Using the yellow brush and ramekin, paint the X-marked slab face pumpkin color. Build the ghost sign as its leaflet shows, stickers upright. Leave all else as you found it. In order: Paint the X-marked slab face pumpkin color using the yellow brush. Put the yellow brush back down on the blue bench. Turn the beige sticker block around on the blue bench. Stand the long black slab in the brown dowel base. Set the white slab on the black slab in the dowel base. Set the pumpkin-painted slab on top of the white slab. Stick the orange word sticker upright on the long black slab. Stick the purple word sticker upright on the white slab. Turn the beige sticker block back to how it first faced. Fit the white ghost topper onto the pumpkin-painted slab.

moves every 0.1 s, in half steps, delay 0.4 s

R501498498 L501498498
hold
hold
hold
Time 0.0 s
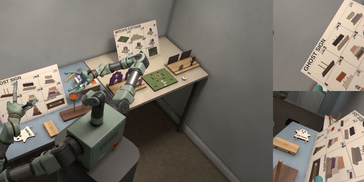C545 R448840592424507435437513576142t500418647i571541647m429541647e554802622 L388811530489507599593536508142t500582647i571459647m429459647e378859428

hold
R502496497
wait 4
R501494498 L502494497
R501488498e496490502 L502488497e500492500
R501478498e494480501 L502478497e502482501
R501466498e494466501 L501466498e502470501
R502454497e494456501 L501456498e502460501
R502444497e497446501 L501444498e499450502
R502434497e498440499 L501434498e497440505
R503432499e498438499 L502432497e495438504
R503436499e497442501 L502438497e498442503
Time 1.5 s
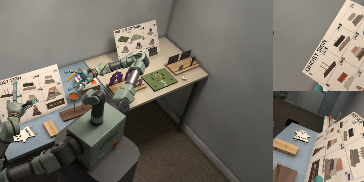C545 R448837592424507435437513576142t500418647i571541647m429541647e554799622 L388808529489507599593536508142t500582647i571459647m429459647e377856428

R501440498e496442499 L501440498e499444502
R501444498e494446501 L501444498e500448500
R501444498e494446501 L501444498e499448502
R502446497e494448501 L501446498e502452501
R502444497e496446502 L502444497e502450501
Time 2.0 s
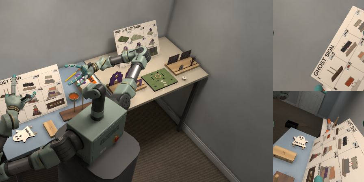C545 R448825592424507435437513576142t500418647i571541647m429541647e555787621 L389796529489507599593536508142t500582647i571459647m429459647e377844429

R502442497e496444502 L502442497e502446501
R502440497e494442501 L502440497e500444500
R502442497e494444501 L501444498e500448500
R501446498e494446501 L501446498e502450501
R501446498e494446501 L501446498e502450501
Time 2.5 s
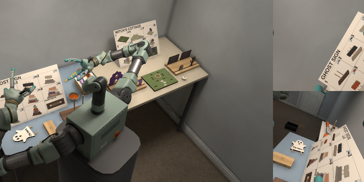C545 R448813592424507435437513576142t500418647i571541647m429541647e555776621 L388784530489507599593536508142t500582647i571459647m429459647e377833429

R501444498e494444501 L501444498e502448501
R502438497e494442501 L502440497e499446502
R502440497e494442501 L502440497e499446502
R502444497e494444501 L502444497e502448501
R502444497e494444501 L501444498e502448501
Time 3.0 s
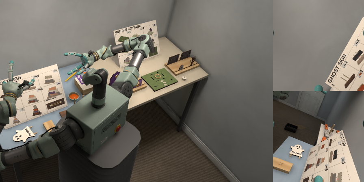C545 R448802592424507435437513576142t500418647i571541647m429541647e555764621 L388773530489507599593536508142t500582647i571459647m429459647e377821429

R501442498e494444501 L501444498e502448501
R503444499e494444501 L501444498e502448501
R503446499e493446503 L502446497e503450499
R502452497e492448504 L502452497e506456499
R502460497e492456504 L502460497e507464497
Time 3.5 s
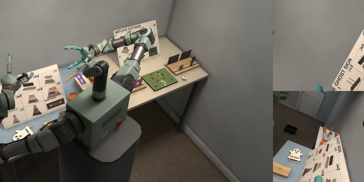C545 R448790592424507435437513576142t500418647i571541647m429541647e555753621 L388761530489507599593536508142t500582647i571459647m429459647e377809429

R502470497e492468504 L502472497e504474498
L502484497
hold
hold
hold
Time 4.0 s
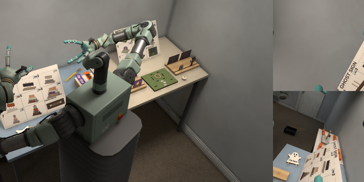C545 R448780592424507435437513576142t500418647i571541647m429541647e554742622 L388750530489507599593536508142t500582647i571459647m429459647e377799428

hold
hold
B500500498
B500498492
L501496498 B500496481
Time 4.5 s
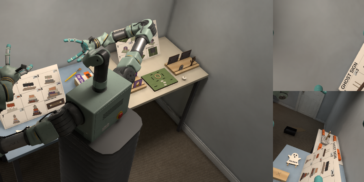C545 R448778592424507435437513576142t500418647i571541647m429541647e554740622 L388749530489507599593536508142t500582647i571459647m429459647e378797428

B500494470
B500493459
B500491449
B499489440
B499487434
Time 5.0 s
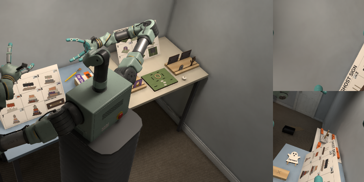C545 R452778594422507438440513579142t500418647i571541647m429541647e558740621 L390749534493507600593536504142t500582647i571459647m429459647e376797432

B499487428
B499486424
B499485421
B499485421
B499486422
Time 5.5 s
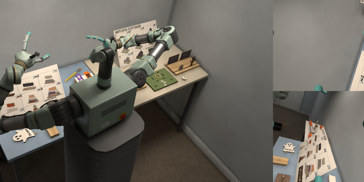C545 R480778606410507456458513590142t500418647i571541647m429541647e587740610 L406749561514507599592536484142t500582647i571459647m429459647e371797461

B499486424
B499487429
B499488435
B500490443
B500491451
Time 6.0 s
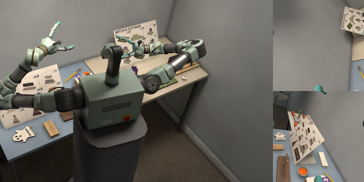C545 R521778613401507484485513598142t500418647i571541647m429541647e624740586 L437749590542507590583536458142t500582647i571459647m429459647e374797505

B500493461
B500495472
B500497484
B500498493
B501499492
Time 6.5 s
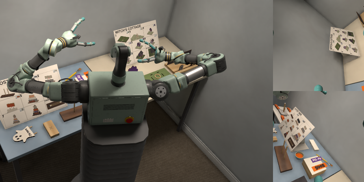C545 R551778609400507506507513599142t500418647i571541647m429541647e647740559 L465749606561507579572536441142t500582647i571459647m429459647e385797538

B502498483
B504497472
B505495461
B506493451
B507492442
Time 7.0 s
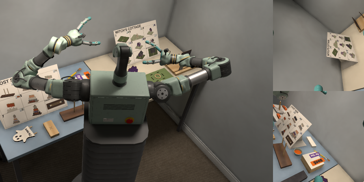C545 R558778608401507512513513598142t500418647i571541647m429541647e652740551 L472749609565507576569536437142t500582647i571459647m429459647e390797547

B508492435
B509491429
B510490425
B510489422
B510489420
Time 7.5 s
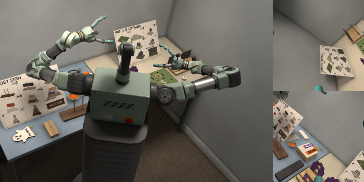C545 R579778603404507529530513595142t500418647i571541647m429541647e661740532 L495749619577507563557536426142t500582647i571459647m429459647e401797569

B510489420
B509490422
B509490426
B509491432
B508492438
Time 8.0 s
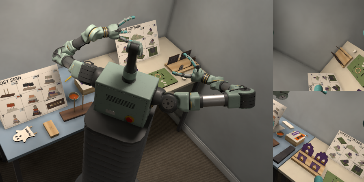C545 R612778586417507555555513582142t500418647i571541647m429541647e670740496 L535749626592507538533536413142t500582647i571459647m429459647e431797604

B506493446
B506494455
B505495465
R496496499 B503497476
B501499487
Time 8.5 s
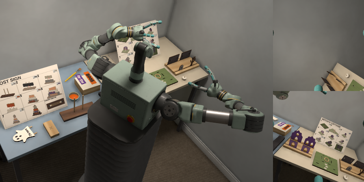C545 R636778564434507574574513565142t500418647i571541647m429541647e668740461 L572749622599507513510536407142t500582647i571459647m429459647e467797629

hold
hold
hold
hold
hold
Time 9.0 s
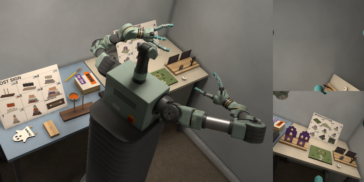C545 R643778554441507581581513558142t500418647i571541647m429541647e665740446 L585749618600507504501536407142t500582647i571459647m429459647e484797636

hold
hold
hold
hold
hold
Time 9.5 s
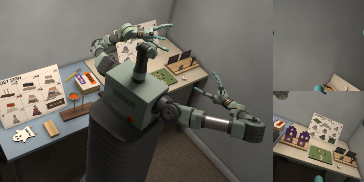C545 R642778554441507580580513558142t500418647i571541647m429541647e664740446 L584749618600507504501536407142t500582647i571459647m429459647e484797636

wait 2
L481492497488506499500t500492500i493504500m507504500
L459482492476514496500t500488500i489506500m511506500
L435462490458526487500t500489500i490506500m510506500
L417442488444534475500t500492500i491505500m509505500e479552470
L411424489439536462500t500494500i490506500m510506500e512574464
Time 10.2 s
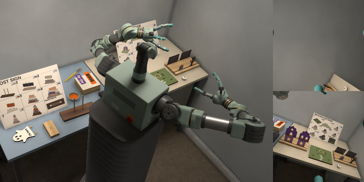C545 R642778554441507580580513558142t500418647i571541647m429541647e664740446 L584749618600507504501536407142t500582647i571459647m429459647e484797636

L415414491438536452500t500495500i490506500m510506500
L418408496441534444500t500494500i491505500m509505500
L418408501444534439500t500493500i492505500m508505500
L413410505449536435500t500492500i496502500m504502500
L409412507452536432500t500492500i497502500m503502500
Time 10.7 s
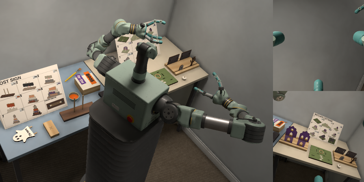C545 R642778554441507580580513558142t500418647i571541647m429541647e664740446 L572740616599495486486508401114t500566647i555468647m445468647e479804632

L400420510454536431500t500501500i496502500m504502500
L394426516457538431500t500489499i480511496m520511496e638540462
L386434520461540429500t500497500i499500500m501500500
L384440524462540427500t500497499i505497500m495497500
L380454526465542429500t500501500
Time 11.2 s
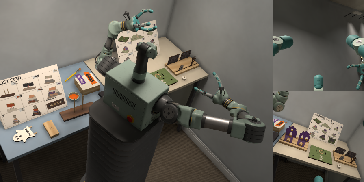C545 R643778554441507580580513558142t500418647i571541647m429541647e665740446 L554720616581447474459481411091t500555647i545474647m455474647e496820624

L375466530468544429500
L370476534471546428500
L368484537472548426500
L368496540477550427500
L370508544481550427500
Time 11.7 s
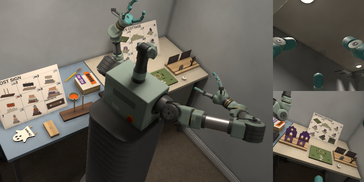C545 R643778554441507580580513558142t500418647i571541647m429541647e664740446 L530706621538410479428486432083t500550646i542475646m458475646e522825617

L371522549481548427500
L373530555480546429500
L379538559473536436500
L387544562469526446500
L398548567457508464500e366560524
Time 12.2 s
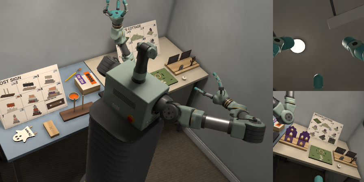C545 R643778554441507580580513558142t500418647i571541647m429541647e664740446 L502703630483402494409518461085t500550647i543475646m457475646e544819612

L411550573443490488500e320570518
L431546574431478514500e291570500
L451542571427472533500
L464540565431470543500
L469542561432468548500
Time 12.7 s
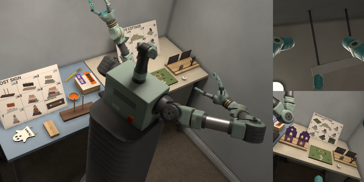C545 R643778554441507580580513558142t500418647i571541647m429541647e664740446 L477712644446418521416549475085t500550647i543475646m457475646e537821614

L483554565430472540500
L502566573425476522500
L513588574420480505500
L513610567419482492500
L508598546433488489500
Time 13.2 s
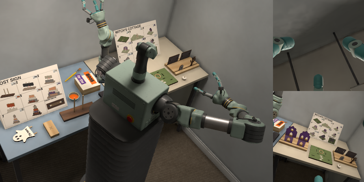C545 R642778554441507580580513558142t500418647i571541647m429541647e664740446 L466722660455426550419511443085t500550647i543475646m457475646e493833611

L503562524458494491500
L498524506
hold
hold
hold
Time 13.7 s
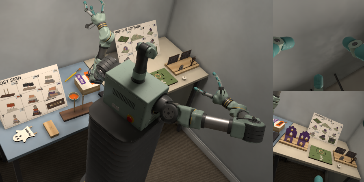C545 R643778555441507580580513558142t500418647i571541647m429541647e665740446 L468742675451457576428471437085t500550647i543475646m457475646e486833610

hold
hold
L497498498
L495496497
hold
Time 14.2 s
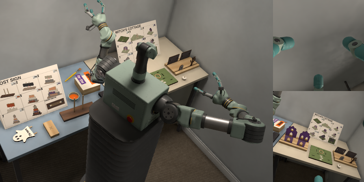C545 R642778554441507580580513558142t500418647i571541647m429541647e665740446 L467745676450465579428467439085t500550647i543475646m457475646e488833611

hold
hold
hold
L490546508473498494500
L480594516445496490500
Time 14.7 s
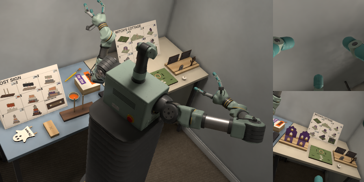C545 R642778554441507580580513558142t500418647i571541647m429541647e665740446 L467745676450465579428467439085t500550647i543475646m457475646e488833611

L470630516423496485500
L467640514417498484500
L463644509413502483500
L458644506413506483500
L456644502414512481500
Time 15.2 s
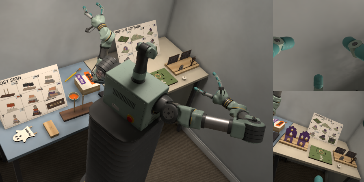C545 R642778554441507580580513558142t500418647i571541647m429541647e665740446 L465755678447481583428459445085t500550647i543475646m457475646e490833611

L453644498415514480500
L453644495416518478500
L450644493417520476500
L449644490418524475500
L448644487420526473500
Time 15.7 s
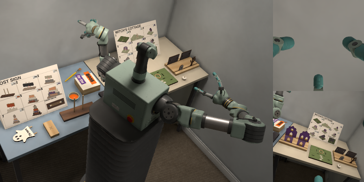C545 R643778554441507580580513558142t500418647i571541647m429541647e665740446 L457787680451539578421443479085t500550647i543475646m457475646e502830615

L449644486423528471500
L449644483429528472500
L449644478444524475500
L450644474457518481500
L452644471474510488500
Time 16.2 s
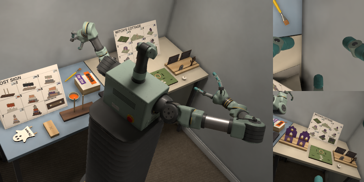C545 R642778554441507580580513558142t500418647i571541647m429541647e665740446 L448820678473584547413458524085t500550647i543475646m457475646e504822623

L453644466
L455646463
L457640460
L466614465
L474580473
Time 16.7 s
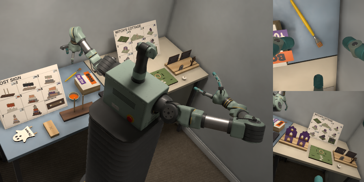C545 R642778555441507580580513558142t500418647i571541647m429541647e664740446 L438851673491598517414484548085t500550647i543475646m457475646e491822622

L486542486
hold
hold
hold
hold
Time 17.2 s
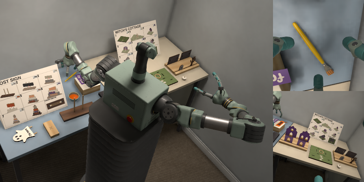C545 R642778554441507580580513558142t500418647i571541647m429541647e665740446 L430876666491598516414484548085t500550647i543475646m457475646e478835605

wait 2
L508508506495500497500t500496500i496502500m504502500
L519520515488500492500t500489494i489506493m511506493
L536538529480500487500t500488492i490506493m510506493
L544552534474500485500t500489490i489507488m511507488
L539560528477502487500t500488491i490506491m510506491
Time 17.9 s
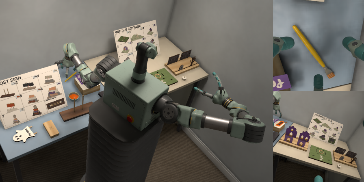C545 R642778554441507580580513558142t500418647i571541647m429541647e665740446 L430878666491598517414484548085t500550647i543475646m457475646e477836603

L525556517i490506494m510506494
L509544504495500497500t500494497i491505498m509505498
L503528499i495503500m505503500
L499514497t500497499i497502500m503502500
L499504497500500500500t500495500
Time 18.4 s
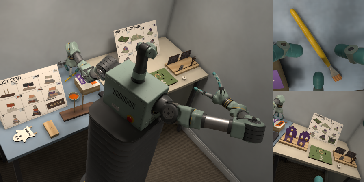C545 R642778555441507580580513558142t500418647i571541647m429541647e665740446 L437886671499600503413498549049t500533635i528484634m472484634e475829610

Lt500497498i493504496m507504496
Lt500498500i499500500m501500500
Lt500496498i495503497m505503497
Lt500491496i490506494m510506494
Lt500500501i503499502m497499502
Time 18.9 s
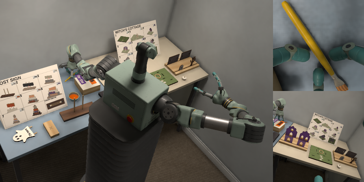C545 R642778554441507580580513558142t500418647i571541647m429541647e665740446 L439893672500600500413500549031t500525632i520489632m480489632e473828611

hold
L501496496
Lm497498501
Li501499500
L501498498
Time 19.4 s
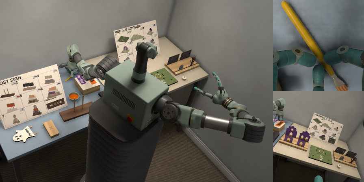C545 R642778555441507580580513558142t500418647i571541647m429541647e665740446 L438893672500600500413500549014t500518630i511493628m488494628e473828611

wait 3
L499500497
L499502497
L499504497
L498506499
L498506499
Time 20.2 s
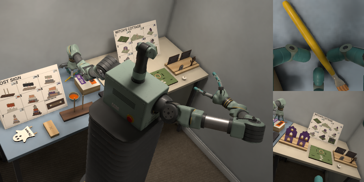C545 R642778555441507580580513558142t500418647i571541647m429541647e665740446 L439893672500600500413500549028t500522632i519489632m481489632e473828611

L498506499
L499506497
L499508497
L499508497
L499496497
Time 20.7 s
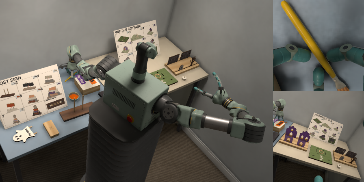C545 R642778555441507580580513558142t500418647i571541647m429541647e665740446 L439894672500600500413500549028t500522632i519489632m481489632e473828611

hold
Lt500500501i501500501
L500498500
hold
hold
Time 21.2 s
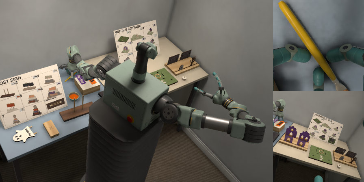C545 R642778554441507580580513558142t500418647i571541647m429541647e665740446 L439895672500600500413500549028t500522632i519489632m481489632e472828611

Lt500496500i496502500m503502500
Lt500495500m504502500
Lt500495500i495502500m504502500
Lt500496500i496502500m504502500
Lt500501500i496502500m504502500
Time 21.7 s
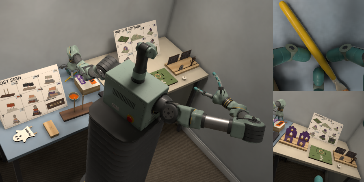C545 R642778554441507580580513558142t500418647i571541647m429541647e665740446 L439895672500600500413500549028t500522633i519489633m481489632e472828611

Lt500499498i497502498m503502498
Lt500494495i492506493m508505493
Lt500488492i487508489m513508489
Lt500488492i488508490m512509490
L499490497t500487493i491508494m508509494
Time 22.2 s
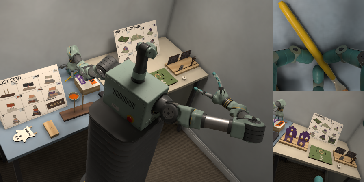C545 R642778554441507580580513558142t500418647i571541647m429541647e665740446 L439895672500600500413500549017t500517633i514492633m486491633e472828611

L499478497i493509494
L499454497m506510495
L499426497t500487492i493510493m506510494
L501396491
L502370482i493511492m505511493
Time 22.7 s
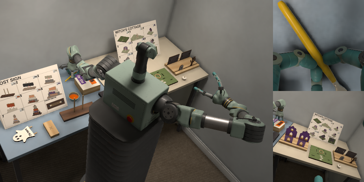C545 R642778555441507580580513558142t500418647i571541647m429541647e665740446 L439895672500600500413500549007t500515630i507493628m494493628e473828611

L504356472496498499500
L508350459487496501500
L508352448473490504500e585420592
L511358433460484507500i494511493m504511494e587394601
L517366420447478508500e581386592
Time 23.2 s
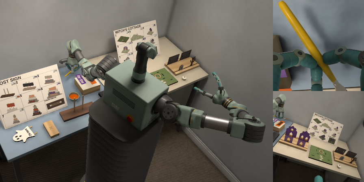C545 R642778555441507580580513558142t500418647i571541647m429541647e665740446 L439879671500600501413500549007t500515631i507493629m494493629e478828613

L520374408440476511500e569396573
L522384395438476514500e562416551
L521396385438478517500t500487491i496511493m504512494e558442531
L524406377438480517500e557466516
L527420369439480520500e554492502
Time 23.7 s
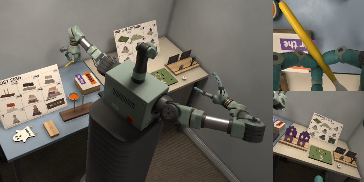C545 R642778555441507580580513558142t500418647i571541647m429541647e665740446 L441850659497598483409505542007t500515631i506494630m494493629e495813629

L527430365439482520500m503512494e551518488
L528438360440482522500e547538476
L522472366448486521500t500486490i497511494m502512495e542554466
L511524378464490515500e539564456
L499578396480496508500e530574448
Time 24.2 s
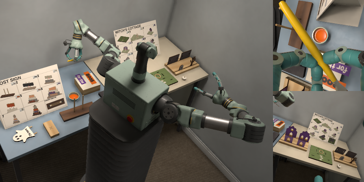C545 R642778554441507580580513558142t500418647i571541647m429541647e664740446 L445829635493582443403508523007t500516631i507494630m494494629e507802636

L491614415
L490636436i498512494m501512495
L493646452497500501500
L497634469
L498604482
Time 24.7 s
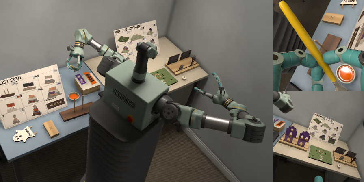C545 R642778554441507580580513558142t500418647i571541647m429541647e665740446 L449827608490559420401501512007t500516631i507494630m494494629e515813628

L499566490
L498532496
hold
L498502499
hold
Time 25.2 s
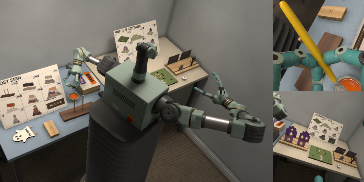C545 R642778554441507580580513558142t500418647i571541647m429541647e665740446 L448854598490557418401500512007t500516632i507494630m493494629e517826618

hold
hold
hold
L497498501t500485489i498512495m500512496
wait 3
L497508498
L498520496
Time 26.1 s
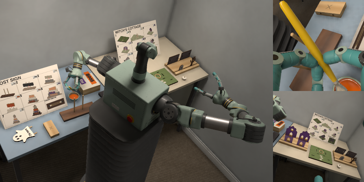C545 R642778554441507580580513558142t500418647i571541647m429541647e665740446 L448859597490557419401500512007t500516631i507494630m493494629e517827616

L499536494
L501546496
L501550496
L499548497502500501500
L499544497
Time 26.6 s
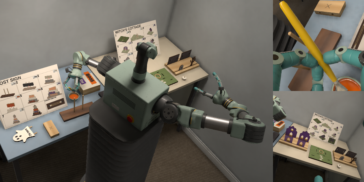C545 R642778554441507580580513558142t500418647i571541647m429541647e665740446 L448861597490557419401500512007t500516632i507495630m493494629e517827616

L498538499
L498530499
L498520499t500485488
L497510498
L498504499
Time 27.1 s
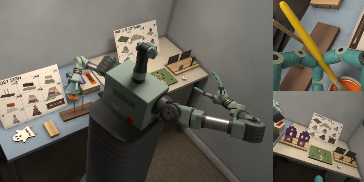C545 R642778554441507580580513558142t500418647i571541647m429541647e665740446 L448871597490557419401500512007t500516632i507495630m493494630e516830614

hold
L498500499501500498500
hold
hold
L498488499
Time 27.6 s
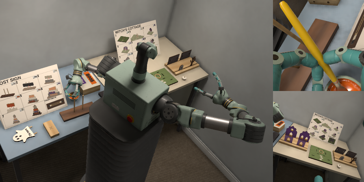C545 R642778554441507580580513558142t500418647i571541647m429541647e665740446 L448874597490557419401499512007t500516631i507495630m493494629e515831613

L498476499
L497456498
L495436497
L489408488
L481384478498500499500
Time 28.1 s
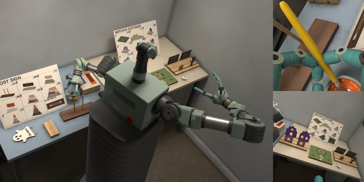C545 R642778554441507580580513558142t500418647i571541647m429541647e665740446 L448874597490558419401500512007t500516631i507495630m493494629e515831613

L473368465
L467362456499498502500
L461364447502490516500t500484487i499511495m500511496
L458370441505480529500
L461392443510470547500
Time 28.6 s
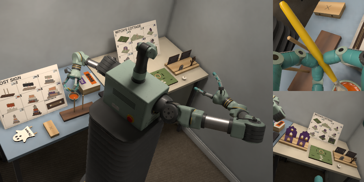C545 R642778554441507580580513558142t500418647i571541647m429541647e665740446 L446857595490558419401500513007t500516631i507495630m493494629e516828615

L467416449511464560500
L471440457512458568500
L475452462513456571500
L475460462516456570500
L475464462517456572500
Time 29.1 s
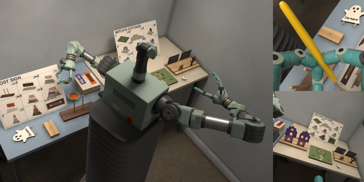C545 R642778554441507580580513558142t500418647i571541647m429541647e665740446 L438831584489559420402482500007t500516631i507495630m493494629e506827618

L473468461518454570500
L474470459520454568500e470496502
L473472458520454568500
L472476455521454569500
L472480455522454568500
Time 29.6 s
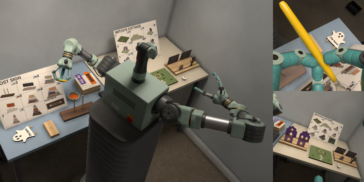C545 R642778554441507580580513558142t500418647i571541647m429541647e665740446 L432821576483562423428439467007t500516631i507495630m493494629e499826620

L472482455523452566500
L472486452523452566500
L472490452526452565500
L470494451526452565500
L470496451527452564500e470490502
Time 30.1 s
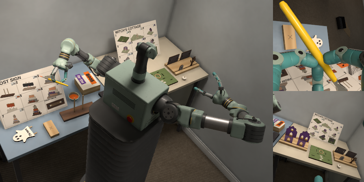C545 R642778554441507580580513558142t500418647i571541647m429541647e665740446 L427817568477564427481423439007t500516631i507495630m493494629e492824620

L470500451527452564500e471490500
L472504452528452562500e473490501
L472508452530450563500
L473510453531450562500
L473514453531450562500
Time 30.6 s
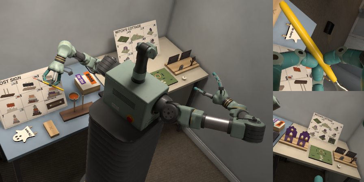C545 R642778554441507580580513558142t500418647i571541647m429541647e665740446 L420815558472566430538441429007t500516631i507494630m493494629e485821622

L477516456532452557500
L483512467523466542500
hold
hold
hold
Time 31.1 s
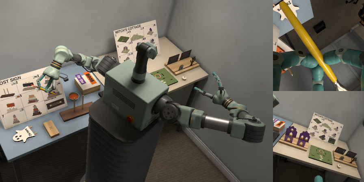C545 R642778554441507580580513558142t500418647i571541647m429541647e665740446 L414818548466567434580484442007t500516631i507494630m493494629e479818623

L498498499
hold
L494504491506492509500
L487512477517476528500
L480520465528460545500e476482503
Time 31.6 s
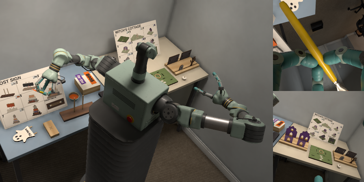C545 R642778554441507580580513558142t500418647i571541647m429541647e665740446 L413819546464568436587500451007t500516631i507494630m493494629e477816623

L477524458536452555500e469478503
L477528458537448556500
L479530460540448555500
L480532461540448555500
L480534461540448555500
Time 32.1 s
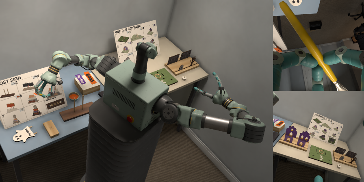C545 R642778554441507580580513558142t500418647i571541647m429541647e665740446 L411821542462568437592519466007t500516631i507494630m493494629e475814624

L482536462539448553500
L483538465541448551500e461466498
L487538470538452547500
L489532476534460539500
L489526483528468533500e453430505
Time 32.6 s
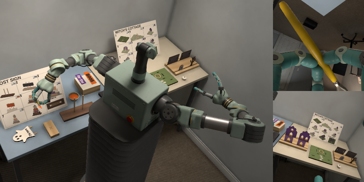C545 R642778554441507580580513558142t500418647i571541647m429541647e665740446 L406828534457570443580559512007t500516631i507494630m493494629e466807625

L491524484524472528500e432386505
L492530483529466532500e411356494
L494538477536458536500e398358466
L497546476542450542500e401382444
L498550477545446544500e409412430
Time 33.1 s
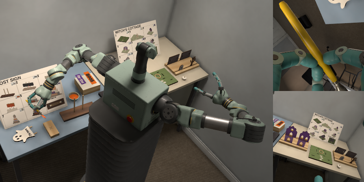C545 R642778554441507580580513558142t500418647i571541647m429541647e665739447 L403835529453570447550571549007t500516631i507494630m493494629e458799625

L501552481547446545500e422442426
L503552485549446545500e433466427
L506552494549446545500e445484435
L509552501551446543500e460500445
Re500502500 L513550506551446543500e471512457
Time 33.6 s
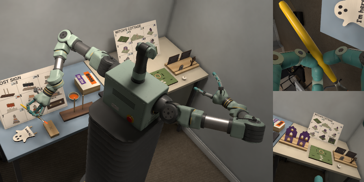C545 R642778554441507580580513558142t500418647i571541647m429541647e665740447 L402844526449571451510561579007t500516631i507494630m493494629e438772618

L515546510552448541500e482522466
L516540513546454535500e489526476
L514532512536464526500
L509520508521478516500
hold
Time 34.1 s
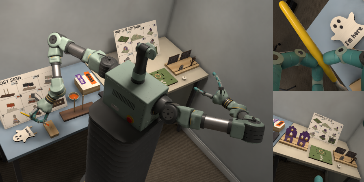C545 R642778554441507580580513558142t500418647i571541647m429541647e665740447 L404855525445571456462525589007t500516631i507494630m493494629e426769605

hold
hold
hold
hold
L498508511
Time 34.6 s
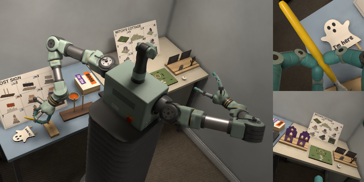C545 R642778554441507580580513558142t500418647i571541647m429541647e665740447 L406860527443571459442501582007t500516631i507494630m493494629e425772602

L495518526
L494536549
L491548564502500501500
L491556568e515510517
L492554559
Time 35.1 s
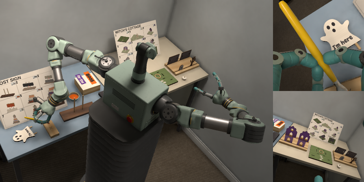C545 R642778554441507580580513558142t500418647i571541647m429541647e665740447 L406861528443571459442501582007t500516631i507494630m493494629e425772602

L495548537
L500536514
L509524487
L520512470
L529504457
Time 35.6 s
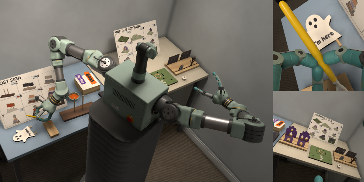C545 R642778555441507580580513558142t500418647i571541647m429541647e665740447 L404871541442571459442500582007t500516631i507494630m493494629e427773605

L531500453
L533500450
L532500452
L533500450
L532500452
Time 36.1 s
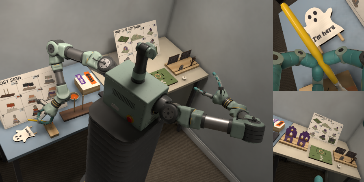C545 R642778554441507580580513558142t500418647i571541647m429541647e665740447 L408875537442571459442500582007t500516631i507494630m493495629e425778601

L533500450
L530500451
L523500455
L511500462
L495500475
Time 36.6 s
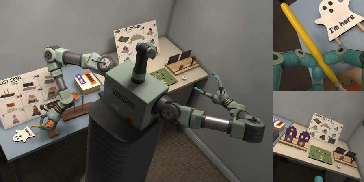C545 R642778554441507580580513558142t500418647i571541647m429541647e665740447 L415876527442571459442500582007t500516631i507494630m493495629e422783593

L481498490
L472498510
L467498528t500487493i490508490m510507491
L463500541
L465500546
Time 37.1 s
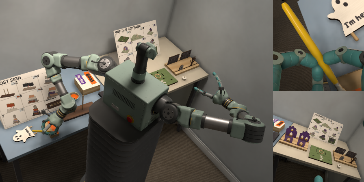C545 R642778554441507580580513558142t500418647i571541647m429541647e665740447 L418876519442571460442499582007t500516631i507494630m493495629e420788586

L463500548
L465500546
L465500546
L465500546
L465500546
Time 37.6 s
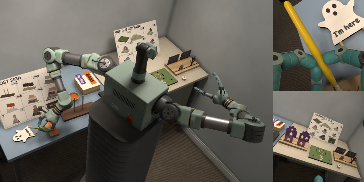C545 R642778554441507580580513558142t500418647i571541647m429541647e665740447 L411876526442571459442500582007t500515631i507493629m494493629e421784591

L465500542m508509492
L467498528
L471498512
L482498491
L496500473
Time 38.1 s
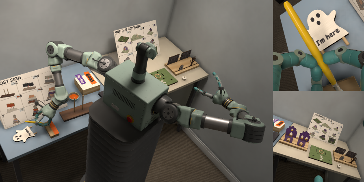C545 R642778554441507580580513558142t500418647i571541647m429541647e665740447 L404876536442571460442500582007t500515631i507493629m494493629e424779599

L511500462
L523500455
L529498452
L533500450
L533500450
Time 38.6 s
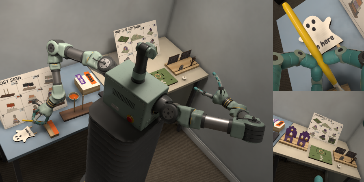C545 R642778554441507580580513558142t500418647i571541647m429541647e665740447 L400876537442571459442500582007t500515631i506493629m494493629e425777601

L533500450
L530500451e484520456
L530500451
L530498451
L527500453
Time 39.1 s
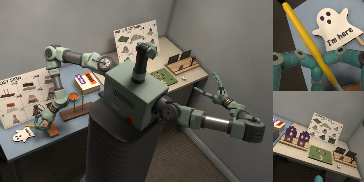C545 R642778554441507580580513558142t500418647i571541647m429541647e665740447 L406876527442571459442500582007t500515631i506493629m494493629e422782594

L511498462
L491500475
L476500496
L469500518
L465500534
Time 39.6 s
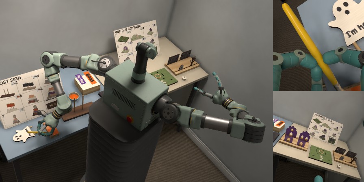C545 R642778554441507580580513558142t500418647i571541647m429541647e665740447 L413876517442571459442500582007t500515632i506493629m494493629e419787585

L464500543
L465500546
L465500546
L465500546
L465500546
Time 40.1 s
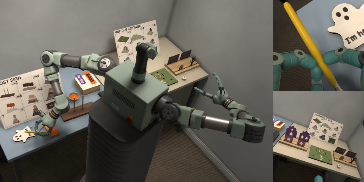C545 R642778554441507580580513558142t500418647i571541647m429541647e665740447 L408876518442571460442500582007t500515631i506493629m494493629e419786586

L465498546
L466498544
L473498537
L482500527
L496500509
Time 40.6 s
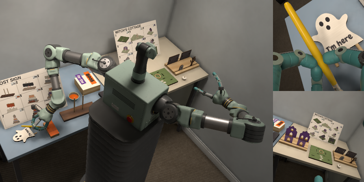C545 R642778554441507580580513558142t500418647i571541647m429541647e665740447 L401876529442571460442500582007t500515631i506493629m494493629e422781594

L509498494
L513484487
L515464484
L525436476
L540416469
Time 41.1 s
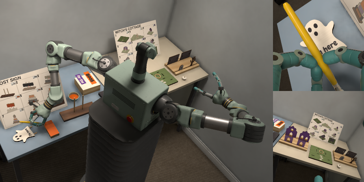C545 R642778555441507580580513558142t500418647i571541647m429541647e665740447 L397876535442571459442500582007t500515632i506493629m494493629e424778599

L544420467
L539438471
L523464479
hold
hold
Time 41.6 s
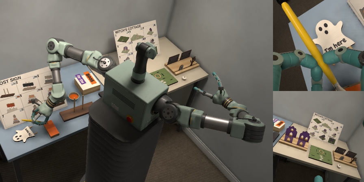C545 R642778554441507580580513558142t500418647i571541647m429541647e665740447 L402866530442571459442500582007t500515632i506493629m494493629e425775602

hold
hold
hold
L487460516504498498500
L475422531507496493500
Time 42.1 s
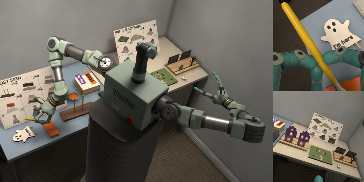C545 R642778554441507580580513558142t500418647i571541647m429541647e665740447 L406860527442571459442500582007t500515632i506493629m494493629e425773603

L467390543508494491500
L468388544508494491500
L478416529
hold
L494484501501498498500
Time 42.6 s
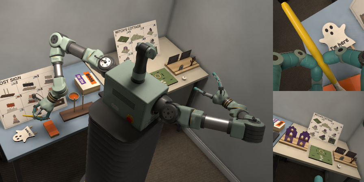C545 R642778554441507580580513558142t500418647i571541647m429541647e665740447 L404853531444573461441499581007t500515632i506493629m494493629e428770607

hold
hold
hold
L498482496494510494500
L494462494487522487500
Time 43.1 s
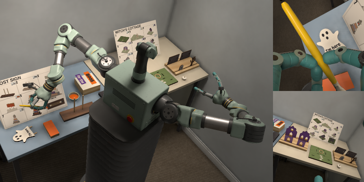C545 R642778555441507580580513558142t500418647i571541647m429541647e665740447 L401840536448576462439498579007t500515632i506493629m494493629e438762619

L488432489479538477500
L486408488472552467500
L484392492467562463500e518500517
L485386497466566461500
L487386506466566461500
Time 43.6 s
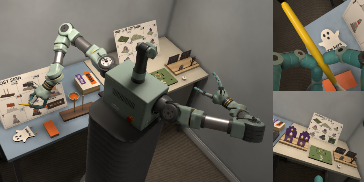C545 R642778555441507580580513558142t500418647i571541647m429541647e665740447 L400836535448577462445504583007t500515632i506493629m494493629e439761620

L489388517466568461500
L492392531467568463500
L497396544468570465500
L502406559471570464500
L505416573471572464500
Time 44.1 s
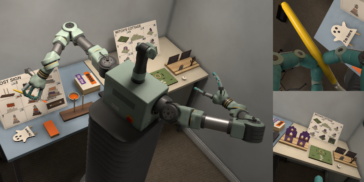C545 R642778554441507580580513558142t500418647i571541647m429541647e665740447 L397814535453581466492535593007t500515632i506493629m494493629e442761622

L509432585471572464500
L513446593470572466500e556510539
L517462600472572467500e562516541
L520474604473574468500
L520488607476574467500
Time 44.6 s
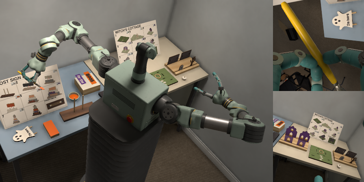C545 R642778554441507580580513558142t500418647i571541647m429541647e665740447 L398794547458585469548550573007t500515632i506493629m494493629e447761627

L522498608476574467500
L523508606478574468500
L526516606477576470500
L526524606479578470500e578520528
L527528604481578471500e575522524
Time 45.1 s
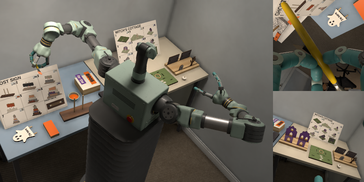C545 R642778555441507580580513558142t500418647i571541647m429541647e665740446 L402788569463589473586544525007t500515632i506493629m494493629e460763635

L526534601481578471500e567524518
L525538593483574475500
L516528566488552482500
L508512534494528491500
hold
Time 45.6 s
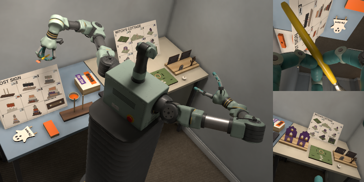C545 R642778555441507580580513558142t500418647i571541647m429541647e665740446 L408792592468592477592523468007t500515632i506493629m494493629e476767641

hold
hold
hold
L509514530497526491500
L517532562489552483500
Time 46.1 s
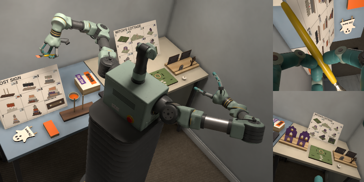C545 R642778555441507580580513558142t500418647i571541647m429541647e664740446 L411797603471593479580511441007t500515632i506493629m494493629e485770643

L525548586487572477500
L527554590484578477500
L527560590485580476500
L526562587487582477500
L526566584488582478500
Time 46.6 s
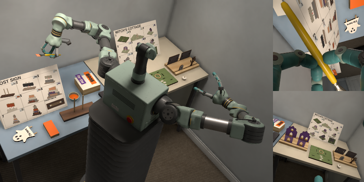C545 R642778554441507580580513558142t500418647i571541647m429541647e664740446 L413800609473594480569505428007t500515632i506493629m494493629e487771643

L528568581490582479500e537542495
L527572578490582479500e529548493
L527574578490582479500
L527578575492582480500
L526580573493582481500
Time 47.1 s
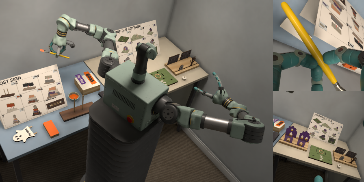C545 R642778555441507580580513558142t500418647i571541647m429541647e664740446 L419814628478596484516488402006t500515632i506493629m494493629e496777644

L526582570495582482500
L523584566495582482500
L525586564497584483500
L525590560498584484500
L526592555498584484500
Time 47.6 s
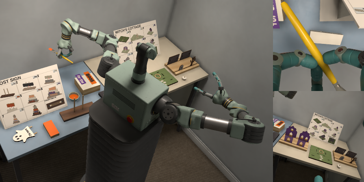C545 R642778555441507580580513558142t500418647i571541647m429541647e664740446 L425830645484598488456482412006t500515632i506493629m494493629e501787642

L523594552500584486500
L523596549500584486500
L522598546502584487500
L523600542502584489500
L521602538504584491500
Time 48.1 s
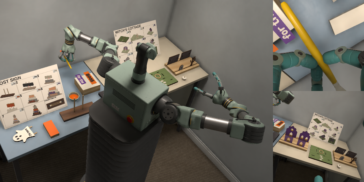C545 R642778555441507580580513558142t500418647i571541647m429541647e664740446 L431849658490599493412488454006t500515632i506493629m494493629e501798638

L521604533505584489500
L519600529505578489500
L512570518504556493500
hold
L502508501
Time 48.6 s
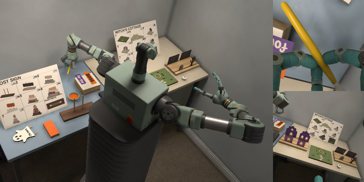C545 R642778555441507580580513558142t500418647i571541647m429541647e664740446 L436871668496600497401497514006t500515632i506493629m494493629e497811632

hold
hold
hold
hold
L500530500501508498500
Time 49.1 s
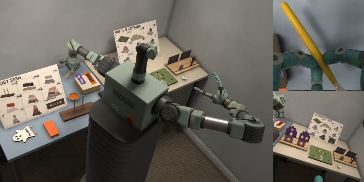C545 R642778555441507580580513558142t500418647i571541647m429541647e664740446 L438883672500600499410500544006t500515632i506493629m494493629e491818626

L502558501501514498500
L502568501501514498500
L502554501
L500534500
L500518500
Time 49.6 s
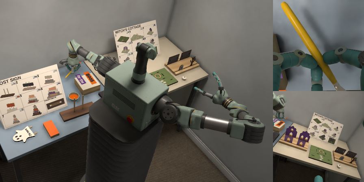C545 R642778555441507580580513558142t500418647i571541647m429541647e664740446 L439885672500600500411500546006t500515632i506493629m494493629e491818626

hold
L499500497i491508492
hold
hold
hold
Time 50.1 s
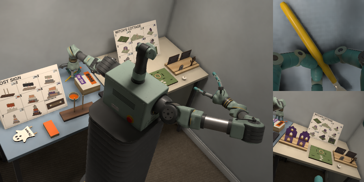C545 R642778555441507580580513558142t500418647i571541647m429541647e664740446 L439895672500600500413500550006t500515632i506493629m494493629e486822622

hold
hold
hold
hold
hold
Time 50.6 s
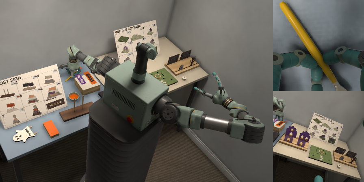C545 R642778555441507580580513558142t500418647i571541647m429541647e664740446 L439895672500600500413500550006t500515632i506493629m494493629e486822622

Lt500493496i495504496m505505496
Lt500499500i499500500m501500500
Lt500501500i501499500m499499500
Lt500503499i503499500m497499500
Lt500503499i504499500m496499500
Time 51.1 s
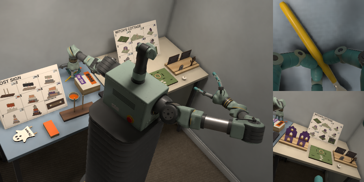C545 R642778555441507580580513558142t500418647i571541647m429541647e664740446 L439895672500600500413500550007t500515632i506493629m494493629e486822622

Lt500508501i510496501m491496501
Lt500509501i512495502m488495502
Lt500505500i510496502m490496502
Li506498502m493498502
Li503499501
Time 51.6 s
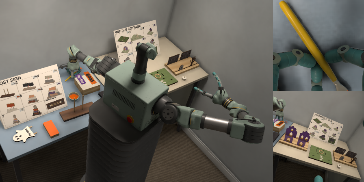C545 R642778555441507580580513558142t500418647i571541647m429541647e664740446 L439895672500600500413500550014t500520632i510491630m490491629e486822622

Lm498500501
Li501500500
Li501500500
hold
L501482498
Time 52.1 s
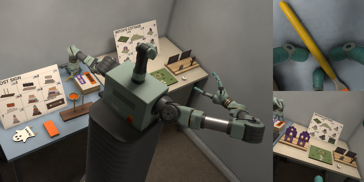C545 R642778555441507580580513558142t500418647i571541647m429541647e664740446 L439895672500600500413500550035t500526632i521487632m479487632e486822622

L499454497
L499428497
L497412498
L498424499
L499452497
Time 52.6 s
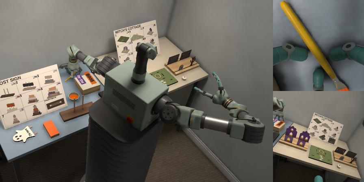C545 R642778555441507580580513558142t500418647i571541647m429541647e664740446 L439894672500600500413500550036t500526632i522487632m478487632e486822622

hold
hold
hold
Lt500500501m499500501
Lt500506506i506497506m494497506
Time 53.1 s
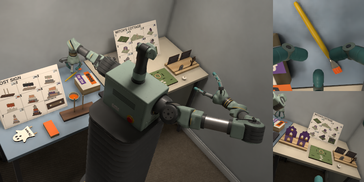C545 R642778555441507580580513558142t500418647i571541647m429541647e664740446 L439880672500600501413500550036t500526632i522487632m478487632e492818626

Lt500521513i521488514m479488514
Lt500541514i533481514m467481514
Lt500541508i537479508m463478508
Lt500532500i526485501m474485501
Lt500517498i516491498m484491498
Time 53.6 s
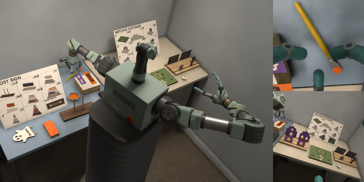C545 R642778555441507580580513558142t500418647i571541647m429541647e664740446 L439880672500600500413500550044t500530637i526485636m474485637e492818627

hold
Lm496498499
hold
hold
Lt500504498i505497498m496497498
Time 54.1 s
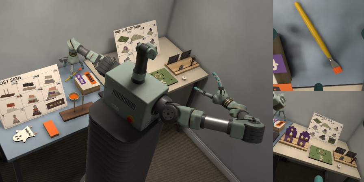C545 R642778555441507580580513558142t500418647i571541647m429541647e664740446 L439880672500600500413500550142t500581647i569460647m431460647e492818627

Lt500514492i513493492m488493492
Lt500522485i520489486m481489486
Lt500522483i520489484m480489484
Lt500513488m486492488
Li507496494
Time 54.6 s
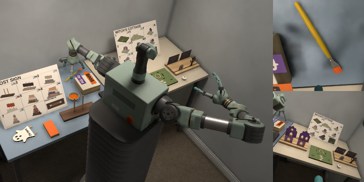C545 R642778555441507580580513558142t500418647i571541647m429541647e664740446 L439880672500600500413500550142t500585645i573458646m427458646e492818627

hold
Lm499499499
L500494500500496500500
L503478502500486500500
L507456507503472499500
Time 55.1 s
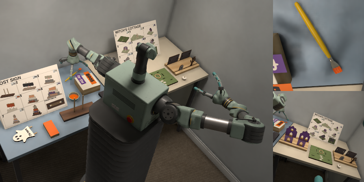C545 R642778555441507580580513558142t500418647i571541647m429541647e664740446 L439880672500600500413500550142t500608627i595445629m405446629e492818627

L514422512506452502500
L522394517511434502500
L529376517512422501500e571418549
L534370518512418501500
L541372515511416498500
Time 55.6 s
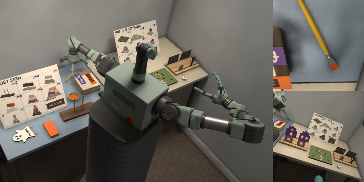C545 R642778555441507580580513558142t500418647i571541647m429541647e664740446 L439876673500600501409500541142t500608627i596445629m405445629e493816628

L544374513512416496500
L555376508513416494500
L564382502514416493500
L580396491514418493500
L594416478516418491500
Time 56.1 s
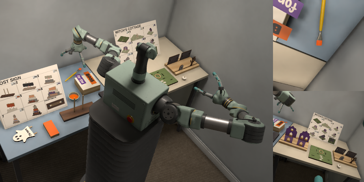C545 R642778555441507580580513558142t500418647i571541647m429541647e664740446 L446851677497600509401498485142t500608627i596445629m405445629e507800637

L605454461515418488500
L606492445515418488500
L597532433516418487500
L585560427517418485500
L566582422518418483500
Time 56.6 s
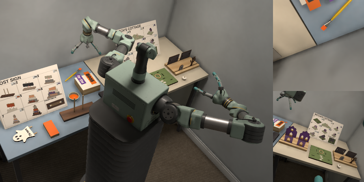C545 R642778555441507580580513558142t500418647i571541647m429541647e664740446 L462829676494598518428508431142t500608627i596445629m405445629e526782639

L550594421517420482500
L533602421517420482500
L519604421518420481500
L501606419519420479500
L487602422519424479500
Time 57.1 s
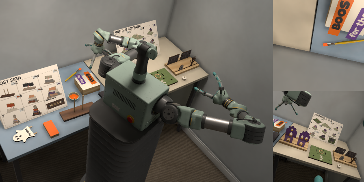C545 R643778554441507580580513558142t500418647i571541647m429541647e664740446 L481838662491596526481524405142t500608627i596445629m405445629e551781629

L480582436517438482500
L479558455512456486500
L485530476506476492500
hold
hold
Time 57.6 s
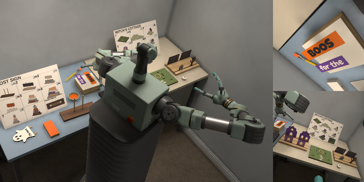C545 R643778554441507580580513558142t500418647i571541647m429541647e664740446 L483861646488594533539535415142t500608627i596445629m405445629e558789621

hold
L497500501500500500500
hold
L492504502497500498500
L482510502487500494500
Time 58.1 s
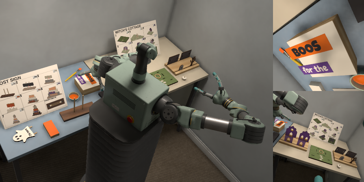C545 R643778554441507580580513558142t500418647i571541647m429541647e664740446 L481866642488593534553536423142t500608627i596445629m405445629e555793622

L464522507472500488500
L446536512456500483500
L436546513452500482500
L443554510455500485500
L458554506469500489500
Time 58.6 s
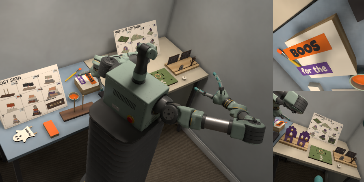C545 R643778554441507580580513558142t500418647i571541647m429541647e664740446 L480867642489595531554532422142t500608627i596445629m405445629e554793623

L477552502
L491542499
L498530499
L498518499500500500500
L498510499
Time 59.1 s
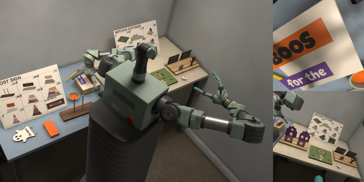C545 R642778555441507580580513558142t500418647i571541647m429541647e664740446 L470878644500600502555502417142t500608627i596445629m405445629e536796632

hold
hold
hold
hold
Lt500495504i495502503m504503503
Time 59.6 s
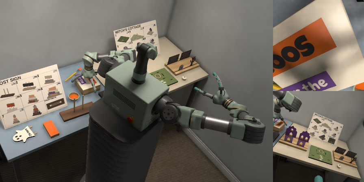C545 R643778554441507580580513558142t500418647i571541647m429541647e664740446 L469884644500600500555500417142t500608627i596445629m405445629e533800631

Lt500494505i495503504m505503504
Lt500495505m505503503
Lt500496504i496502502m505503503
Lt500496504i496502502m505503503
Lt500494504i496502502m505503504
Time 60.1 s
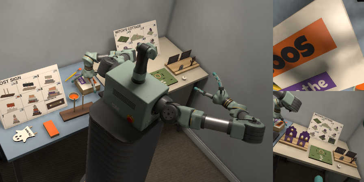C545 R642778554441507580580513558142t500418647i571541647m429541647e664740446 L469884644500600500555500417142t500606629i593446631m407447631e533800631

Lt500494504i496502503m505503504
Lt500495504i496502504
Li496503504m504502503
Lt500496503i495503504m503502503
Lt500495504i494504505m503502503
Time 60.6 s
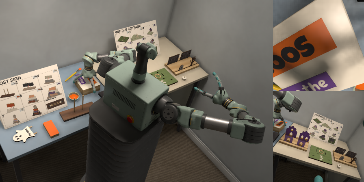C545 R642778554441507580580513558142t500418647i571541647m429541647e664740446 L469884644500600500555500417142t500598636i587450635m415451636e533800631

Lt500495503i494503504m503502503
Lt500495502i499500500m504502503
Lt500496502m501500500
hold
L498498499
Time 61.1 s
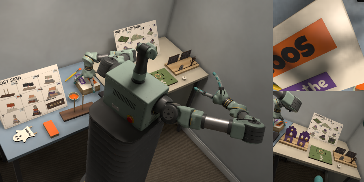C545 R642778554441507580580513558142t500418647i571541647m429541647e664740446 L470884644500600500555500417142t500590642i582453640m420454640e533800631

Lt500498501
Lm499499499
Lt500498501
hold
Lt500499501m499500500
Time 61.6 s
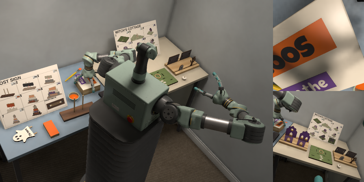C545 R642778554441507580580513558142t500418647i571541647m429541647e664740446 L469884644500600500555500417142t500586645i582453639m421454641e533800631

Lm499500499
Lt500503498m500501500
Lt500498500i493504504m506504504
Lt500491502i485509507m515508507
Lt500483505i476513510m523513509
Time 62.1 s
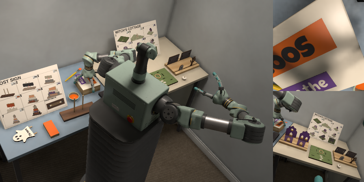C545 R642778554441507580580513558142t500418647i571541647m429541647e664740446 L470884644500600500555500417142t500583646i582453639m420453640e533800631

Lt500486504i477512509m522512508
Lt500491502i477511508m521510507
hold
hold
hold
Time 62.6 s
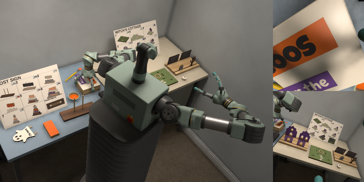C545 R642778554441507580580513558142t500418647i571541647m429541647e664740446 L469884644500600501555501417142t500572649i578458641m424459643e533800631

hold
hold
L502496494i478508508
L502492494
L502488494
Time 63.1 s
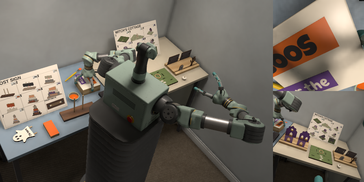C545 R642778555441507580580513558142t500418647i571541647m429541647e664740446 L469884645500600501555501417142t500569649i578459642m425460643e533800631

L501486496i478508507m521506506
Lm522505506
Li479506507
Lt500495501
hold
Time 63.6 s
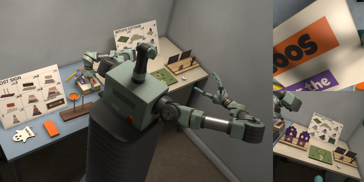C545 R642778555441507580580513558142t500418647i571541647m429541647e664740446 L470883644500600500555500417142t500570649i577460642m424462643e533800631

Lm522504506
hold
L497492498502506501500i478505507
L497492498502516501500
L497490498500534500500
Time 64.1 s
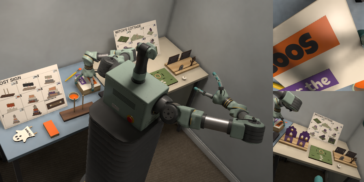C545 R642778555441507580580513558142t500418647i571541647m429541647e664740446 L470883644500600500555500417142t500570649i578461642m425462643e533799632

L497490498500552500500m522503506
L495490497500566500500i478505507
L494490498502572501500
L494492498502574501500
L494494498502574501500
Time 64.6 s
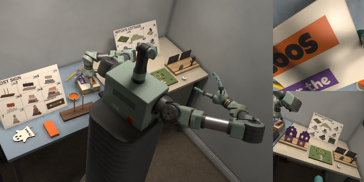C545 R642778555441507580580513558142t500418647i571541647m429541647e664740446 L469882644501600500545500411142t500570649i577461642m425462643e533800631

L494494498502574501500
L493494500502574501500
L494494501502576501500i478505507
L494494501502576501500m523502506
L494494501502576501500
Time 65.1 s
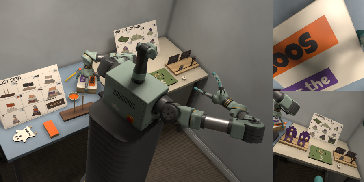C545 R642778555441507580580513558142t500418647i571541647m429541647e664740446 L468882644500600500495500400142t500569649i577460642m425462643e534806628

L493494503502574501500
L495496504500574500500
L495496504500574500500
L497496505501576498500
L496494507503576499500
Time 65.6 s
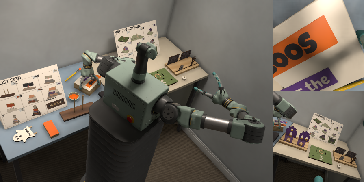C545 R642778555441507580580513558142t500418647i571541647m429541647e664740446 L467881645500600500443500418142t500569650i578460642m425462643e533813624

L497494508503576499500m523502506
L498494506503576499500
L498494506501574498500
L498496506501574498500m523502506
L498496506501574498500i477505507
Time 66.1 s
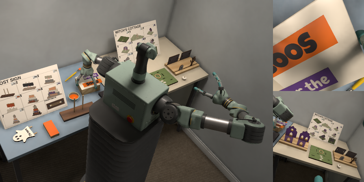C545 R642778554441507580580513558142t500418647i571541647m429541647e664740446 L467881646500600500409499459142t500569650i578460642m425462643e531820619

L499496504501576498500
L501496506501574498500
L501498506501574498500m523501506
L501502506501560498500
L501508503t500497501
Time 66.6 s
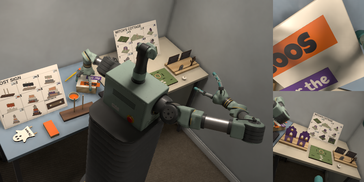C545 R642778554441507580580513558142t500418647i571541647m429541647e664740446 L467882647499600500401499512142t500569650i578459642m425462643e529825615

L502510501
L501508498
L498504499m522500505
L498504499498502499500
hold
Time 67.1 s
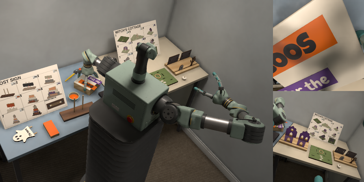C545 R642778554441507580580513558142t500418647i571541647m429541647e664740446 L467883648499600501414499551142t500569650i578459642m426462644e526831611

hold
Li477507508
Li477508508m523500506
L498498499500500500500
Lt500497500
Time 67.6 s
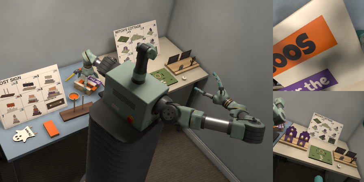C545 R643778554441507580580513558142t500418647i571541647m429541647e664740446 L467883648499600500414499552142t500569650i578458641m426461644e525831610

Lm523499505
hold
Lt500498500i481508507m519501505
Lt500499501i492503504m507501503
Lt500501500i500499500m499500500
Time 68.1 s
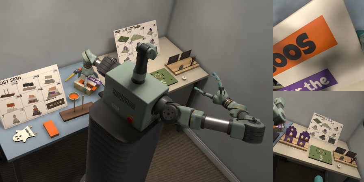C545 R642778554441507580580513558142t500418647i571541647m429541647e664740446 L467883648499600501414499551142t500569650i578459641m426461644e525831611

Lt500502500i501498499m498499500
L497500501t500503500i502498498m498498500
Lt500504500i502498498m498497500
Lt500517493i510492493m492492494
Lt500527485i514488489m486489488
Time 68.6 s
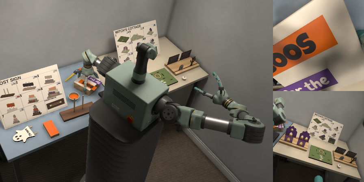C545 R642778554441507580580513558142t500418647i571541647m429541647e664740446 L467883648499600500414499551142t500570650i581458641m424461643e525831611

Lt500531480i511491491m483488485
Lm489492490
hold
Lt500503497m498498498
hold
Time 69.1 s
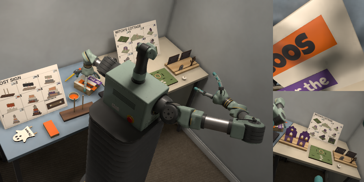C545 R642778554441507580580513558142t500418647i571541647m429541647e664740446 L467883649499600500414499552142t500594639i593448632m412451635e525831611

Li500499499m499499499
hold
L499490497i501499499
L499482497
L499464497499502497500
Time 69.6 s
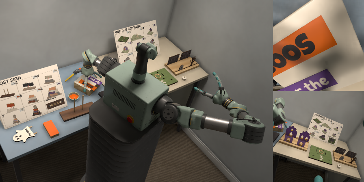C545 R642778554441507580580513558142t500418647i571541647m429541647e664740446 L467883649499600500414499552142t500609628i595446629m405445629e525831610

L499448497
L498434499
L498430499500500500500
L498428499
L498430499
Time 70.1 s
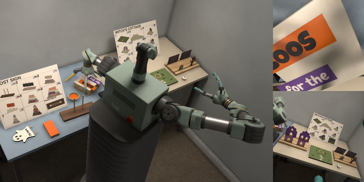C545 R642778554441507580580513558142t500418647i571541647m429541647e664740446 L467880648500600500415500552142t500609627i595445629m404445628e526830612

L498440499
L498456499
L498474499
hold
hold
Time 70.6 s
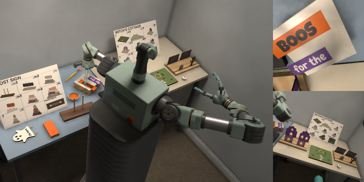C545 R642778554441507580580513558142t500418647i571541647m429541647e664740446 L467866648500600500415500552142t500609627i595445629m404445628e528822618

hold
hold
L498498499
hold
L497498501
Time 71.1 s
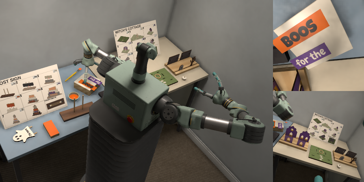C545 R642778554441507580580513558142t500418647i571541647m429541647e664740446 L467861648500600500415500552142t500609627i595445629m404445628e529819621

hold
hold
hold
hold
Lt500498502i498501502m502501502
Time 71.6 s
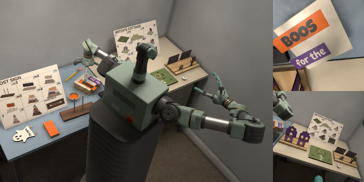C545 R642778554441507580580513558142t500418647i571541647m429541647e664740446 L467861648500600500415500552142t500609627i595445629m404445628e529819621

Lt500490508i491505508m509505508
Lt500481515i482510514m518510514
Lt500477516i479512515m521512515
Lm516509511
Li491505505
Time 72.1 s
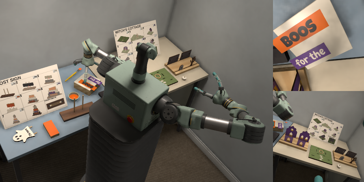C545 R642778554441507580580513558142t500418647i571541647m429541647e664740446 L467861649500600500415500552142t500607629i594446630m405445629e529819621

hold
hold
L508480506t500497500i497502501m503502500
L520458513t500489500i490506501m510506500
L544426527t500489500i489506500m510506500
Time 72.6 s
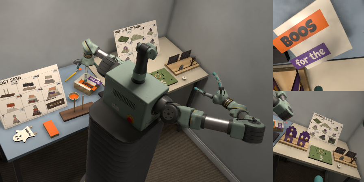C545 R642778554441507580580513558142t500418647i571541647m429541647e664740446 L467861649500600500415500552142t500583646i572458646m428458646e529819621

L568406535t500490499i491505499m509505499
L591398541500502500500t500493499i491505499m509505499
L605404541500506500500t500494500i491506500m509505500
L614416537501522498500t500495500i495503500m504502500
L619430534505540496500t500494500i496502500m504502500
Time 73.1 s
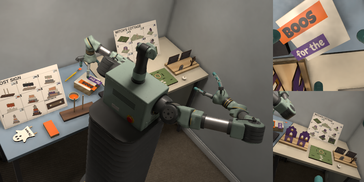C545 R642778554441507580580513558142t500418647i571541647m429541647e664740446 L472854651500600500415500552126t500571647i561465647m439465647e531815623

L615446529508560496500t500502500i497502500m503502500
L609460524511572495500t500497501i488507500m512507500
L604470521509580497500t500497500i499500500m501501500
L600476519509584497500t500494500i497502500m504502500
L602482517511584498500t500498500i505497500m495497500
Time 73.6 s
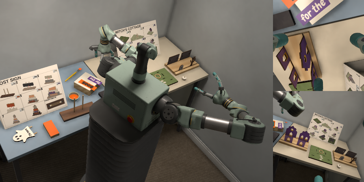C545 R643778554441507580580513558142t500418647i571541647m429541647e664740446 L495836660501600502423500564105t500561646i551470646m448470647e548800623

L604486514513584499500
L605490512514584500500
L605494512514584500500
L604496509514584500500
L604500509516582501500
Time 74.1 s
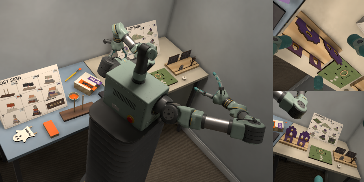C545 R643778554441507580580513558142t500418647i571541647m429541647e664740446 L518830664505600507472494596097t500558647i548472647m452472647e560797615

L604502506518582502500
L604504506519582503500
L604508502518582505500
L604510502520582506500
L604512499520582506500
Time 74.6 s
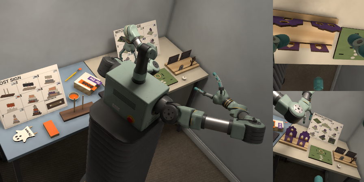C545 R643778554441507580580513558142t500418647i571541647m429541647e664740446 L541829666511599513532484593101t500559647i550471647m450471647e568800606

L604514499522582507500
L603518496523580508500
L604520492522580510500
L601520485522580510500
L597520480524578511500
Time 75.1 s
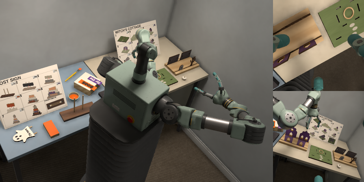C545 R643778554441507580580513558142t500418647i571541647m429541647e664740446 L564831667516597519580476555101t500558647i550471647m450471647e567810598

L584522472522572510500e386548556
L569522464519564510500e378530572
L551520459516556508500e375508583
L528516458513546506500e395496572
L508510462509534504500e421494551
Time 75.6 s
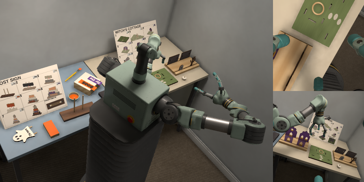C545 R643778554441507580580513558142t500418647i571541647m429541647e664740446 L586835665520594526598479498101t500558647i550471647m450471647e555823599

L498502474506520502500e455496528
hold
hold
hold
L496496499
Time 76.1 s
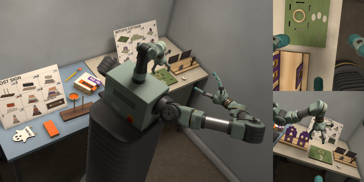C545 R642778554441507580580513558142t500418647i571541647m429541647e664740446 L595839657524593528592488462101t500558647i550471647m450471647e533826612

L496496499
B500499503
B500495509
B500490518
B500486528
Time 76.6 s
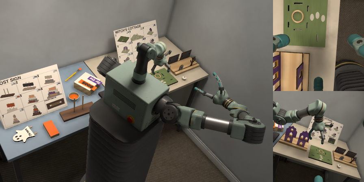C545 R643778554441507580580513558142t500418647i571541647m429541647e664740446 L595839656525593529591488459101t500558647i550471647m450471647e530826614

B500482537
B500477546
B501473554
B501469560
B501466566
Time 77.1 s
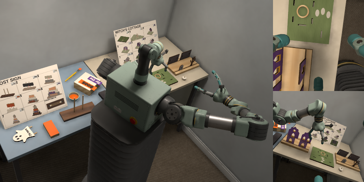C545 R643778558436507576577513563142t500418647i571541647m429541647e670740450 L589839657523593530593488466101t500558647i550471647m450471647e527826611

B501464572
B502462576
B502460579
B502459581
B502459582
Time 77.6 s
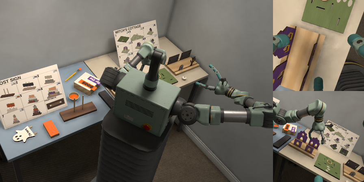C545 R643778571421507561561513578142t500418647i571541647m429541647e692740470 L569839655516593534598488487101t500558647i550471647m450471647e519826598

B503459582
B503459581
B502461578
B501463574
B501465570
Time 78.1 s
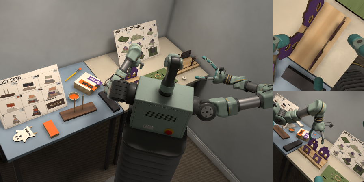C545 R638778588406507534535513593142t500418647i571541647m429541647e714740506 L542839646505593537598488517101t500558647i550471647m450471647e512826577

B501467565
B501471558
B501475550
B501479542
B500482534
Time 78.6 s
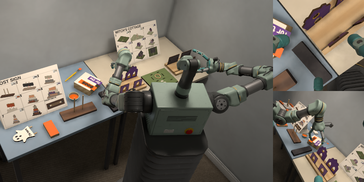C545 R629778602400507507508513599142t500418647i571541647m429541647e725740545 L521839631494593537589488543101t500558647i550471647m450471647e511826556

B500487525
B500492516
hold
hold
hold
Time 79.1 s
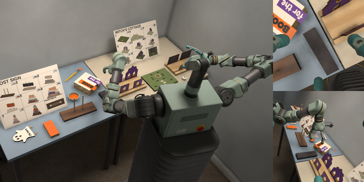C545 R622778609401507490491513599142t500418647i571541647m429541647e726740570 L511839620488593536581488557101t500558647i550471647m450471647e513826543

L498496492502488497500e491496499 B500500500
L501496488504474491500e477492492
L502496479507454483500e454486479
L499496473509438475500e437476472
L496496466510426471500e428470467
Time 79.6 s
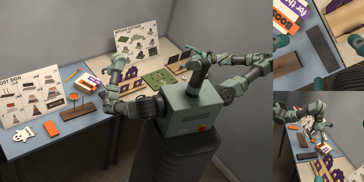C545 R621778609401507489490513599142t500418647i571541647m429541647e726740574 L509839618488593536580488559101t500558647i550471647m450471647e514826541

L494496462511422469500e443478470
L495496463512420467500
L499494466512420467500
L498492467512420467500e467486478
L498492467511420469500e462480477
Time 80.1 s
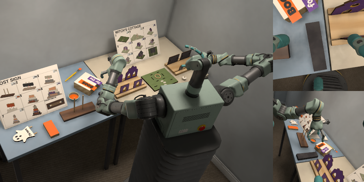C545 R622778609401507489490513599142t500418647i571541647m429541647e726740574 L509839614487592536549475583101t500558647i550471647m450471647e504823536

L496492466509420468500e467482478
L496490466509420468500e474486481
L496488466511420469500e478488483
L496488466511420469500e476488482
L497488469511420469500e476486482
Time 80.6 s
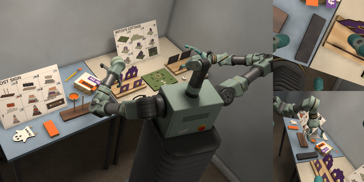C545 R621778609401507489490513599142t500418647i571541647m429541647e726740574 L509838607487592536489462592101t500558647i550471647m450471647e496820530

L497486469511420469500e475482483
L495482471511420469500e474478485
L495484471511420469500e474478485
L496488478511420469500e481482490
L496496488511420469500e490490493
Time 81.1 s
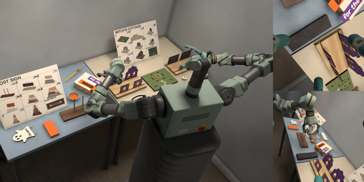C545 R621778609401507489490513599142t500418647i571541647m429541647e726740574 L508836601487593536433466565101t500558647i550471647m450471647e490818525

L497506501511420469500
L498516511511420469500
L500522514511420469500e516516508
L500522514511424469500e518518509
L501514510507446478500e514516507
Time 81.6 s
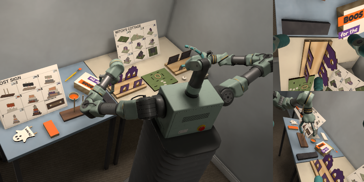C545 R621778609401507489490513599142t500418647i571541647m429541647e726740574 L507834597487592536403481513101t500558647i550471647m450471647e484813522

L499506504505470489500
hold
hold
hold
hold
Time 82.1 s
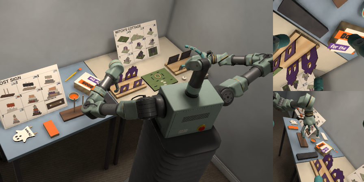C545 R621778609401507489490513599142t500418647i571541647m429541647e726740574 L507839600488593535407502463101t500558647i550471647m450471647e486816523

L501504503502476489500
L502514508507448478500
L501520513510428471500e521518509
L500524514511422469500e526524508
L500524514511420469500e526524508
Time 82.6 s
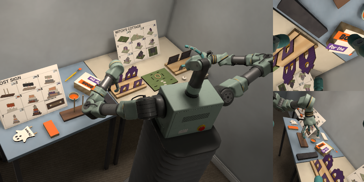C545 R621778609401507489490513599142t500418647i571541647m429541647e726740574 L507839600487593536408503460101t500558647i550471647m450471647e487816523

L500522514512420472500e525522509
L500522514512420472500e527522510
L500524514513420470500e528524509
L500524514511420469500e531524508
L500524514511420469500e532524509
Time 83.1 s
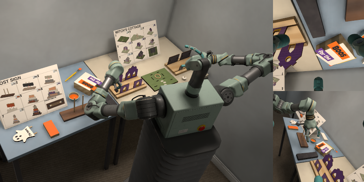C545 R621778609401507489490513599142t500418647i571541647m429541647e726740574 L507844604488593535443523421101t500558647i550471647m450471647e490819524

L501524513511420469500e534524510
L501524513511420469500e535526509
L499524512513420470500
L501524513513420470500
L499524512510420471500
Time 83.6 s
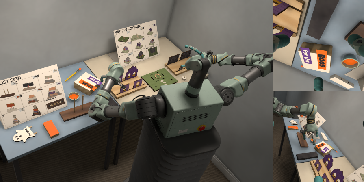C545 R621778609401507489490513599142t500418647i571541647m429541647e726740574 L508849607488593535502536407101t500558647i550471647m450471647e496824525

L501524513510420471500
L498524513510420471500
L501526513513420470500
L501524513513420470500
L501524513513420470500
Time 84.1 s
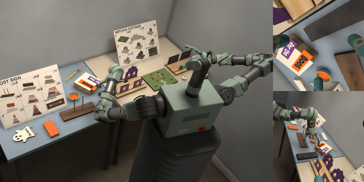C545 R621778609401507489490513599142t500418647i571541647m429541647e726740574 L508855611488593535560535428101t500558647i550471647m450471647e503829526

L499524512511422469500
L501524510510426471500
L500516507508446481500
hold
hold
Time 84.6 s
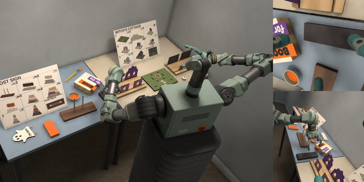C545 R621778609401507489490513599142t500418647i571541647m429541647e726740574 L508860614488593535595521478101t500558647i550471647m450471647e512834528

hold
hold
hold
hold
L498496496
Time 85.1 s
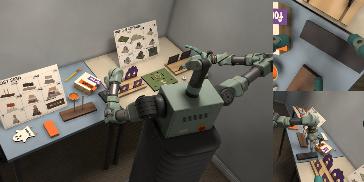C545 R621778609401507489490513599142t500418647i571541647m429541647e726740574 L508863616488593535599510507101t500558647i550471647m450471647e518836530

hold
hold
hold
L499506502503474488500
L500516507507448478500
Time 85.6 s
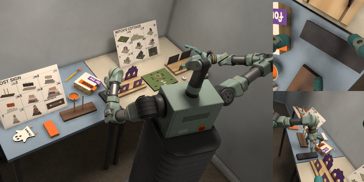C545 R621778609401507489490513599142t500418647i571541647m429541647e726740574 L508863615488593535599511507101t500558647i550471647m450471647e518837530

L502524511510428471500
L501524510510424471500
L502518508508436477500
L499512504506454484500
L499506502
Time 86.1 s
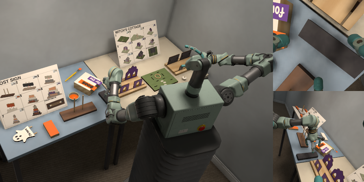C545 R621778609401507489490513599142t500418647i571541647m429541647e726740574 L508865616488593535597503524101t500558647i550471647m450471647e520837530

L498502499502488497500
hold
hold
hold
L500508493492502497500
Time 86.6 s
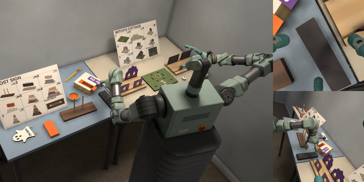C545 R621778609401507489490513599142t500418647i571541647m429541647e726740574 L508869618488593535581489558101t500558647i550471647m450471647e528839533

L499522487480502494500
L497544479463502487500
L496562473452500482500
L496570473452500482500e487454556
L498570477461500486500
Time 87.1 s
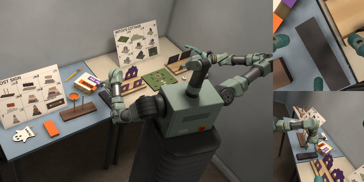C545 R621778609401507489490513599142t500418647i571541647m429541647e726740574 L509870618489594533580489559101t500558647i550471647m450471647e528839533

L499562483477500492500
L501552488488500497500
L500538493
L499524494
L498512496
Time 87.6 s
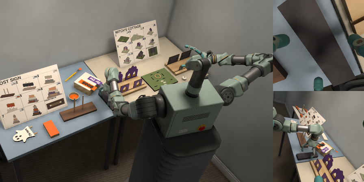C545 R621778609401507489490513599142t500418647i571541647m429541647e726740574 L508884613499600503580499560101t500558647i550471647m450471647e528832542

hold
hold
hold
hold
Lt500483500i489506500m511506500
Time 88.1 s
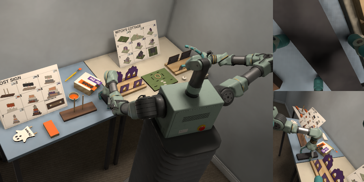C545 R621778609401507489490513599142t500418647i571541647m429541647e726740574 L508891612499600500580500560101t500558647i550471647m450471647e526830543

hold
Lt500484500i490506500m511506500
Lt500486499i491505500m509505500
Lt500483497i491507499m509507499
L499498497t500483496i493507499
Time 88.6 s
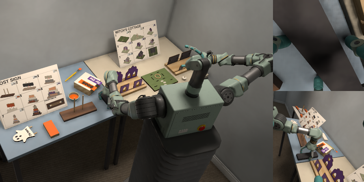C545 R621778609401507489490513599142t500418647i571541647m429541647e726740574 L508891612499600500580500560086t500549647i545474647m455474647e526830543

Lt500482496i497507499m504508499
Li498507500m503508499
Lt500482496
Li499507500m502508500
hold
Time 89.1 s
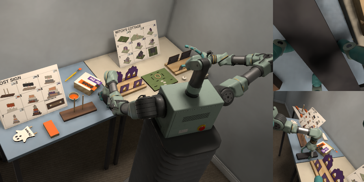C545 R621778609401507489490513599142t500418647i571541647m429541647e726740574 L508891612499600500580500560073t500541647i538474647m462474647e526830543

hold
L499486497
L499472494501502498500
L501446496506508502500
L499424494510518507500
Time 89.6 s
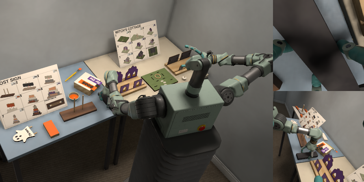C545 R621778609401507489490513599142t500418647i571541647m429541647e726740574 L508891612499600500580500560073t500540647i538474647m462473647e526830543

L500410493516536515500e502520475
L499408490523552523500
L496412485526562529500
L494416484528566533500
L491418482526566537500
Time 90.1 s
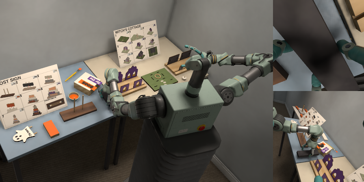C545 R621778609401507489490513599142t500418647i571541647m429541647e726740574 L508882612497600504584500555073t500540647i538473647m462473647e528832542

L488420478524566540500
L488422475521564545500e436504441
L484422473518562548500e426496439
L479426470516560552500
L476428465515558553500
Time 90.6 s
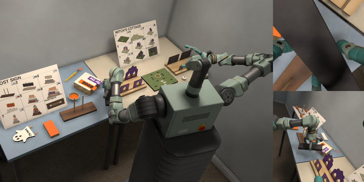C545 R621778609401507489490513599142t500418647i571541647m429541647e726740574 L507864610482594528598514514073t500540647i538473647m462473647e524838531

L472434460513554557500
L468436455513552559500
L464444450511548563500
L459448446510546564500
L452456439507542565500e407436395
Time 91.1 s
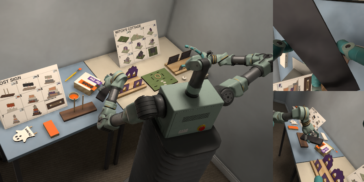C545 R621778609401507489490513599142t500418647i571541647m429541647e726740574 L502848605467579551584549476073t500540647i538473647m462473647e509838518

L443462431505536561500e408422386
L429468415503524543500e412406376
L420474406e422394376
L430480418e439402397
L449486440
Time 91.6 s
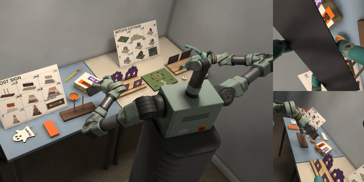C545 R621778609401507489490513599142t500418647i571541647m429541647e726740574 L493837595456557570541582460073t500540647i538473647m462473647e490830498

L473490465
hold
hold
hold
hold
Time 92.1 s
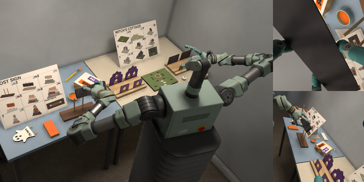C545 R621778609401507489490513599142t500418647i571541647m429541647e726740574 L479833580455550574526587458073t500540647i538473647m462473647e474810475

hold
L489506498508500506500
L476514501518500512500
L458526506533500519500e534540460
L445534507543500526500e559570451
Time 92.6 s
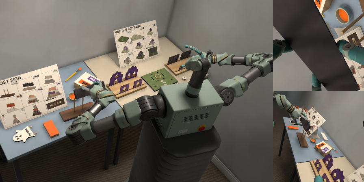C545 R621778609401507489490513599142t500418647i571541647m429541647e726740574 L478832579454550574526587458073t500540647i538473647m462473647e473807473

L442540505545500530500e583594452
L441540502545498530500e599606463
L448540502539498528500e604606480
L460544500531500523500
L475542498521500516500
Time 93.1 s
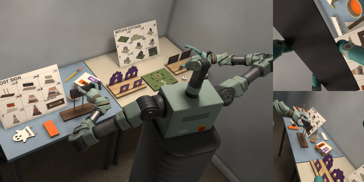C545 R621778609401507489490513599142t500418647i571541647m429541647e726740574 L471836581450530581517595475073t500540647i538473647m462473647e478812467

L488532497
L497518498
L499508497
hold
hold
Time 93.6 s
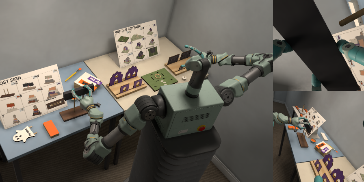C545 R621778609401507489490513599142t500418647i571541647m429541647e726740575 L462844582447501585501600499073t500540647i538473647m462473647e496832462

hold
hold
L500498500
L500500500
L500506500
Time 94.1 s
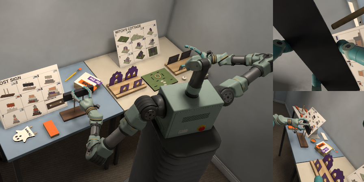C545 R621778609401507489490513599142t500418647i571541647m429541647e726740575 L461846581447500585500600500073t500540647i538473647m462473647e500834462

L501510498
L501512498
L501512498
L499512497
L499512497
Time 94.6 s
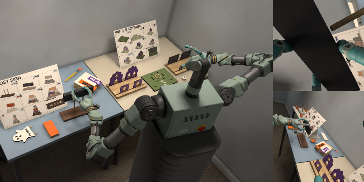C545 R621778609401507489490513599142t500418647i571541647m429541647e726740574 L461847582447500585500600500073t500540647i538473647m462473647e500835463

L499510497
L499512497
L499512497
L499512497
L498512499
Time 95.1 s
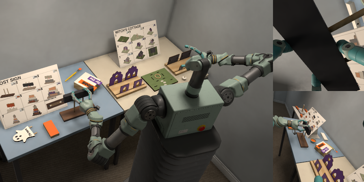C545 R621778609401507489490513599142t500418647i571541647m429541647e726740574 L461850582447500585500600500073t500540647i538473647m462473647e502836463

L498512499
L499512497
L499512497
L499512497
L499512497
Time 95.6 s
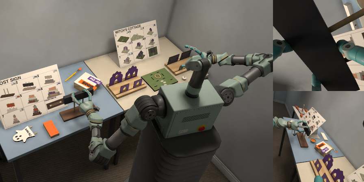C545 R621778609401507489490513599142t500418647i571541647m429541647e726740574 L461853582447500585500600500073t500540647i538473647m462473647e504838464

L501510498
L499508497
hold
hold
hold
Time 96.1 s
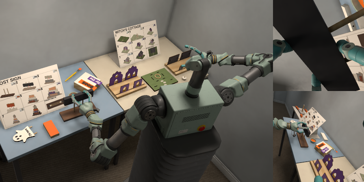C545 R621778609401507489490513599142t500418647i571541647m429541647e726740574 L461856582447500585500600500073t500540647i538473647m462473647e505839465

Lt500494500i497506500m503507500
Lt500497500i499504500m501504500
Lt500499500i501500500m499500500
Lt500500499i502498500m498498500
Lt500501499i503498500m497498500
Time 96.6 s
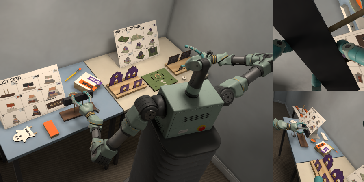C545 R621778609401507489490513599142t500418647i571541647m429541647e726740574 L461857582447500585500600500073t500540647i538473647m462473647e506840465

Lt500502499i504498500m496498500
Lt500511500i508497500m492497500
Lt500521499i515494500m485495500
Lt500525497i516494499m484494499
Lt500520497i510497499m490497499
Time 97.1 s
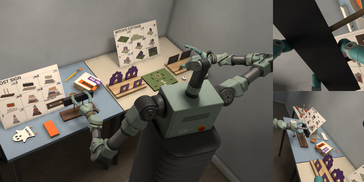C545 R621778609401507489490513599142t500418647i571541647m429541647e726740574 L461857582447500585500600500079t500544647i540472647m460472647e506840465

Lt500511498i503500499m497500499
Lt500503500
Lt500498500i500501500m500501500
L501504498t500494501i500501500
L501514498t500493501
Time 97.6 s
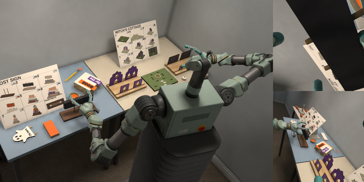C545 R621778609401507489490513599142t500418647i571541647m429541647e726740574 L461857582447500585500600500123t500575644i557466647m443466647e506840465

L501530498t500492502
L501548498t500492502
L501556496t500493501
L503556492t500494501
L510542485t500495501
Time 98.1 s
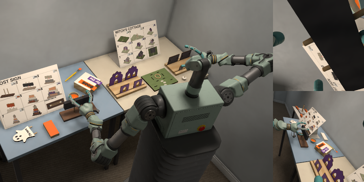C545 R621778609401507489490513599142t500418647i571541647m429541647e726740574 L461859582447500585500600500120t500572645i557467647m443467647e506840465

L516524472
L528502454
L539484437
L540476436
L534478446t500502500
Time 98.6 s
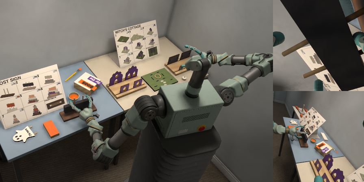C545 R621778609401507489490513599142t500418647i571541647m429541647e726740574 L462870581447500585500600500115t500565647i557467647m443467647e508842468

L522484464
hold
hold
hold
hold
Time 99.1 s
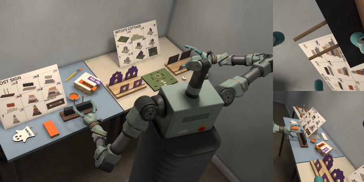C545 R621778609401507489490513599142t500418647i571541647m429541647e726740574 L469867569447500585500600500114t500564647i557467647m443467647e512840457

hold
L497484498492498494500t500495500i496503500m504502500e496496495
L493470503483498489500
L491456506479498484500i495502500m504502500
L492452509478498483500i496502500m504502500
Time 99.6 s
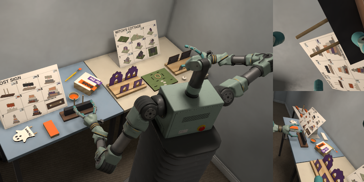C545 R621778609401507489490513599142t500418647i571541647m429541647e726740575 L470867568447500585500600500115t500565647i557467647m443467647e513840454

L493454507475498483500m503502500
L493456507472498481500t500498500
L491456506472496481500t500499500i496503500m504502500
L490450508468496479500t500501500i499500500m500501500
L486442510463496476500t500499500i501499500m499500500e397416547
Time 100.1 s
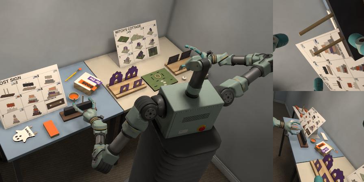C545 R621778609401507489490513599142t500418647i571541647m429541647e726740575 L468860569445514583508599489103t500560647i551470646m449470647e508836452

L487434513458496472500e385396561
L484428513455494470500e384380577
L484424513452494468500e394372588
L481420511449492468500e416388591
L479416510447492467500
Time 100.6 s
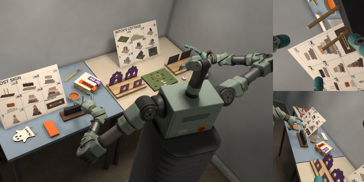C545 R621778609401507489490513599142t500418647i571541647m429541647e726740575 L466850572447540575523592467100t500559647i550471647m450472647e489823457

L481416511447492465500
L485420512453494466500
L491434511461498472500
L494452508473498480500
hold
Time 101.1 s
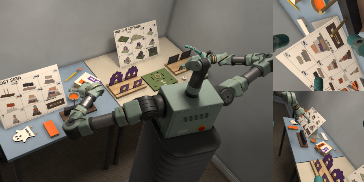C545 R621778609401507489490513599142t500418647i571541647m429541647e726740575 L461836574456573552543568441100t500558647i550471646m450471647e469799474

L500488500493500496500
hold
hold
hold
hold
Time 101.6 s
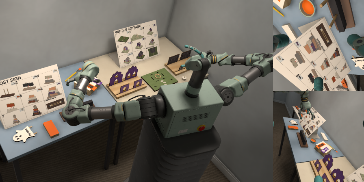C545 R621778609401507489490513599142t500418647i571541647m429541647e726740574 L460825576467589532553546429100t500558647i550471646m450471647e466792490

hold
hold
hold
hold
B500501499
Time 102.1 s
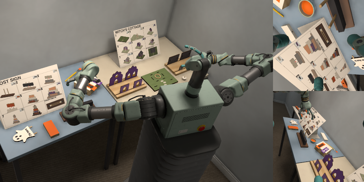C545 R621778609401507489490513599142t500418647i571541647m429541647e726740574 L460825576468589532553545428100t500558647i550471646m450471647e466792490

B499505493
B498511484
B496517474
B495523465
B495529456
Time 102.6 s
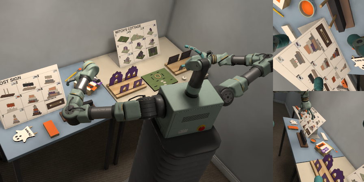C545 R621778609401507489490513599142t500418647i571541647m429541647e726740574 L460825576468589532553545428100t500558647i550471646m450471647e466792491

B494535448
B493540441
B493543435
B493547430
B492550425
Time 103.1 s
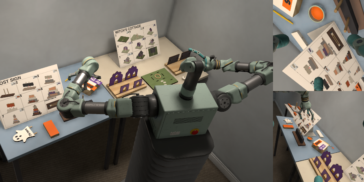C545 R625778600400507501502513599142t500418647i571541647m429541647e725740556 L461825588472589536543545422100t500558647i550471646m450471647e457792500

B492552422
B492554419
L498498499 B492555418
B492555418
B492555419
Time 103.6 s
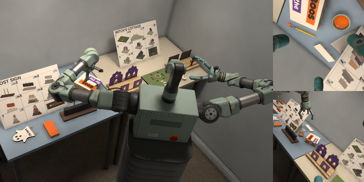C545 R629778582404507527528513595142t500418647i571541647m429541647e714740515 L467825612482589542522545413100t500558647i550471646m450471647e441792528

B492553420
B492551423
B493548428
B493545434
B493541439
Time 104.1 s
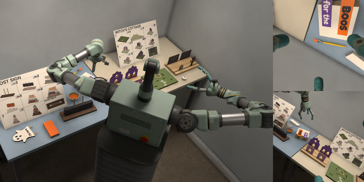C545 R626778560417507555555513582142t500418647i571541647m429541647e688740470 L481825638496589545495545411100t500558647i550471646m450471647e432792565

B494536446
B495530454
B495525462
B496520470
B498514480
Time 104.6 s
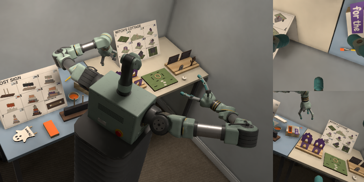C545 R619778543433507574574513566142t500418647i571541647m429541647e656740439 L499826655507589545473545415100t500558647i550471646m450471647e433792598

B499507489
hold
hold
hold
hold
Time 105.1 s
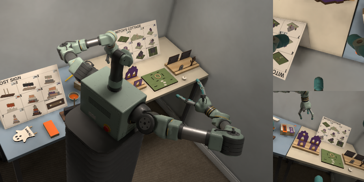C545 R615778536442507581581513557142t500418647i571541647m429541647e637740427 L508825661512589544463545419100t500558647i550471646m450471647e437792614

hold
hold
hold
hold
hold
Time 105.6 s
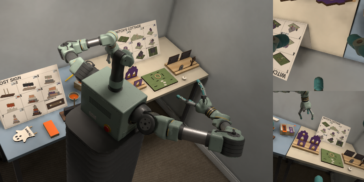C545 R616778535442507581581513557142t500418647i571541647m429541647e636740426 L509825660512589544463545419100t500558647i550471646m450471647e437792614

L478502500497494498500
L453510502492488497500
L412522506484478494500
L381530510479472491500
L361536511478466490500
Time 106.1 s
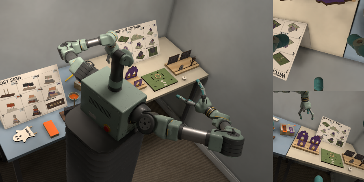C545 R615778535442507581581513557142t500418647i571541647m429541647e636740427 L509825661512589544463545419100t500558647i550471646m450471647e437792614

L356538510477464492500
L356540508476462493500
L358542504476462493500
L359544503476462496500
L359544500478462497500
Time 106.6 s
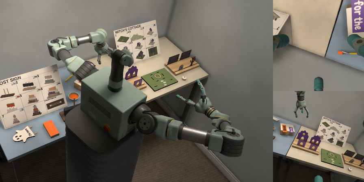C545 R615778535442507581581513557142t500418647i571541647m429541647e636740426 L488832663510593534480536409100t500558647i550471646m450471647e423784609

L358546497478460497500
L359548493479460498500
L359552488478460500500
L360554484477460502500
L363558479479462503500
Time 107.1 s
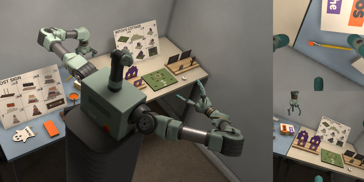C545 R615778536442507581581513557142t500418647i571541647m429541647e636740427 L458842664505598519508519402100t500558647i550471646m450471647e411763602

L367560472481466504500
L371564463488476504500
L374566455493486503500
L381572445
L388572440
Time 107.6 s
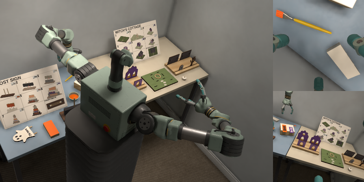C545 R615778536442507581581513557142t500418647i571541647m429541647e636740427 L429854661502600504536503407100t500558647i550471646m450471647e410757601

L413558447
L439540457
L467520473
hold
hold
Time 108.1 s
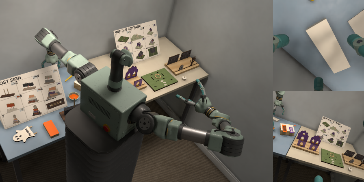C545 R615778536442507581581513557142t500418647i571541647m429541647e636740427 L403869651501600499544499410100t500558647i550471646m450471647e410762600

L499498497
hold
hold
L495512497
L488528497
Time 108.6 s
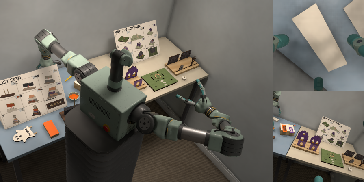C545 R615778536442507581581513557142t500418647i571541647m429541647e636740427 L397873648500600500544500410100t500558647i550471646m450471647e409764600

L482552495
L479564496
L486568496
L492560497
L497544498
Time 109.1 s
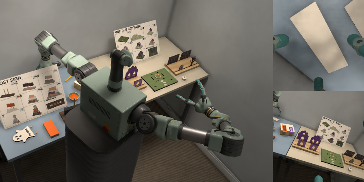C545 R615778536442507581581513557142t500418647i571541647m429541647e636740427 L396877647500600500544500410100t500558647i550471646m450471647e409766600

L498530496
hold
hold
hold
hold
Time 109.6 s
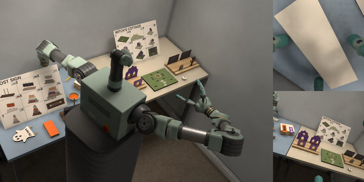C545 R615778536442507581581513557142t500418647i571541647m429541647e636740427 L394890647500600500544499410100t500558647i550471646m450471647e411781599

hold
hold
L501496498
hold
hold
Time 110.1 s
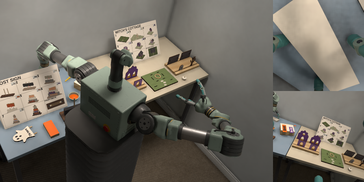C545 R615778536442507581581513557142t500418647i571541647m429541647e636740427 L394891647500600500544500410100t500558647i550471646m450471647e411784599

hold
Lt500489500i492505500m508504500
Lt500483500i489506500m511506500
Lt500484500i490506500m511506500
Lt500486499i491505500m509505500
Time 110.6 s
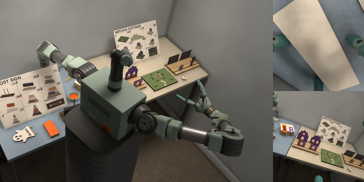C545 R615778536442507581581513557142t500418647i571541647m429541647e636740427 L394891647500600500544500410100t500558647i550471646m450471647e411784599

Lt500485498i492506500m509506500
Lt500483497m508507499
Lt500482496i496507500m505507499
L499498497t500482496i497507500m503507499
hold
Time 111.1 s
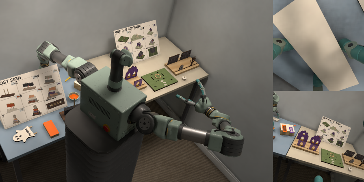C545 R615778536442507581581513557142t500418647i571541647m429541647e636740427 L394891647500600500544500410075t500543648i540475647m461475647e411784599

Lt500482496i498507500m502508500
hold
hold
L499486497
L501472498
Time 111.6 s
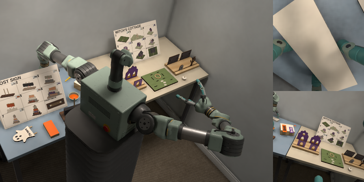C545 R615778536442507581581513557142t500418647i571541647m429541647e636740427 L394891647500600500544500410073t500540648i539474647m462473647e411784599

L507450507
L522434517
L557430533
L591432544
L617434541
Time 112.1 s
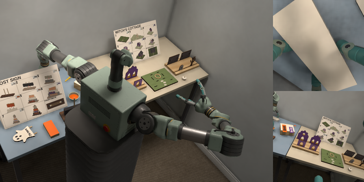C545 R615778536442507581581513557142t500418647i571541647m429541647e636740427 L394889647500600500544500410074t500539648i539473647m462473647e411782599

L628430532
L632428518
L633426509
L633426502502504497500
L634426497506510494500
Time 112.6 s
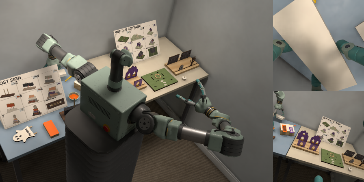C545 R615778536442507581581513557142t500418647i571541647m429541647e636740427 L410875655500600500544500410074t500539648i539472647m462473647e410772601

L633428492509516489500
L634430486513522487500
L632430482515528484500
L631430479519534482500
L631430476520536480500
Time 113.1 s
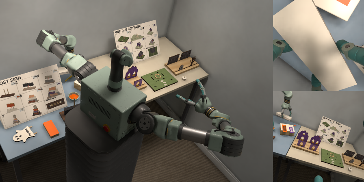C545 R615778536442507581581513557142t500418647i571541647m429541647e636740427 L438861656501600502540501409074t500539648i539472647m462473647e410765601

L633432473522536481500
L634434471524536482500
L633436470525536483500
L632436468527536484500
L633438466527534484500
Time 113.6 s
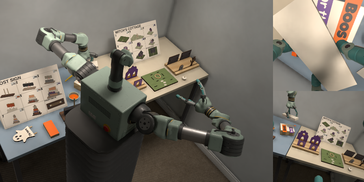C545 R615778536442507581581513557142t500418647i571541647m429541647e636740427 L466847653515598513520509403074t500539648i539472647m462473647e410761601

L632440463529534486500
L634442461530532487500
L633446459532532488500
L634448457532532488500
L635452453534532489500
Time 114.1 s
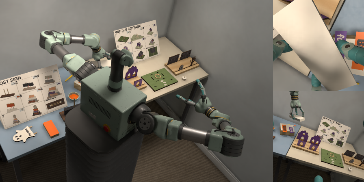C545 R615778536442507581581513557142t500418647i571541647m429541647e636740427 L495834647530592525497527404074t500539648i539472647m462473647e413767603

L634456450535530490500
L635462445537530491500
L635468441536528493500
L634476435536528493500
L631486429538526494500
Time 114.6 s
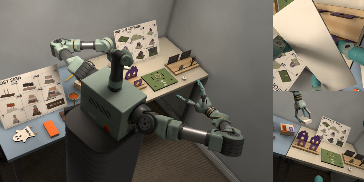C545 R615778536442507581581513557142t500418647i571541647m429541647e636740427 L524823638545582536478549416074t500539648i539472647m462473647e426785611

L626504423540526493500
L616522416540524493500
L597550411541522496500
L576570411539520495500e566592443
L548572424533516498500
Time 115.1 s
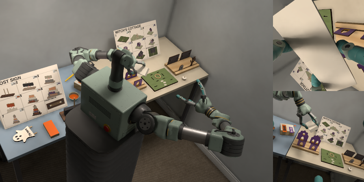C545 R616778535442507581581513557142t500418647i571541647m429541647e636740427 L553818626557568546466570437074t500539648i539473647m462473647e453802617

L524556446524512497500
L508532469514508497500
hold
hold
hold
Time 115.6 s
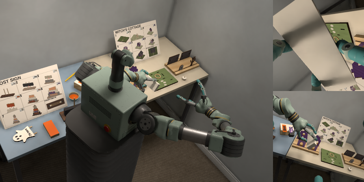C545 R616778535442507581581513557142t500418647i571541647m429541647e636740426 L571830608566553553461585464073t500539648i539473647m462473647e472821608

hold
hold
hold
hold
L493496503
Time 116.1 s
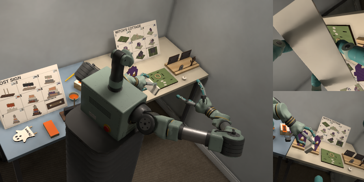C545 R616778535442507581581513557142t500418647i571541647m429541647e636740427 L572833606568550554461587469073t500539648i539473647m462473647e472824605

hold
hold
hold
hold
B500499502
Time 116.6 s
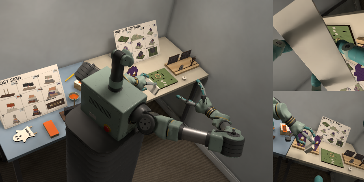C545 R616778535442507581581513557142t500418647i571541647m429541647e636740427 L572833606568550554461587469073t500539648i539473647m462473647e472824605

B500497506
B501495513
L498498499 B502492521
B502489529
B502486535
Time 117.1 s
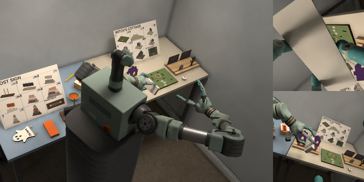C545 R616778536442507581581513557142t500418647i571541647m429541647e636740427 L571833606568550554461587469073t500539648i539473647m462473647e471824605

B503483541
B504480548
B505478554
B505477560
B506475565
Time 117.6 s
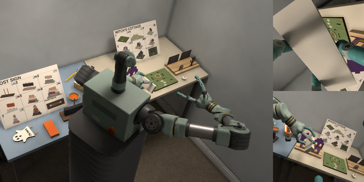C545 R616778543434507575575513565142t500418647i571541647m429541647e645740436 L564833609562550560464587465073t500539648i539473647m462473647e466824599

B506473569
B506471573
B507470577
B508468579
B508467581
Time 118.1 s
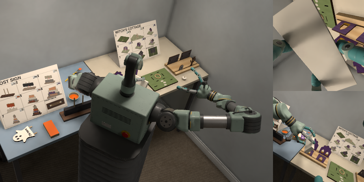C545 R614778560419507559559513580142t500418647i571541647m429541647e665740460 L549833613548550572473587458073t500539648i539473647m462473647e456824582

B507467583
B508467585
B508467585
B508467585
B508467584
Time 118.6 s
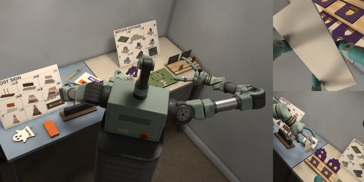C545 R605778580406507533533513593142t500418647i571541647m429541647e684740499 L528833612524550583486587452073t500539648i539473647m462473647e448824556

B508468582
B507469579
B507469577
B507470574
B506473570
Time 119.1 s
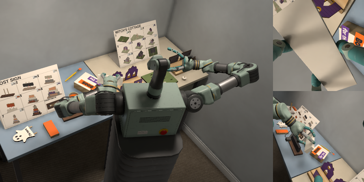C545 R590778599400507501502513599142t500418647i571541647m429541647e689740546 L506833605497550587502587450073t500539648i539473647m462473647e447824526

B505475565
B505476560
B505478555
B504481549
B503483542
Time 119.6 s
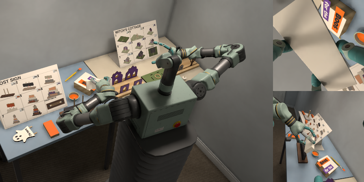C545 R572778610404507474475513596142t500418647i571541647m429541647e682740588 L490833593473550582516587453073t500539648i539473647m462473647e455824501

B503485536
B502488529
B501492522
B501494515
B501497508
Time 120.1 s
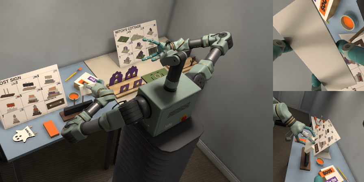C545 R559778615410507456458513590142t500418647i571541647m429541647e670740615 L481833583459550576524587456073t500539648i539473647m462473647e465824485

hold
hold
hold
hold
L499498497502500501500
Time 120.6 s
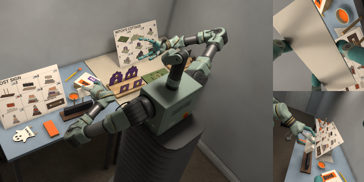C545 R554778616413507451452513587142t500418647i571541647m429541647e664740624 L479833579454550573527587458073t500539648i539473647m462473647e469824479

L489504498508500506500
L477514499517500511500
L458526501530500520500
L444534501542500528500
L437542501548502532500e515510438
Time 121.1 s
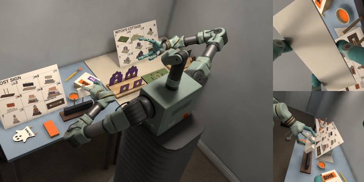C545 R554778616413507451452513587142t500418647i571541647m429541647e664740624 L479833579454549574527587458073t500539648i539473647m462473647e469824480

L437544501549502535500e517512453
L450544500542504530500e517514475
L466544501531504523500
L481538499518504512500
L491524499
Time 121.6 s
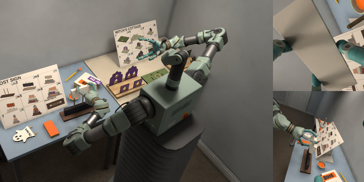C545 R554778616413507451452513587142t500418647i571541647m429541647e664740624 L468838581447522582512598482073t500539648i539473647m462473647e471825469

L498512496
hold
hold
hold
hold
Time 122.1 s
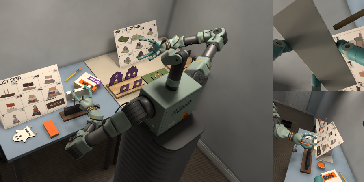C545 R554778616413507451452513587142t500418647i571541647m429541647e664740624 L462846582448500585500600500073t500539648i539473647m462473647e474828466

L501498498
L501500498502500501500
L501506498
L502510497
L502512497
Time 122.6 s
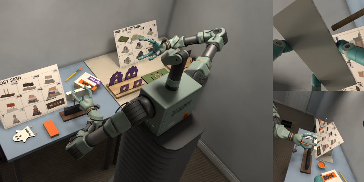C545 R554778616413507451452513587142t500418647i571541647m429541647e664740624 L462847581448500585500600500073t500539648i539473647m462473647e474829465

L502512497
L499514497
L499514497
L499512497
L502512497
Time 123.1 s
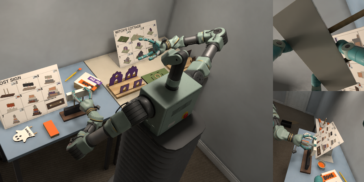C545 R554778616413507451452513587142t500418647i571541647m429541647e664740624 L462848582448499585499600501073t500539648i539472647m462473647e475829466

L502512497
L502512497
L499512497
L499512497
L501512496
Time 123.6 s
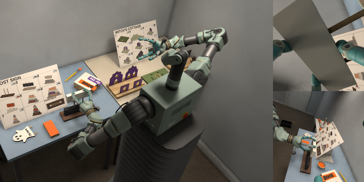C545 R554778616413507451452513587142t500418647i571541647m429541647e664740624 L462852582448499585499600500073t500539648i539472647m462473647e477831466

L502512497
L502512497
L499512497e499500509
L499510497
L499506497
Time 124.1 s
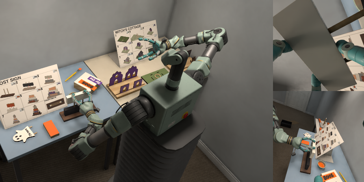C545 R554778616413507451452513587142t500418647i571541647m429541647e664740624 L462855582448499585499600501073t500539648i539472647m462473647e478832466

hold
hold
hold
Lt500496499i498505500m502505500
L502498497t500499500i500502500m501502500
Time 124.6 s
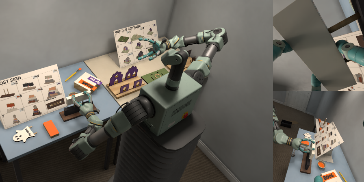C545 R554778616413507451452513587142t500418647i571541647m429541647e664740624 L462857582448499585499600500073t500539648i539472647m462473647e478832467

Lt500501500i501499500m499499500
Lt500501500i502498500m498498500
L499498497t500502500i504498500m496498500
Lt500504500i505498500m495498500
Lt500517498i512496499m488496499
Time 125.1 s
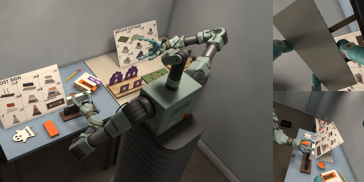C545 R554778616413507451452513587142t500418647i571541647m429541647e664740624 L462858582448499585499600500075t500541648i539472648m462473648e478832467

Lt500526497i518494499m482494499
Lt500525496i514496499m486496499
Lt500516497i506499499m494499499
Li500501500
hold
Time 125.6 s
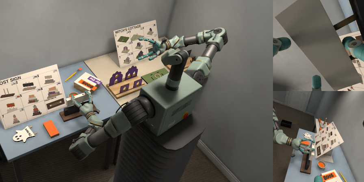C545 R554778616413507451452513587142t500418647i571541647m429541647e664740624 L462858582448499585499600500097t500555647i548468647m453469647e478832467

L501502496t500505499i499501500m500501500
L502498494t500504500
L505494489t500503500
L513494477t500502500
L523492462t500500501
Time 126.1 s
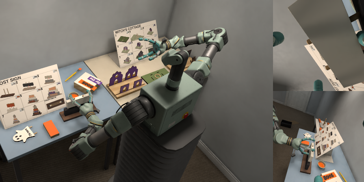C545 R554778616413507451452513587142t500418647i571541647m429541647e664740624 L462857582448499585499600501119t500570645i557466647m443467646e478832467

L535486444t500498501
L541476434t500496501e504492447
L538476439t500495500e502490453
L528480454t500496500
L515488474t500497500
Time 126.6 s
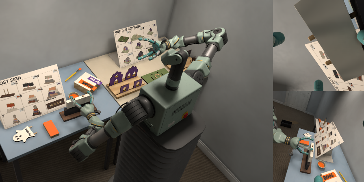C545 R554778616413507451452513587142t500418647i571541647m429541647e664740624 L464856578448500585500600500120t500572646i556467647m443467646e478832464

L508494488
hold
hold
hold
L499498494t500501500i501500500m499499500
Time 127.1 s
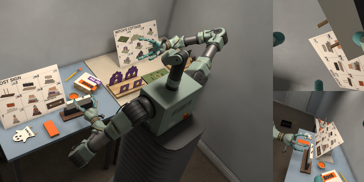C545 R554778616413507451452513587142t500418647i571541647m429541647e664740624 L471853568448500585500600500116t500566646i556467647m443467646e479830455

L491502492498498489500t500509500i508496500m492495500
L482506488498496474500t500515500i514492500m486492500
L466512480495490453500i512493500
L454518472494486436500t500507500e476470479
L446522466492480425500e470462480
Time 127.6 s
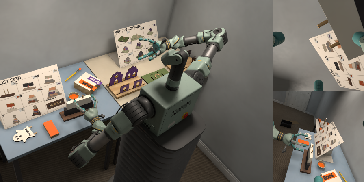C545 R554778616413507451452513587142t500418647i571541647m429541647e664740624 L471853568448500585500600500117t500567646i557467647m442467646e479830455

L441522466493476421500e467460485
L443522467492470422500e468462493
L443524467492466422500e468464501
L443524467491460427500e468466508
L442524469490456428500
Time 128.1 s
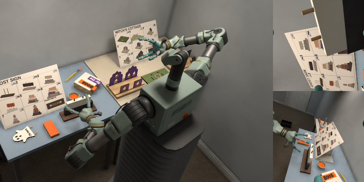C545 R554778616413507451452513587142t500418647i571541647m429541647e664740624 L462857563445525580538593498142t500582646i571459647m429459646e476826451

L442524469488452432500
L440526467487448433500
L442526469486444438500
L442526469487442441500
L442524469484438444500e475486553
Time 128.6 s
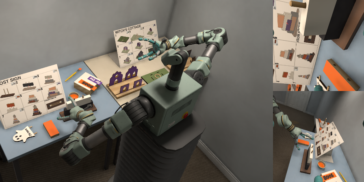C545 R554778616413507451452513587142t500418647i571541647m429541647e664740624 L449864556448559562580560509142t500582646i571459647m429459646e470819451

L443524470483438450500e476486558
L453518476483448460500
L469512482487462472500
L483506489
L494502494497490493500
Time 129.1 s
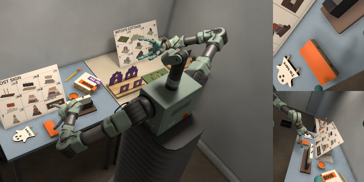C545 R554778616413507451452513587142t500418647i571541647m429541647e664740624 L436871549460585534588525541142t500582646i571459647m429459646e465815457

hold
hold
hold
hold
hold
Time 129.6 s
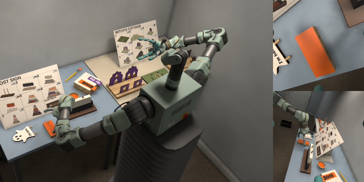C545 R554778616413507451452513587142t500418647i571541647m429541647e664740624 L431873546468593520580515558142t500582646i571459647m429459646e462813465

hold
L501498498
hold
hold
Lt500499500i505497497m495497498
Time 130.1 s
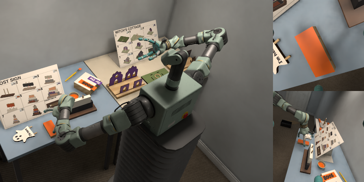C545 R554778616413507451452513587142t500418647i571541647m429541647e664740624 L431873546468593520580515559142t500582646i571459647m429459646e462813465

Lt500484505
Lt500484505
Lt500484505
Lt500483503
Lt500483503
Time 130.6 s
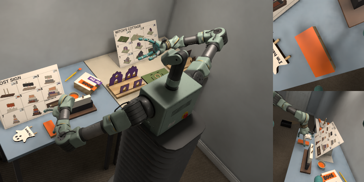C545 R554778616413507451452513587142t500418647i571541647m429541647e664740624 L431873546468593520580515559142t500581647i573458646m426458645e462813465

Lt500483502
L501498498t500483500
Lt500486500
Lt500490499
Lt500493499
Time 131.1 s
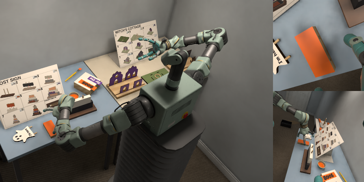C545 R554778616413507451452513587142t500418647i571541647m429541647e664740624 L431873546468593520580515559135t500552654i576456644m424456645e462813465

Lt500495499
Lt500496498
Lt500496498
L501500498498500496500t500496498
L498508496493500488500t500495498
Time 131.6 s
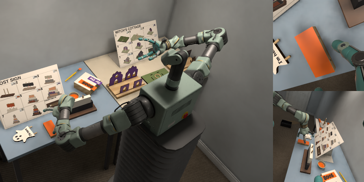C545 R554778616413507451452513587142t500418647i571541647m429541647e664740624 L431874546468593520580515559123t500533653i576456644m424456644e462813465

L492520494485500476500t500495498
L486534493475500462500t500495498
L486544493472500455500t500496498
L487550494474500459500t500496498
L493552496482500469500t500497498
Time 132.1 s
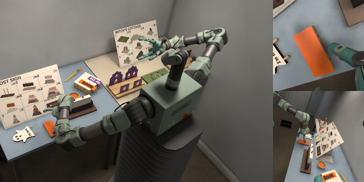C545 R554778616413507451452513587142t500418647i571541647m429541647e664740624 L431875546472594518580513558118t500526650i576456644m424456644e462813466

L498550496t500497497
L501542496t500498498
L502530497
L502518497500500500500
L501508498
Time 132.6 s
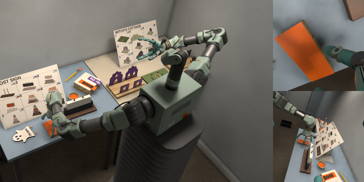C545 R554778616413507451452513587142t500418647i571541647m429541647e664740624 L429885545498600501582501557114t500519647i576456644m424456644e461813481

hold
hold
hold
hold
hold
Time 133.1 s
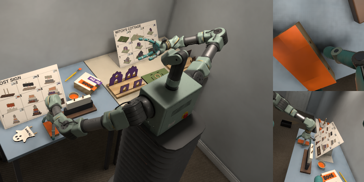C545 R554778616413507451452513587142t500418647i571541647m429541647e665740624 L429891545500600500582500557113t500518645i576456644m424456644e463815485

hold
Lt500494501i496502501m501501500
Li492505503m505503502
Lt500493500i492505503m506503502
Lt500496500i492505503m506503502
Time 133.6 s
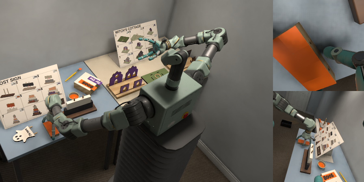C545 R554778616413507451452513587142t500418647i571541647m429541647e664740624 L429891545500600500582500557113t500518645i576456644m424456644e463815485

Li493504502m505503502
Li493504502m505503501
Li492504502m506503502
Lt500498499i490504502
hold
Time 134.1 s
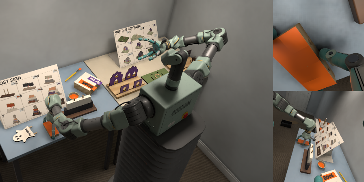C545 R554778616413507451452513587142t500418647i571541647m429541647e664740624 L429891545500600500582500557095t500510646i567462647m431460647e463815485

hold
L501486498t500498500m507502502
L501470498500502500500
L501446498502512504500
L502430497506528506500
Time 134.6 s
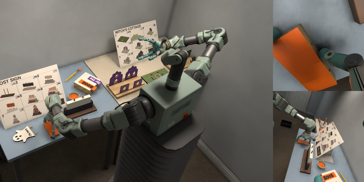C545 R554778616413507451452513587142t500418647i571541647m429541647e664740624 L429891545500600500582500557093t500510647i564464648m431461647e463815485

L504428498509548511500
L504438498511566512500
L506448499513576516500
L506452499512580518500
L506452499512580522500
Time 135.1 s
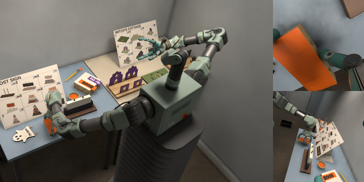C545 R554778616413507451452513587142t500418647i571541647m429541647e664740624 L429883545497600502587501549093t500510647i564464648m431461647e461813481

L506454499511580524500
L507454500509580525500
L508454503507580526500
L509454504505580529500
L508456503505578532500
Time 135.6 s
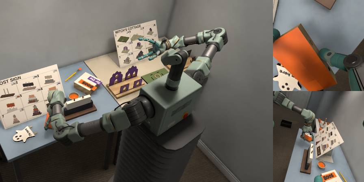C545 R554778616413507451452513587142t500418647i571541647m429541647e664740624 L429872545489598514599512496092t500510647i564464648m431461647e459809471

L509456504504578534500
L509456504503576535500
L513456506501576539500
L513456506500574540500
L513456509497572544500
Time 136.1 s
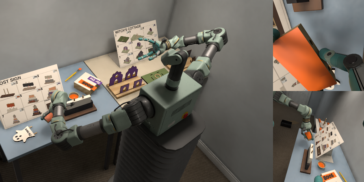C545 R554778616413507451452513587142t500418647i571541647m429541647e664740624 L431863546481594528577532444092t500510647i564464648m431461647e458806462

L515458510497572544500
L515458510497570548500
L517460511496570550500
L517460514495568552500
L519462515492566552500
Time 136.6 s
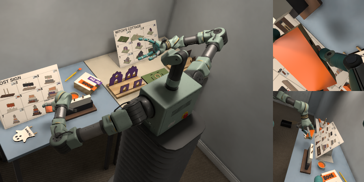C545 R554778616413507451452513587142t500418647i571541647m429541647e664740624 L433854549473587541525547415092t500510647i564464648m431461647e458803455

L521462516491564554500
L519466515492558552500
L515474510493542539500
hold
L504494501
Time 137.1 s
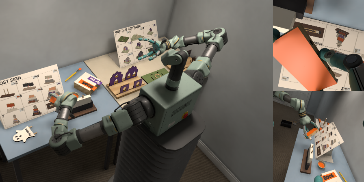C545 R554778616413507451452513587142t500418647i571541647m429541647e664740624 L436846552467578553465541416092t500510647i564464648m431461647e458800451

hold
hold
L508488506497518519500
L516478513492538541500
L523472520488550557500
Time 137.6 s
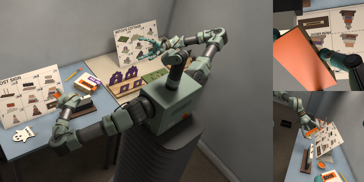C545 R554778616413507451452513587142t500418647i571541647m429541647e664740624 L438842554463573558439528426092t500510647i564464648m431461647e458799449

L526472522486554560500
L528474523484552564500
L528476526485550567500
L528480526485548567500
L530482527484546568500
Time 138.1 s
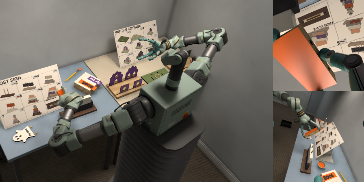C545 R554778616413507451452513587142t500418647i571541647m429541647e664740624 L440839557460567563421509440092t500510647i564464648m431461647e458798449

L530484527482544570500
L532486528481542572500
L532488528481540572500
L532490528480538573500
L532492528480534573500
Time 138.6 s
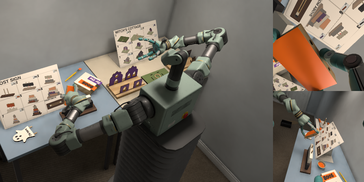C545 R554778616413507451452513587142t500418647i571541647m429541647e664740624 L446835563455554571412462473092t500510647i564464648m431461647e458800451

L531494530479532575500
L531496530478530577500
L529496529477526574500
L526494522482520560500
L519492515488514543500
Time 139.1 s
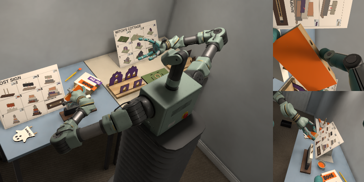C545 R554778616413507451452513587142t500418647i571541647m429541647e664740624 L452833569451539578441419503092t500510647i564464648m431461647e458803456

L510494507493508524500
hold
hold
hold
L511518517519498510500
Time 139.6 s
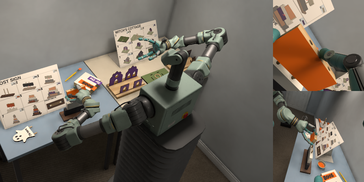C545 R554778616413507451452513587142t500418647i571541647m429541647e664740624 L457832575449527582484404521092t500510647i564464648m431461647e459807462

L519540537538498523500e542576535
L527558539541498525500e551586543
L522556529531500518500
L516540513517502511500
L508522503508502506500
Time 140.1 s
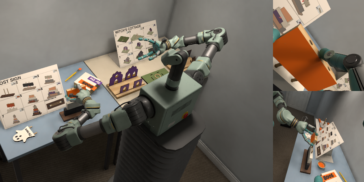C545 R554778616413507451452513587142t500418647i571541647m429541647e664740624 L458833577448520583489402517092t500510647i564464648m431461647e459808463

hold
hold
hold
hold
hold
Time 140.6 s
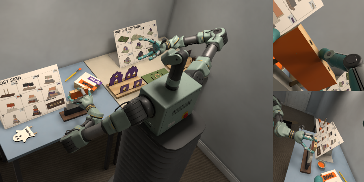C545 R554778616413507451452513587142t500418647i571541647m429541647e664740624 L461842582447500585500400500092t500510647i564464648m431461647e467821469

L500498500500498500500
L500500500
L500504500
L498508499
L499512497
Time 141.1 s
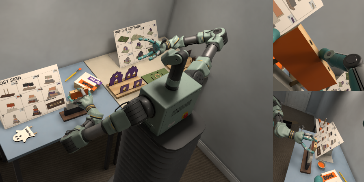C545 R554778616413507451452513587142t500418647i571541647m429541647e664740624 L461842582447499585500400499092t500510647i564464648m431461647e467821469

L499512497
L501512496
L502516497
L501518498
L501514498
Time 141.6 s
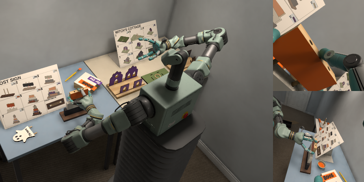C545 R554778616413507451452513587142t500418647i571541647m429541647e664740624 L461844582446499584500400499092t500510647i564464648m431462647e468822470

L501512498
L501510498
L501510498
L499510497
L499508497
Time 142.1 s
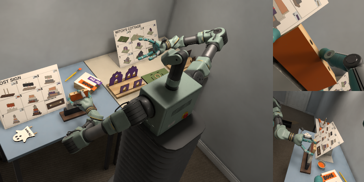C545 R554778616413507451452513587142t500418647i571541647m429541647e664740624 L461847582447500584500400500092t500510647i564465648m431461647e469823470

L501504498
hold
hold
Lt500500499i494501501m505501501
L502500494t500500499i498500501m501500501
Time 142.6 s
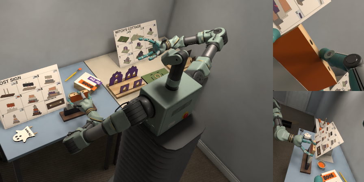C545 R554778616413507451452513587142t500418647i571541647m429541647e664740624 L461849582447499585500400499092t500510647i564465648m431462647e470824470

L515494474t500501500i501499500m499499500
L532490449t500502500i502498500m498498500
L544484431t500503500i503498500
L546482427t500505500i504498500m499499500e504494450
L533486447t500520500i503497500
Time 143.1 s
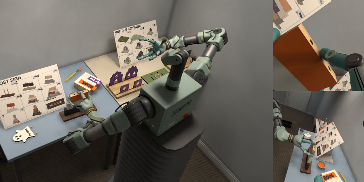C545 R554778616413507451452513587142t500418647i571541647m429541647e664740624 L461850582447499585500400499094t500511647i565465648m430462647e470825470

Lt500535499m500499500
Lt500543499i501498499
Lt500547499
Lt500533499
Lt500517499
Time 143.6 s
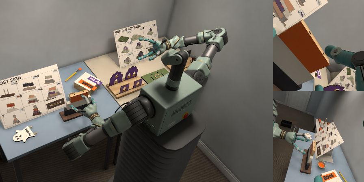C545 R554778616413507451452513587142t500418647i571541647m429541647e664740624 L469847570446500584500400500110t500526648i570461647m428460646e471824461

L501496496t500506499
hold
L504496501497498498500t500492500i494503500m506503500
L517498511490498493500t500487500i489506500m511506500
L535498523481496485500t500488500i490506500m510506500
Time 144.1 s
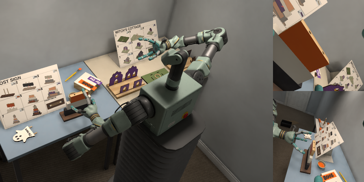C545 R554778616413507451452513587142t500418647i571541647m429541647e664740624 L469847570447500584500400499142t500581647i571460646m428459646e471824460

L559498541468496476500t500492500i490506500m510505500
L581498556456494468500t500494500i490506500m510506500
L594498565449494464500t500496500i490506500m510506500e536546615
L601500565449494464500t500495500i490506500m510506500
L603502566455496470500t500493500i490506500m510506500
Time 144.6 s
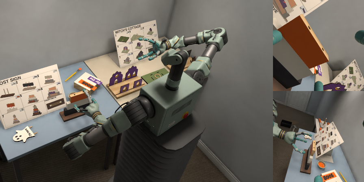C545 R554778616413507451452513587142t500418647i571541647m429541647e664740624 L472848572445508583495400506122t500568647i560466647m440466647e471825462

L596502561467498478500t500492500i490506500m510506500
L576502548t500491500i490506500m510506500
L551502532t500491500i489506500m511506500
Lt500492500i489506500m511506500
L509498504t500490500i489506500m511506500
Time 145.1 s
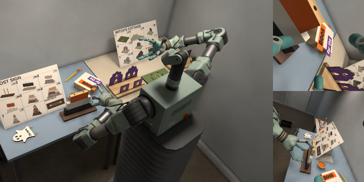C545 R554778616413507451452513587142t500418647i571541647m429541647e664740624 L492849585448547572472412537092t500559647i544475647m455474647e481834484

Lt500488500i489506500m511506500
Lt500488500i489506500m511506500
Lt500487500i489506500m511506500
Lt500487500i495503500m505503500
Lt500487500i495503500m505503500
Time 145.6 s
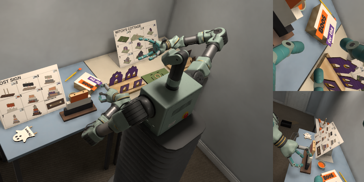C545 R554778616413507451452513587142t500418647i571541647m429541647e664740624 L500850591450552569469415542057t500544647i528484647m471484647e491839496

R501500496 L501502496t500490499i498501499m502501499
R501512496e496516502 L501514496t500496498i492505497m509505497e498512503
R501530496e495532504 L501532496t500497500i499501500m502501500e496530502
R501550496e495550504 L499550497t500496499i496503498m504502498e496546502
R499562497e492558504 L499562497t500490496i489506494m510506494e497554501
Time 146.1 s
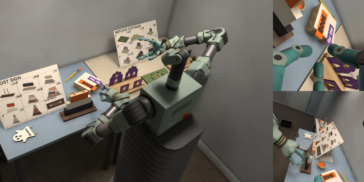C545 R554778616413507451452513587142t500418647i571541647m429541647e664740624 L500850591450552569469415542026t500523647i517490647m482490647e491839496

R499560497e492558504 L499560497t500499500i499500500m501500500e499554502
R499552497e495554504 L499554497t500496499i495502498m505503498e499554502
R501544496e497550501 L499546497t500503503i508495504m493496504e499552504
R501532496e499544497 L499532497e500550507
Lt500503502
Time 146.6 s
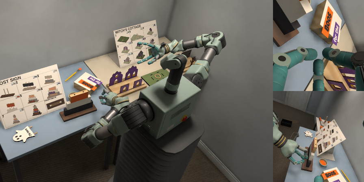C545 R554787616413507451452513587142t500418647i571541647m429541647e664747625 L500859591450552569469415542006t500514644i508496643m492495643e490845495

L501504498
hold
hold
hold
hold
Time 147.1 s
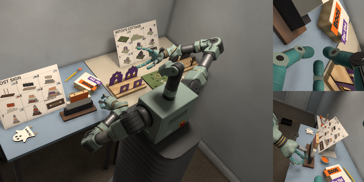C545 R554795616413507451452513587142t500418647i571541647m429541647e664758624 L500867591450552569469415542018t500517647i515491647m486492647e490856496

L518496505
L539490517
L566474539
L578456556
L575434571
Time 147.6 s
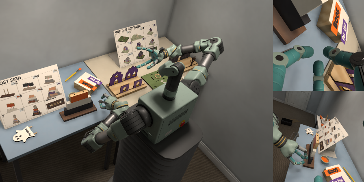C545 R554795616413507451452513587142t500418647i571541647m429541647e664758624 L500867591450552569469415542019t500517647i515491647m485491647e490857496

L558418579
L529408586
L496412589
L459444581
L425484566
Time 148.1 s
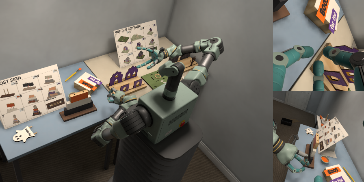C545 R554795616413507451452513587142t500418647i571541647m429541647e664758624 L514860601450552569469415542019t500517647i515491647m485491647e503859508

L407534542
L405568521
L413596500
L423604490
L442588486
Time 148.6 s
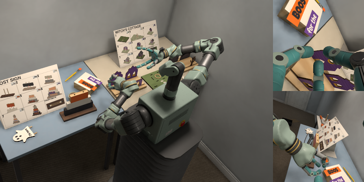C545 R554795616413507451452513587142t500418647i571541647m429541647e664757625 L509848619449553568469415542019t500517647i515491647m485491647e506851526

L460564488498502499500
L479534491
hold
L498502496500500500500
hold
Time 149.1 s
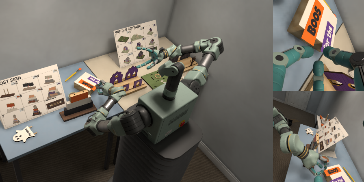C545 R554795616413507451452513587142t500418647i571541647m429541647e664758624 L493867620449552569469415542019t500517647i515491647m485491647e491848518

hold
hold
L497508501505498503500
L493520507512496508500
L487538513521494516500
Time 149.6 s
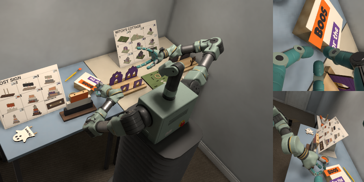C545 R554795616413507451452513587142t500418647i571541647m429541647e664758624 L491870619450553568469415543019t500517647i515491647m485491647e490848516

L482548519527494520500
L480546523526494519500
L479536524519496515500
L480522523512498508500
L480510520
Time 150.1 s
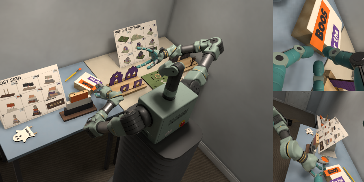C545 R554795616413507451452513587142t500418647i571541647m429541647e664758624 L489874621445545571473411536019t500517647i515491647m485491647e491849516

L486502514
L491498511
hold
L497496501
hold
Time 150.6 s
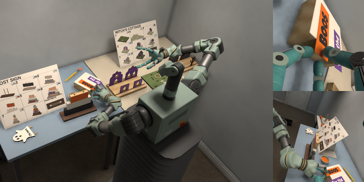C545 R554795616413507451452513587142t500418647i571541647m429541647e664758624 L485881626440532573479405525019t500517647i515491647m485491647e494850518

hold
hold
hold
hold
L499496497
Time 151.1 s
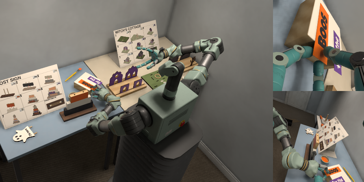C545 R554795616413507451452513587142t500418647i571541647m429541647e664758624 L484881628440532574479405525019t500517647i515491647m485491647e494849519

hold
hold
L499494497505498496500t500494500i496503500m504503500
L499492497508496491500
L499492497512496489500t500494500i495503500m505503500
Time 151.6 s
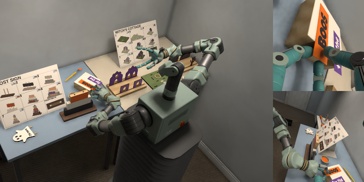C545 R554795616413507451452513587142t500418647i571541647m429541647e664758624 L484881628441533574479405525019t500517647i515491647m485491647e494849519

L501490498513496487500t500494500i495503500m505503500
L499492497508496491500t500494500i495503500m505503500
L499494497t500499499i495503499m506503499
L499498497t500498498i496502499
Lt500487493i488507492m513508491
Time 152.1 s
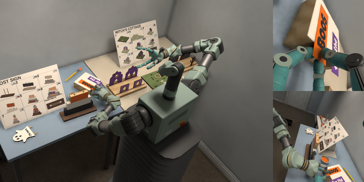C545 R554795616413507451452513587142t500418647i571541647m429541647e664758624 L484880628441532574474405520008t500511647i511494647m489494647e495849519

Lt500478487i479513483m523513482
Lt500473482i472517474m529517473
Rt500508500i493496500m507496500 L501494496497500493500t500474483
Rt500512500i490494500m510494500 L498490496492500483500m528517475
Rt500511500i491495500m509495500 L491478499482500466500i473516476
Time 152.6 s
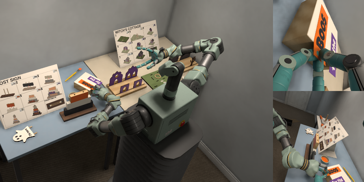C545 R554795616413507451452513587142t500418647i571541647m429541647e664758624 L484879628441532574471406517000t500508647i506496646m494496647e495850518

Rt500508499i491495499m509495499 L483466503471500450500e461454527
Rt500506500i491495500m509495500 L475454509466500439500t500476484
Rt500505500i491495500m509495500 L467448514466500439500
Rt500506500i490494500m510494500 L466444518470502447500
Rt500507500i490494500m510494500 L465444520475502457500
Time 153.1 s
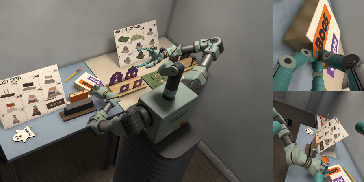C545 R554795616413507451452513587123t500431647i560535647m440535647e664758624 L483878628445543571460411523000t500506646i505496645m495496646e494849519

Rt500508500i490494500m510494500 L465448520482500466500
Rt500508500i490494500m510494500 L466448518486500474500
Rt500508500i490494500m510494500 L470446516491500482500
Rt500508500i490495500m510495500 L471444514
Rt500509500i495498500m505498500 L472446513497500493500
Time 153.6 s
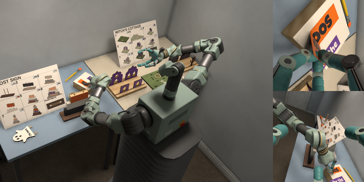C545 R554795616413507451452513587093t500441647i545526647m455526647e664758624 L477869631467575558432439540000t500506646i505496645m495496646e485835527

Rt500512500i496498500m504498500 L472448513
Rt500508500i499499500m501499500 L471450514499500497500
Rt500508498i487492496m513492496 L471450514499500497500
R502506497499506502500t500503500i499499500m501499500 L470450513
R505524496494516506500t500510498i490494497m510494497 L471450512498500499500
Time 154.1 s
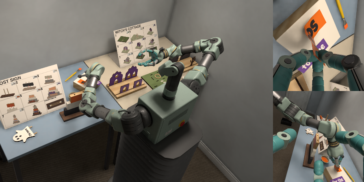C545 R554795616413507451452513587065t500455647i533519647m467519647e664758624 L471859635476581553425449543000t500506646i505496645m495496646e482825533

R516542508491534511500t500501500i505503501m495503501 L471448512498500499500
R530554527492556516500t500499501i505503501m495503501 L472448513
R544552546495568518500 L481438504505492489500
R551540560499572519500e602670414 L497420486515478474500
R552522570502568518500 L513406463520462458500
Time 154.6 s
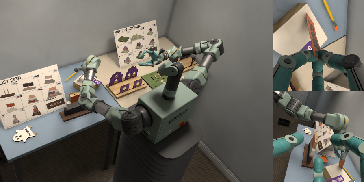C545 R554798616411504456456514589043t500467645i524514645m476514645e666760624 L465849639477582553425451544000t500506646i505496645m495496646e481816538

R547510577505564518500 L522402442524452446500
R537504585505560518500 L526408428524448439500
R522504594504558519500 L528416418524448434500
R492506598501552520500 L529428409521450435500
R457508594499544519500 L528442401517452435500
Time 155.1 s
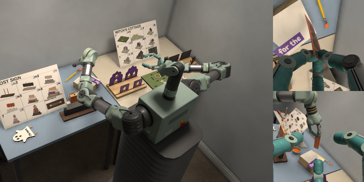C545 R563806629400490501500513599055t500464647i531518646m469518646e685791610 L464834637483581556413461529000t500506646i505496645m495496646e478810538

R421508579497530515500 L524456396514454435500
R389506558494518508500 L522470387512454431500
R372502537496506502500 L519482381511454428500
R361498518496496495500 L517496377508454426500e469540388
R359498503499490490500 L515508376506454425500
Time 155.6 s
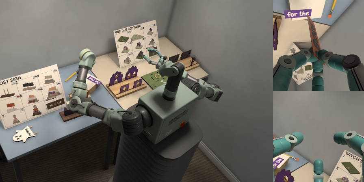C545 R564808651410477538536513592055t500464647i531518646m469518646e680830595 L470818620497576565401504491000t500506646i505496645m495496646e469814526

R361498489500486486500e388492565 L514522377503456423500
R366502478499482483500 L510534380501458422500
R368506468502480479500 L505544384499460422500
R371512460504478476500 L502554389497462421500
R375518450506474473500 L498564395494462422500e535556365
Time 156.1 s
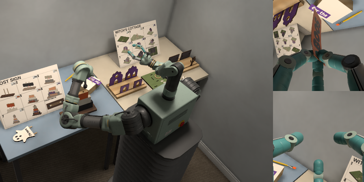C545 R536809658411478540537516592055t500464647i531518646m469518646e649848603 L473816596511569572424552462000t500506646i505496645m495496646e460821504

R380524442507472468500 L496572401493464421500e546554372
R390534434509470465500 L493580409490466421500e553550384
R409536438508472467500 L490574424489472430500
R444526458505480477500 L493550452492482454500
R477512480
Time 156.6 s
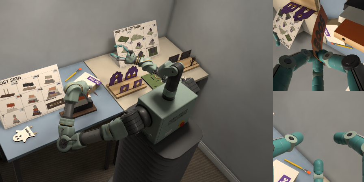C545 R507812650403492524524509597055t500464647i531518646m469518646e629843615 L474827573527559576478580445000t500506646i505496645m495496646e462832474

hold
hold
hold
hold
hold
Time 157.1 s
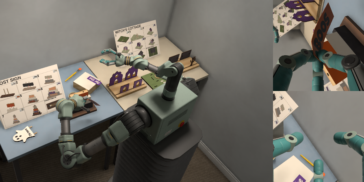C545 R492818641401508510510502599055t500464647i531518647m469518646e618832624 L472839561536552577517578440000t500506646i505496645m495496646e470839455

R502496497
R503494495 L504498501
hold
R502494497
hold
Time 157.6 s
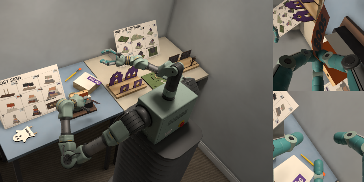C545 R492818641401509510510502599055t500464647i531518647m469518646e618832625 L472839561536552577517578440000t500506646i505496645m495496646e470839455

hold
hold
R477522470504488486500 L496532481496490473500
R452546442508476474500 L489568462489482447500
R440570420513466463500 L482598452484476427500
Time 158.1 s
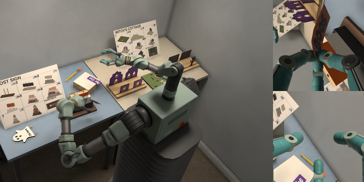C545 R492818640401509510510502599055t500464647i531518647m469518646e618832625 L472839562536552577517578440000t500506646i505496645m495496646e470839455

R448584412513462458500 L474608456480476422500e538528475
R463592411512460457500 L472614470477478420500e529528500
R480598415512460457500 L472616484474480420500e518528524
R495604417512460457500 L472616498473482422500
R506608418510458459500 L473610508473484425500
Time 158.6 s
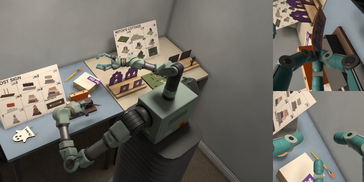C545 R485827631403523497496497600055t500464647i531518647m469518646e613827628 L470850556543546578544565438000t500506646i505496645m495496646e474841450

R521610418510456459500 L477588513476486438500
R533608421509458461500 L483562511481490456500
R533588436507466468500 L491532506489494476500
R527562456504476476500 L499512502495498489500
R518532473502486487500
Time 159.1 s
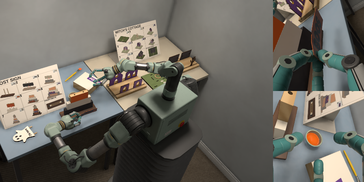C545 R481850613419552474466495594055t500464647i531518647m469518646e601820630 L464874554555532577577516438000t500506646i505496645m495496646e478847454

R509512489 L503498499
hold
hold
hold
hold
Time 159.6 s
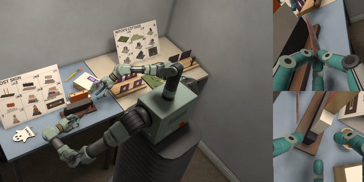C545 R487866602437567461448500585055t500464647i531518647m469518646e595821628 L462880555558528577580500440000t500506646i505496645m495496646e477848461

hold
hold
R504498501
hold
hold
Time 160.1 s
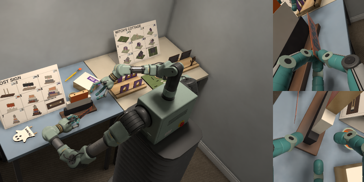C545 R487866601437567461447500585055t500464647i531518647m469518646e594821628 L462880556558529577580500440000t500506646i505496645m495496646e477848461

hold
L497510512500496500500
R501498498 L491522525500494500500
R496504495 L487526534500494500500
R489512491 L484522535500494500500
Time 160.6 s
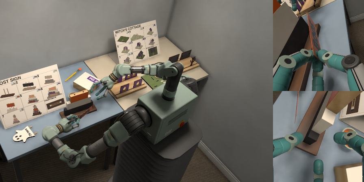C545 R487866602437567461447500585055t500464647i531518647m469518646e595821628 L462880556558529577580500440000t500506646i505496645m495496646e477848461

R478524483 L486512529
R468534479 L490504522
R462540475 L494500513
R462542475
R466538475
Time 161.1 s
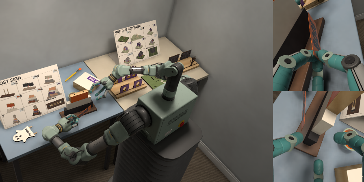C545 R486867601437567461447500585055t500464647i531518647m469518646e594821627 L460885561555528579582500443000t500506646i505496645m495496646e477849467

R471532478
R473526482501500503500
R477524485
R483518486
R489512491500500500500
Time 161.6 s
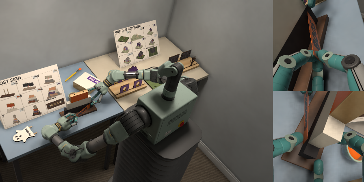C545 R477876596437567461447500585055t500464647i531518647m469518646e585826621 L458885563554529579582500443000t500506646i505496645m495496646e477849471

hold
hold
hold
hold
hold
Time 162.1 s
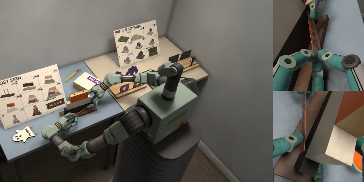C545 R473881593437567460447500585055t500464647i531518647m469518646e580829616 L458885563554529579582500443000t500506646i505496645m495496646e477849471

Rt500505500i497498500m503498500
Rt500513500i490494500m510494500
Rt500513500i490494500m510494500
Rt500511500i490494500m510494500
Rt500502499i498499499m502499499
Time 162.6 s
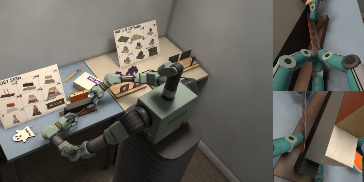C545 R473881593437567460447500585055t500465647i531518647m469518646e580829616 L458885563554529579582500443000t500506646i505496645m495496646e477849471

Rt500507496i493496496m507496496
R502498501t500514492i485491491m515491491 L503496499502500501500
Rt500518491i482489489m519489489
Rt500518491i488490492m513490492
Rt500522490i492489495m508489495
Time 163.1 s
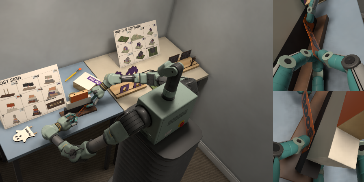C545 R473881593437567460447500585031t500476647i520512646m480512646e580829616 L458885563554529579582500443000t500506646i504496645m495496646e477849471

Ri495489496m504488497
Rt500521490i495488496m503488496
hold
R503496499i496487495m503486495
hold
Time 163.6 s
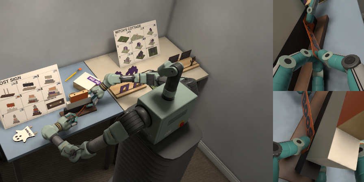C545 R473881593437567460447500585016t500477646i509510641m492510641e580830616 L458885563554528579582501443000t500506646i504496645m495496646e477849471

Ri497486495m502486496 Lt500487493i485509489m515509489
Lt500499500i499500500m501500500
Ri498486496m501486496 Lt500501500i501499500m499499500
Lt500502500i502499500m498499500
Ri499486496m500485496 Lt500503499i503499499m498499499
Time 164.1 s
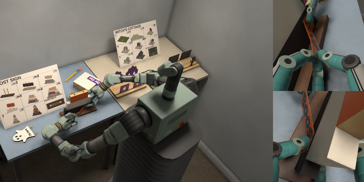C545 R473881593437567460447500585016t500477646i509509642m492509642e580829616 L458885563554528579582501443000t500506646i504496645m495496646e477849471

Lt500505499i505498500m497499499
Lt500505500i507498501m497499500
Rt500522489i500485496m498485497 Li508498502m497499501
L502496497i508499502
Rt500523489i501485497 L498496492
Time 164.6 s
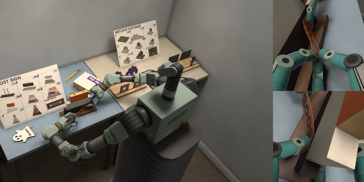C545 R473881593437567460447500585016t500477646i509509642m491509642e580829616 L458885563554528579582501443004t500510646i507494645m491494646e477849471

L491496482i505499501m499500500
L483496472
L483496465i503500501
L487494458i499502500
L504496450i495503498
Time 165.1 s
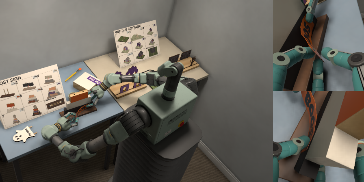C545 R473881593437567460447500585016t500476646i509509642m491509642e580829616 L458885563554528579582501443013t500514646i513492646m488492647e477849471

L528496447i491505496
L550496464497490501500i488507495
L560494497492474502500i486509493
Rt500526487i502487497m498488497 L562492534486460503500i485511492
L559492566482448505500i486510492
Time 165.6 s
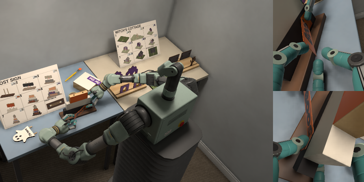C545 R472881592437566460447501585016t500475647i509507642m490507642e579830615 L456885556554528579582501443021t500514647i523487651m488492647e476848467

L551488582484446506500i497502499
L546488583487448506500i503498502
L540486577489454505500i504496503e533528519
L535486564492462504500e538534533
L527488549492470504500e541534537
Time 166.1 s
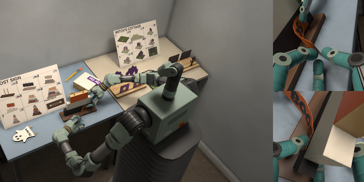C545 R473881593437567460447500585017t500475647i509507643m490507642e580830616 L467886560535537586593498463009t500514647i508496643m488493647e485852452

L516490530495478504500e532526528
Li501500501
hold
L502498501
hold
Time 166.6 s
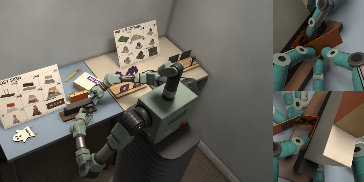C545 R473881593437567460447500585017t500475647i509507643m490507642e579829616 L474884574508545589600500491013t500514646i512493646m488493647e493858455

hold
hold
hold
hold
L503496502
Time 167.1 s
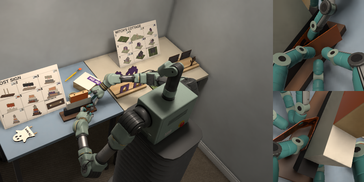C545 R473881593437567460447500585017t500475647i509507643m490507642e579829616 L474884575504546589600501495013t500514647i513493647m488493647e495860457

hold
hold
hold
L499496497
L496494492
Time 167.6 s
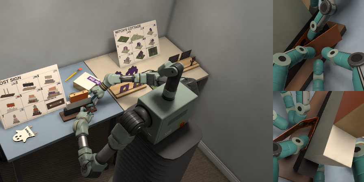C545 R473881593437567460447500585017t500475647i509507643m490507642e579829616 L474884576504546589600501495013t500514647i513493647m488493647e495860457

L489488488
L485484483
L488474482
L491466484
L499458487
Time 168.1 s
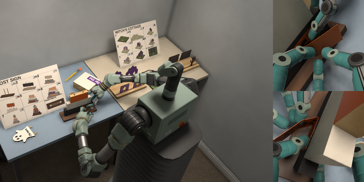C545 R473881593437567460447500585017t500475647i510507643m490507642e579829616 L473883575504546589600501495013t500514647i512493647m488493647e495860457

L502454489
L506450492
L504452493
L505460496
L505468496
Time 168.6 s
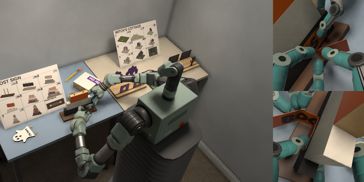C545 R473881593437567460447500585017t500475647i510507643m490507642e580829616 L471878572504546589600501495013t500514647i513493647m488493647e492857453

hold
hold
hold
hold
hold
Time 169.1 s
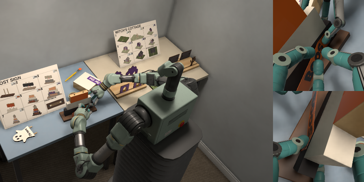C545 R473881593437567460447500585017t500475647i510507643m490507642e580829616 L471870571504546589600501495013t500514647i513493647m487492647e489854452

hold
hold
hold
hold
L507502504
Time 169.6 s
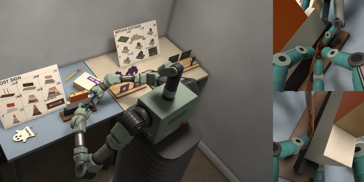C545 R473881593437567460447500585017t500475647i510507643m490507642e580829616 L471869570504546589600501495013t500514647i513493647m487492647e489854451

L512510508
L519522515500502500500
L524532518
L519540518
L512542515e523518520
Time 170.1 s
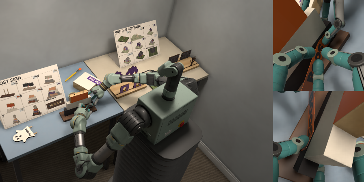C545 R473881593437567460447500585017t500475647i510507643m490507642e580829616 L472870571504546589600501495013t500514647i513493647m487492647e489854451

L505544511e518514517
L502542508e513512516
L501534506e507508512
L501524503e503506509
L502510501500500500500e500502507
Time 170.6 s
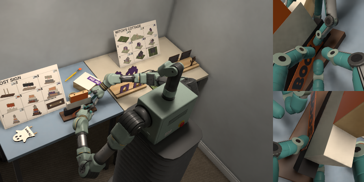C545 R473881593437567460447500585017t500475647i510507643m490507642e579829616 L475877574505546589600500494013t500514647i513493647m487492647e493858454

L502502501e498500506
Le498500506
hold
hold
hold
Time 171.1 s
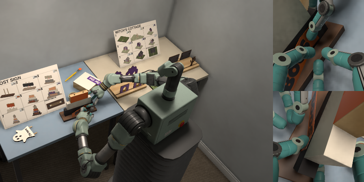C545 R473881593437567460447500585017t500475647i510507643m490507642e580829616 L474884575505545589600500494013t500514647i513493647m487492647e495859456

L503498499
hold
L501498503t500495500i495503500m505503500
L497498508
L493496514t500495500i495503500m505503500
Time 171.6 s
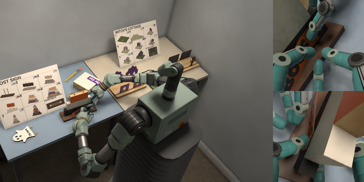C545 R473881593437567460447500585017t500475647i510507643m490507642e579829616 L474884575505546589600500494013t500514647i513493647m487492647e495859456

L490496519t500495500i495503500m505503500
L491496518t500495500i495503500m505503500
L491496506t500497499i495503498m504503498
L492498494t500489494i485509490m515509490
L486498486t500480488i474515480m525515481
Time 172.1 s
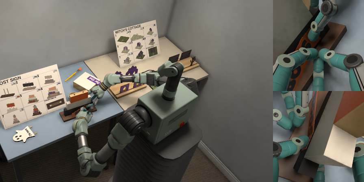C545 R473881593437567460447500585017t500475647i510507643m490507642e579829616 L473884577505546589600500494002t500509647i508496647m492495647e494859457

L478498483t500474482i468518471m532518472
L471496483i468518471
L471496483
L471496483t500475483m531518472
L472496484
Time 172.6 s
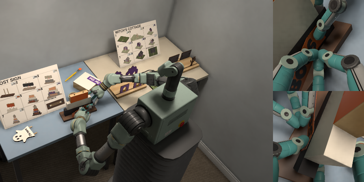C545 R473881593437567460447500585017t500475647i510507643m490507642e580829616 L471884577505546589600500494000t500506647i505497647m495497647e492859459

L472496484
L472498481
L472496481
L472496481
L471496483
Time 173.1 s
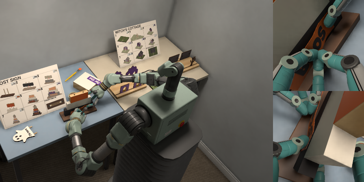C545 R473881593437567460447500585017t500475647i510507643m490507642e580829616 L464884573505546589600500494000t500506646i505497647m495497647e488855456

L472498484
L473498482
L475498483
L479496488
L487496494
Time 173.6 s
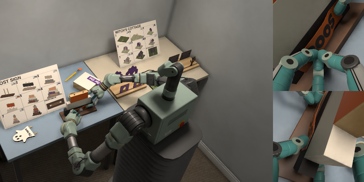C545 R473881593437567460447500585017t500475647i510507643m490507642e580829616 L457884570505545589600500494000t500506646i505497647m495497647e485852454

hold
hold
hold
Rt500521490i500491498m499492499 L513494487i469518472
Rt500508497i500496499m499497499 L527488474t500482488i476514480m524514480
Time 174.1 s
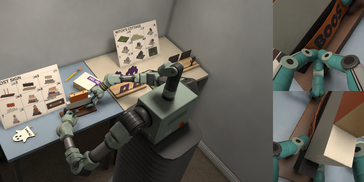C545 R473881593437567460447500585017t500475647i510507643m490507642e580829616 L452884567505546589600500494000t500506646i505497647m495497647e483850453

Rt500499500i501500500m499500500 L547474459t500498496i493504493m507504493
Rt500498500i502501500m498501500 L559464455t500510500i508496499m492496499
Rt500497500i503501500m497501500 L550468468t500511501i510494500m491494500
R508492503t500497499i504502500m496502500 L530480484
R528470516t500490500i517508503m484507503 Li505497501m495497501
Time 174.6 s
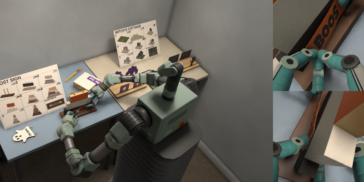C545 R473881593437567460447500585018t500474647i510508643m490508642e580829616 L454883565505546589600500494000t500506646i505497647m495497647e483850451

R553442533t500492499i518508503m483508503 Lt500501500
R573422546t500496500i514506503m486506503
R577418546
R557440530i503501501m496502501
R531466515
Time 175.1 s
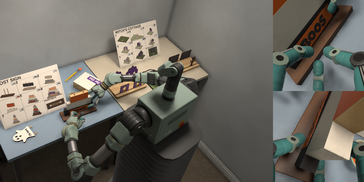C545 R475879594437567461447500585039t500466647i520513644m480513644e581829617 L461879560505546589600500494019t500518647i515491647m486491646e485848442

hold
hold
hold
hold
R498504496 L512500511t500495500i496502500m504502500
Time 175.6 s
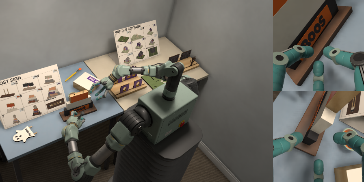C545 R486867601437567461447500585055t500464647i530517647m470518646e594822627 L462879560505546589600500494019t500517647i515491647m485491646e485847442

R489512491 L523504523
R478524483 L541512544t500495500i495503500m504502500
R469532477 L551516560t500495500i495503500m504502500
R466538472 L557520569t500495500i495503500m504502500e538552569
R464538474 L553518571500498500500t500495500i495503500m504503500
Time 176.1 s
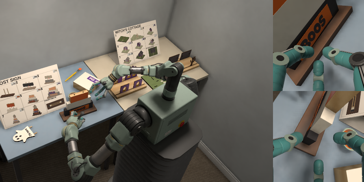C545 R486867601437567461447500585055t500464647i530517647m469518646e594822627 L462879560505546589600500494015t500515647i514492647m487492646e485848442

R468534476 L532512564t500495500i495503500m504503500
R471530478 L508504553m504503500
R476526479 L495500537500500500500t500495498i494504497m505503498
R478522483 L492498523t500487493i483510489m515509490
R483516486 Lt500480488i475514481m523513482
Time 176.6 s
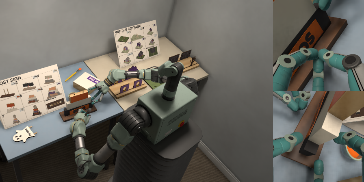C545 R478875597437567460447500585055t500464647i530517647m469518646e587826622 L472883573505545589600500494001t500508647i507496647m492495647e491856452

R489510491 Lt500473481i468519470m531518472
hold
Li469519471m530518473
hold
hold
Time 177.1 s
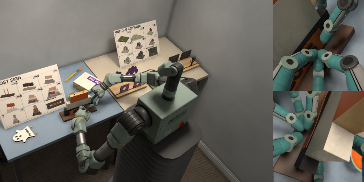C545 R473880593437567460447500585055t500464647i530517647m469518646e581829616 L471884580505545589600500495000t500505647i505496647m494496646e492859460

Rt500509500i493496500m506496500
Rt500513500i489494500m510494500
Rt500513500i489494500m510494501
Rt500506500m510494500
Rt500499499i495497500m504497500
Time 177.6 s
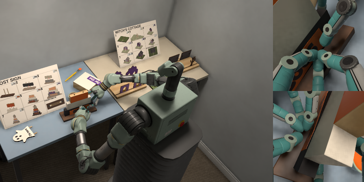C545 R473881593437567460447500585054t500464647i530517647m469518646e580830616 L471884580505545589600500495000t500505647i505496647m494496646e492859461

Rt500503499i498499499m501499499
Rt500512496i491494495m508495496
Rt500519493i482489490m518490490
Rt500522490i479486486m522486486
Rt500522489i484487489m515487489
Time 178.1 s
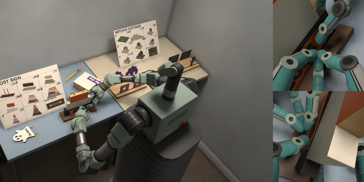C545 R473881593437567460447500585030t500474647i518511647m481511647e580830616 L471884580505545589600500495000t500505647i505496647m494496646e492859461

Rt500524489i491486493m507487494
Rt500522489i493486494m505487495
Ri494485494m505486495
hold
R503498499t500523489i495484493m505485494
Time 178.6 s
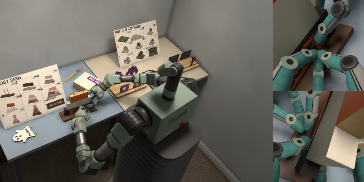C545 R473881593437567460447500585015t500477647i507510642m493510642e580830616 L471884580505545589600500495000t500505647i505496647m494496646e492859461

hold
Ri496484493m504485494 L502496501
hold
Rt500524488i497484494m502484495 L501496503
L499498504
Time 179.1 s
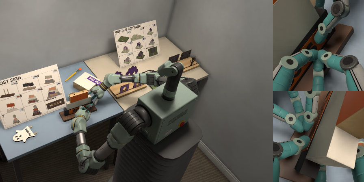C545 R473881593437567460447500585015t500477647i507509643m493509642e580830616 L471884580505545589600500495000t500505647i505496647m494496646e492859461

L498498506
Ri498483495m501484496 L498496506
L498496506
Rt500525487i499483495m500484496 L498496506
L498496506
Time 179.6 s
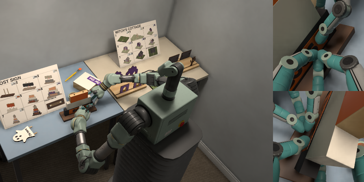C545 R473881593437567460447500585015t500477647i507509643m493509642e580830616 L471884580505545589600500495000t500505647i505496647m494496646e492859461

R503496499i500483495m498484496 L503496499
hold
hold
hold
hold
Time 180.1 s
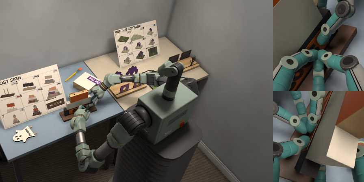C545 R473881593437567461447500585015t500477647i507509643m493509643e580830616 L470884581505545589600500494000t500505647i505496647m494497646e491858462

hold
hold
L502498501
hold
L501498503
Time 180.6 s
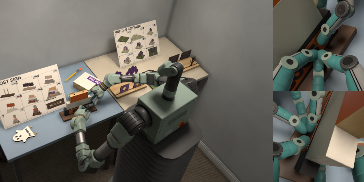C545 R473881593437567460447500585015t500477647i507509643m492509643e580830616 L470884581505545589600500495000t500505647i505496647m494497646e491858462

hold
L497498501
L494498498
L487498494
L481496490
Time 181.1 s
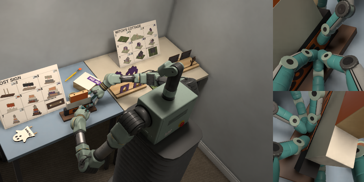C545 R473881593437567460447500585015t500477647i507509643m492509643e580830616 L470884581505545589600500495000t500505647i505496647m494497646e491858462

L476496486
L476496486
L476496486
L477496485
L474496485
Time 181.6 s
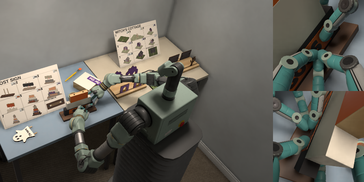C545 R473881593437567460447500585015t500477647i507509643m492509643e580830616 L468884580505545589600500494000t500505647i505497647m494497646e490858461

L476496486
L476496486
L477496485
L477496485
L476498486
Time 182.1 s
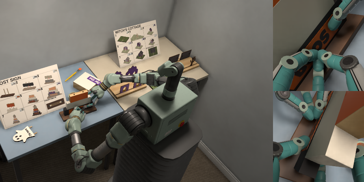C545 R473881593437567461447500585015t500477647i507509643m492509643e580830616 L463884577505545589600500494000t500505647i505497647m494497646e487855459

L477498487
L476496486
L477496485
L477496485
L477496487
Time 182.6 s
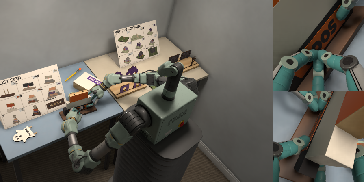C545 R473881593437567461447500585015t500476647i507509643m492509643e580830616 L458884574505545589600500494000t500505647i505497647m494497646e484853457

L479496488
L483496489
L488496492
hold
hold
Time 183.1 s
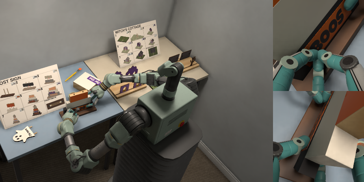C545 R473881593437567461447500585015t500476647i507509643m492509643e580830616 L453884571505545589600500494000t500505647i505496647m494497646e482851456

hold
hold
Rt500514494i499493498m501494498 L513494487t500478485i472517475m527516477
Rt500501500i499500500m501500500 L527488474t500491493i486509488m514508489
Rt500499500i501501500m499501500 L548476460t500506498i504499497m497498498
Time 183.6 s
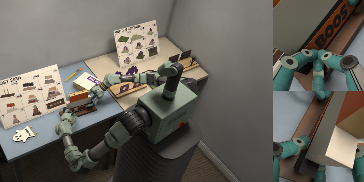C545 R473881593437567461447500585015t500476647i507509643m492509643e580830616 L450884570505545589600500495000t500505647i505496647m494497646e481850456

Rt500498500i503501500m497501500 L559464458t500512500i510495499m491495500
Rt500497499i504501500m496501500 L550468468t500510501i509495501
R507492500t500493499i513504502m488504502
R528470516t500489499i523509503m478508503 Lm497498501
R553444533t500493500i525509502m479508503
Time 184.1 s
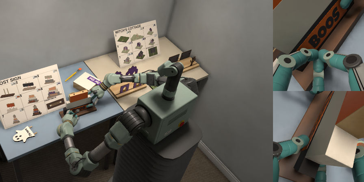C545 R473881593437567460447500585018t500474648i507510643m492510643e580830616 L455882565505546589600500495001t500509645i507496645m493496645e482849451

R572424548i513504502m489504502
R577418546i503500501
R557440533
R532466517
hold
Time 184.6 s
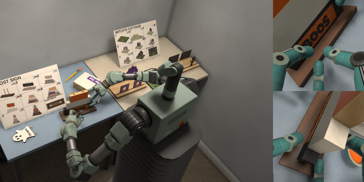C545 R477876596437567461447500585055t500464647i531519646m470518646e584828619 L459879562505545589600500495018t500517647i515492647m485491646e483847445

L501498498
hold
hold
R516480506504502498500 L509490497499504512500
R527458513509504494500 L518480495500510526500
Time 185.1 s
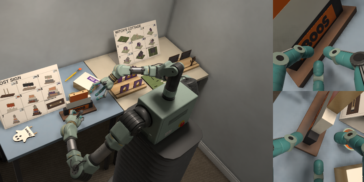C545 R486867601437567461447500585056t500464647i531518647m469518647e594822626 L459879562505545589600500495019t500517647i515492647m485491646e483847445

R548426525517510489500 L529468493498516547500
R564402533523512487500 L540460493498522564500
R576386541527514484500 L550456497497528573500e516508491
R581380544527516484500 L555458503497530577500e517514499
R581380544527516482500 L556460513494530578500
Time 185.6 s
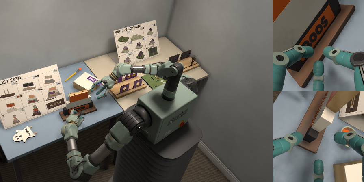C545 R488863603438569463448499586056t500464647i531518647m469518647e595820628 L461877562504546589599509491019t500517647i515492647m485491646e483847444

R581380544527516482500 L556466520493530579500
R579380543528516480500 L554470527491530578500
R579380543528516480500 L556476532490530577500
R581380541528516480500 L552480537490530577500
R581380541527514482500 L551482543488532576500
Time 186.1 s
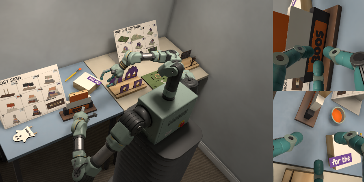C545 R504840612443581484457487589056t500464647i531518647m469518647e605799637 L471869562496548588578557472019t500517647i515492647m485491646e486848441

R579380543527514482500 L547488545485532577500
R578380542528514480500 L547490548485532577500
R578380542529516481500 L543494550484532575500
R576384538527516482500 L542494552482532574500
R563406532522512486500 L539496553481532576500
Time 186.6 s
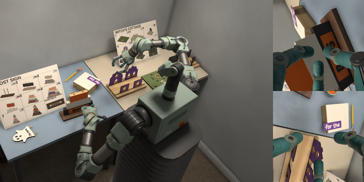C545 R521816622454588507465474590056t500464647i531518647m469518647e614774640 L481865570488550586527585455019t500517647i515492647m485491646e488853449

R545432523515510488500 L538498554479534575500
R526462512 L535500557477534574500
R511480505505502496500 L532502557476534573500
L531504559476534573500
L529504558474534572500
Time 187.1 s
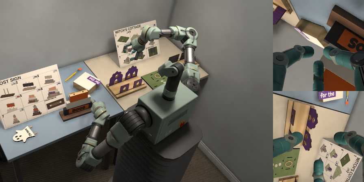C545 R537794631466590528470462588056t500464647i531518647m469518647e622753636 L490865581480551584468577445019t500517647i515492647m485491646e487857464

L526502558474534572500
L524502554474532569500
L518502538480522549500
L509500518
hold
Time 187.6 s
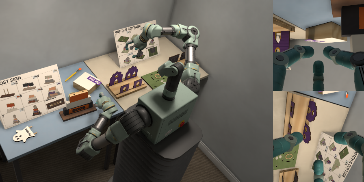C545 R539790632469590531471460587056t500464647i531518647m469518647e623749634 L496866593473552581422538449019t500517647i515492647m485491646e485856482

hold
hold
hold
hold
R499498497 L499498497
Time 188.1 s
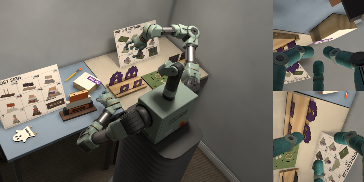C545 R539790632469590531471460587056t500464647i531518647m469518647e623749634 L499867599468553579410510457019t500517647i515492647m485491646e485853494

hold
R499498494
hold
hold
hold
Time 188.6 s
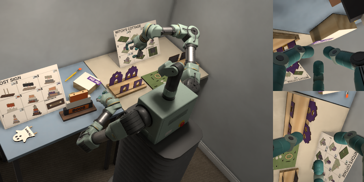C545 R539790632469590531471460587056t500464647i531518647m469518647e623749634 L499867599468553579410510457019t500517647i515492647m485491646e484853494

L505500518492512523500
L512502539479522546500
L516504556472532563500
L517506562466534569500
L514506562466534569500
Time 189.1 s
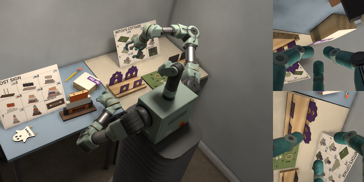C545 R539790632469590531471460587056t500464647i531518647m469518647e623749634 L499867599468553579410510457019t500517647i515492647m485491646e484853493

L511504563465534568500e496446593
L507504562463534567500e496440593
L502502562460534567500
L500504562459534566500
L497502563460534564500
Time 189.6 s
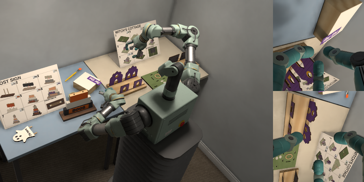C545 R539791632469590531471460587056t500464647i531518647m469518647e623749634 L502869611461553576410461481019t500517647i515492647m485491646e484847508

L491500561458534563500
L487498559457534561500
L486496546465528549500
L488496533475520534500
L493496514487510520500
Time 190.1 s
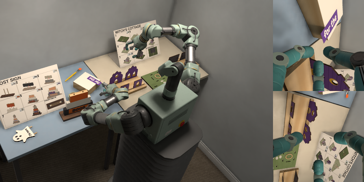C545 R539791632469590531471460587056t500464647i531518647m469518647e623749634 L502870625454553571439423518019t500517647i515492647m485491646e485835527

L497496505
hold
hold
hold
L494506501503500502500
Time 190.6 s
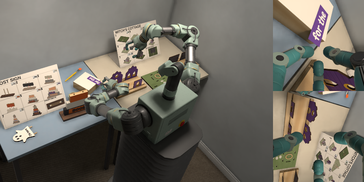C545 R539791632469590531471460587056t500464647i531518647m469518647e623749634 L499870634449552568469415542019t500517647i515492647m485491646e487825538

L491518506510500507500
L482538512518500512500
L478550519525498517500
L474548521525498517500
L475538524521500516500
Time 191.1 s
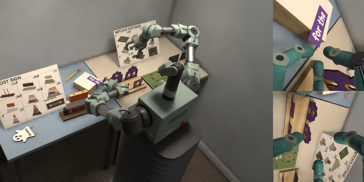C545 R539790632469590531471460587056t500464647i531518647m469518647e623749634 L499871634449551569470414542019t500517647i515492647m485491646e488825539

L476520525
L478510522507500504500
L485502516
L489498509
hold
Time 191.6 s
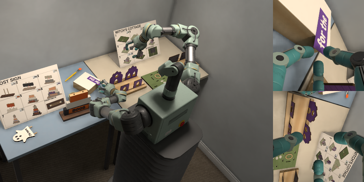C545 R539791632469590531471460587056t500464647i531518647m469518647e623749634 L494880639443535575479406528019t500517647i515492647m485491646e494831539

L497496501
hold
hold
hold
L501494496505498496500t500496500i496502500m503502500
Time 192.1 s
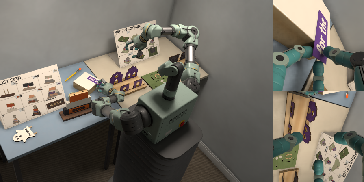C545 R539790632469590531471460587056t500464647i531518647m469518647e623749634 L491881643443533575480405526019t500517647i515492647m485491646e497831541

L501492496508496491500t500495500m504502500
L501492496512494486500t500495500i495503500m504503500
L501492496512492486500t500495500i495503500m504503500e503498502
Lt500495500i495503500m504503500e505498503
Lt500495500i495503500m505503500
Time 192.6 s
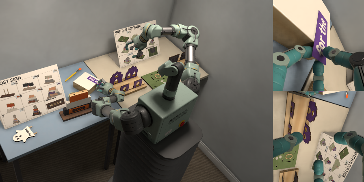C545 R539790632469590531471460587056t500464647i531518647m469518647e623749634 L491880643443532576479405525015t500515647i513492647m486492647e497831541

L499496497t500500499i495503499m505503499
L499496497501500498500t500498499i498501499
Lt500488494i488507492m512508492
Lt500479488i477513481m523513482
L499494497497500493500t500474483i470517473m530518473
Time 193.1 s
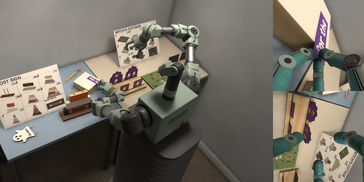C545 R539790632469590531471460587056t500464647i531518647m469518647e623749634 L491880643442532575472406518003t500510648i507496648m491495648e497831541

L498488496491500484500
L493478500481500468500m528517475
L482466505469500448500
L475454509463500440500
L466446516465500441500
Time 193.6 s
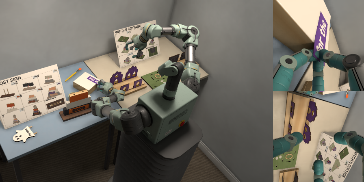C545 R539791632469590531471460587056t500464647i531518647m469518647e623749634 L491879643443534575470407519000t500507646i505497646m495496646e496831541

L463446519469500448500
L462446521475500457500
L469446518482500466500
L470444516486500474500
L473444516491500482500
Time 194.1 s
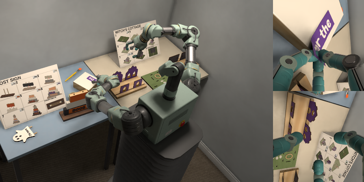C545 R539790632469590531471460587056t500464647i531518647m469518647e623749634 L488873644461566564440429537000t500507646i504497646m494496646e487818542

L471448514493500488500
L472450513496500492500
L471450512
L472450513498500496500
L471450512
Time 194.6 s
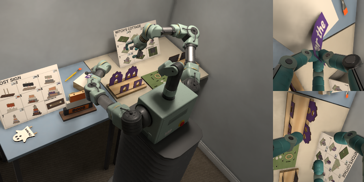C545 R539790632469590531471460587056t500464647i531518647m469518647e623749634 L481863649476581554427448545000t500507646i504497646m494496646e486806547

L477440509504494491500
L489428505510482478500
L504414498517468463500e478464493
L516406491520458451500e466462482
L524404482522452442500
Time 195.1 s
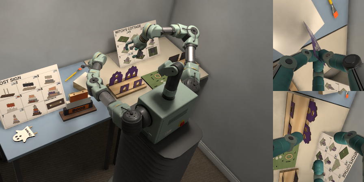C545 R539791632469590531471460587056t500464647i531518647m469518647e623749634 L475854653479583552425452546000t500507646i504497646m495496646e488799550

L529402478521448435500
L530404472520448434500
L531406468516448432500
L531410461515450431500
L531412453511452428500
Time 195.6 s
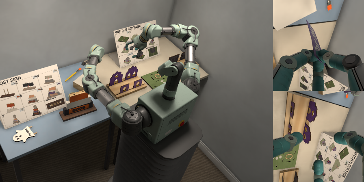C545 R539791632469590531471460587056t500464647i531518647m469518647e623749634 L477836653490580559405475519000t500507646i504497646m495496646e482792548

L530420443510452427500
L530428433505454427500
L526440421504456426500e447496431
L524454413500456423500e444502417
L520470405499458422500
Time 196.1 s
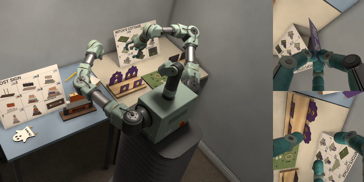C545 R539790632469590531471460587056t500464647i531518647m469518647e623749634 L484817646506575566405524482000t500507646i504497646m495496646e472787539

L514488399496460423500
L510502398492462422500
L505514398490464421500
L501526400488464420500
L496534401485466421500
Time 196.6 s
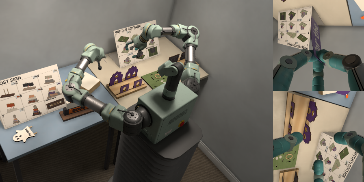C545 R539791632469590531471460587056t500464647i531518647m469518647e623749634 L489806629522566572441568456000t500507646i504497646m495496646e460786523

L495532420485474435500
L497520450490484460500
hold
hold
hold
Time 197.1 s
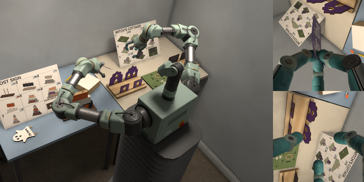C545 R539790632469590531471460587056t500464647i531518647m469518647e623749634 L490811609537556575499580441000t500507646i504497646m495496646e451795501

L503498499500502500500
hold
hold
hold
R488512489496498502500 L497516469493490474500
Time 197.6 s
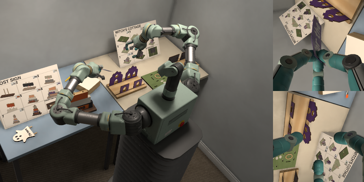C545 R539791632469590531471460587056t500464647i531518647m469518647e623749634 L489813605540553575512578438000t500507646i504497646m495496646e450798494

R472532481491496506500 L493534442487482448500
R446562466482490512500 L485550421480476429500
R426586453475486517500 L484554415477476422500
R414602445470484521500 L480558417473476422500
R409608445468484522500 L480562422471478421500
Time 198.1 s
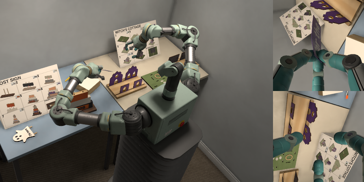C545 R538792631468590530471461587056t500464647i531518647m469518647e623749634 L489814603542552574518576437000t500507646i504497646m495496646e450799493

R411608446468484522500 L478564425468482421500
R411608446468484522500e444628508 L477570427469484424500
R409610445468484522500e445632500 L468582421473488436500e517528461
R409610445468484522500 L460594416479492452500e528544439
R409612445468484522500 L449606414487496472500e535560447
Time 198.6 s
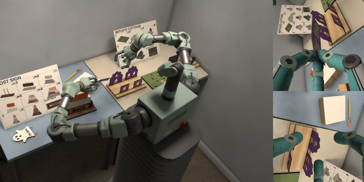C545 R521811621456589509466474590056t500464647i531518647m469518647e614764638 L485826586555539574563539433000t500507646i504497646m495496646e451808474

R409610445468484522500 L443610416e547582459
R408610446468484522500 L431612430e548584486
R412606449468484522500 L426610446e544584513
R428588460475486519500 L432590465500500500500e537570532
R451564470483490515500 L450564481e525552538
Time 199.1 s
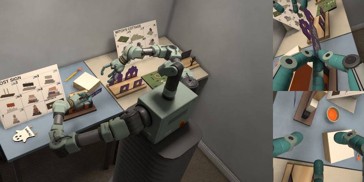C545 R501834610443581484458489590056t500464647i531518647m469518647e603790638 L477845569562529572576501435000t500507646i504497646m495496646e456817459

R473532482 L473534494e513528530
Le506514521
R499500497499500502500
hold
hold
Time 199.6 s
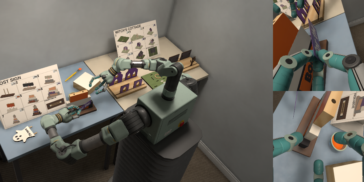C545 R484853600437568463450500587056t500464647i531518647m469518647e593813630 L462865560563528572576500435000t500507646i504497646m495496646e465833459

hold
hold
hold
R504498501 L503494502
R506498502
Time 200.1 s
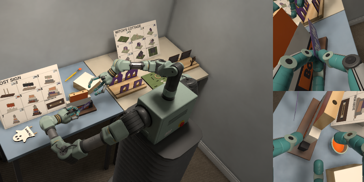C545 R483854600436567463450500586056t500464647i531518647m469518647e592815629 L462866560563529572576500434000t500507646i504497646m495496646e465835461

L503496502
R504496501
hold
hold
hold
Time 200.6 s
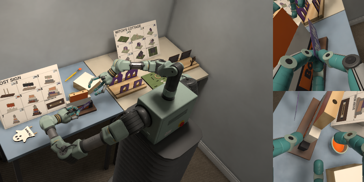C545 R484854600436567463450500586056t500464647i531518647m469518647e592815629 L462866560563529572576500435000t500507646i504497646m495496646e465834461

L496508514
R503498499 L488520528e505516551
R496504495 L485524538498498499500e508524568
R489512491 L483522537
R478524483 L486514529
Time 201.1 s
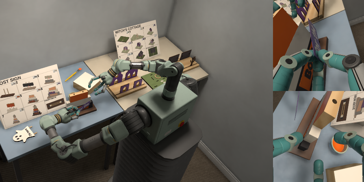C545 R484854600436567463450500586056t500464647i531518647m469518647e592815629 L462866561563529572576500435000t500507646i504497646m495496646e465834461

R469534477 L490506522
R463540473 L496500514
R463540473
R466536475
R469532477 L503496499
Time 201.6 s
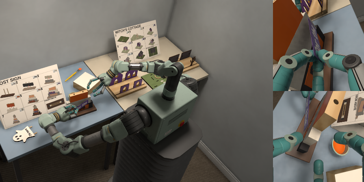C545 R481857598436567463450500586056t500464647i531518647m469518647e590816628 L458870568562529573576499435000t500507646i504497646m495496646e466838472

R473528482
R477526485
R483518486
R489512491
hold
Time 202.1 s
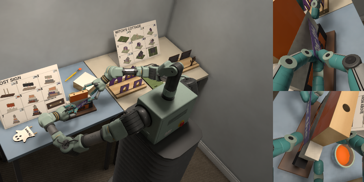C545 R473865593436567462449500586056t500464647i531518647m469518647e582821622 L457871569562529573576499435000t500507646i504497646m495496646e466838474

hold
hold
hold
hold
hold
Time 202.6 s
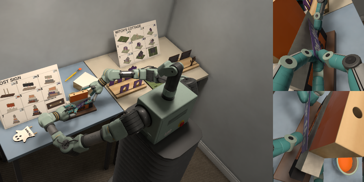C545 R469869591436567463450500586056t500464647i531518647m469518647e578824618 L457871569562529573576499435000t500507646i504497646m495496646e466838474

L504498498
hold
hold
hold
Rt500505500i496498500m504498500
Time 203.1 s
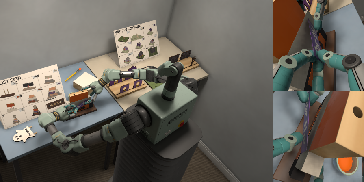C545 R469869591436567463450500586056t500464647i531518647m469518647e578824618 L457871569562529573576499435000t500507646i504497646m495496646e466838474

Rt500513500i489494500m510494500
Rt500513500i489494500m510494500
Rt500512500i489494500m511494500
Rt500502499i498499499m502499499
Rt500507496i493495496m507495496
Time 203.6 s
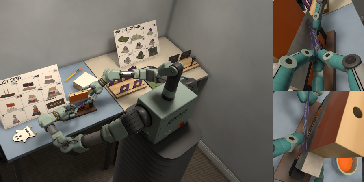C545 R469869591436567463450500586051t500467647i529517647m471517647e578824618 L457871569562529573576499435000t500507646i504497646m495496646e466838474

Rt500514492i485490490m515490490
Rt500519490i481488488m519488488
R503496499t500519491i487490492m513489492
Rt500522490i493489495m507489495
Ri496488497m503488497
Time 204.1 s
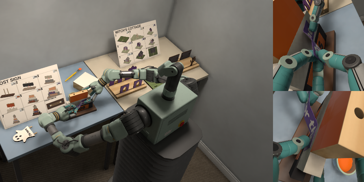C545 R469869591436567463450500586027t500476647i517511645m482511645e578824618 L457871569562529573576499435000t500507646i504497646m495496646e466838474

Rt500520491
Ri497487496m502487497
hold
Rt500521490i498486495m502486496
Lt500488493i484510489m515509489
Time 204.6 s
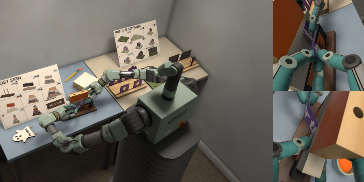C545 R469869591436567463450500586016t500477646i508510642m492510641e578824618 L457871569562529573576499435000t500507646i504497646m495496646e466838474

Ri499486496m501486496 Lt500501500i499500500m501500500
Lt500501500i501499500m499499500
Rt500522489i500486496m500486496 Lt500502500i502499500m498499500
Rm499485496 Lt500503499i503498499m498499499
Ri501485497m499485497 Lt500505500i507497500m496498500
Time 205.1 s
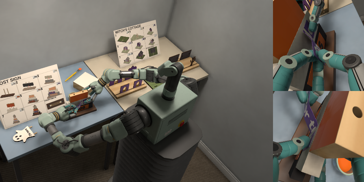C545 R469869591436567463450500586016t500476646i508509642m491509642e578824618 L457871569562529573576499435000t500507646i504496646m494496646e466838474

Lt500505500i508497500
Ri503485497m498485497 Lt500503500i509497501m497499500
Lt500501500i508497502
Li507498502
Li503499502
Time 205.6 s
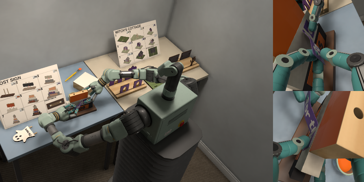C545 R469869591436567463450500586016t500476646i508508642m491508642e578824618 L457871569562529573576499435008t500513646i508494645m490493646e466838474

Li498501500
L501496496
L497496491
Rt500524488m498486497 L489496483e502504508
L483496475e503504507
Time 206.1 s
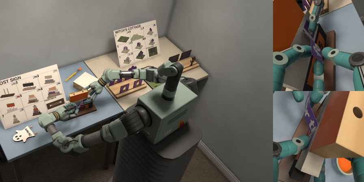C545 R469869591436567463450500586016t500476646i508508642m490508642e578824618 L457871569562529573576499435017t500515646i516491647m486493647e466838474

L478496468i498502499
L474496463i497503499
L474496463e495496504
L478496468i493506496e498500506
L485496476i490507494e500502507
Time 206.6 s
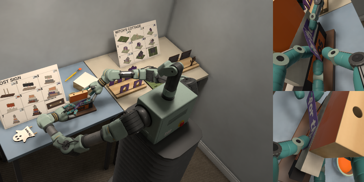C545 R469869591436567462450500586016t500476647i509508642m491508642e577824618 L455871567562529573576499435017t500515646i516490648m487492647e467838474

L491496484i489508493
Rt500526487i502487497m496487498 Li488508492
Li487508492
Li491505495
Li502498502
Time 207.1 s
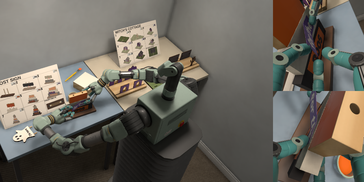C545 R469869590436567462449500586016t500475647i510507643m491507642e577824618 L451871562562529572576499435019t500515646i520489650m487493646e467838473

hold
Li504497503
hold
L504494501
hold
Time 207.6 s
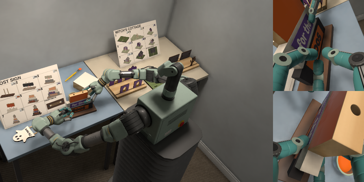C545 R469869591436567463450500586017t500475647i509507642m490507642e578824618 L450871561562529573576499435012t500515646i510495645m487493646e467838473

L504496501
hold
hold
L513496502499488502500t500496500i496502500m504502500
L524496507496474502500
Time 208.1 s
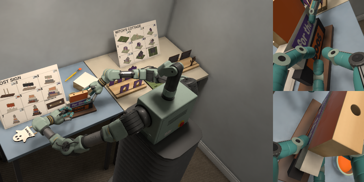C545 R469869591436567463450500586017t500475647i509507642m490507642e578824618 L450871561562529573576499435014t500515646i513493647m487493646e467838473

L538496508493458503500t500496500i495503500m504502500
L548494510492446504500t500496500i495503500m504503500
L552490513492442504500t500496500i495503500m504503500e563538405
L551488517494444506500t500496500i496502499m504503500e557530425
L549488520497448505500t500495500m504502499e539514442
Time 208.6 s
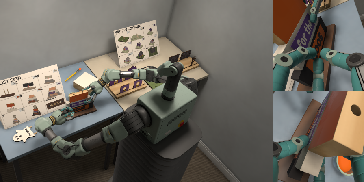C545 R469869591436567462450500586017t500475647i509507642m490507642e578824618 L452871562556531577581499442007t500512646i510494647m490494647e468840469

L547490527498454503500t500495498i492504496m507504496
L550490540501466503500t500487492i481511488m518510488
L548490554501478503500t500479486i472517477m527516478
L536492558t500475483i468519471m531518472
L521494552
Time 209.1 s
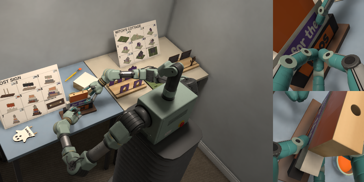C545 R469869591436567463450500586017t500475647i509507642m490508643e578824618 L461870565521537590597499478000t500507647i507496648m493496648e479846450

L506496538500498500500
L502498523
hold
hold
hold
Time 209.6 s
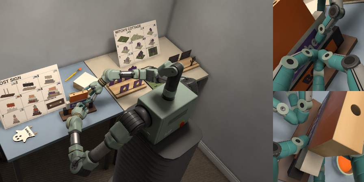C545 R469869591436567463450500586017t500475647i509507642m490507642e577824618 L468869576509537592600500490000t500506646i505497647m495497647e482850453

hold
hold
L500498500
hold
hold
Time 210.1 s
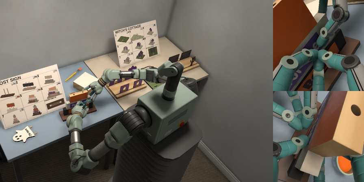C545 R469869591436567463450500586017t500475647i509507642m490507643e577824618 L468870578509537592600500490000t500506646i505497647m495497647e482851455

hold
hold
hold
L502496501
L499496504
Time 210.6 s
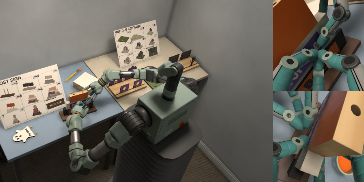C545 R469869591436567463450500586017t500475647i509507642m490507643e577824618 L467870578509537592600500490000t500506646i505497647m495497647e482850455

L497496508
L498498511
L498498511
L499496509
L503496499
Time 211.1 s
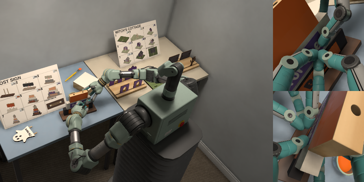C545 R469869591436567463450500586017t500475647i509507642m490508643e577824618 L467870578509537592600500491000t500506646i505497647m495497647e482850456

hold
hold
hold
hold
hold
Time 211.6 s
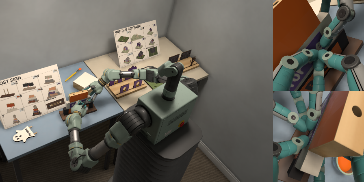C545 R469869591436567463450500587017t500475647i509508642m490508643e577824618 L466870579509537592600500490000t500506646i505497647m494497647e481850457

hold
hold
hold
L502496501
L501496503
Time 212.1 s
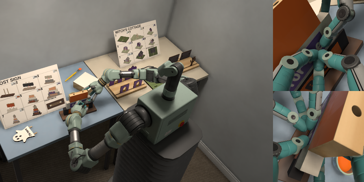C545 R469869591436567463450500586017t500475647i509508642m490508643e578824618 L466870579509537592600500491000t500506646i505497647m494497647e482850457

L497496501
L493496500
L486496496
L481496490
L477496487
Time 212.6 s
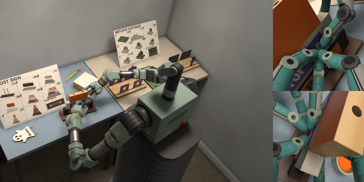C545 R469869591436567463450500587017t500475647i509508642m490508643e577824618 L466870579509538592600500490000t500506646i505497647m494497647e481850457

L477496487
L476496489
L474496488
L476496486
L477496487
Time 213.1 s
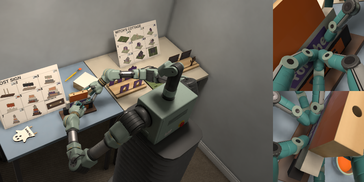C545 R469869591436567463450500587017t500475647i509508642m490508643e577824618 L463870577509537592600500490000t500506646i505498647m494498646e480849456

L477498487
L477498487
L478498486
L480496487
L485496490
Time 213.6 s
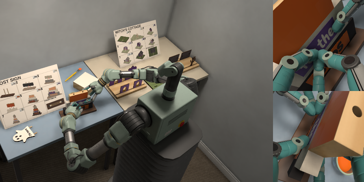C545 R469869591436567463450500587017t500475647i509508642m490508643e577824618 L458869575509537592600500490000t500506646i505497647m494497647e478847454

Rt500525487m498487497 L489496495
hold
hold
hold
Rt500524488i502488497m500489497 L504496498i469518472
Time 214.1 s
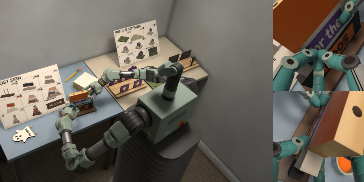C545 R469869591436567463450500587017t500475647i509508642m490508643e578824618 L453870572509537592600500490000t500506646i505497647m494497647e477845453

Rt500512495i500496499m501496499 L513494487t500480486i473516476m527515477
Rt500499500i500500501m499500500 L525488473t500493494i488507490m512506490
Rt500498500i502500500m498500500 L545476461t500507499i505497498m496497498
Rt500497500i503501500m497501500 L559464455t500511501i510494500m491494500
Rt500497500i504501500m496501501 L549468466
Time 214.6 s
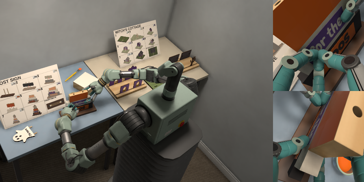C545 R469869591436567463450500587017t500475647i509508642m490508642e578824618 L453869572509537592600500491000t500506646i505497647m494497647e477845453

R507492500t500492499i514506502m487506502 L531480482t500505501
R529468514t500491500i518508503m484508503 Lm497498501
R553442533t500495500i516507503m486507503
R573422546m491504502
R578420545
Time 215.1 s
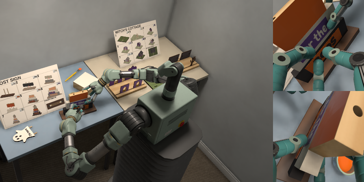C545 R469869591436567463450500586025t500471647i512510643m487510643e578824618 L461865564509538592600500491016t500517647i513492646m487492646e477841443

R559440530i502500501
hold
R511488502m499500500
hold
hold
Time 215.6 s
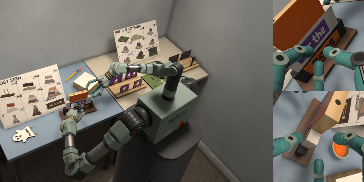C545 R481857598436567463450500587054t500464647i530518646m470518646e588818626 L462864564509537592600500490019t500517646i515491647m485491647e478841442

hold
Rt500496501i504502501m496502501
Rt500477502i520512502m480512502
Rt500451495i543525496m457525496
Rt500440483i553531485m447531485
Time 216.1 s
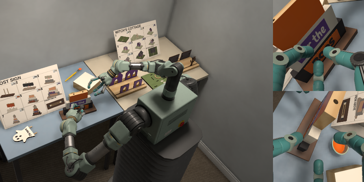C545 R483855599436567463450500586055t500464647i531518647m469518646e591816629 L461865564509537592600500491019t500517646i515491647m485491647e478841442

Rt500454480i544525479m456525480
Rt500476485
Rt500489492m489506491
Rt500491493
Rt500494494
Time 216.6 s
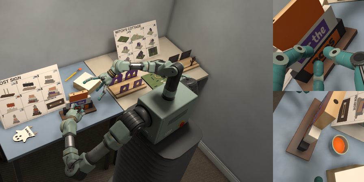C545 R483855599436567463450500586142t500407638i579546641m421546641e591816629 L462865564509537592600500490019t500517646i515491647m485491647e478841442

Rt500499498
hold
R509496501504496501500 L499498494496498502500
R518492502514490504500 L493496488487494506500
R536488504528478509500 L482496476473486508500
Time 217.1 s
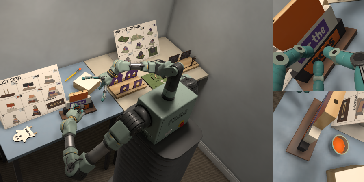C545 R483855599436567463450500586142t500391628i593554630m405555629e591816629 L462865564509537592600500491019t500517646i515491647m485491647e478841442

R552486508544466513500 L472494467456480512500
R564482512557456516500 L461494457445472514500e467470514
R569480515562450515500 L454492453440468518500e461470527
R571480516562446515500 L451492451437466518500e456470541
R570480520562444512500 L449492450437468518500
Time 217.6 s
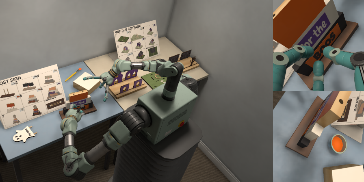C545 R486854600437569465443490582142t500391627i593554630m405555629e593815629 L459865562504546589600502495019t500517646i515491647m485491647e476839442

R569480522561444509500 L451494451437468518500
R567478525561444509500 L451496451437468518500
R565478529560442507500 L459494456444472516500
R563478532559442505500 L467494466455478513500
R559476537558440503500 L481494478470486509500
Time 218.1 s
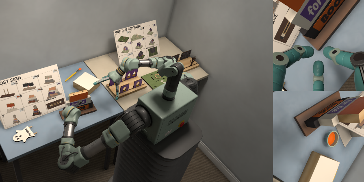C545 R500851603441576474422454543142t500391627i593554630m405555629e603810634 L449865551480578559598516512019t500517646i515491647m485491647e468832446

R557476540557438502500
R552476544556438499500
R547476548554438498500 L501498498
R542474552555436496500
R536474558554436495500
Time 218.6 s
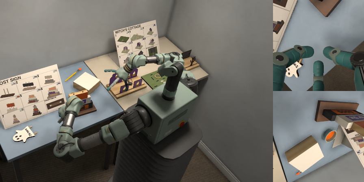C545 R513847610446583486418444485142t500391627i593554630m405555629e612803637 L440865543463589526593532520019t500517646i515491647m485491647e461827458

R530474560553434492500
R525476564552434491500
R517476564550434490500
R513476567549434487500
R509476566548434486500
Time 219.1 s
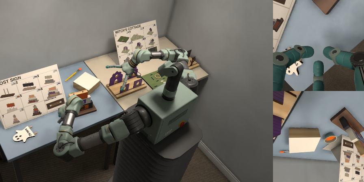C545 R523842622452588496438463431142t500391627i593554630m405555629e619796639 L440865543463590525592532520019t500517646i515491647m485491647e461827459

R503478567547432483500
R499478567545432482500
R493478568545432479500
R493482553537444484500
R495488533524466489500
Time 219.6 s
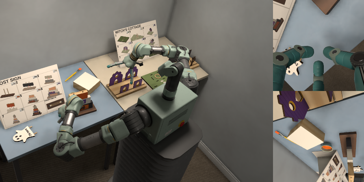C545 R526838636460591507478498402142t500391627i593554630m405555629e620791640 L440865543463590525592532520019t500517646i515491647m485491647e461827459

R499494512511484495500
hold
hold
hold
hold
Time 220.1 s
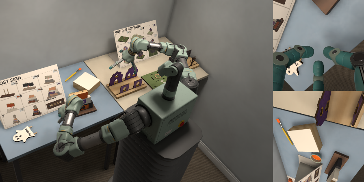C545 R525835648466593516518523404142t500391627i593554630m405555629e616788640 L440865543463590525592532520019t500517646i515491647m485491647e461827459

hold
R501498498
L501498498
R501498498
hold
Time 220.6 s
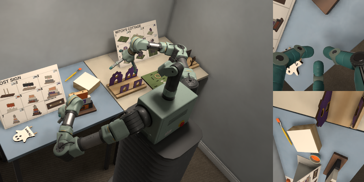C545 R525835648466593516520524405142t500391627i593554630m405555629e615788640 L440865543463590525592532520019t500517646i515491647m485491647e461827459

hold
R496492521514478493500
R491486542527456484500
R485482559535438476500
R481482562537434474500
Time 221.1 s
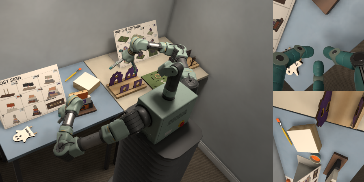C545 R525835648466593516520524405142t500391627i593554630m405555629e615788640 L440865543463590525592532520019t500517646i515491647m485491647e461827459

R483486551530446477500
R488488536523462484500
R497492519513478492500
R500494507
hold
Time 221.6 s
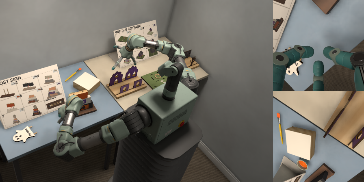C545 R522833658472593523554535423142t500391627i593554630m405555629e610787639 L440865543463590525592532520019t500517646i515491647m485491647e461827459

hold
hold
B501500501
B507500511
B518500528
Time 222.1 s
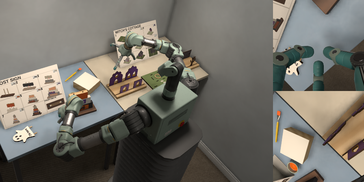C545 R521832661474593526565537434142t500391627i593554630m405555629e607787639 L440865543463590525592532520019t500517646i515491647m485491647e461827459

B529500545
B537500555
B539501557
B535501552
B526500539
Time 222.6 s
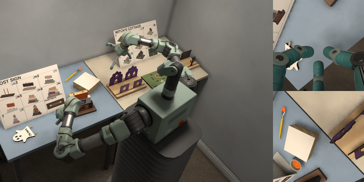C545 R510831661471592525568538438142t500391627i593554630m405555629e599787642 L436864538461589523591533526019t500517646i515491647m485491647e460827457

B513500521
R517488492502500501500
hold
hold
hold
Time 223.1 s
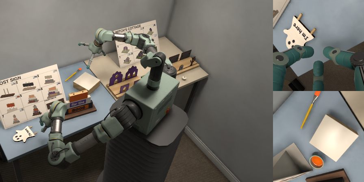C545 R469833658469593519579537451142t500391627i593554630m405555629e560787655 L418866524459590515585532541019t500517646i515491647m485491647e458827447

hold
hold
hold
hold
hold
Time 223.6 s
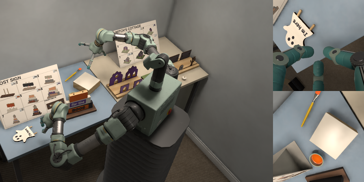C545 R470832657468593520579537451142t500391627i593554630m405555629e558787655 L420865523458589516585533541019t500517646i515491647m485491647e459827446

hold
hold
hold
R500536500
R499574497
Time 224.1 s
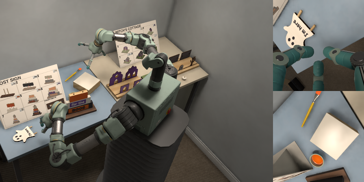C545 R470832657468593520579537451142t500391627i593554630m405555629e558787655 L419865523458589516585533541019t500517646i515491647m485491647e459827446

R499606497
R498614499
R498616499
R497610498
R499576497
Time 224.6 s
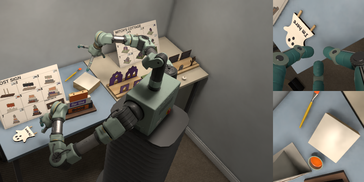C545 R470839657469593520579537451142t500391627i593554630m405555629e558790655 L419865523458590516585532541019t500517646i515491647m485491647e459827446

R501538498
R503510499
hold
hold
hold
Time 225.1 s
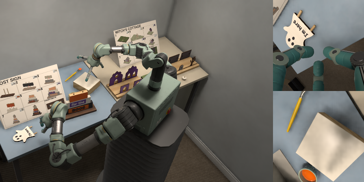C545 R469861657469593520579537451142t500391627i593554630m405555629e558803652 L419865523458590516585532541019t500517646i515491647m485491647e459827446

R498508492496498492500
R493522481489498481500
R485544468480498465500
R479562460474498456500
R480568461474498456500
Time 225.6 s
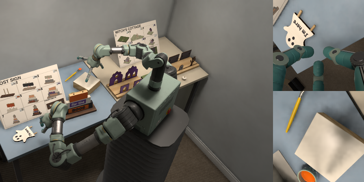C545 R469862657469593520579537451142t500391627i593554630m405555629e558804652 L419865523458590516585532541019t500517646i515491647m485491647e459827446

R486568467479498467500
R496560478487498480500
R501552488
R505538496
R503526499
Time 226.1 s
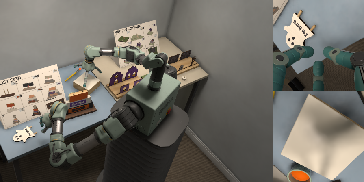C545 R465873650493600504586508449142t500391627i593554630m405555629e542805643 L419866523458590516585532541019t500517646i515491647m485491647e459827446

hold
hold
R503498499
hold
hold
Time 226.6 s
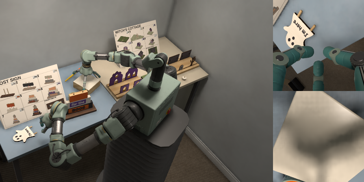C545 R465883648500600500586500449142t500391627i593554630m405555629e534810635 L419865523458590516585532541019t500517646i515491647m485491647e459827446

hold
hold
hold
R506496499
hold
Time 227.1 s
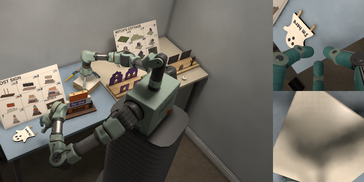C545 R465884648499600500586501449142t500391627i593554630m405555629e534810635 L419865523458590516585532541019t500517646i515491647m485491647e459827446

hold
R504496501
hold
hold
Rt500504503i496498503m504498503
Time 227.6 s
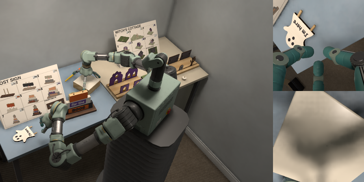C545 R465884648499600500586501449142t500391627i593554630m405555629e534810635 L419865523458590516585532541019t500517646i515491647m485491647e459827446

Rt500505504i495497504m505497504
Ri495497503m505497503
Rt500506505i496498503m505497503
Ri496498502m505497503
Rt500505504i496498503m505497504
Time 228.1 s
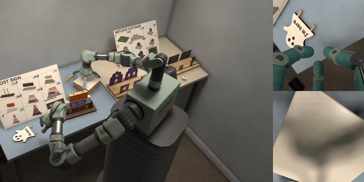C545 R465884648499600500586501449142t500393629i592553632m407554630e534810635 L419865523458590516585532541019t500517646i515491647m485491647e459827446

Rt500505504m505497504
Rt500504504i496498504m504498504
Rt500504503i496497503m504498503
Rt500505504i495497504m504498504
Rt500506504i495497504m505497504
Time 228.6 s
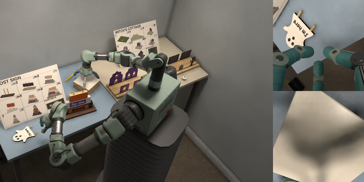C545 R465884648499600500586501449142t500401635i585549636m415549636e534810635 L419865523458590516585532541019t500517646i515491647m485491647e459827446

Rt500505503i496498503m505497503
Rt500505503i500500499m502499501
Rt500504502
Rt500503502i500501499
Rt500503501i501501499
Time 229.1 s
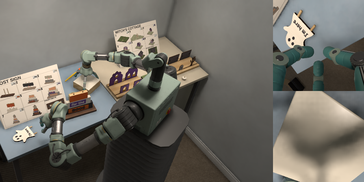C545 R465883648499600500586501449142t500409641i580546641m420546641e534810635 L419865523458590516585532541019t500517646i515491647m485491647e459827446

Rt500503501i502501499
Rt500502501
hold
hold
Rt500501501
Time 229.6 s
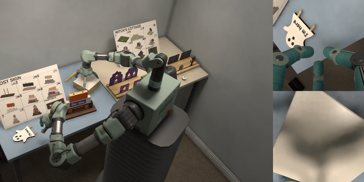C545 R465884648499600500586501449142t500415644i581546639m421546641e534810635 L419865523458590516585532541019t500517646i515491647m485491647e459827446

hold
Rt500497498i499500500
Rt500501500i494497504m507496504
Rt500508502i486492507m516491507
Rt500516505i478487509m525486509
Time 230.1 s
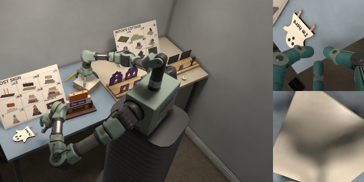C545 R465884648499600500586501449142t500416646i582547639m421546641e534810635 L419865523458590516585532541019t500517646i515491647m485491647e459827446

Rt500515504i477488508m525486508
Ri478489508
Rt500504501
Rm524491507
hold
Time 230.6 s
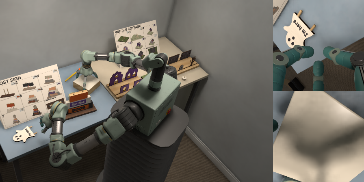C545 R465883648499600500586501449142t500427649i578542641m424541643e534810635 L419865523458590516585532541019t500517646i515491647m485491647e459827446

hold
R502496501
R502494501
R502488501
R501484503500504500500
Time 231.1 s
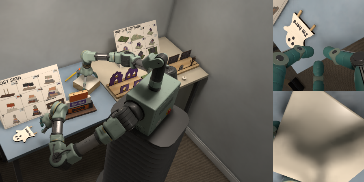C545 R465883648499600500586501449142t500430650i578541641m425539643e534810635 L419865523458590516585532541019t500517646i515491647m485491647e459827446

R503480502500520500500i478493507
R505480503500540500500t500505501m523493507
R509484504500558500500i478496507
R509486504500568500500
R511490502500572500500
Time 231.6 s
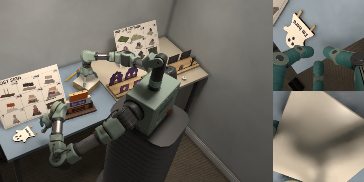C545 R465883648499600500586501448142t500429649i578539642m425538644e534810636 L419866523458590516585532541019t500517646i515491647m485491647e459827446

R511492502498572499500
R511494502498572499500e498490499
R511492502498574499500e496488499
R512492501500574500500
R513492499499574502500i478497507
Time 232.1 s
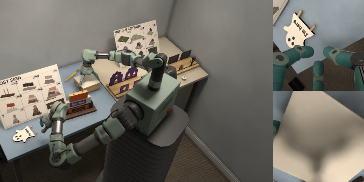C545 R466881649499600501556501417142t500429649i578539642m425538644e535809637 L419865523458590516585532541019t500517646i515491647m485491647e459827446

R513492499497574501500
R513492499497574501500
R512494496497574501500m524494507
R511494495499574502500
R511494495499574502500
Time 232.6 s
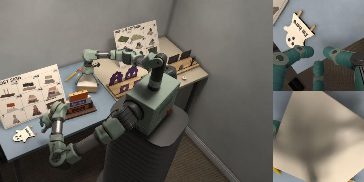C545 R467881650499600501506501400142t500429649i578539642m425538644e537808639 L419865523458590516585532541019t500517646i515491647m485491647e459827446

R511494495497574501500i477498507
R510494492497574501500
R510492492497574501500e499490502
R508492491499574502500e498488503
R508492491499574502500
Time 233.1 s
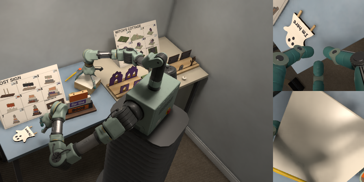C545 R469881650500600501454501411142t500429649i578539642m425538644e538807640 L419865523458590516585532541019t500517646i515491647m485491647e459827446

R507492490499574502500m524495507
R507492490499574502500m524495506
R506492492498574503500
R504494491499574502500
R504494491501574503500
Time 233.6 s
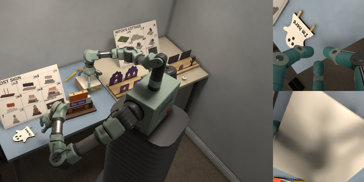C545 R471881648501600501415501447142t500429649i578539642m425538644e539805642 L419865523458590516585532541019t500517646i515491647m485491647e459827446

R502494489501574503500
R501492491501574503500
R501492491501570503500i477498506
R500492493501550503500
hold
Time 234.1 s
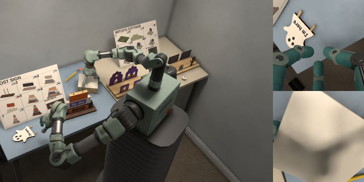C545 R471881646501600500400501497142t500430649i578539642m425538644e539804642 L419865523458590516585532541019t500517646i515491647m485491647e458827446

hold
R503494499
hold
hold
R504494498499526502500
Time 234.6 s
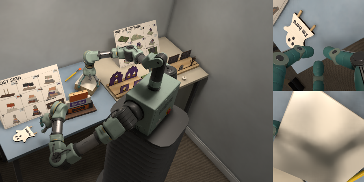C545 R471881645500600500406500534142t500430649i577539642m425538644e539803642 L419865523458590516585532541019t500517646i515491647m485491647e459827446

R502494494499550502500
R500494493499568502500e489488495
R498494492502572501500
R496494492502572501500m525495507
R496498492501566503500i477499507
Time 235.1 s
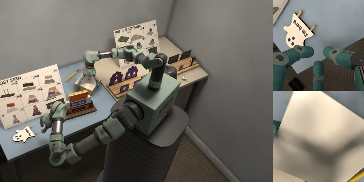C545 R471881645500600500409500541142t500430649i577539642m425538644e539803642 L419865523458590516585532541019t500517646i515491647m485491647e459827446

R499502494501546503500
R499506497
R503508499i477499506
R503506499
R504504498502502501500
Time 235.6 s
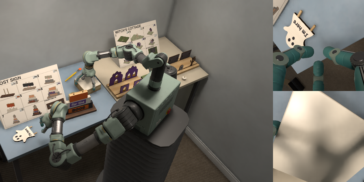C545 R470882644500600499439501579142t500430649i577539642m425539644e538801642 L419865523458590516585532541019t500517646i515491647m485491647e459827446

hold
R503502499
Ri478499506m525493507
Ri478500506
hold
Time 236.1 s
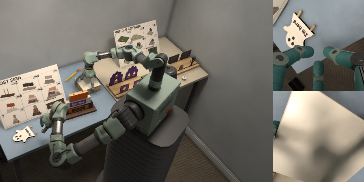C545 R470883644500600500444500583142t500430650i577540642m425540644e537801641 L419865523458590516585532541019t500517646i515491647m485491647e459827446

R503498499500500500500
hold
hold
hold
Rt500502500i487499504m515495505
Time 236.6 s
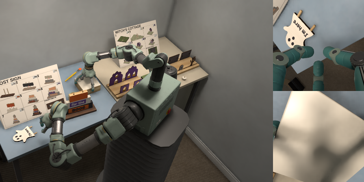C545 R470883644499600500444500583142t500430650i577540642m424540643e537801641 L419865523458590516585532541019t500517646i515491647m485491647e459827446

Rt500501500i498500501m503499501
Rt500499500i501501499m499501499
Rt500497501i502502499m499501499
Rt500496500i502502498m498502499
Rt500490496i506505495m496504496
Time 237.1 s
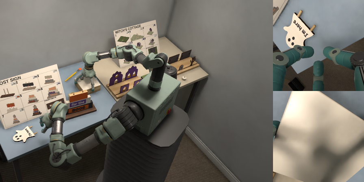C545 R470883644500600500444500583142t500430649i577540642m424540643e537801641 L419865523458590516585532541019t500517646i515491647m485491647e459827446

Rt500475486i515512489m485512489
Rt500468480i514511490m484513487
Rt500476484i509508493m489509491
Rt500488491i504503497
Rt500496496i502502498
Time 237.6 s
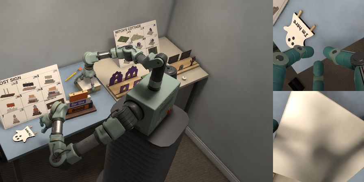C545 R470883644500600500444500583142t500421647i583544638m419543640e537801641 L419865523458590516585532541019t500517646i515491647m485491647e459827446

hold
hold
hold
hold
hold
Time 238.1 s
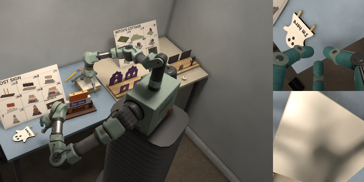C545 R470883644500600500444500583142t500391628i596555629m405555629e537801641 L419865523458590516585532541019t500517646i515491647m485491647e459827446

R503494499
R503486499
R503472499
R506454499
R506440499
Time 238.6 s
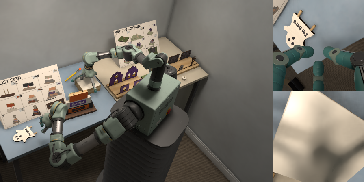C545 R470883644500600500444500583142t500391627i596555628m405555629e537801641 L419865523458590516585532541019t500517646i515491647m485491647e459827446

R504430498
R503428499
R503426499500502500500
R503432499
R503446499
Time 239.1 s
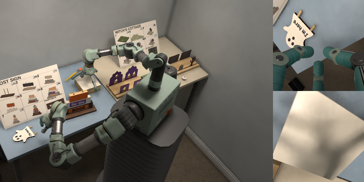C545 R470875644499600500444500583142t500391627i596555628m405555629e538798643 L419865523458590516585532541019t500517646i515491647m485491647e459827446

R503464499
hold
R503490499
hold
hold
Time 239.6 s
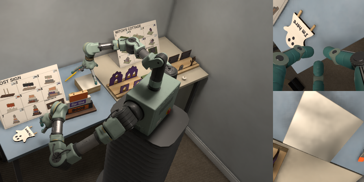C545 R470862644499600500445499583142t500391627i596555628m405555629e540789646 L419865523458590516585532541019t500517646i515491647m485491647e459827446

hold
Lt500502501i502499501m499499501
Lt500515505i513493504m487493504
Lt500537507i532481506m468482506
Lt500551501i546473501m454473501
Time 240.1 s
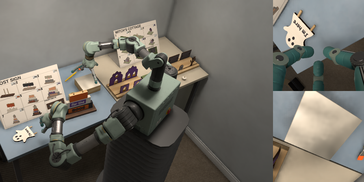C545 R470861644500600500445500583142t500391627i596555628m405555629e540788646 L419865523458590516585532541019t500517646i515491647m485491647e459827446

Lt500545495i542475495m458475495
Lt500529493
Lt500514496
hold
hold
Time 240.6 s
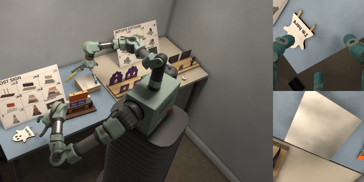C545 R470861644500600500445500583142t500391627i596555628m405555629e540788646 L419865523458590516585532541107t500563652i553470653m448470652e459827446

Lt500499500m499500500
L494502513502494497500t500491500i495504500m506504500
L468516548508478491500t500487500i490506500m510506500
L443530582514464486500t500489500i490506500m510506500
L426540604518454481500t500492500i491505500m509505500
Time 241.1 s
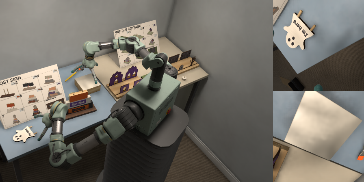C545 R470861644500600500445500583142t500391627i596555628m405555629e540788646 L419865523458590516585532541142t500583647i570459647m430459647e459827446

L432536599517456482500t500494500i491505500m510506500
L457522568511470488500t500495500i491505500m510506500
L482508531t500494500i491505500m509506500
Lt500493500i491505500m510506500
Lt500492500i490506500m510506500
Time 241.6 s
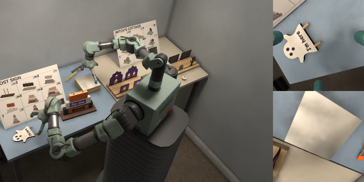C545 R470861644500600500445500583142t500391627i596555628m405555629e540788646 L409871536464592515577521560117t500567647i557467647m443467647e456831460

Lt500492500i492505500m504502500
Lt500492500i496502500m504502500
Lt500492500i497501500
Lt500503500i498501500
Lt500494499i486508497m513507498
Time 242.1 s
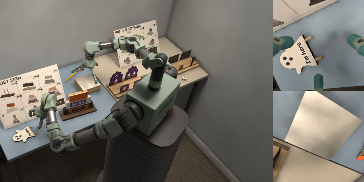C545 R470861644499600500445499583142t500391627i596555628m405555629e540788646 L406873542466593514572516568087t500557647i543475647m458476647e455832471

L503506492497500493500i496503496m504502496
L498520482493500481500t500488494i492505487m509505487
L492544468485500464500t500489491i494503488m506504488
L487566455479500448500t500488487i493504491m508504491
L487576458481500449500t500489492i492505497m508505497
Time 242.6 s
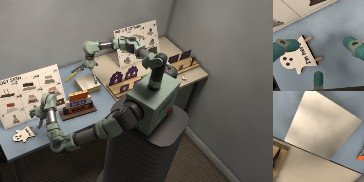C545 R470861644500600500445500583142t500391627i596555628m405555629e540788646 L405873542466593514572516568068t500548647i533481646m466480646e455832471

R503498499 L493574467487500462500t500493496i490506499m509505499
L501560481492500480500t500496499i491505500
L502540489t500496499i495503500m505503500
L504522498t500494500i497502500m504502500
L503508499500500500500t500494500
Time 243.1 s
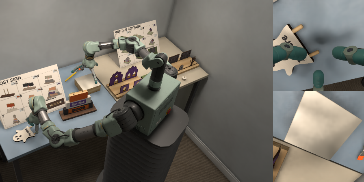C545 R470861644500600500445500583142t500391627i596555628m405555629e540788646 L404886535494600503574503567039t500530633i523487633m477487633e453830477

Lt500495500
Lt500495500
Lt500496497i494503496m506504496
Lt500492495i488507492m512507492
Lt500499501i501499501m499499501
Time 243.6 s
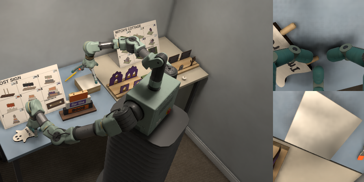C545 R470861644500600500445500583142t500391627i596555628m405555629e540788646 L404893533500600500575500567022t500522633i515491633m485491633e453831482

Lt500502502
L504494498m493496504
hold
hold
hold
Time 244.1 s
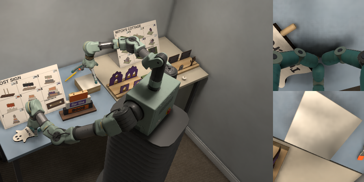C545 R470861644500600500445500583142t500391627i596555628m405555629e540788646 L404893533500600500575500567010t500515631i510494630m490494630e453831482

hold
L503498499
L503500499
L503504499
L503506499
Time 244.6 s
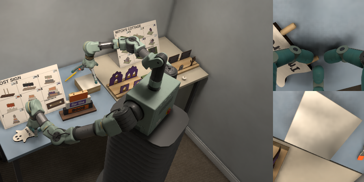C545 R470861644500600500445500583142t500391627i596555628m405555629e540788646 L404893533500600500575500567019t500518632i515491633m485491633e453831481

L503508499
L503508499
L503508499
L503496499i501500500
hold
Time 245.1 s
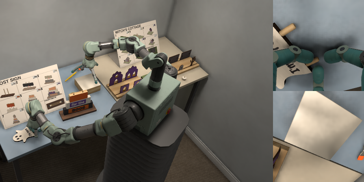C545 R470861644500600500445500583142t500391627i596555628m405555629e540788646 L404894533500600500575500567019t500518632i515491633m485491633e453831482

L504496498
Li501500501
hold
Li501499501
Lt500495500i496502500m504503500
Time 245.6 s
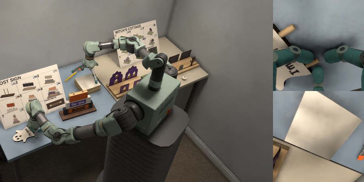C545 R470861644500600500445500583142t500391627i596555628m405555629e540788646 L404895533499600501575500567019t500518632i515492632m485491633e454831482

hold
Li495502500m504503500
Lt500496501i495502500m505502500
Li495502500m505502500
Lt500496500i499500500m502501500
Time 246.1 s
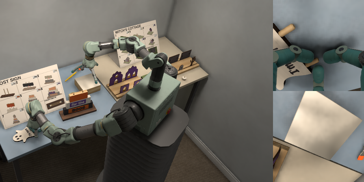C545 R470861644500600500445500583142t500391627i596555628m405555629e540788646 L404894533499600500575500567015t500515632i514493633m487492633e453831482

Lt500495500i500500499m500500499
Lt500495500
Lt500500499i497501498m503501498
Lt500498497i492504495m508504495
Lt500494494i487507490m514507490
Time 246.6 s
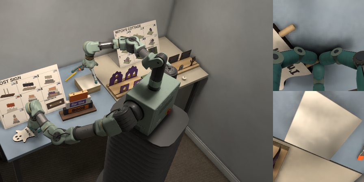C545 R470861644500600500445500583142t500391627i596555628m405555629e540788646 L404895533500600500575500567005t500509633i510494634m490495634e453831482

Lt500490492i483509486m518509486
L506498499
L506498499498500499500t500492494m516508487
hold
L503498499
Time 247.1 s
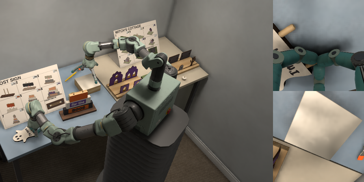C545 R470861644500600500445500583142t500391627i596555628m405555629e540788646 L404895533500600500575500567002t500506631i510496633m491496633e453831482

hold
hold
hold
hold
Rt500504504i496498504m504498504
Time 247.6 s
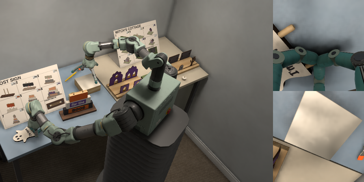C545 R470861644500600500445500583142t500391627i596555628m405555629e540788646 L404895533500600500575500567001t500506631i509496632m491496632e453831482

Rt500513511i488493510m512494510
Rt500521516i480489515m519489515
Rt500522515i480488514m520489514
Ri486492509
Rt500507503
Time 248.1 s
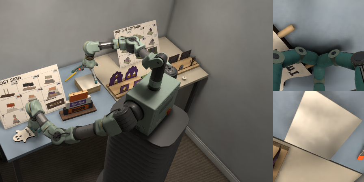C545 R470861644500600500445500583142t500393630i594554631m407554631e540788646 L404895533500600500575500567001t500506631i509496632m491496632e453831482

Rm503498501
hold
Rt500505500i495497500m505497500 L504496498
Rt500512500i489494500m510494500 L504492498
Rt500511500m510494500 L504484498
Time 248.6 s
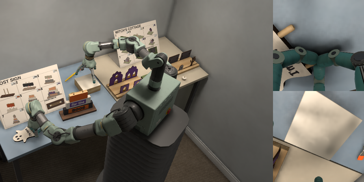C545 R470861644500600500445500583142t500418647i572541646m428542646e540788646 L404895533500600500575500567001t500506631i509496632m491496632e453831482

Rt500509500i491495500m510494500 L504464501
Rt500506500i490495500m510494500 L505446503503502499500t500492495i483507486m517508486
Rt500505500i490494500m510494500 L513430509509512501500
Rt500505500i491494500m510494500 L523426515517526504500
Rt500507500i491494500m510494500 L537428524526542508500
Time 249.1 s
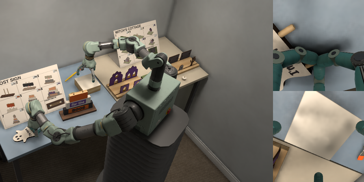C545 R470861644500600500445500583123t500430647i561535647m440535647e540788646 L404894533500600500575500567001t500506631i509496632m491496632e453831482

Rt500508500i490494500m510494500 L545432530533552512500
Rt500508500i490495500m510494500 L549432535538558515500
Rt500508500i490494500m510494500 L551434536537558520500
Rt500509500i489494500m510495500 L548434537538558523500
R505496496t500508500i495497500m505497500 L549434538536558526500e521522468
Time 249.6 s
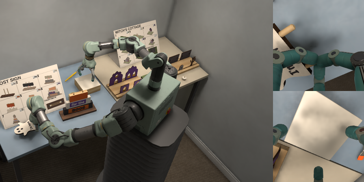C545 R470861644500600500445500583094t500440647i546526647m455526647e540788646 L408881536498599510585496553000t500505631i509496632m491497632e452829476

R519488482499504504500t500511500i495497500m504498500 L549436538536556529500e525526473
R536476464496508509500t500512500 L551436539536556533500e527530477
R554450437494512516500t500504499i492495498m508496498 L549436538536554536500e529530481
R566428414491516521500t500503500i499500500m501500500 L552436537536552540500e530534487
R565406402487520523500t500503500i501501500 L551438539534548542500
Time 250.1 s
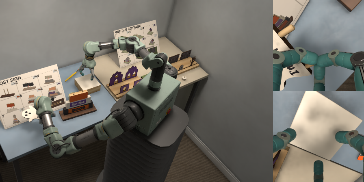C545 R470861643500600500445500583065t500454647i533519647m468519647e540788646 L418867545494592538599501513000t500505631i509496632m491497632e455832464

R559396397486520524500t500503500 L551440539534546547500
R546388398485520523500 L550442540533544548500
R535382401485520523500m499500500 L552442541533542551500
R526378402483520522500 L552444541532540553500e543548514
R521376403483520522500 L553444543533538555500
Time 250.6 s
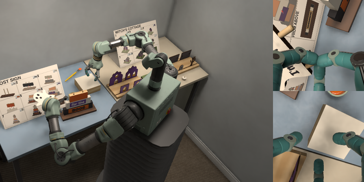C545 R480848628486599496454497589054t500464647i530517647m470518647e553781653 L428854554490577564593530479000t500505631i509496632m491497632e462838459

R515374405483520522500 L555448544533534558500
R507374406481520521500 L557450545532530560500
R497374407481518521500 L560456547531526562500e562556536
R483378410481518521500 L559464549530524563500t500493495m517506485e569558541
R457394416481518521500 L562482551532520564500
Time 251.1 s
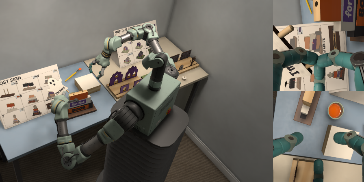C545 R486824607468594489468500595055t500464647i531518647m469518647e561767655 L438842563488554583566567466000t500505631i509496632m491497632e470847460

R436418431481516521500 L559498549530516563500
R432458457483514518500 L546514535525510550500
R444490482487510513500 L529518522517506535500
R468508498 L515514510510504521500
hold
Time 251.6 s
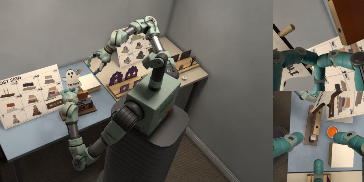C545 R481799589452586483481508598055t500464647i531518647m469518647e559751650 L451834574486527595523594477000t500505631i509496632m491497632e483858466

hold
R503498499
hold
L501498498i482506486
hold
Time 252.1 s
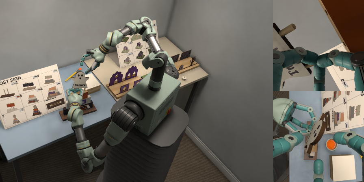C545 R471797585445581480486514598055t500464647i531518647m469518647e552752648 L455837578485514598502599486000t500505631i509497632m492497632e495864468

hold
R500498500
hold
R501498498
hold
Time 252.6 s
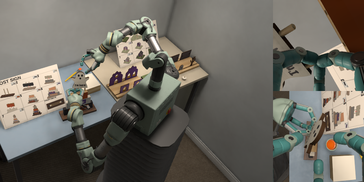C545 R471797585445581480486514598055t500464647i531518647m469518647e552752648 L455837578486514598502599486000t500505631i509497632m491497632e495864468

hold
R497504498500498500500
R492514497499494502500
R483526496499492502500
R477534495499490502500
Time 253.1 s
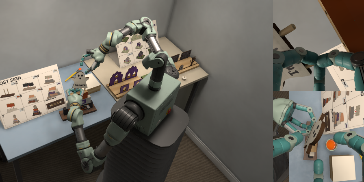C545 R471797586445581480486514598055t500464647i531518647m469518647e552752648 L455837578486514598502599486000t500505631i509497632m491497632e495864468

R477536492e474544500
R478534490
R481530490
R483526489
R487522491
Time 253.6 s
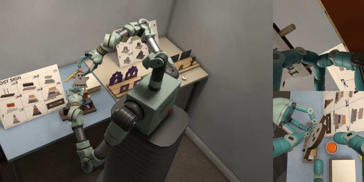C545 R468801585446581477481515597055t500464647i531518647m469518647e550756648 L455837578485514598502599486000t500505631i509497632m491497632e495864468

R490514493
R496508495
hold
hold
R503498499
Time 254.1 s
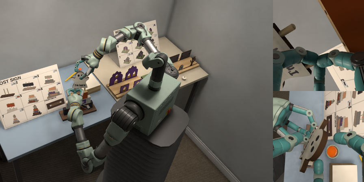C545 R464808583446581477480515597055t500464647i531518647m469518647e545762647 L455837578485514598502599486000t500505631i509497632m491497632e495864468

hold
hold
Rt500505500i496497500m505497500
Lt500494496i482506485m518505485
Rt500505500i496497500m505497500
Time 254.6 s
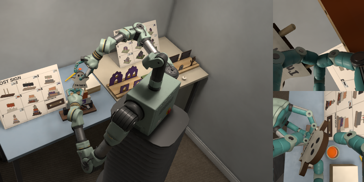C545 R463809583446581477480515597055t500464647i531518647m469518647e544763647 L455837578486514598502599486000t500505631i509497632m491497632e495864468

Rt500505500i496498500m505497500
Rt500505500i496498500m505497500
Rt500505500i496498500m505497500
Rt500505500i496498500m505497500
Rt500505500i496498500m505497500
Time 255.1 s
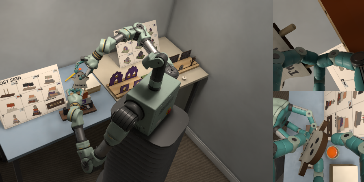C545 R463809583446581477480515597044t500470647i527515647m474515647e544763647 L455837578486514598502599486000t500505631i509497632m492497632e495864468

Rt500505500i496498500m505497500
Rt500505500i496498500m505497500
Rt500505500i496498500m505497500
Rt500505500i496497500m505497500
Rt500505500i496497500m505497499
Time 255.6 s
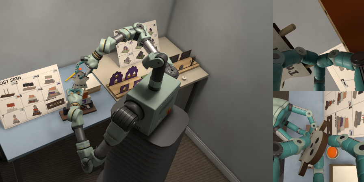C545 R463809583446581477480515597028t500478647i521512647m482510647e544763647 L455837578486514598502599486000t500505631i509497632m492497632e495864468

Rt500505500i495497500m506497499
Rt500499500i495498500m501499499
Ri495497499
Rt500499499i495497499
Ri495497500
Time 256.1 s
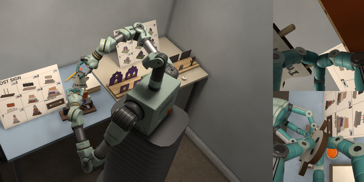C545 R463809583445581477480515597014t500485647i515508647m489507647e544763647 L455837578486514598502599486000t500505631i509497632m492497632e495864468

Rt500506498i496497498m505497498
Rt500515493i486491490m515491490
Rt500522488i478486481m524486482
Rt500523486i478484480m522485481
Rm521485483
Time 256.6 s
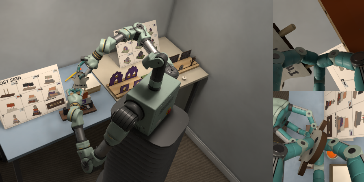C545 R463809583445581477480515597011t500483647i509506647m489507646e544763647 L455837578486514598502599486000t500505631i509497632m492497632e495864468

Ri480484483m522485482
hold
hold
Ri478485481
Rt500522487
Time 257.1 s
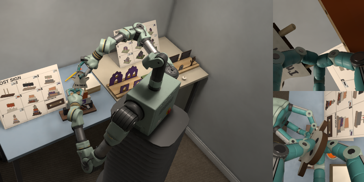C545 R463809583446581477480515597003t500486646i505505644m495505644e544763647 L455837578486514598502599486000t500505631i509496632m492497632e495864468

hold
R503494499
Lt500495497i481505484
hold
hold
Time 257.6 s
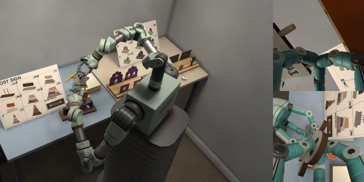C545 R463809583446581477480515597003t500486646i505505644m495505644e544763647 L455837578486514598502599486000t500505631i509496632m492497632e495864468

Lt500496498i486505489m514505490
Lt500499499i494502497m505502497
Lt500501500i501500500m499500500
Lt500502500i502499500m498499500
Lt500504500i503498500m497498500
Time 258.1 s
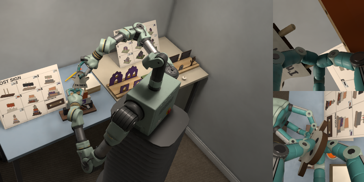C545 R463809583446581477480515597003t500486646i505505644m495505644e544763647 L455837578486514598502599486000t500505631i509496632m492496632e495864468

Lt500505500i503498499m497498499
Lt500511501i506495500m493495500
Lm495496500
Li503497500
hold
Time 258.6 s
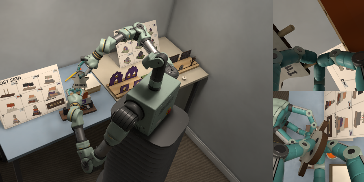C545 R463808583445581477480515597003t500486646i505505644m495505644e544763647 L455837578485514598502599486006t500508631i512495633m489495633e495864468

Lt500501500
hold
hold
L504496491
L506494480
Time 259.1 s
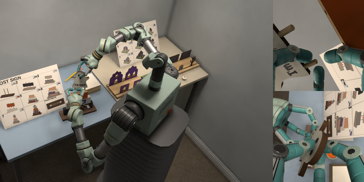C545 R463808583445581477480515597003t500486646i505505644m495505644e544763647 L455837578486514598502599486021t500518632i517491632m484491633e495864468

R504498498 L510494459
R504498498502498501500 L519494443e514496447
R503500499503494502500 L536504423e536496423
R499500502505488503500 L555518409e561494404
R495504504508480503500 L574530400e582486387
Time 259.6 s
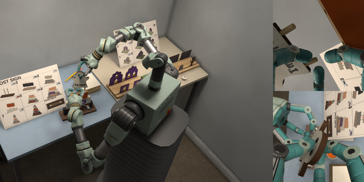C545 R463809583446581477480515597003t500486646i505505644m495505644e544763647 L456837576485514598502599486022t500519632i517491632m483491633e495864466

R492506504512472503500 L578534401e592478383
R491508506516468506500 L566528419
R491510506516466506500 L548520443
R492516509514472504500 L528510468500500500500
R493524507511478502500
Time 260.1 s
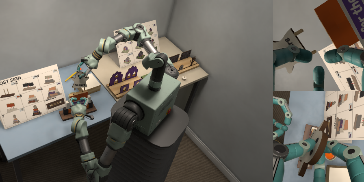C545 R462809583446581475472511595003t500486646i505505644m495505644e544764647 L465840558485514598502599486022t500519632i517490632m483491633e504863449

R497530505506486502500
R500530500
R503522499
R504516498
hold
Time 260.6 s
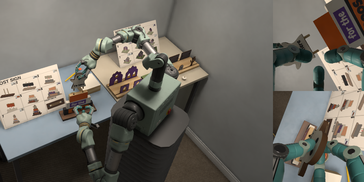C545 R460813585450582472453501588003t500486646i505505644m495505644e543768647 L472844549485514598502599486022t500519632i517490632m483491633e516859434

hold
hold
hold
hold
hold
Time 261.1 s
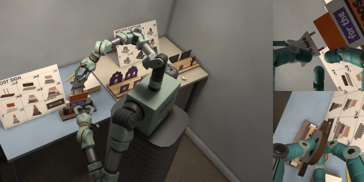C545 R460818585450582472451500587003t500486646i505505644m495505644e543772647 L473844548485514598502599486022t500519632i517490632m483491633e516859434

L503500499
hold
hold
hold
hold
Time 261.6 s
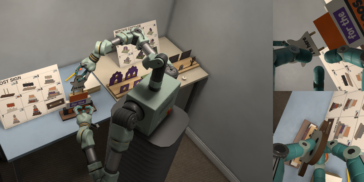C545 R460818585450582472451500587003t500486646i505505644m495505644e543772647 L472844549485514598502599486022t500519632i517490632m483491633e516859434

R503498502
R502500501
R501504503499498497500
R501508503
R501510503499498497500
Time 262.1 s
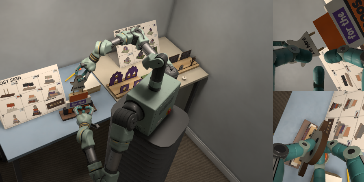C545 R460818585450582472451500587003t500486646i505505644m495505644e543772647 L472844548485514598502599486022t500519632i517490632m483491633e516859434

R502512501499500497500
R502510501
R503510499
R503510499
R503514499
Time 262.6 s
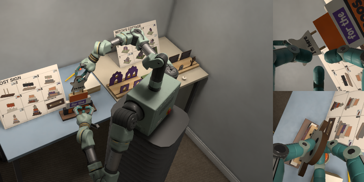C545 R460820585452583471450501587003t500486646i505505644m495505644e542773647 L472844548485514598502599486022t500519632i517490632m483491633e516859434

R503512499
R503512499
R503512499
R503512499
R503510499
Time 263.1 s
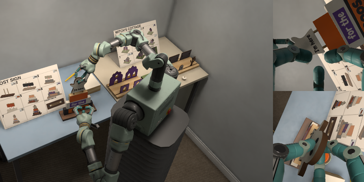C545 R460823585452583471451502587003t500486646i505505644m495505644e542775647 L472844548485514598502599486022t500519632i517490632m483491633e516859434

R503508499
hold
hold
hold
hold
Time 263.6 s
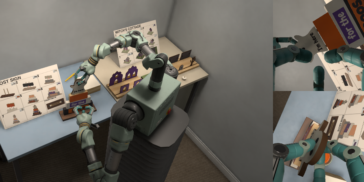C545 R460826585452583471451502587003t500486646i505505644m495505644e542777647 L472844548485514598502599486022t500519632i517490632m483491633e516859434

R502500501 L500498500
hold
hold
hold
Rt500516492i484489488m516489489 L508492462
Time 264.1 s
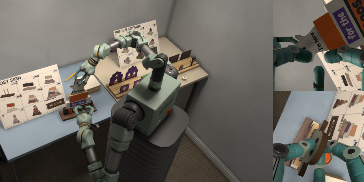C545 R460826585452583471451502587003t500486646i505505644m495505644e542778647 L472844548485514598502599486022t500519632i517490632m483491633e516859434

Rt500505498i495497497m505497497 L515486431
Rt500499500i501500500m499500500 L514486432
Rt500498500i502501500m498501500 L509490461
R508494503t500497500i502501500m497501500
R513482509t500496500i504502500m496502500
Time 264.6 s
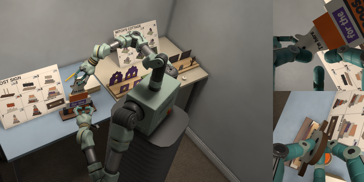C545 R460826585452583471451502587003t500486646i506505644m495505644e542778647 L473844546485514598502599486022t500519632i517490632m483491633e516858433

R523464515t500486500i514507501m485507502
R532448517t500480500i522511501m478511502
R540436512t500485500i520510501m480510502
R548432508
R554430498t500498500m494503500
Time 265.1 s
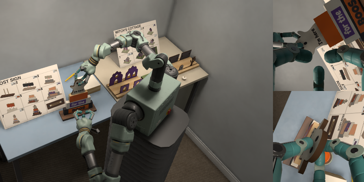C545 R461825586452583471451502587014t500480646i510508645m491508644e543777648 L474842539485514598502599486022t500519632i517490632m483491633e517851422

R559434491
R551446488
R538460489m499500500
R523476494
hold
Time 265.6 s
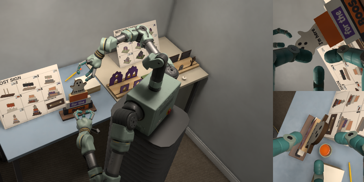C545 R469812588452583471451502587058t500462647i532519646m468519647e550769651 L474842539485514598502599486022t500519632i517490632m483491633e517851422

hold
hold
L503498499
hold
hold
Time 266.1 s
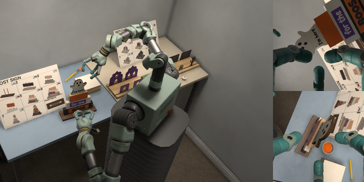C545 R475806586452583471451502587059t500462647i532519646m467519646e554762652 L474842539485514598502599486022t500519632i517490632m483491633e517851422

R501496498
hold
hold
hold
hold
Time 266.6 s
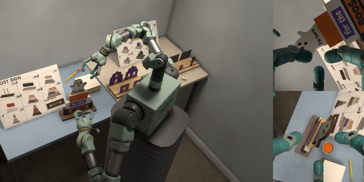C545 R475806586452583471451502587059t500462647i532519646m467519646e554762652 L474842539485514598502599486022t500519632i517490632m483491633e517851422

R511488505t500491500i508504500m493504500
R522476510t500483500i515508500m485508500
R537458520t500477500i521512500m479512500
R549444528t500476500i523513500m477513500
R556436532t500474500i523513500m477514500
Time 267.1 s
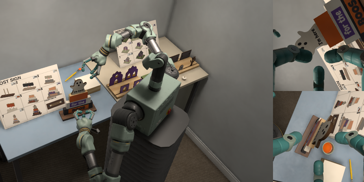C545 R475806586452583471451502587060t500462647i532519646m467519647e554762652 L474842539485514598502599486022t500519632i517490632m483491633e517851422

R557436533t500483500i518510499m482510499
R547446527t500491500i510506499
R534460518t500495499
R519478508t500497499
Rt500499500
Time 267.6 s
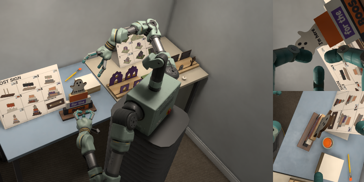C545 R483796591452583471451502587134t500424647i565537647m435538647e562758654 L474842539485514598502599486022t500519632i517490632m483491633e517851422

hold
hold
hold
hold
hold
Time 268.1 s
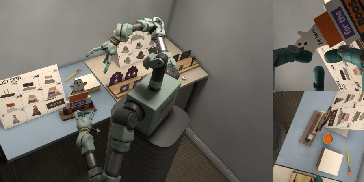C545 R489790594452583471451502587142t500418647i571541646m428541646e570754655 L474842539485514598502599486022t500519632i517490632m483491633e517851422

hold
hold
hold
hold
hold
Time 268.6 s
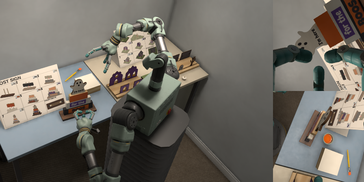C545 R489790594452583471451502587142t500418647i571541646m428541646e570754655 L474842539485514598502599486022t500519632i517490632m483491633e517851422

hold
hold
hold
hold
hold
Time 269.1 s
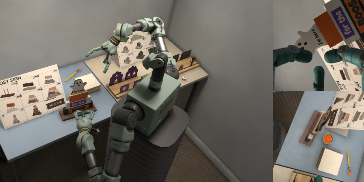C545 R489790594452583471451502587142t500418647i571541646m428541646e570754655 L474842539485514598502599486022t500519632i517490632m483491633e517851422

hold
hold
hold
hold
hold
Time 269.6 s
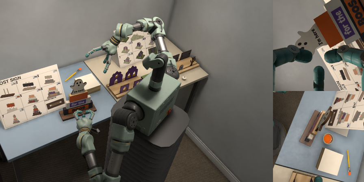C545 R489790594452583471451502587142t500418647i571541646m428541646e570754655 L474842539485514598502599486022t500519632i517490632m483491633e517851422

done
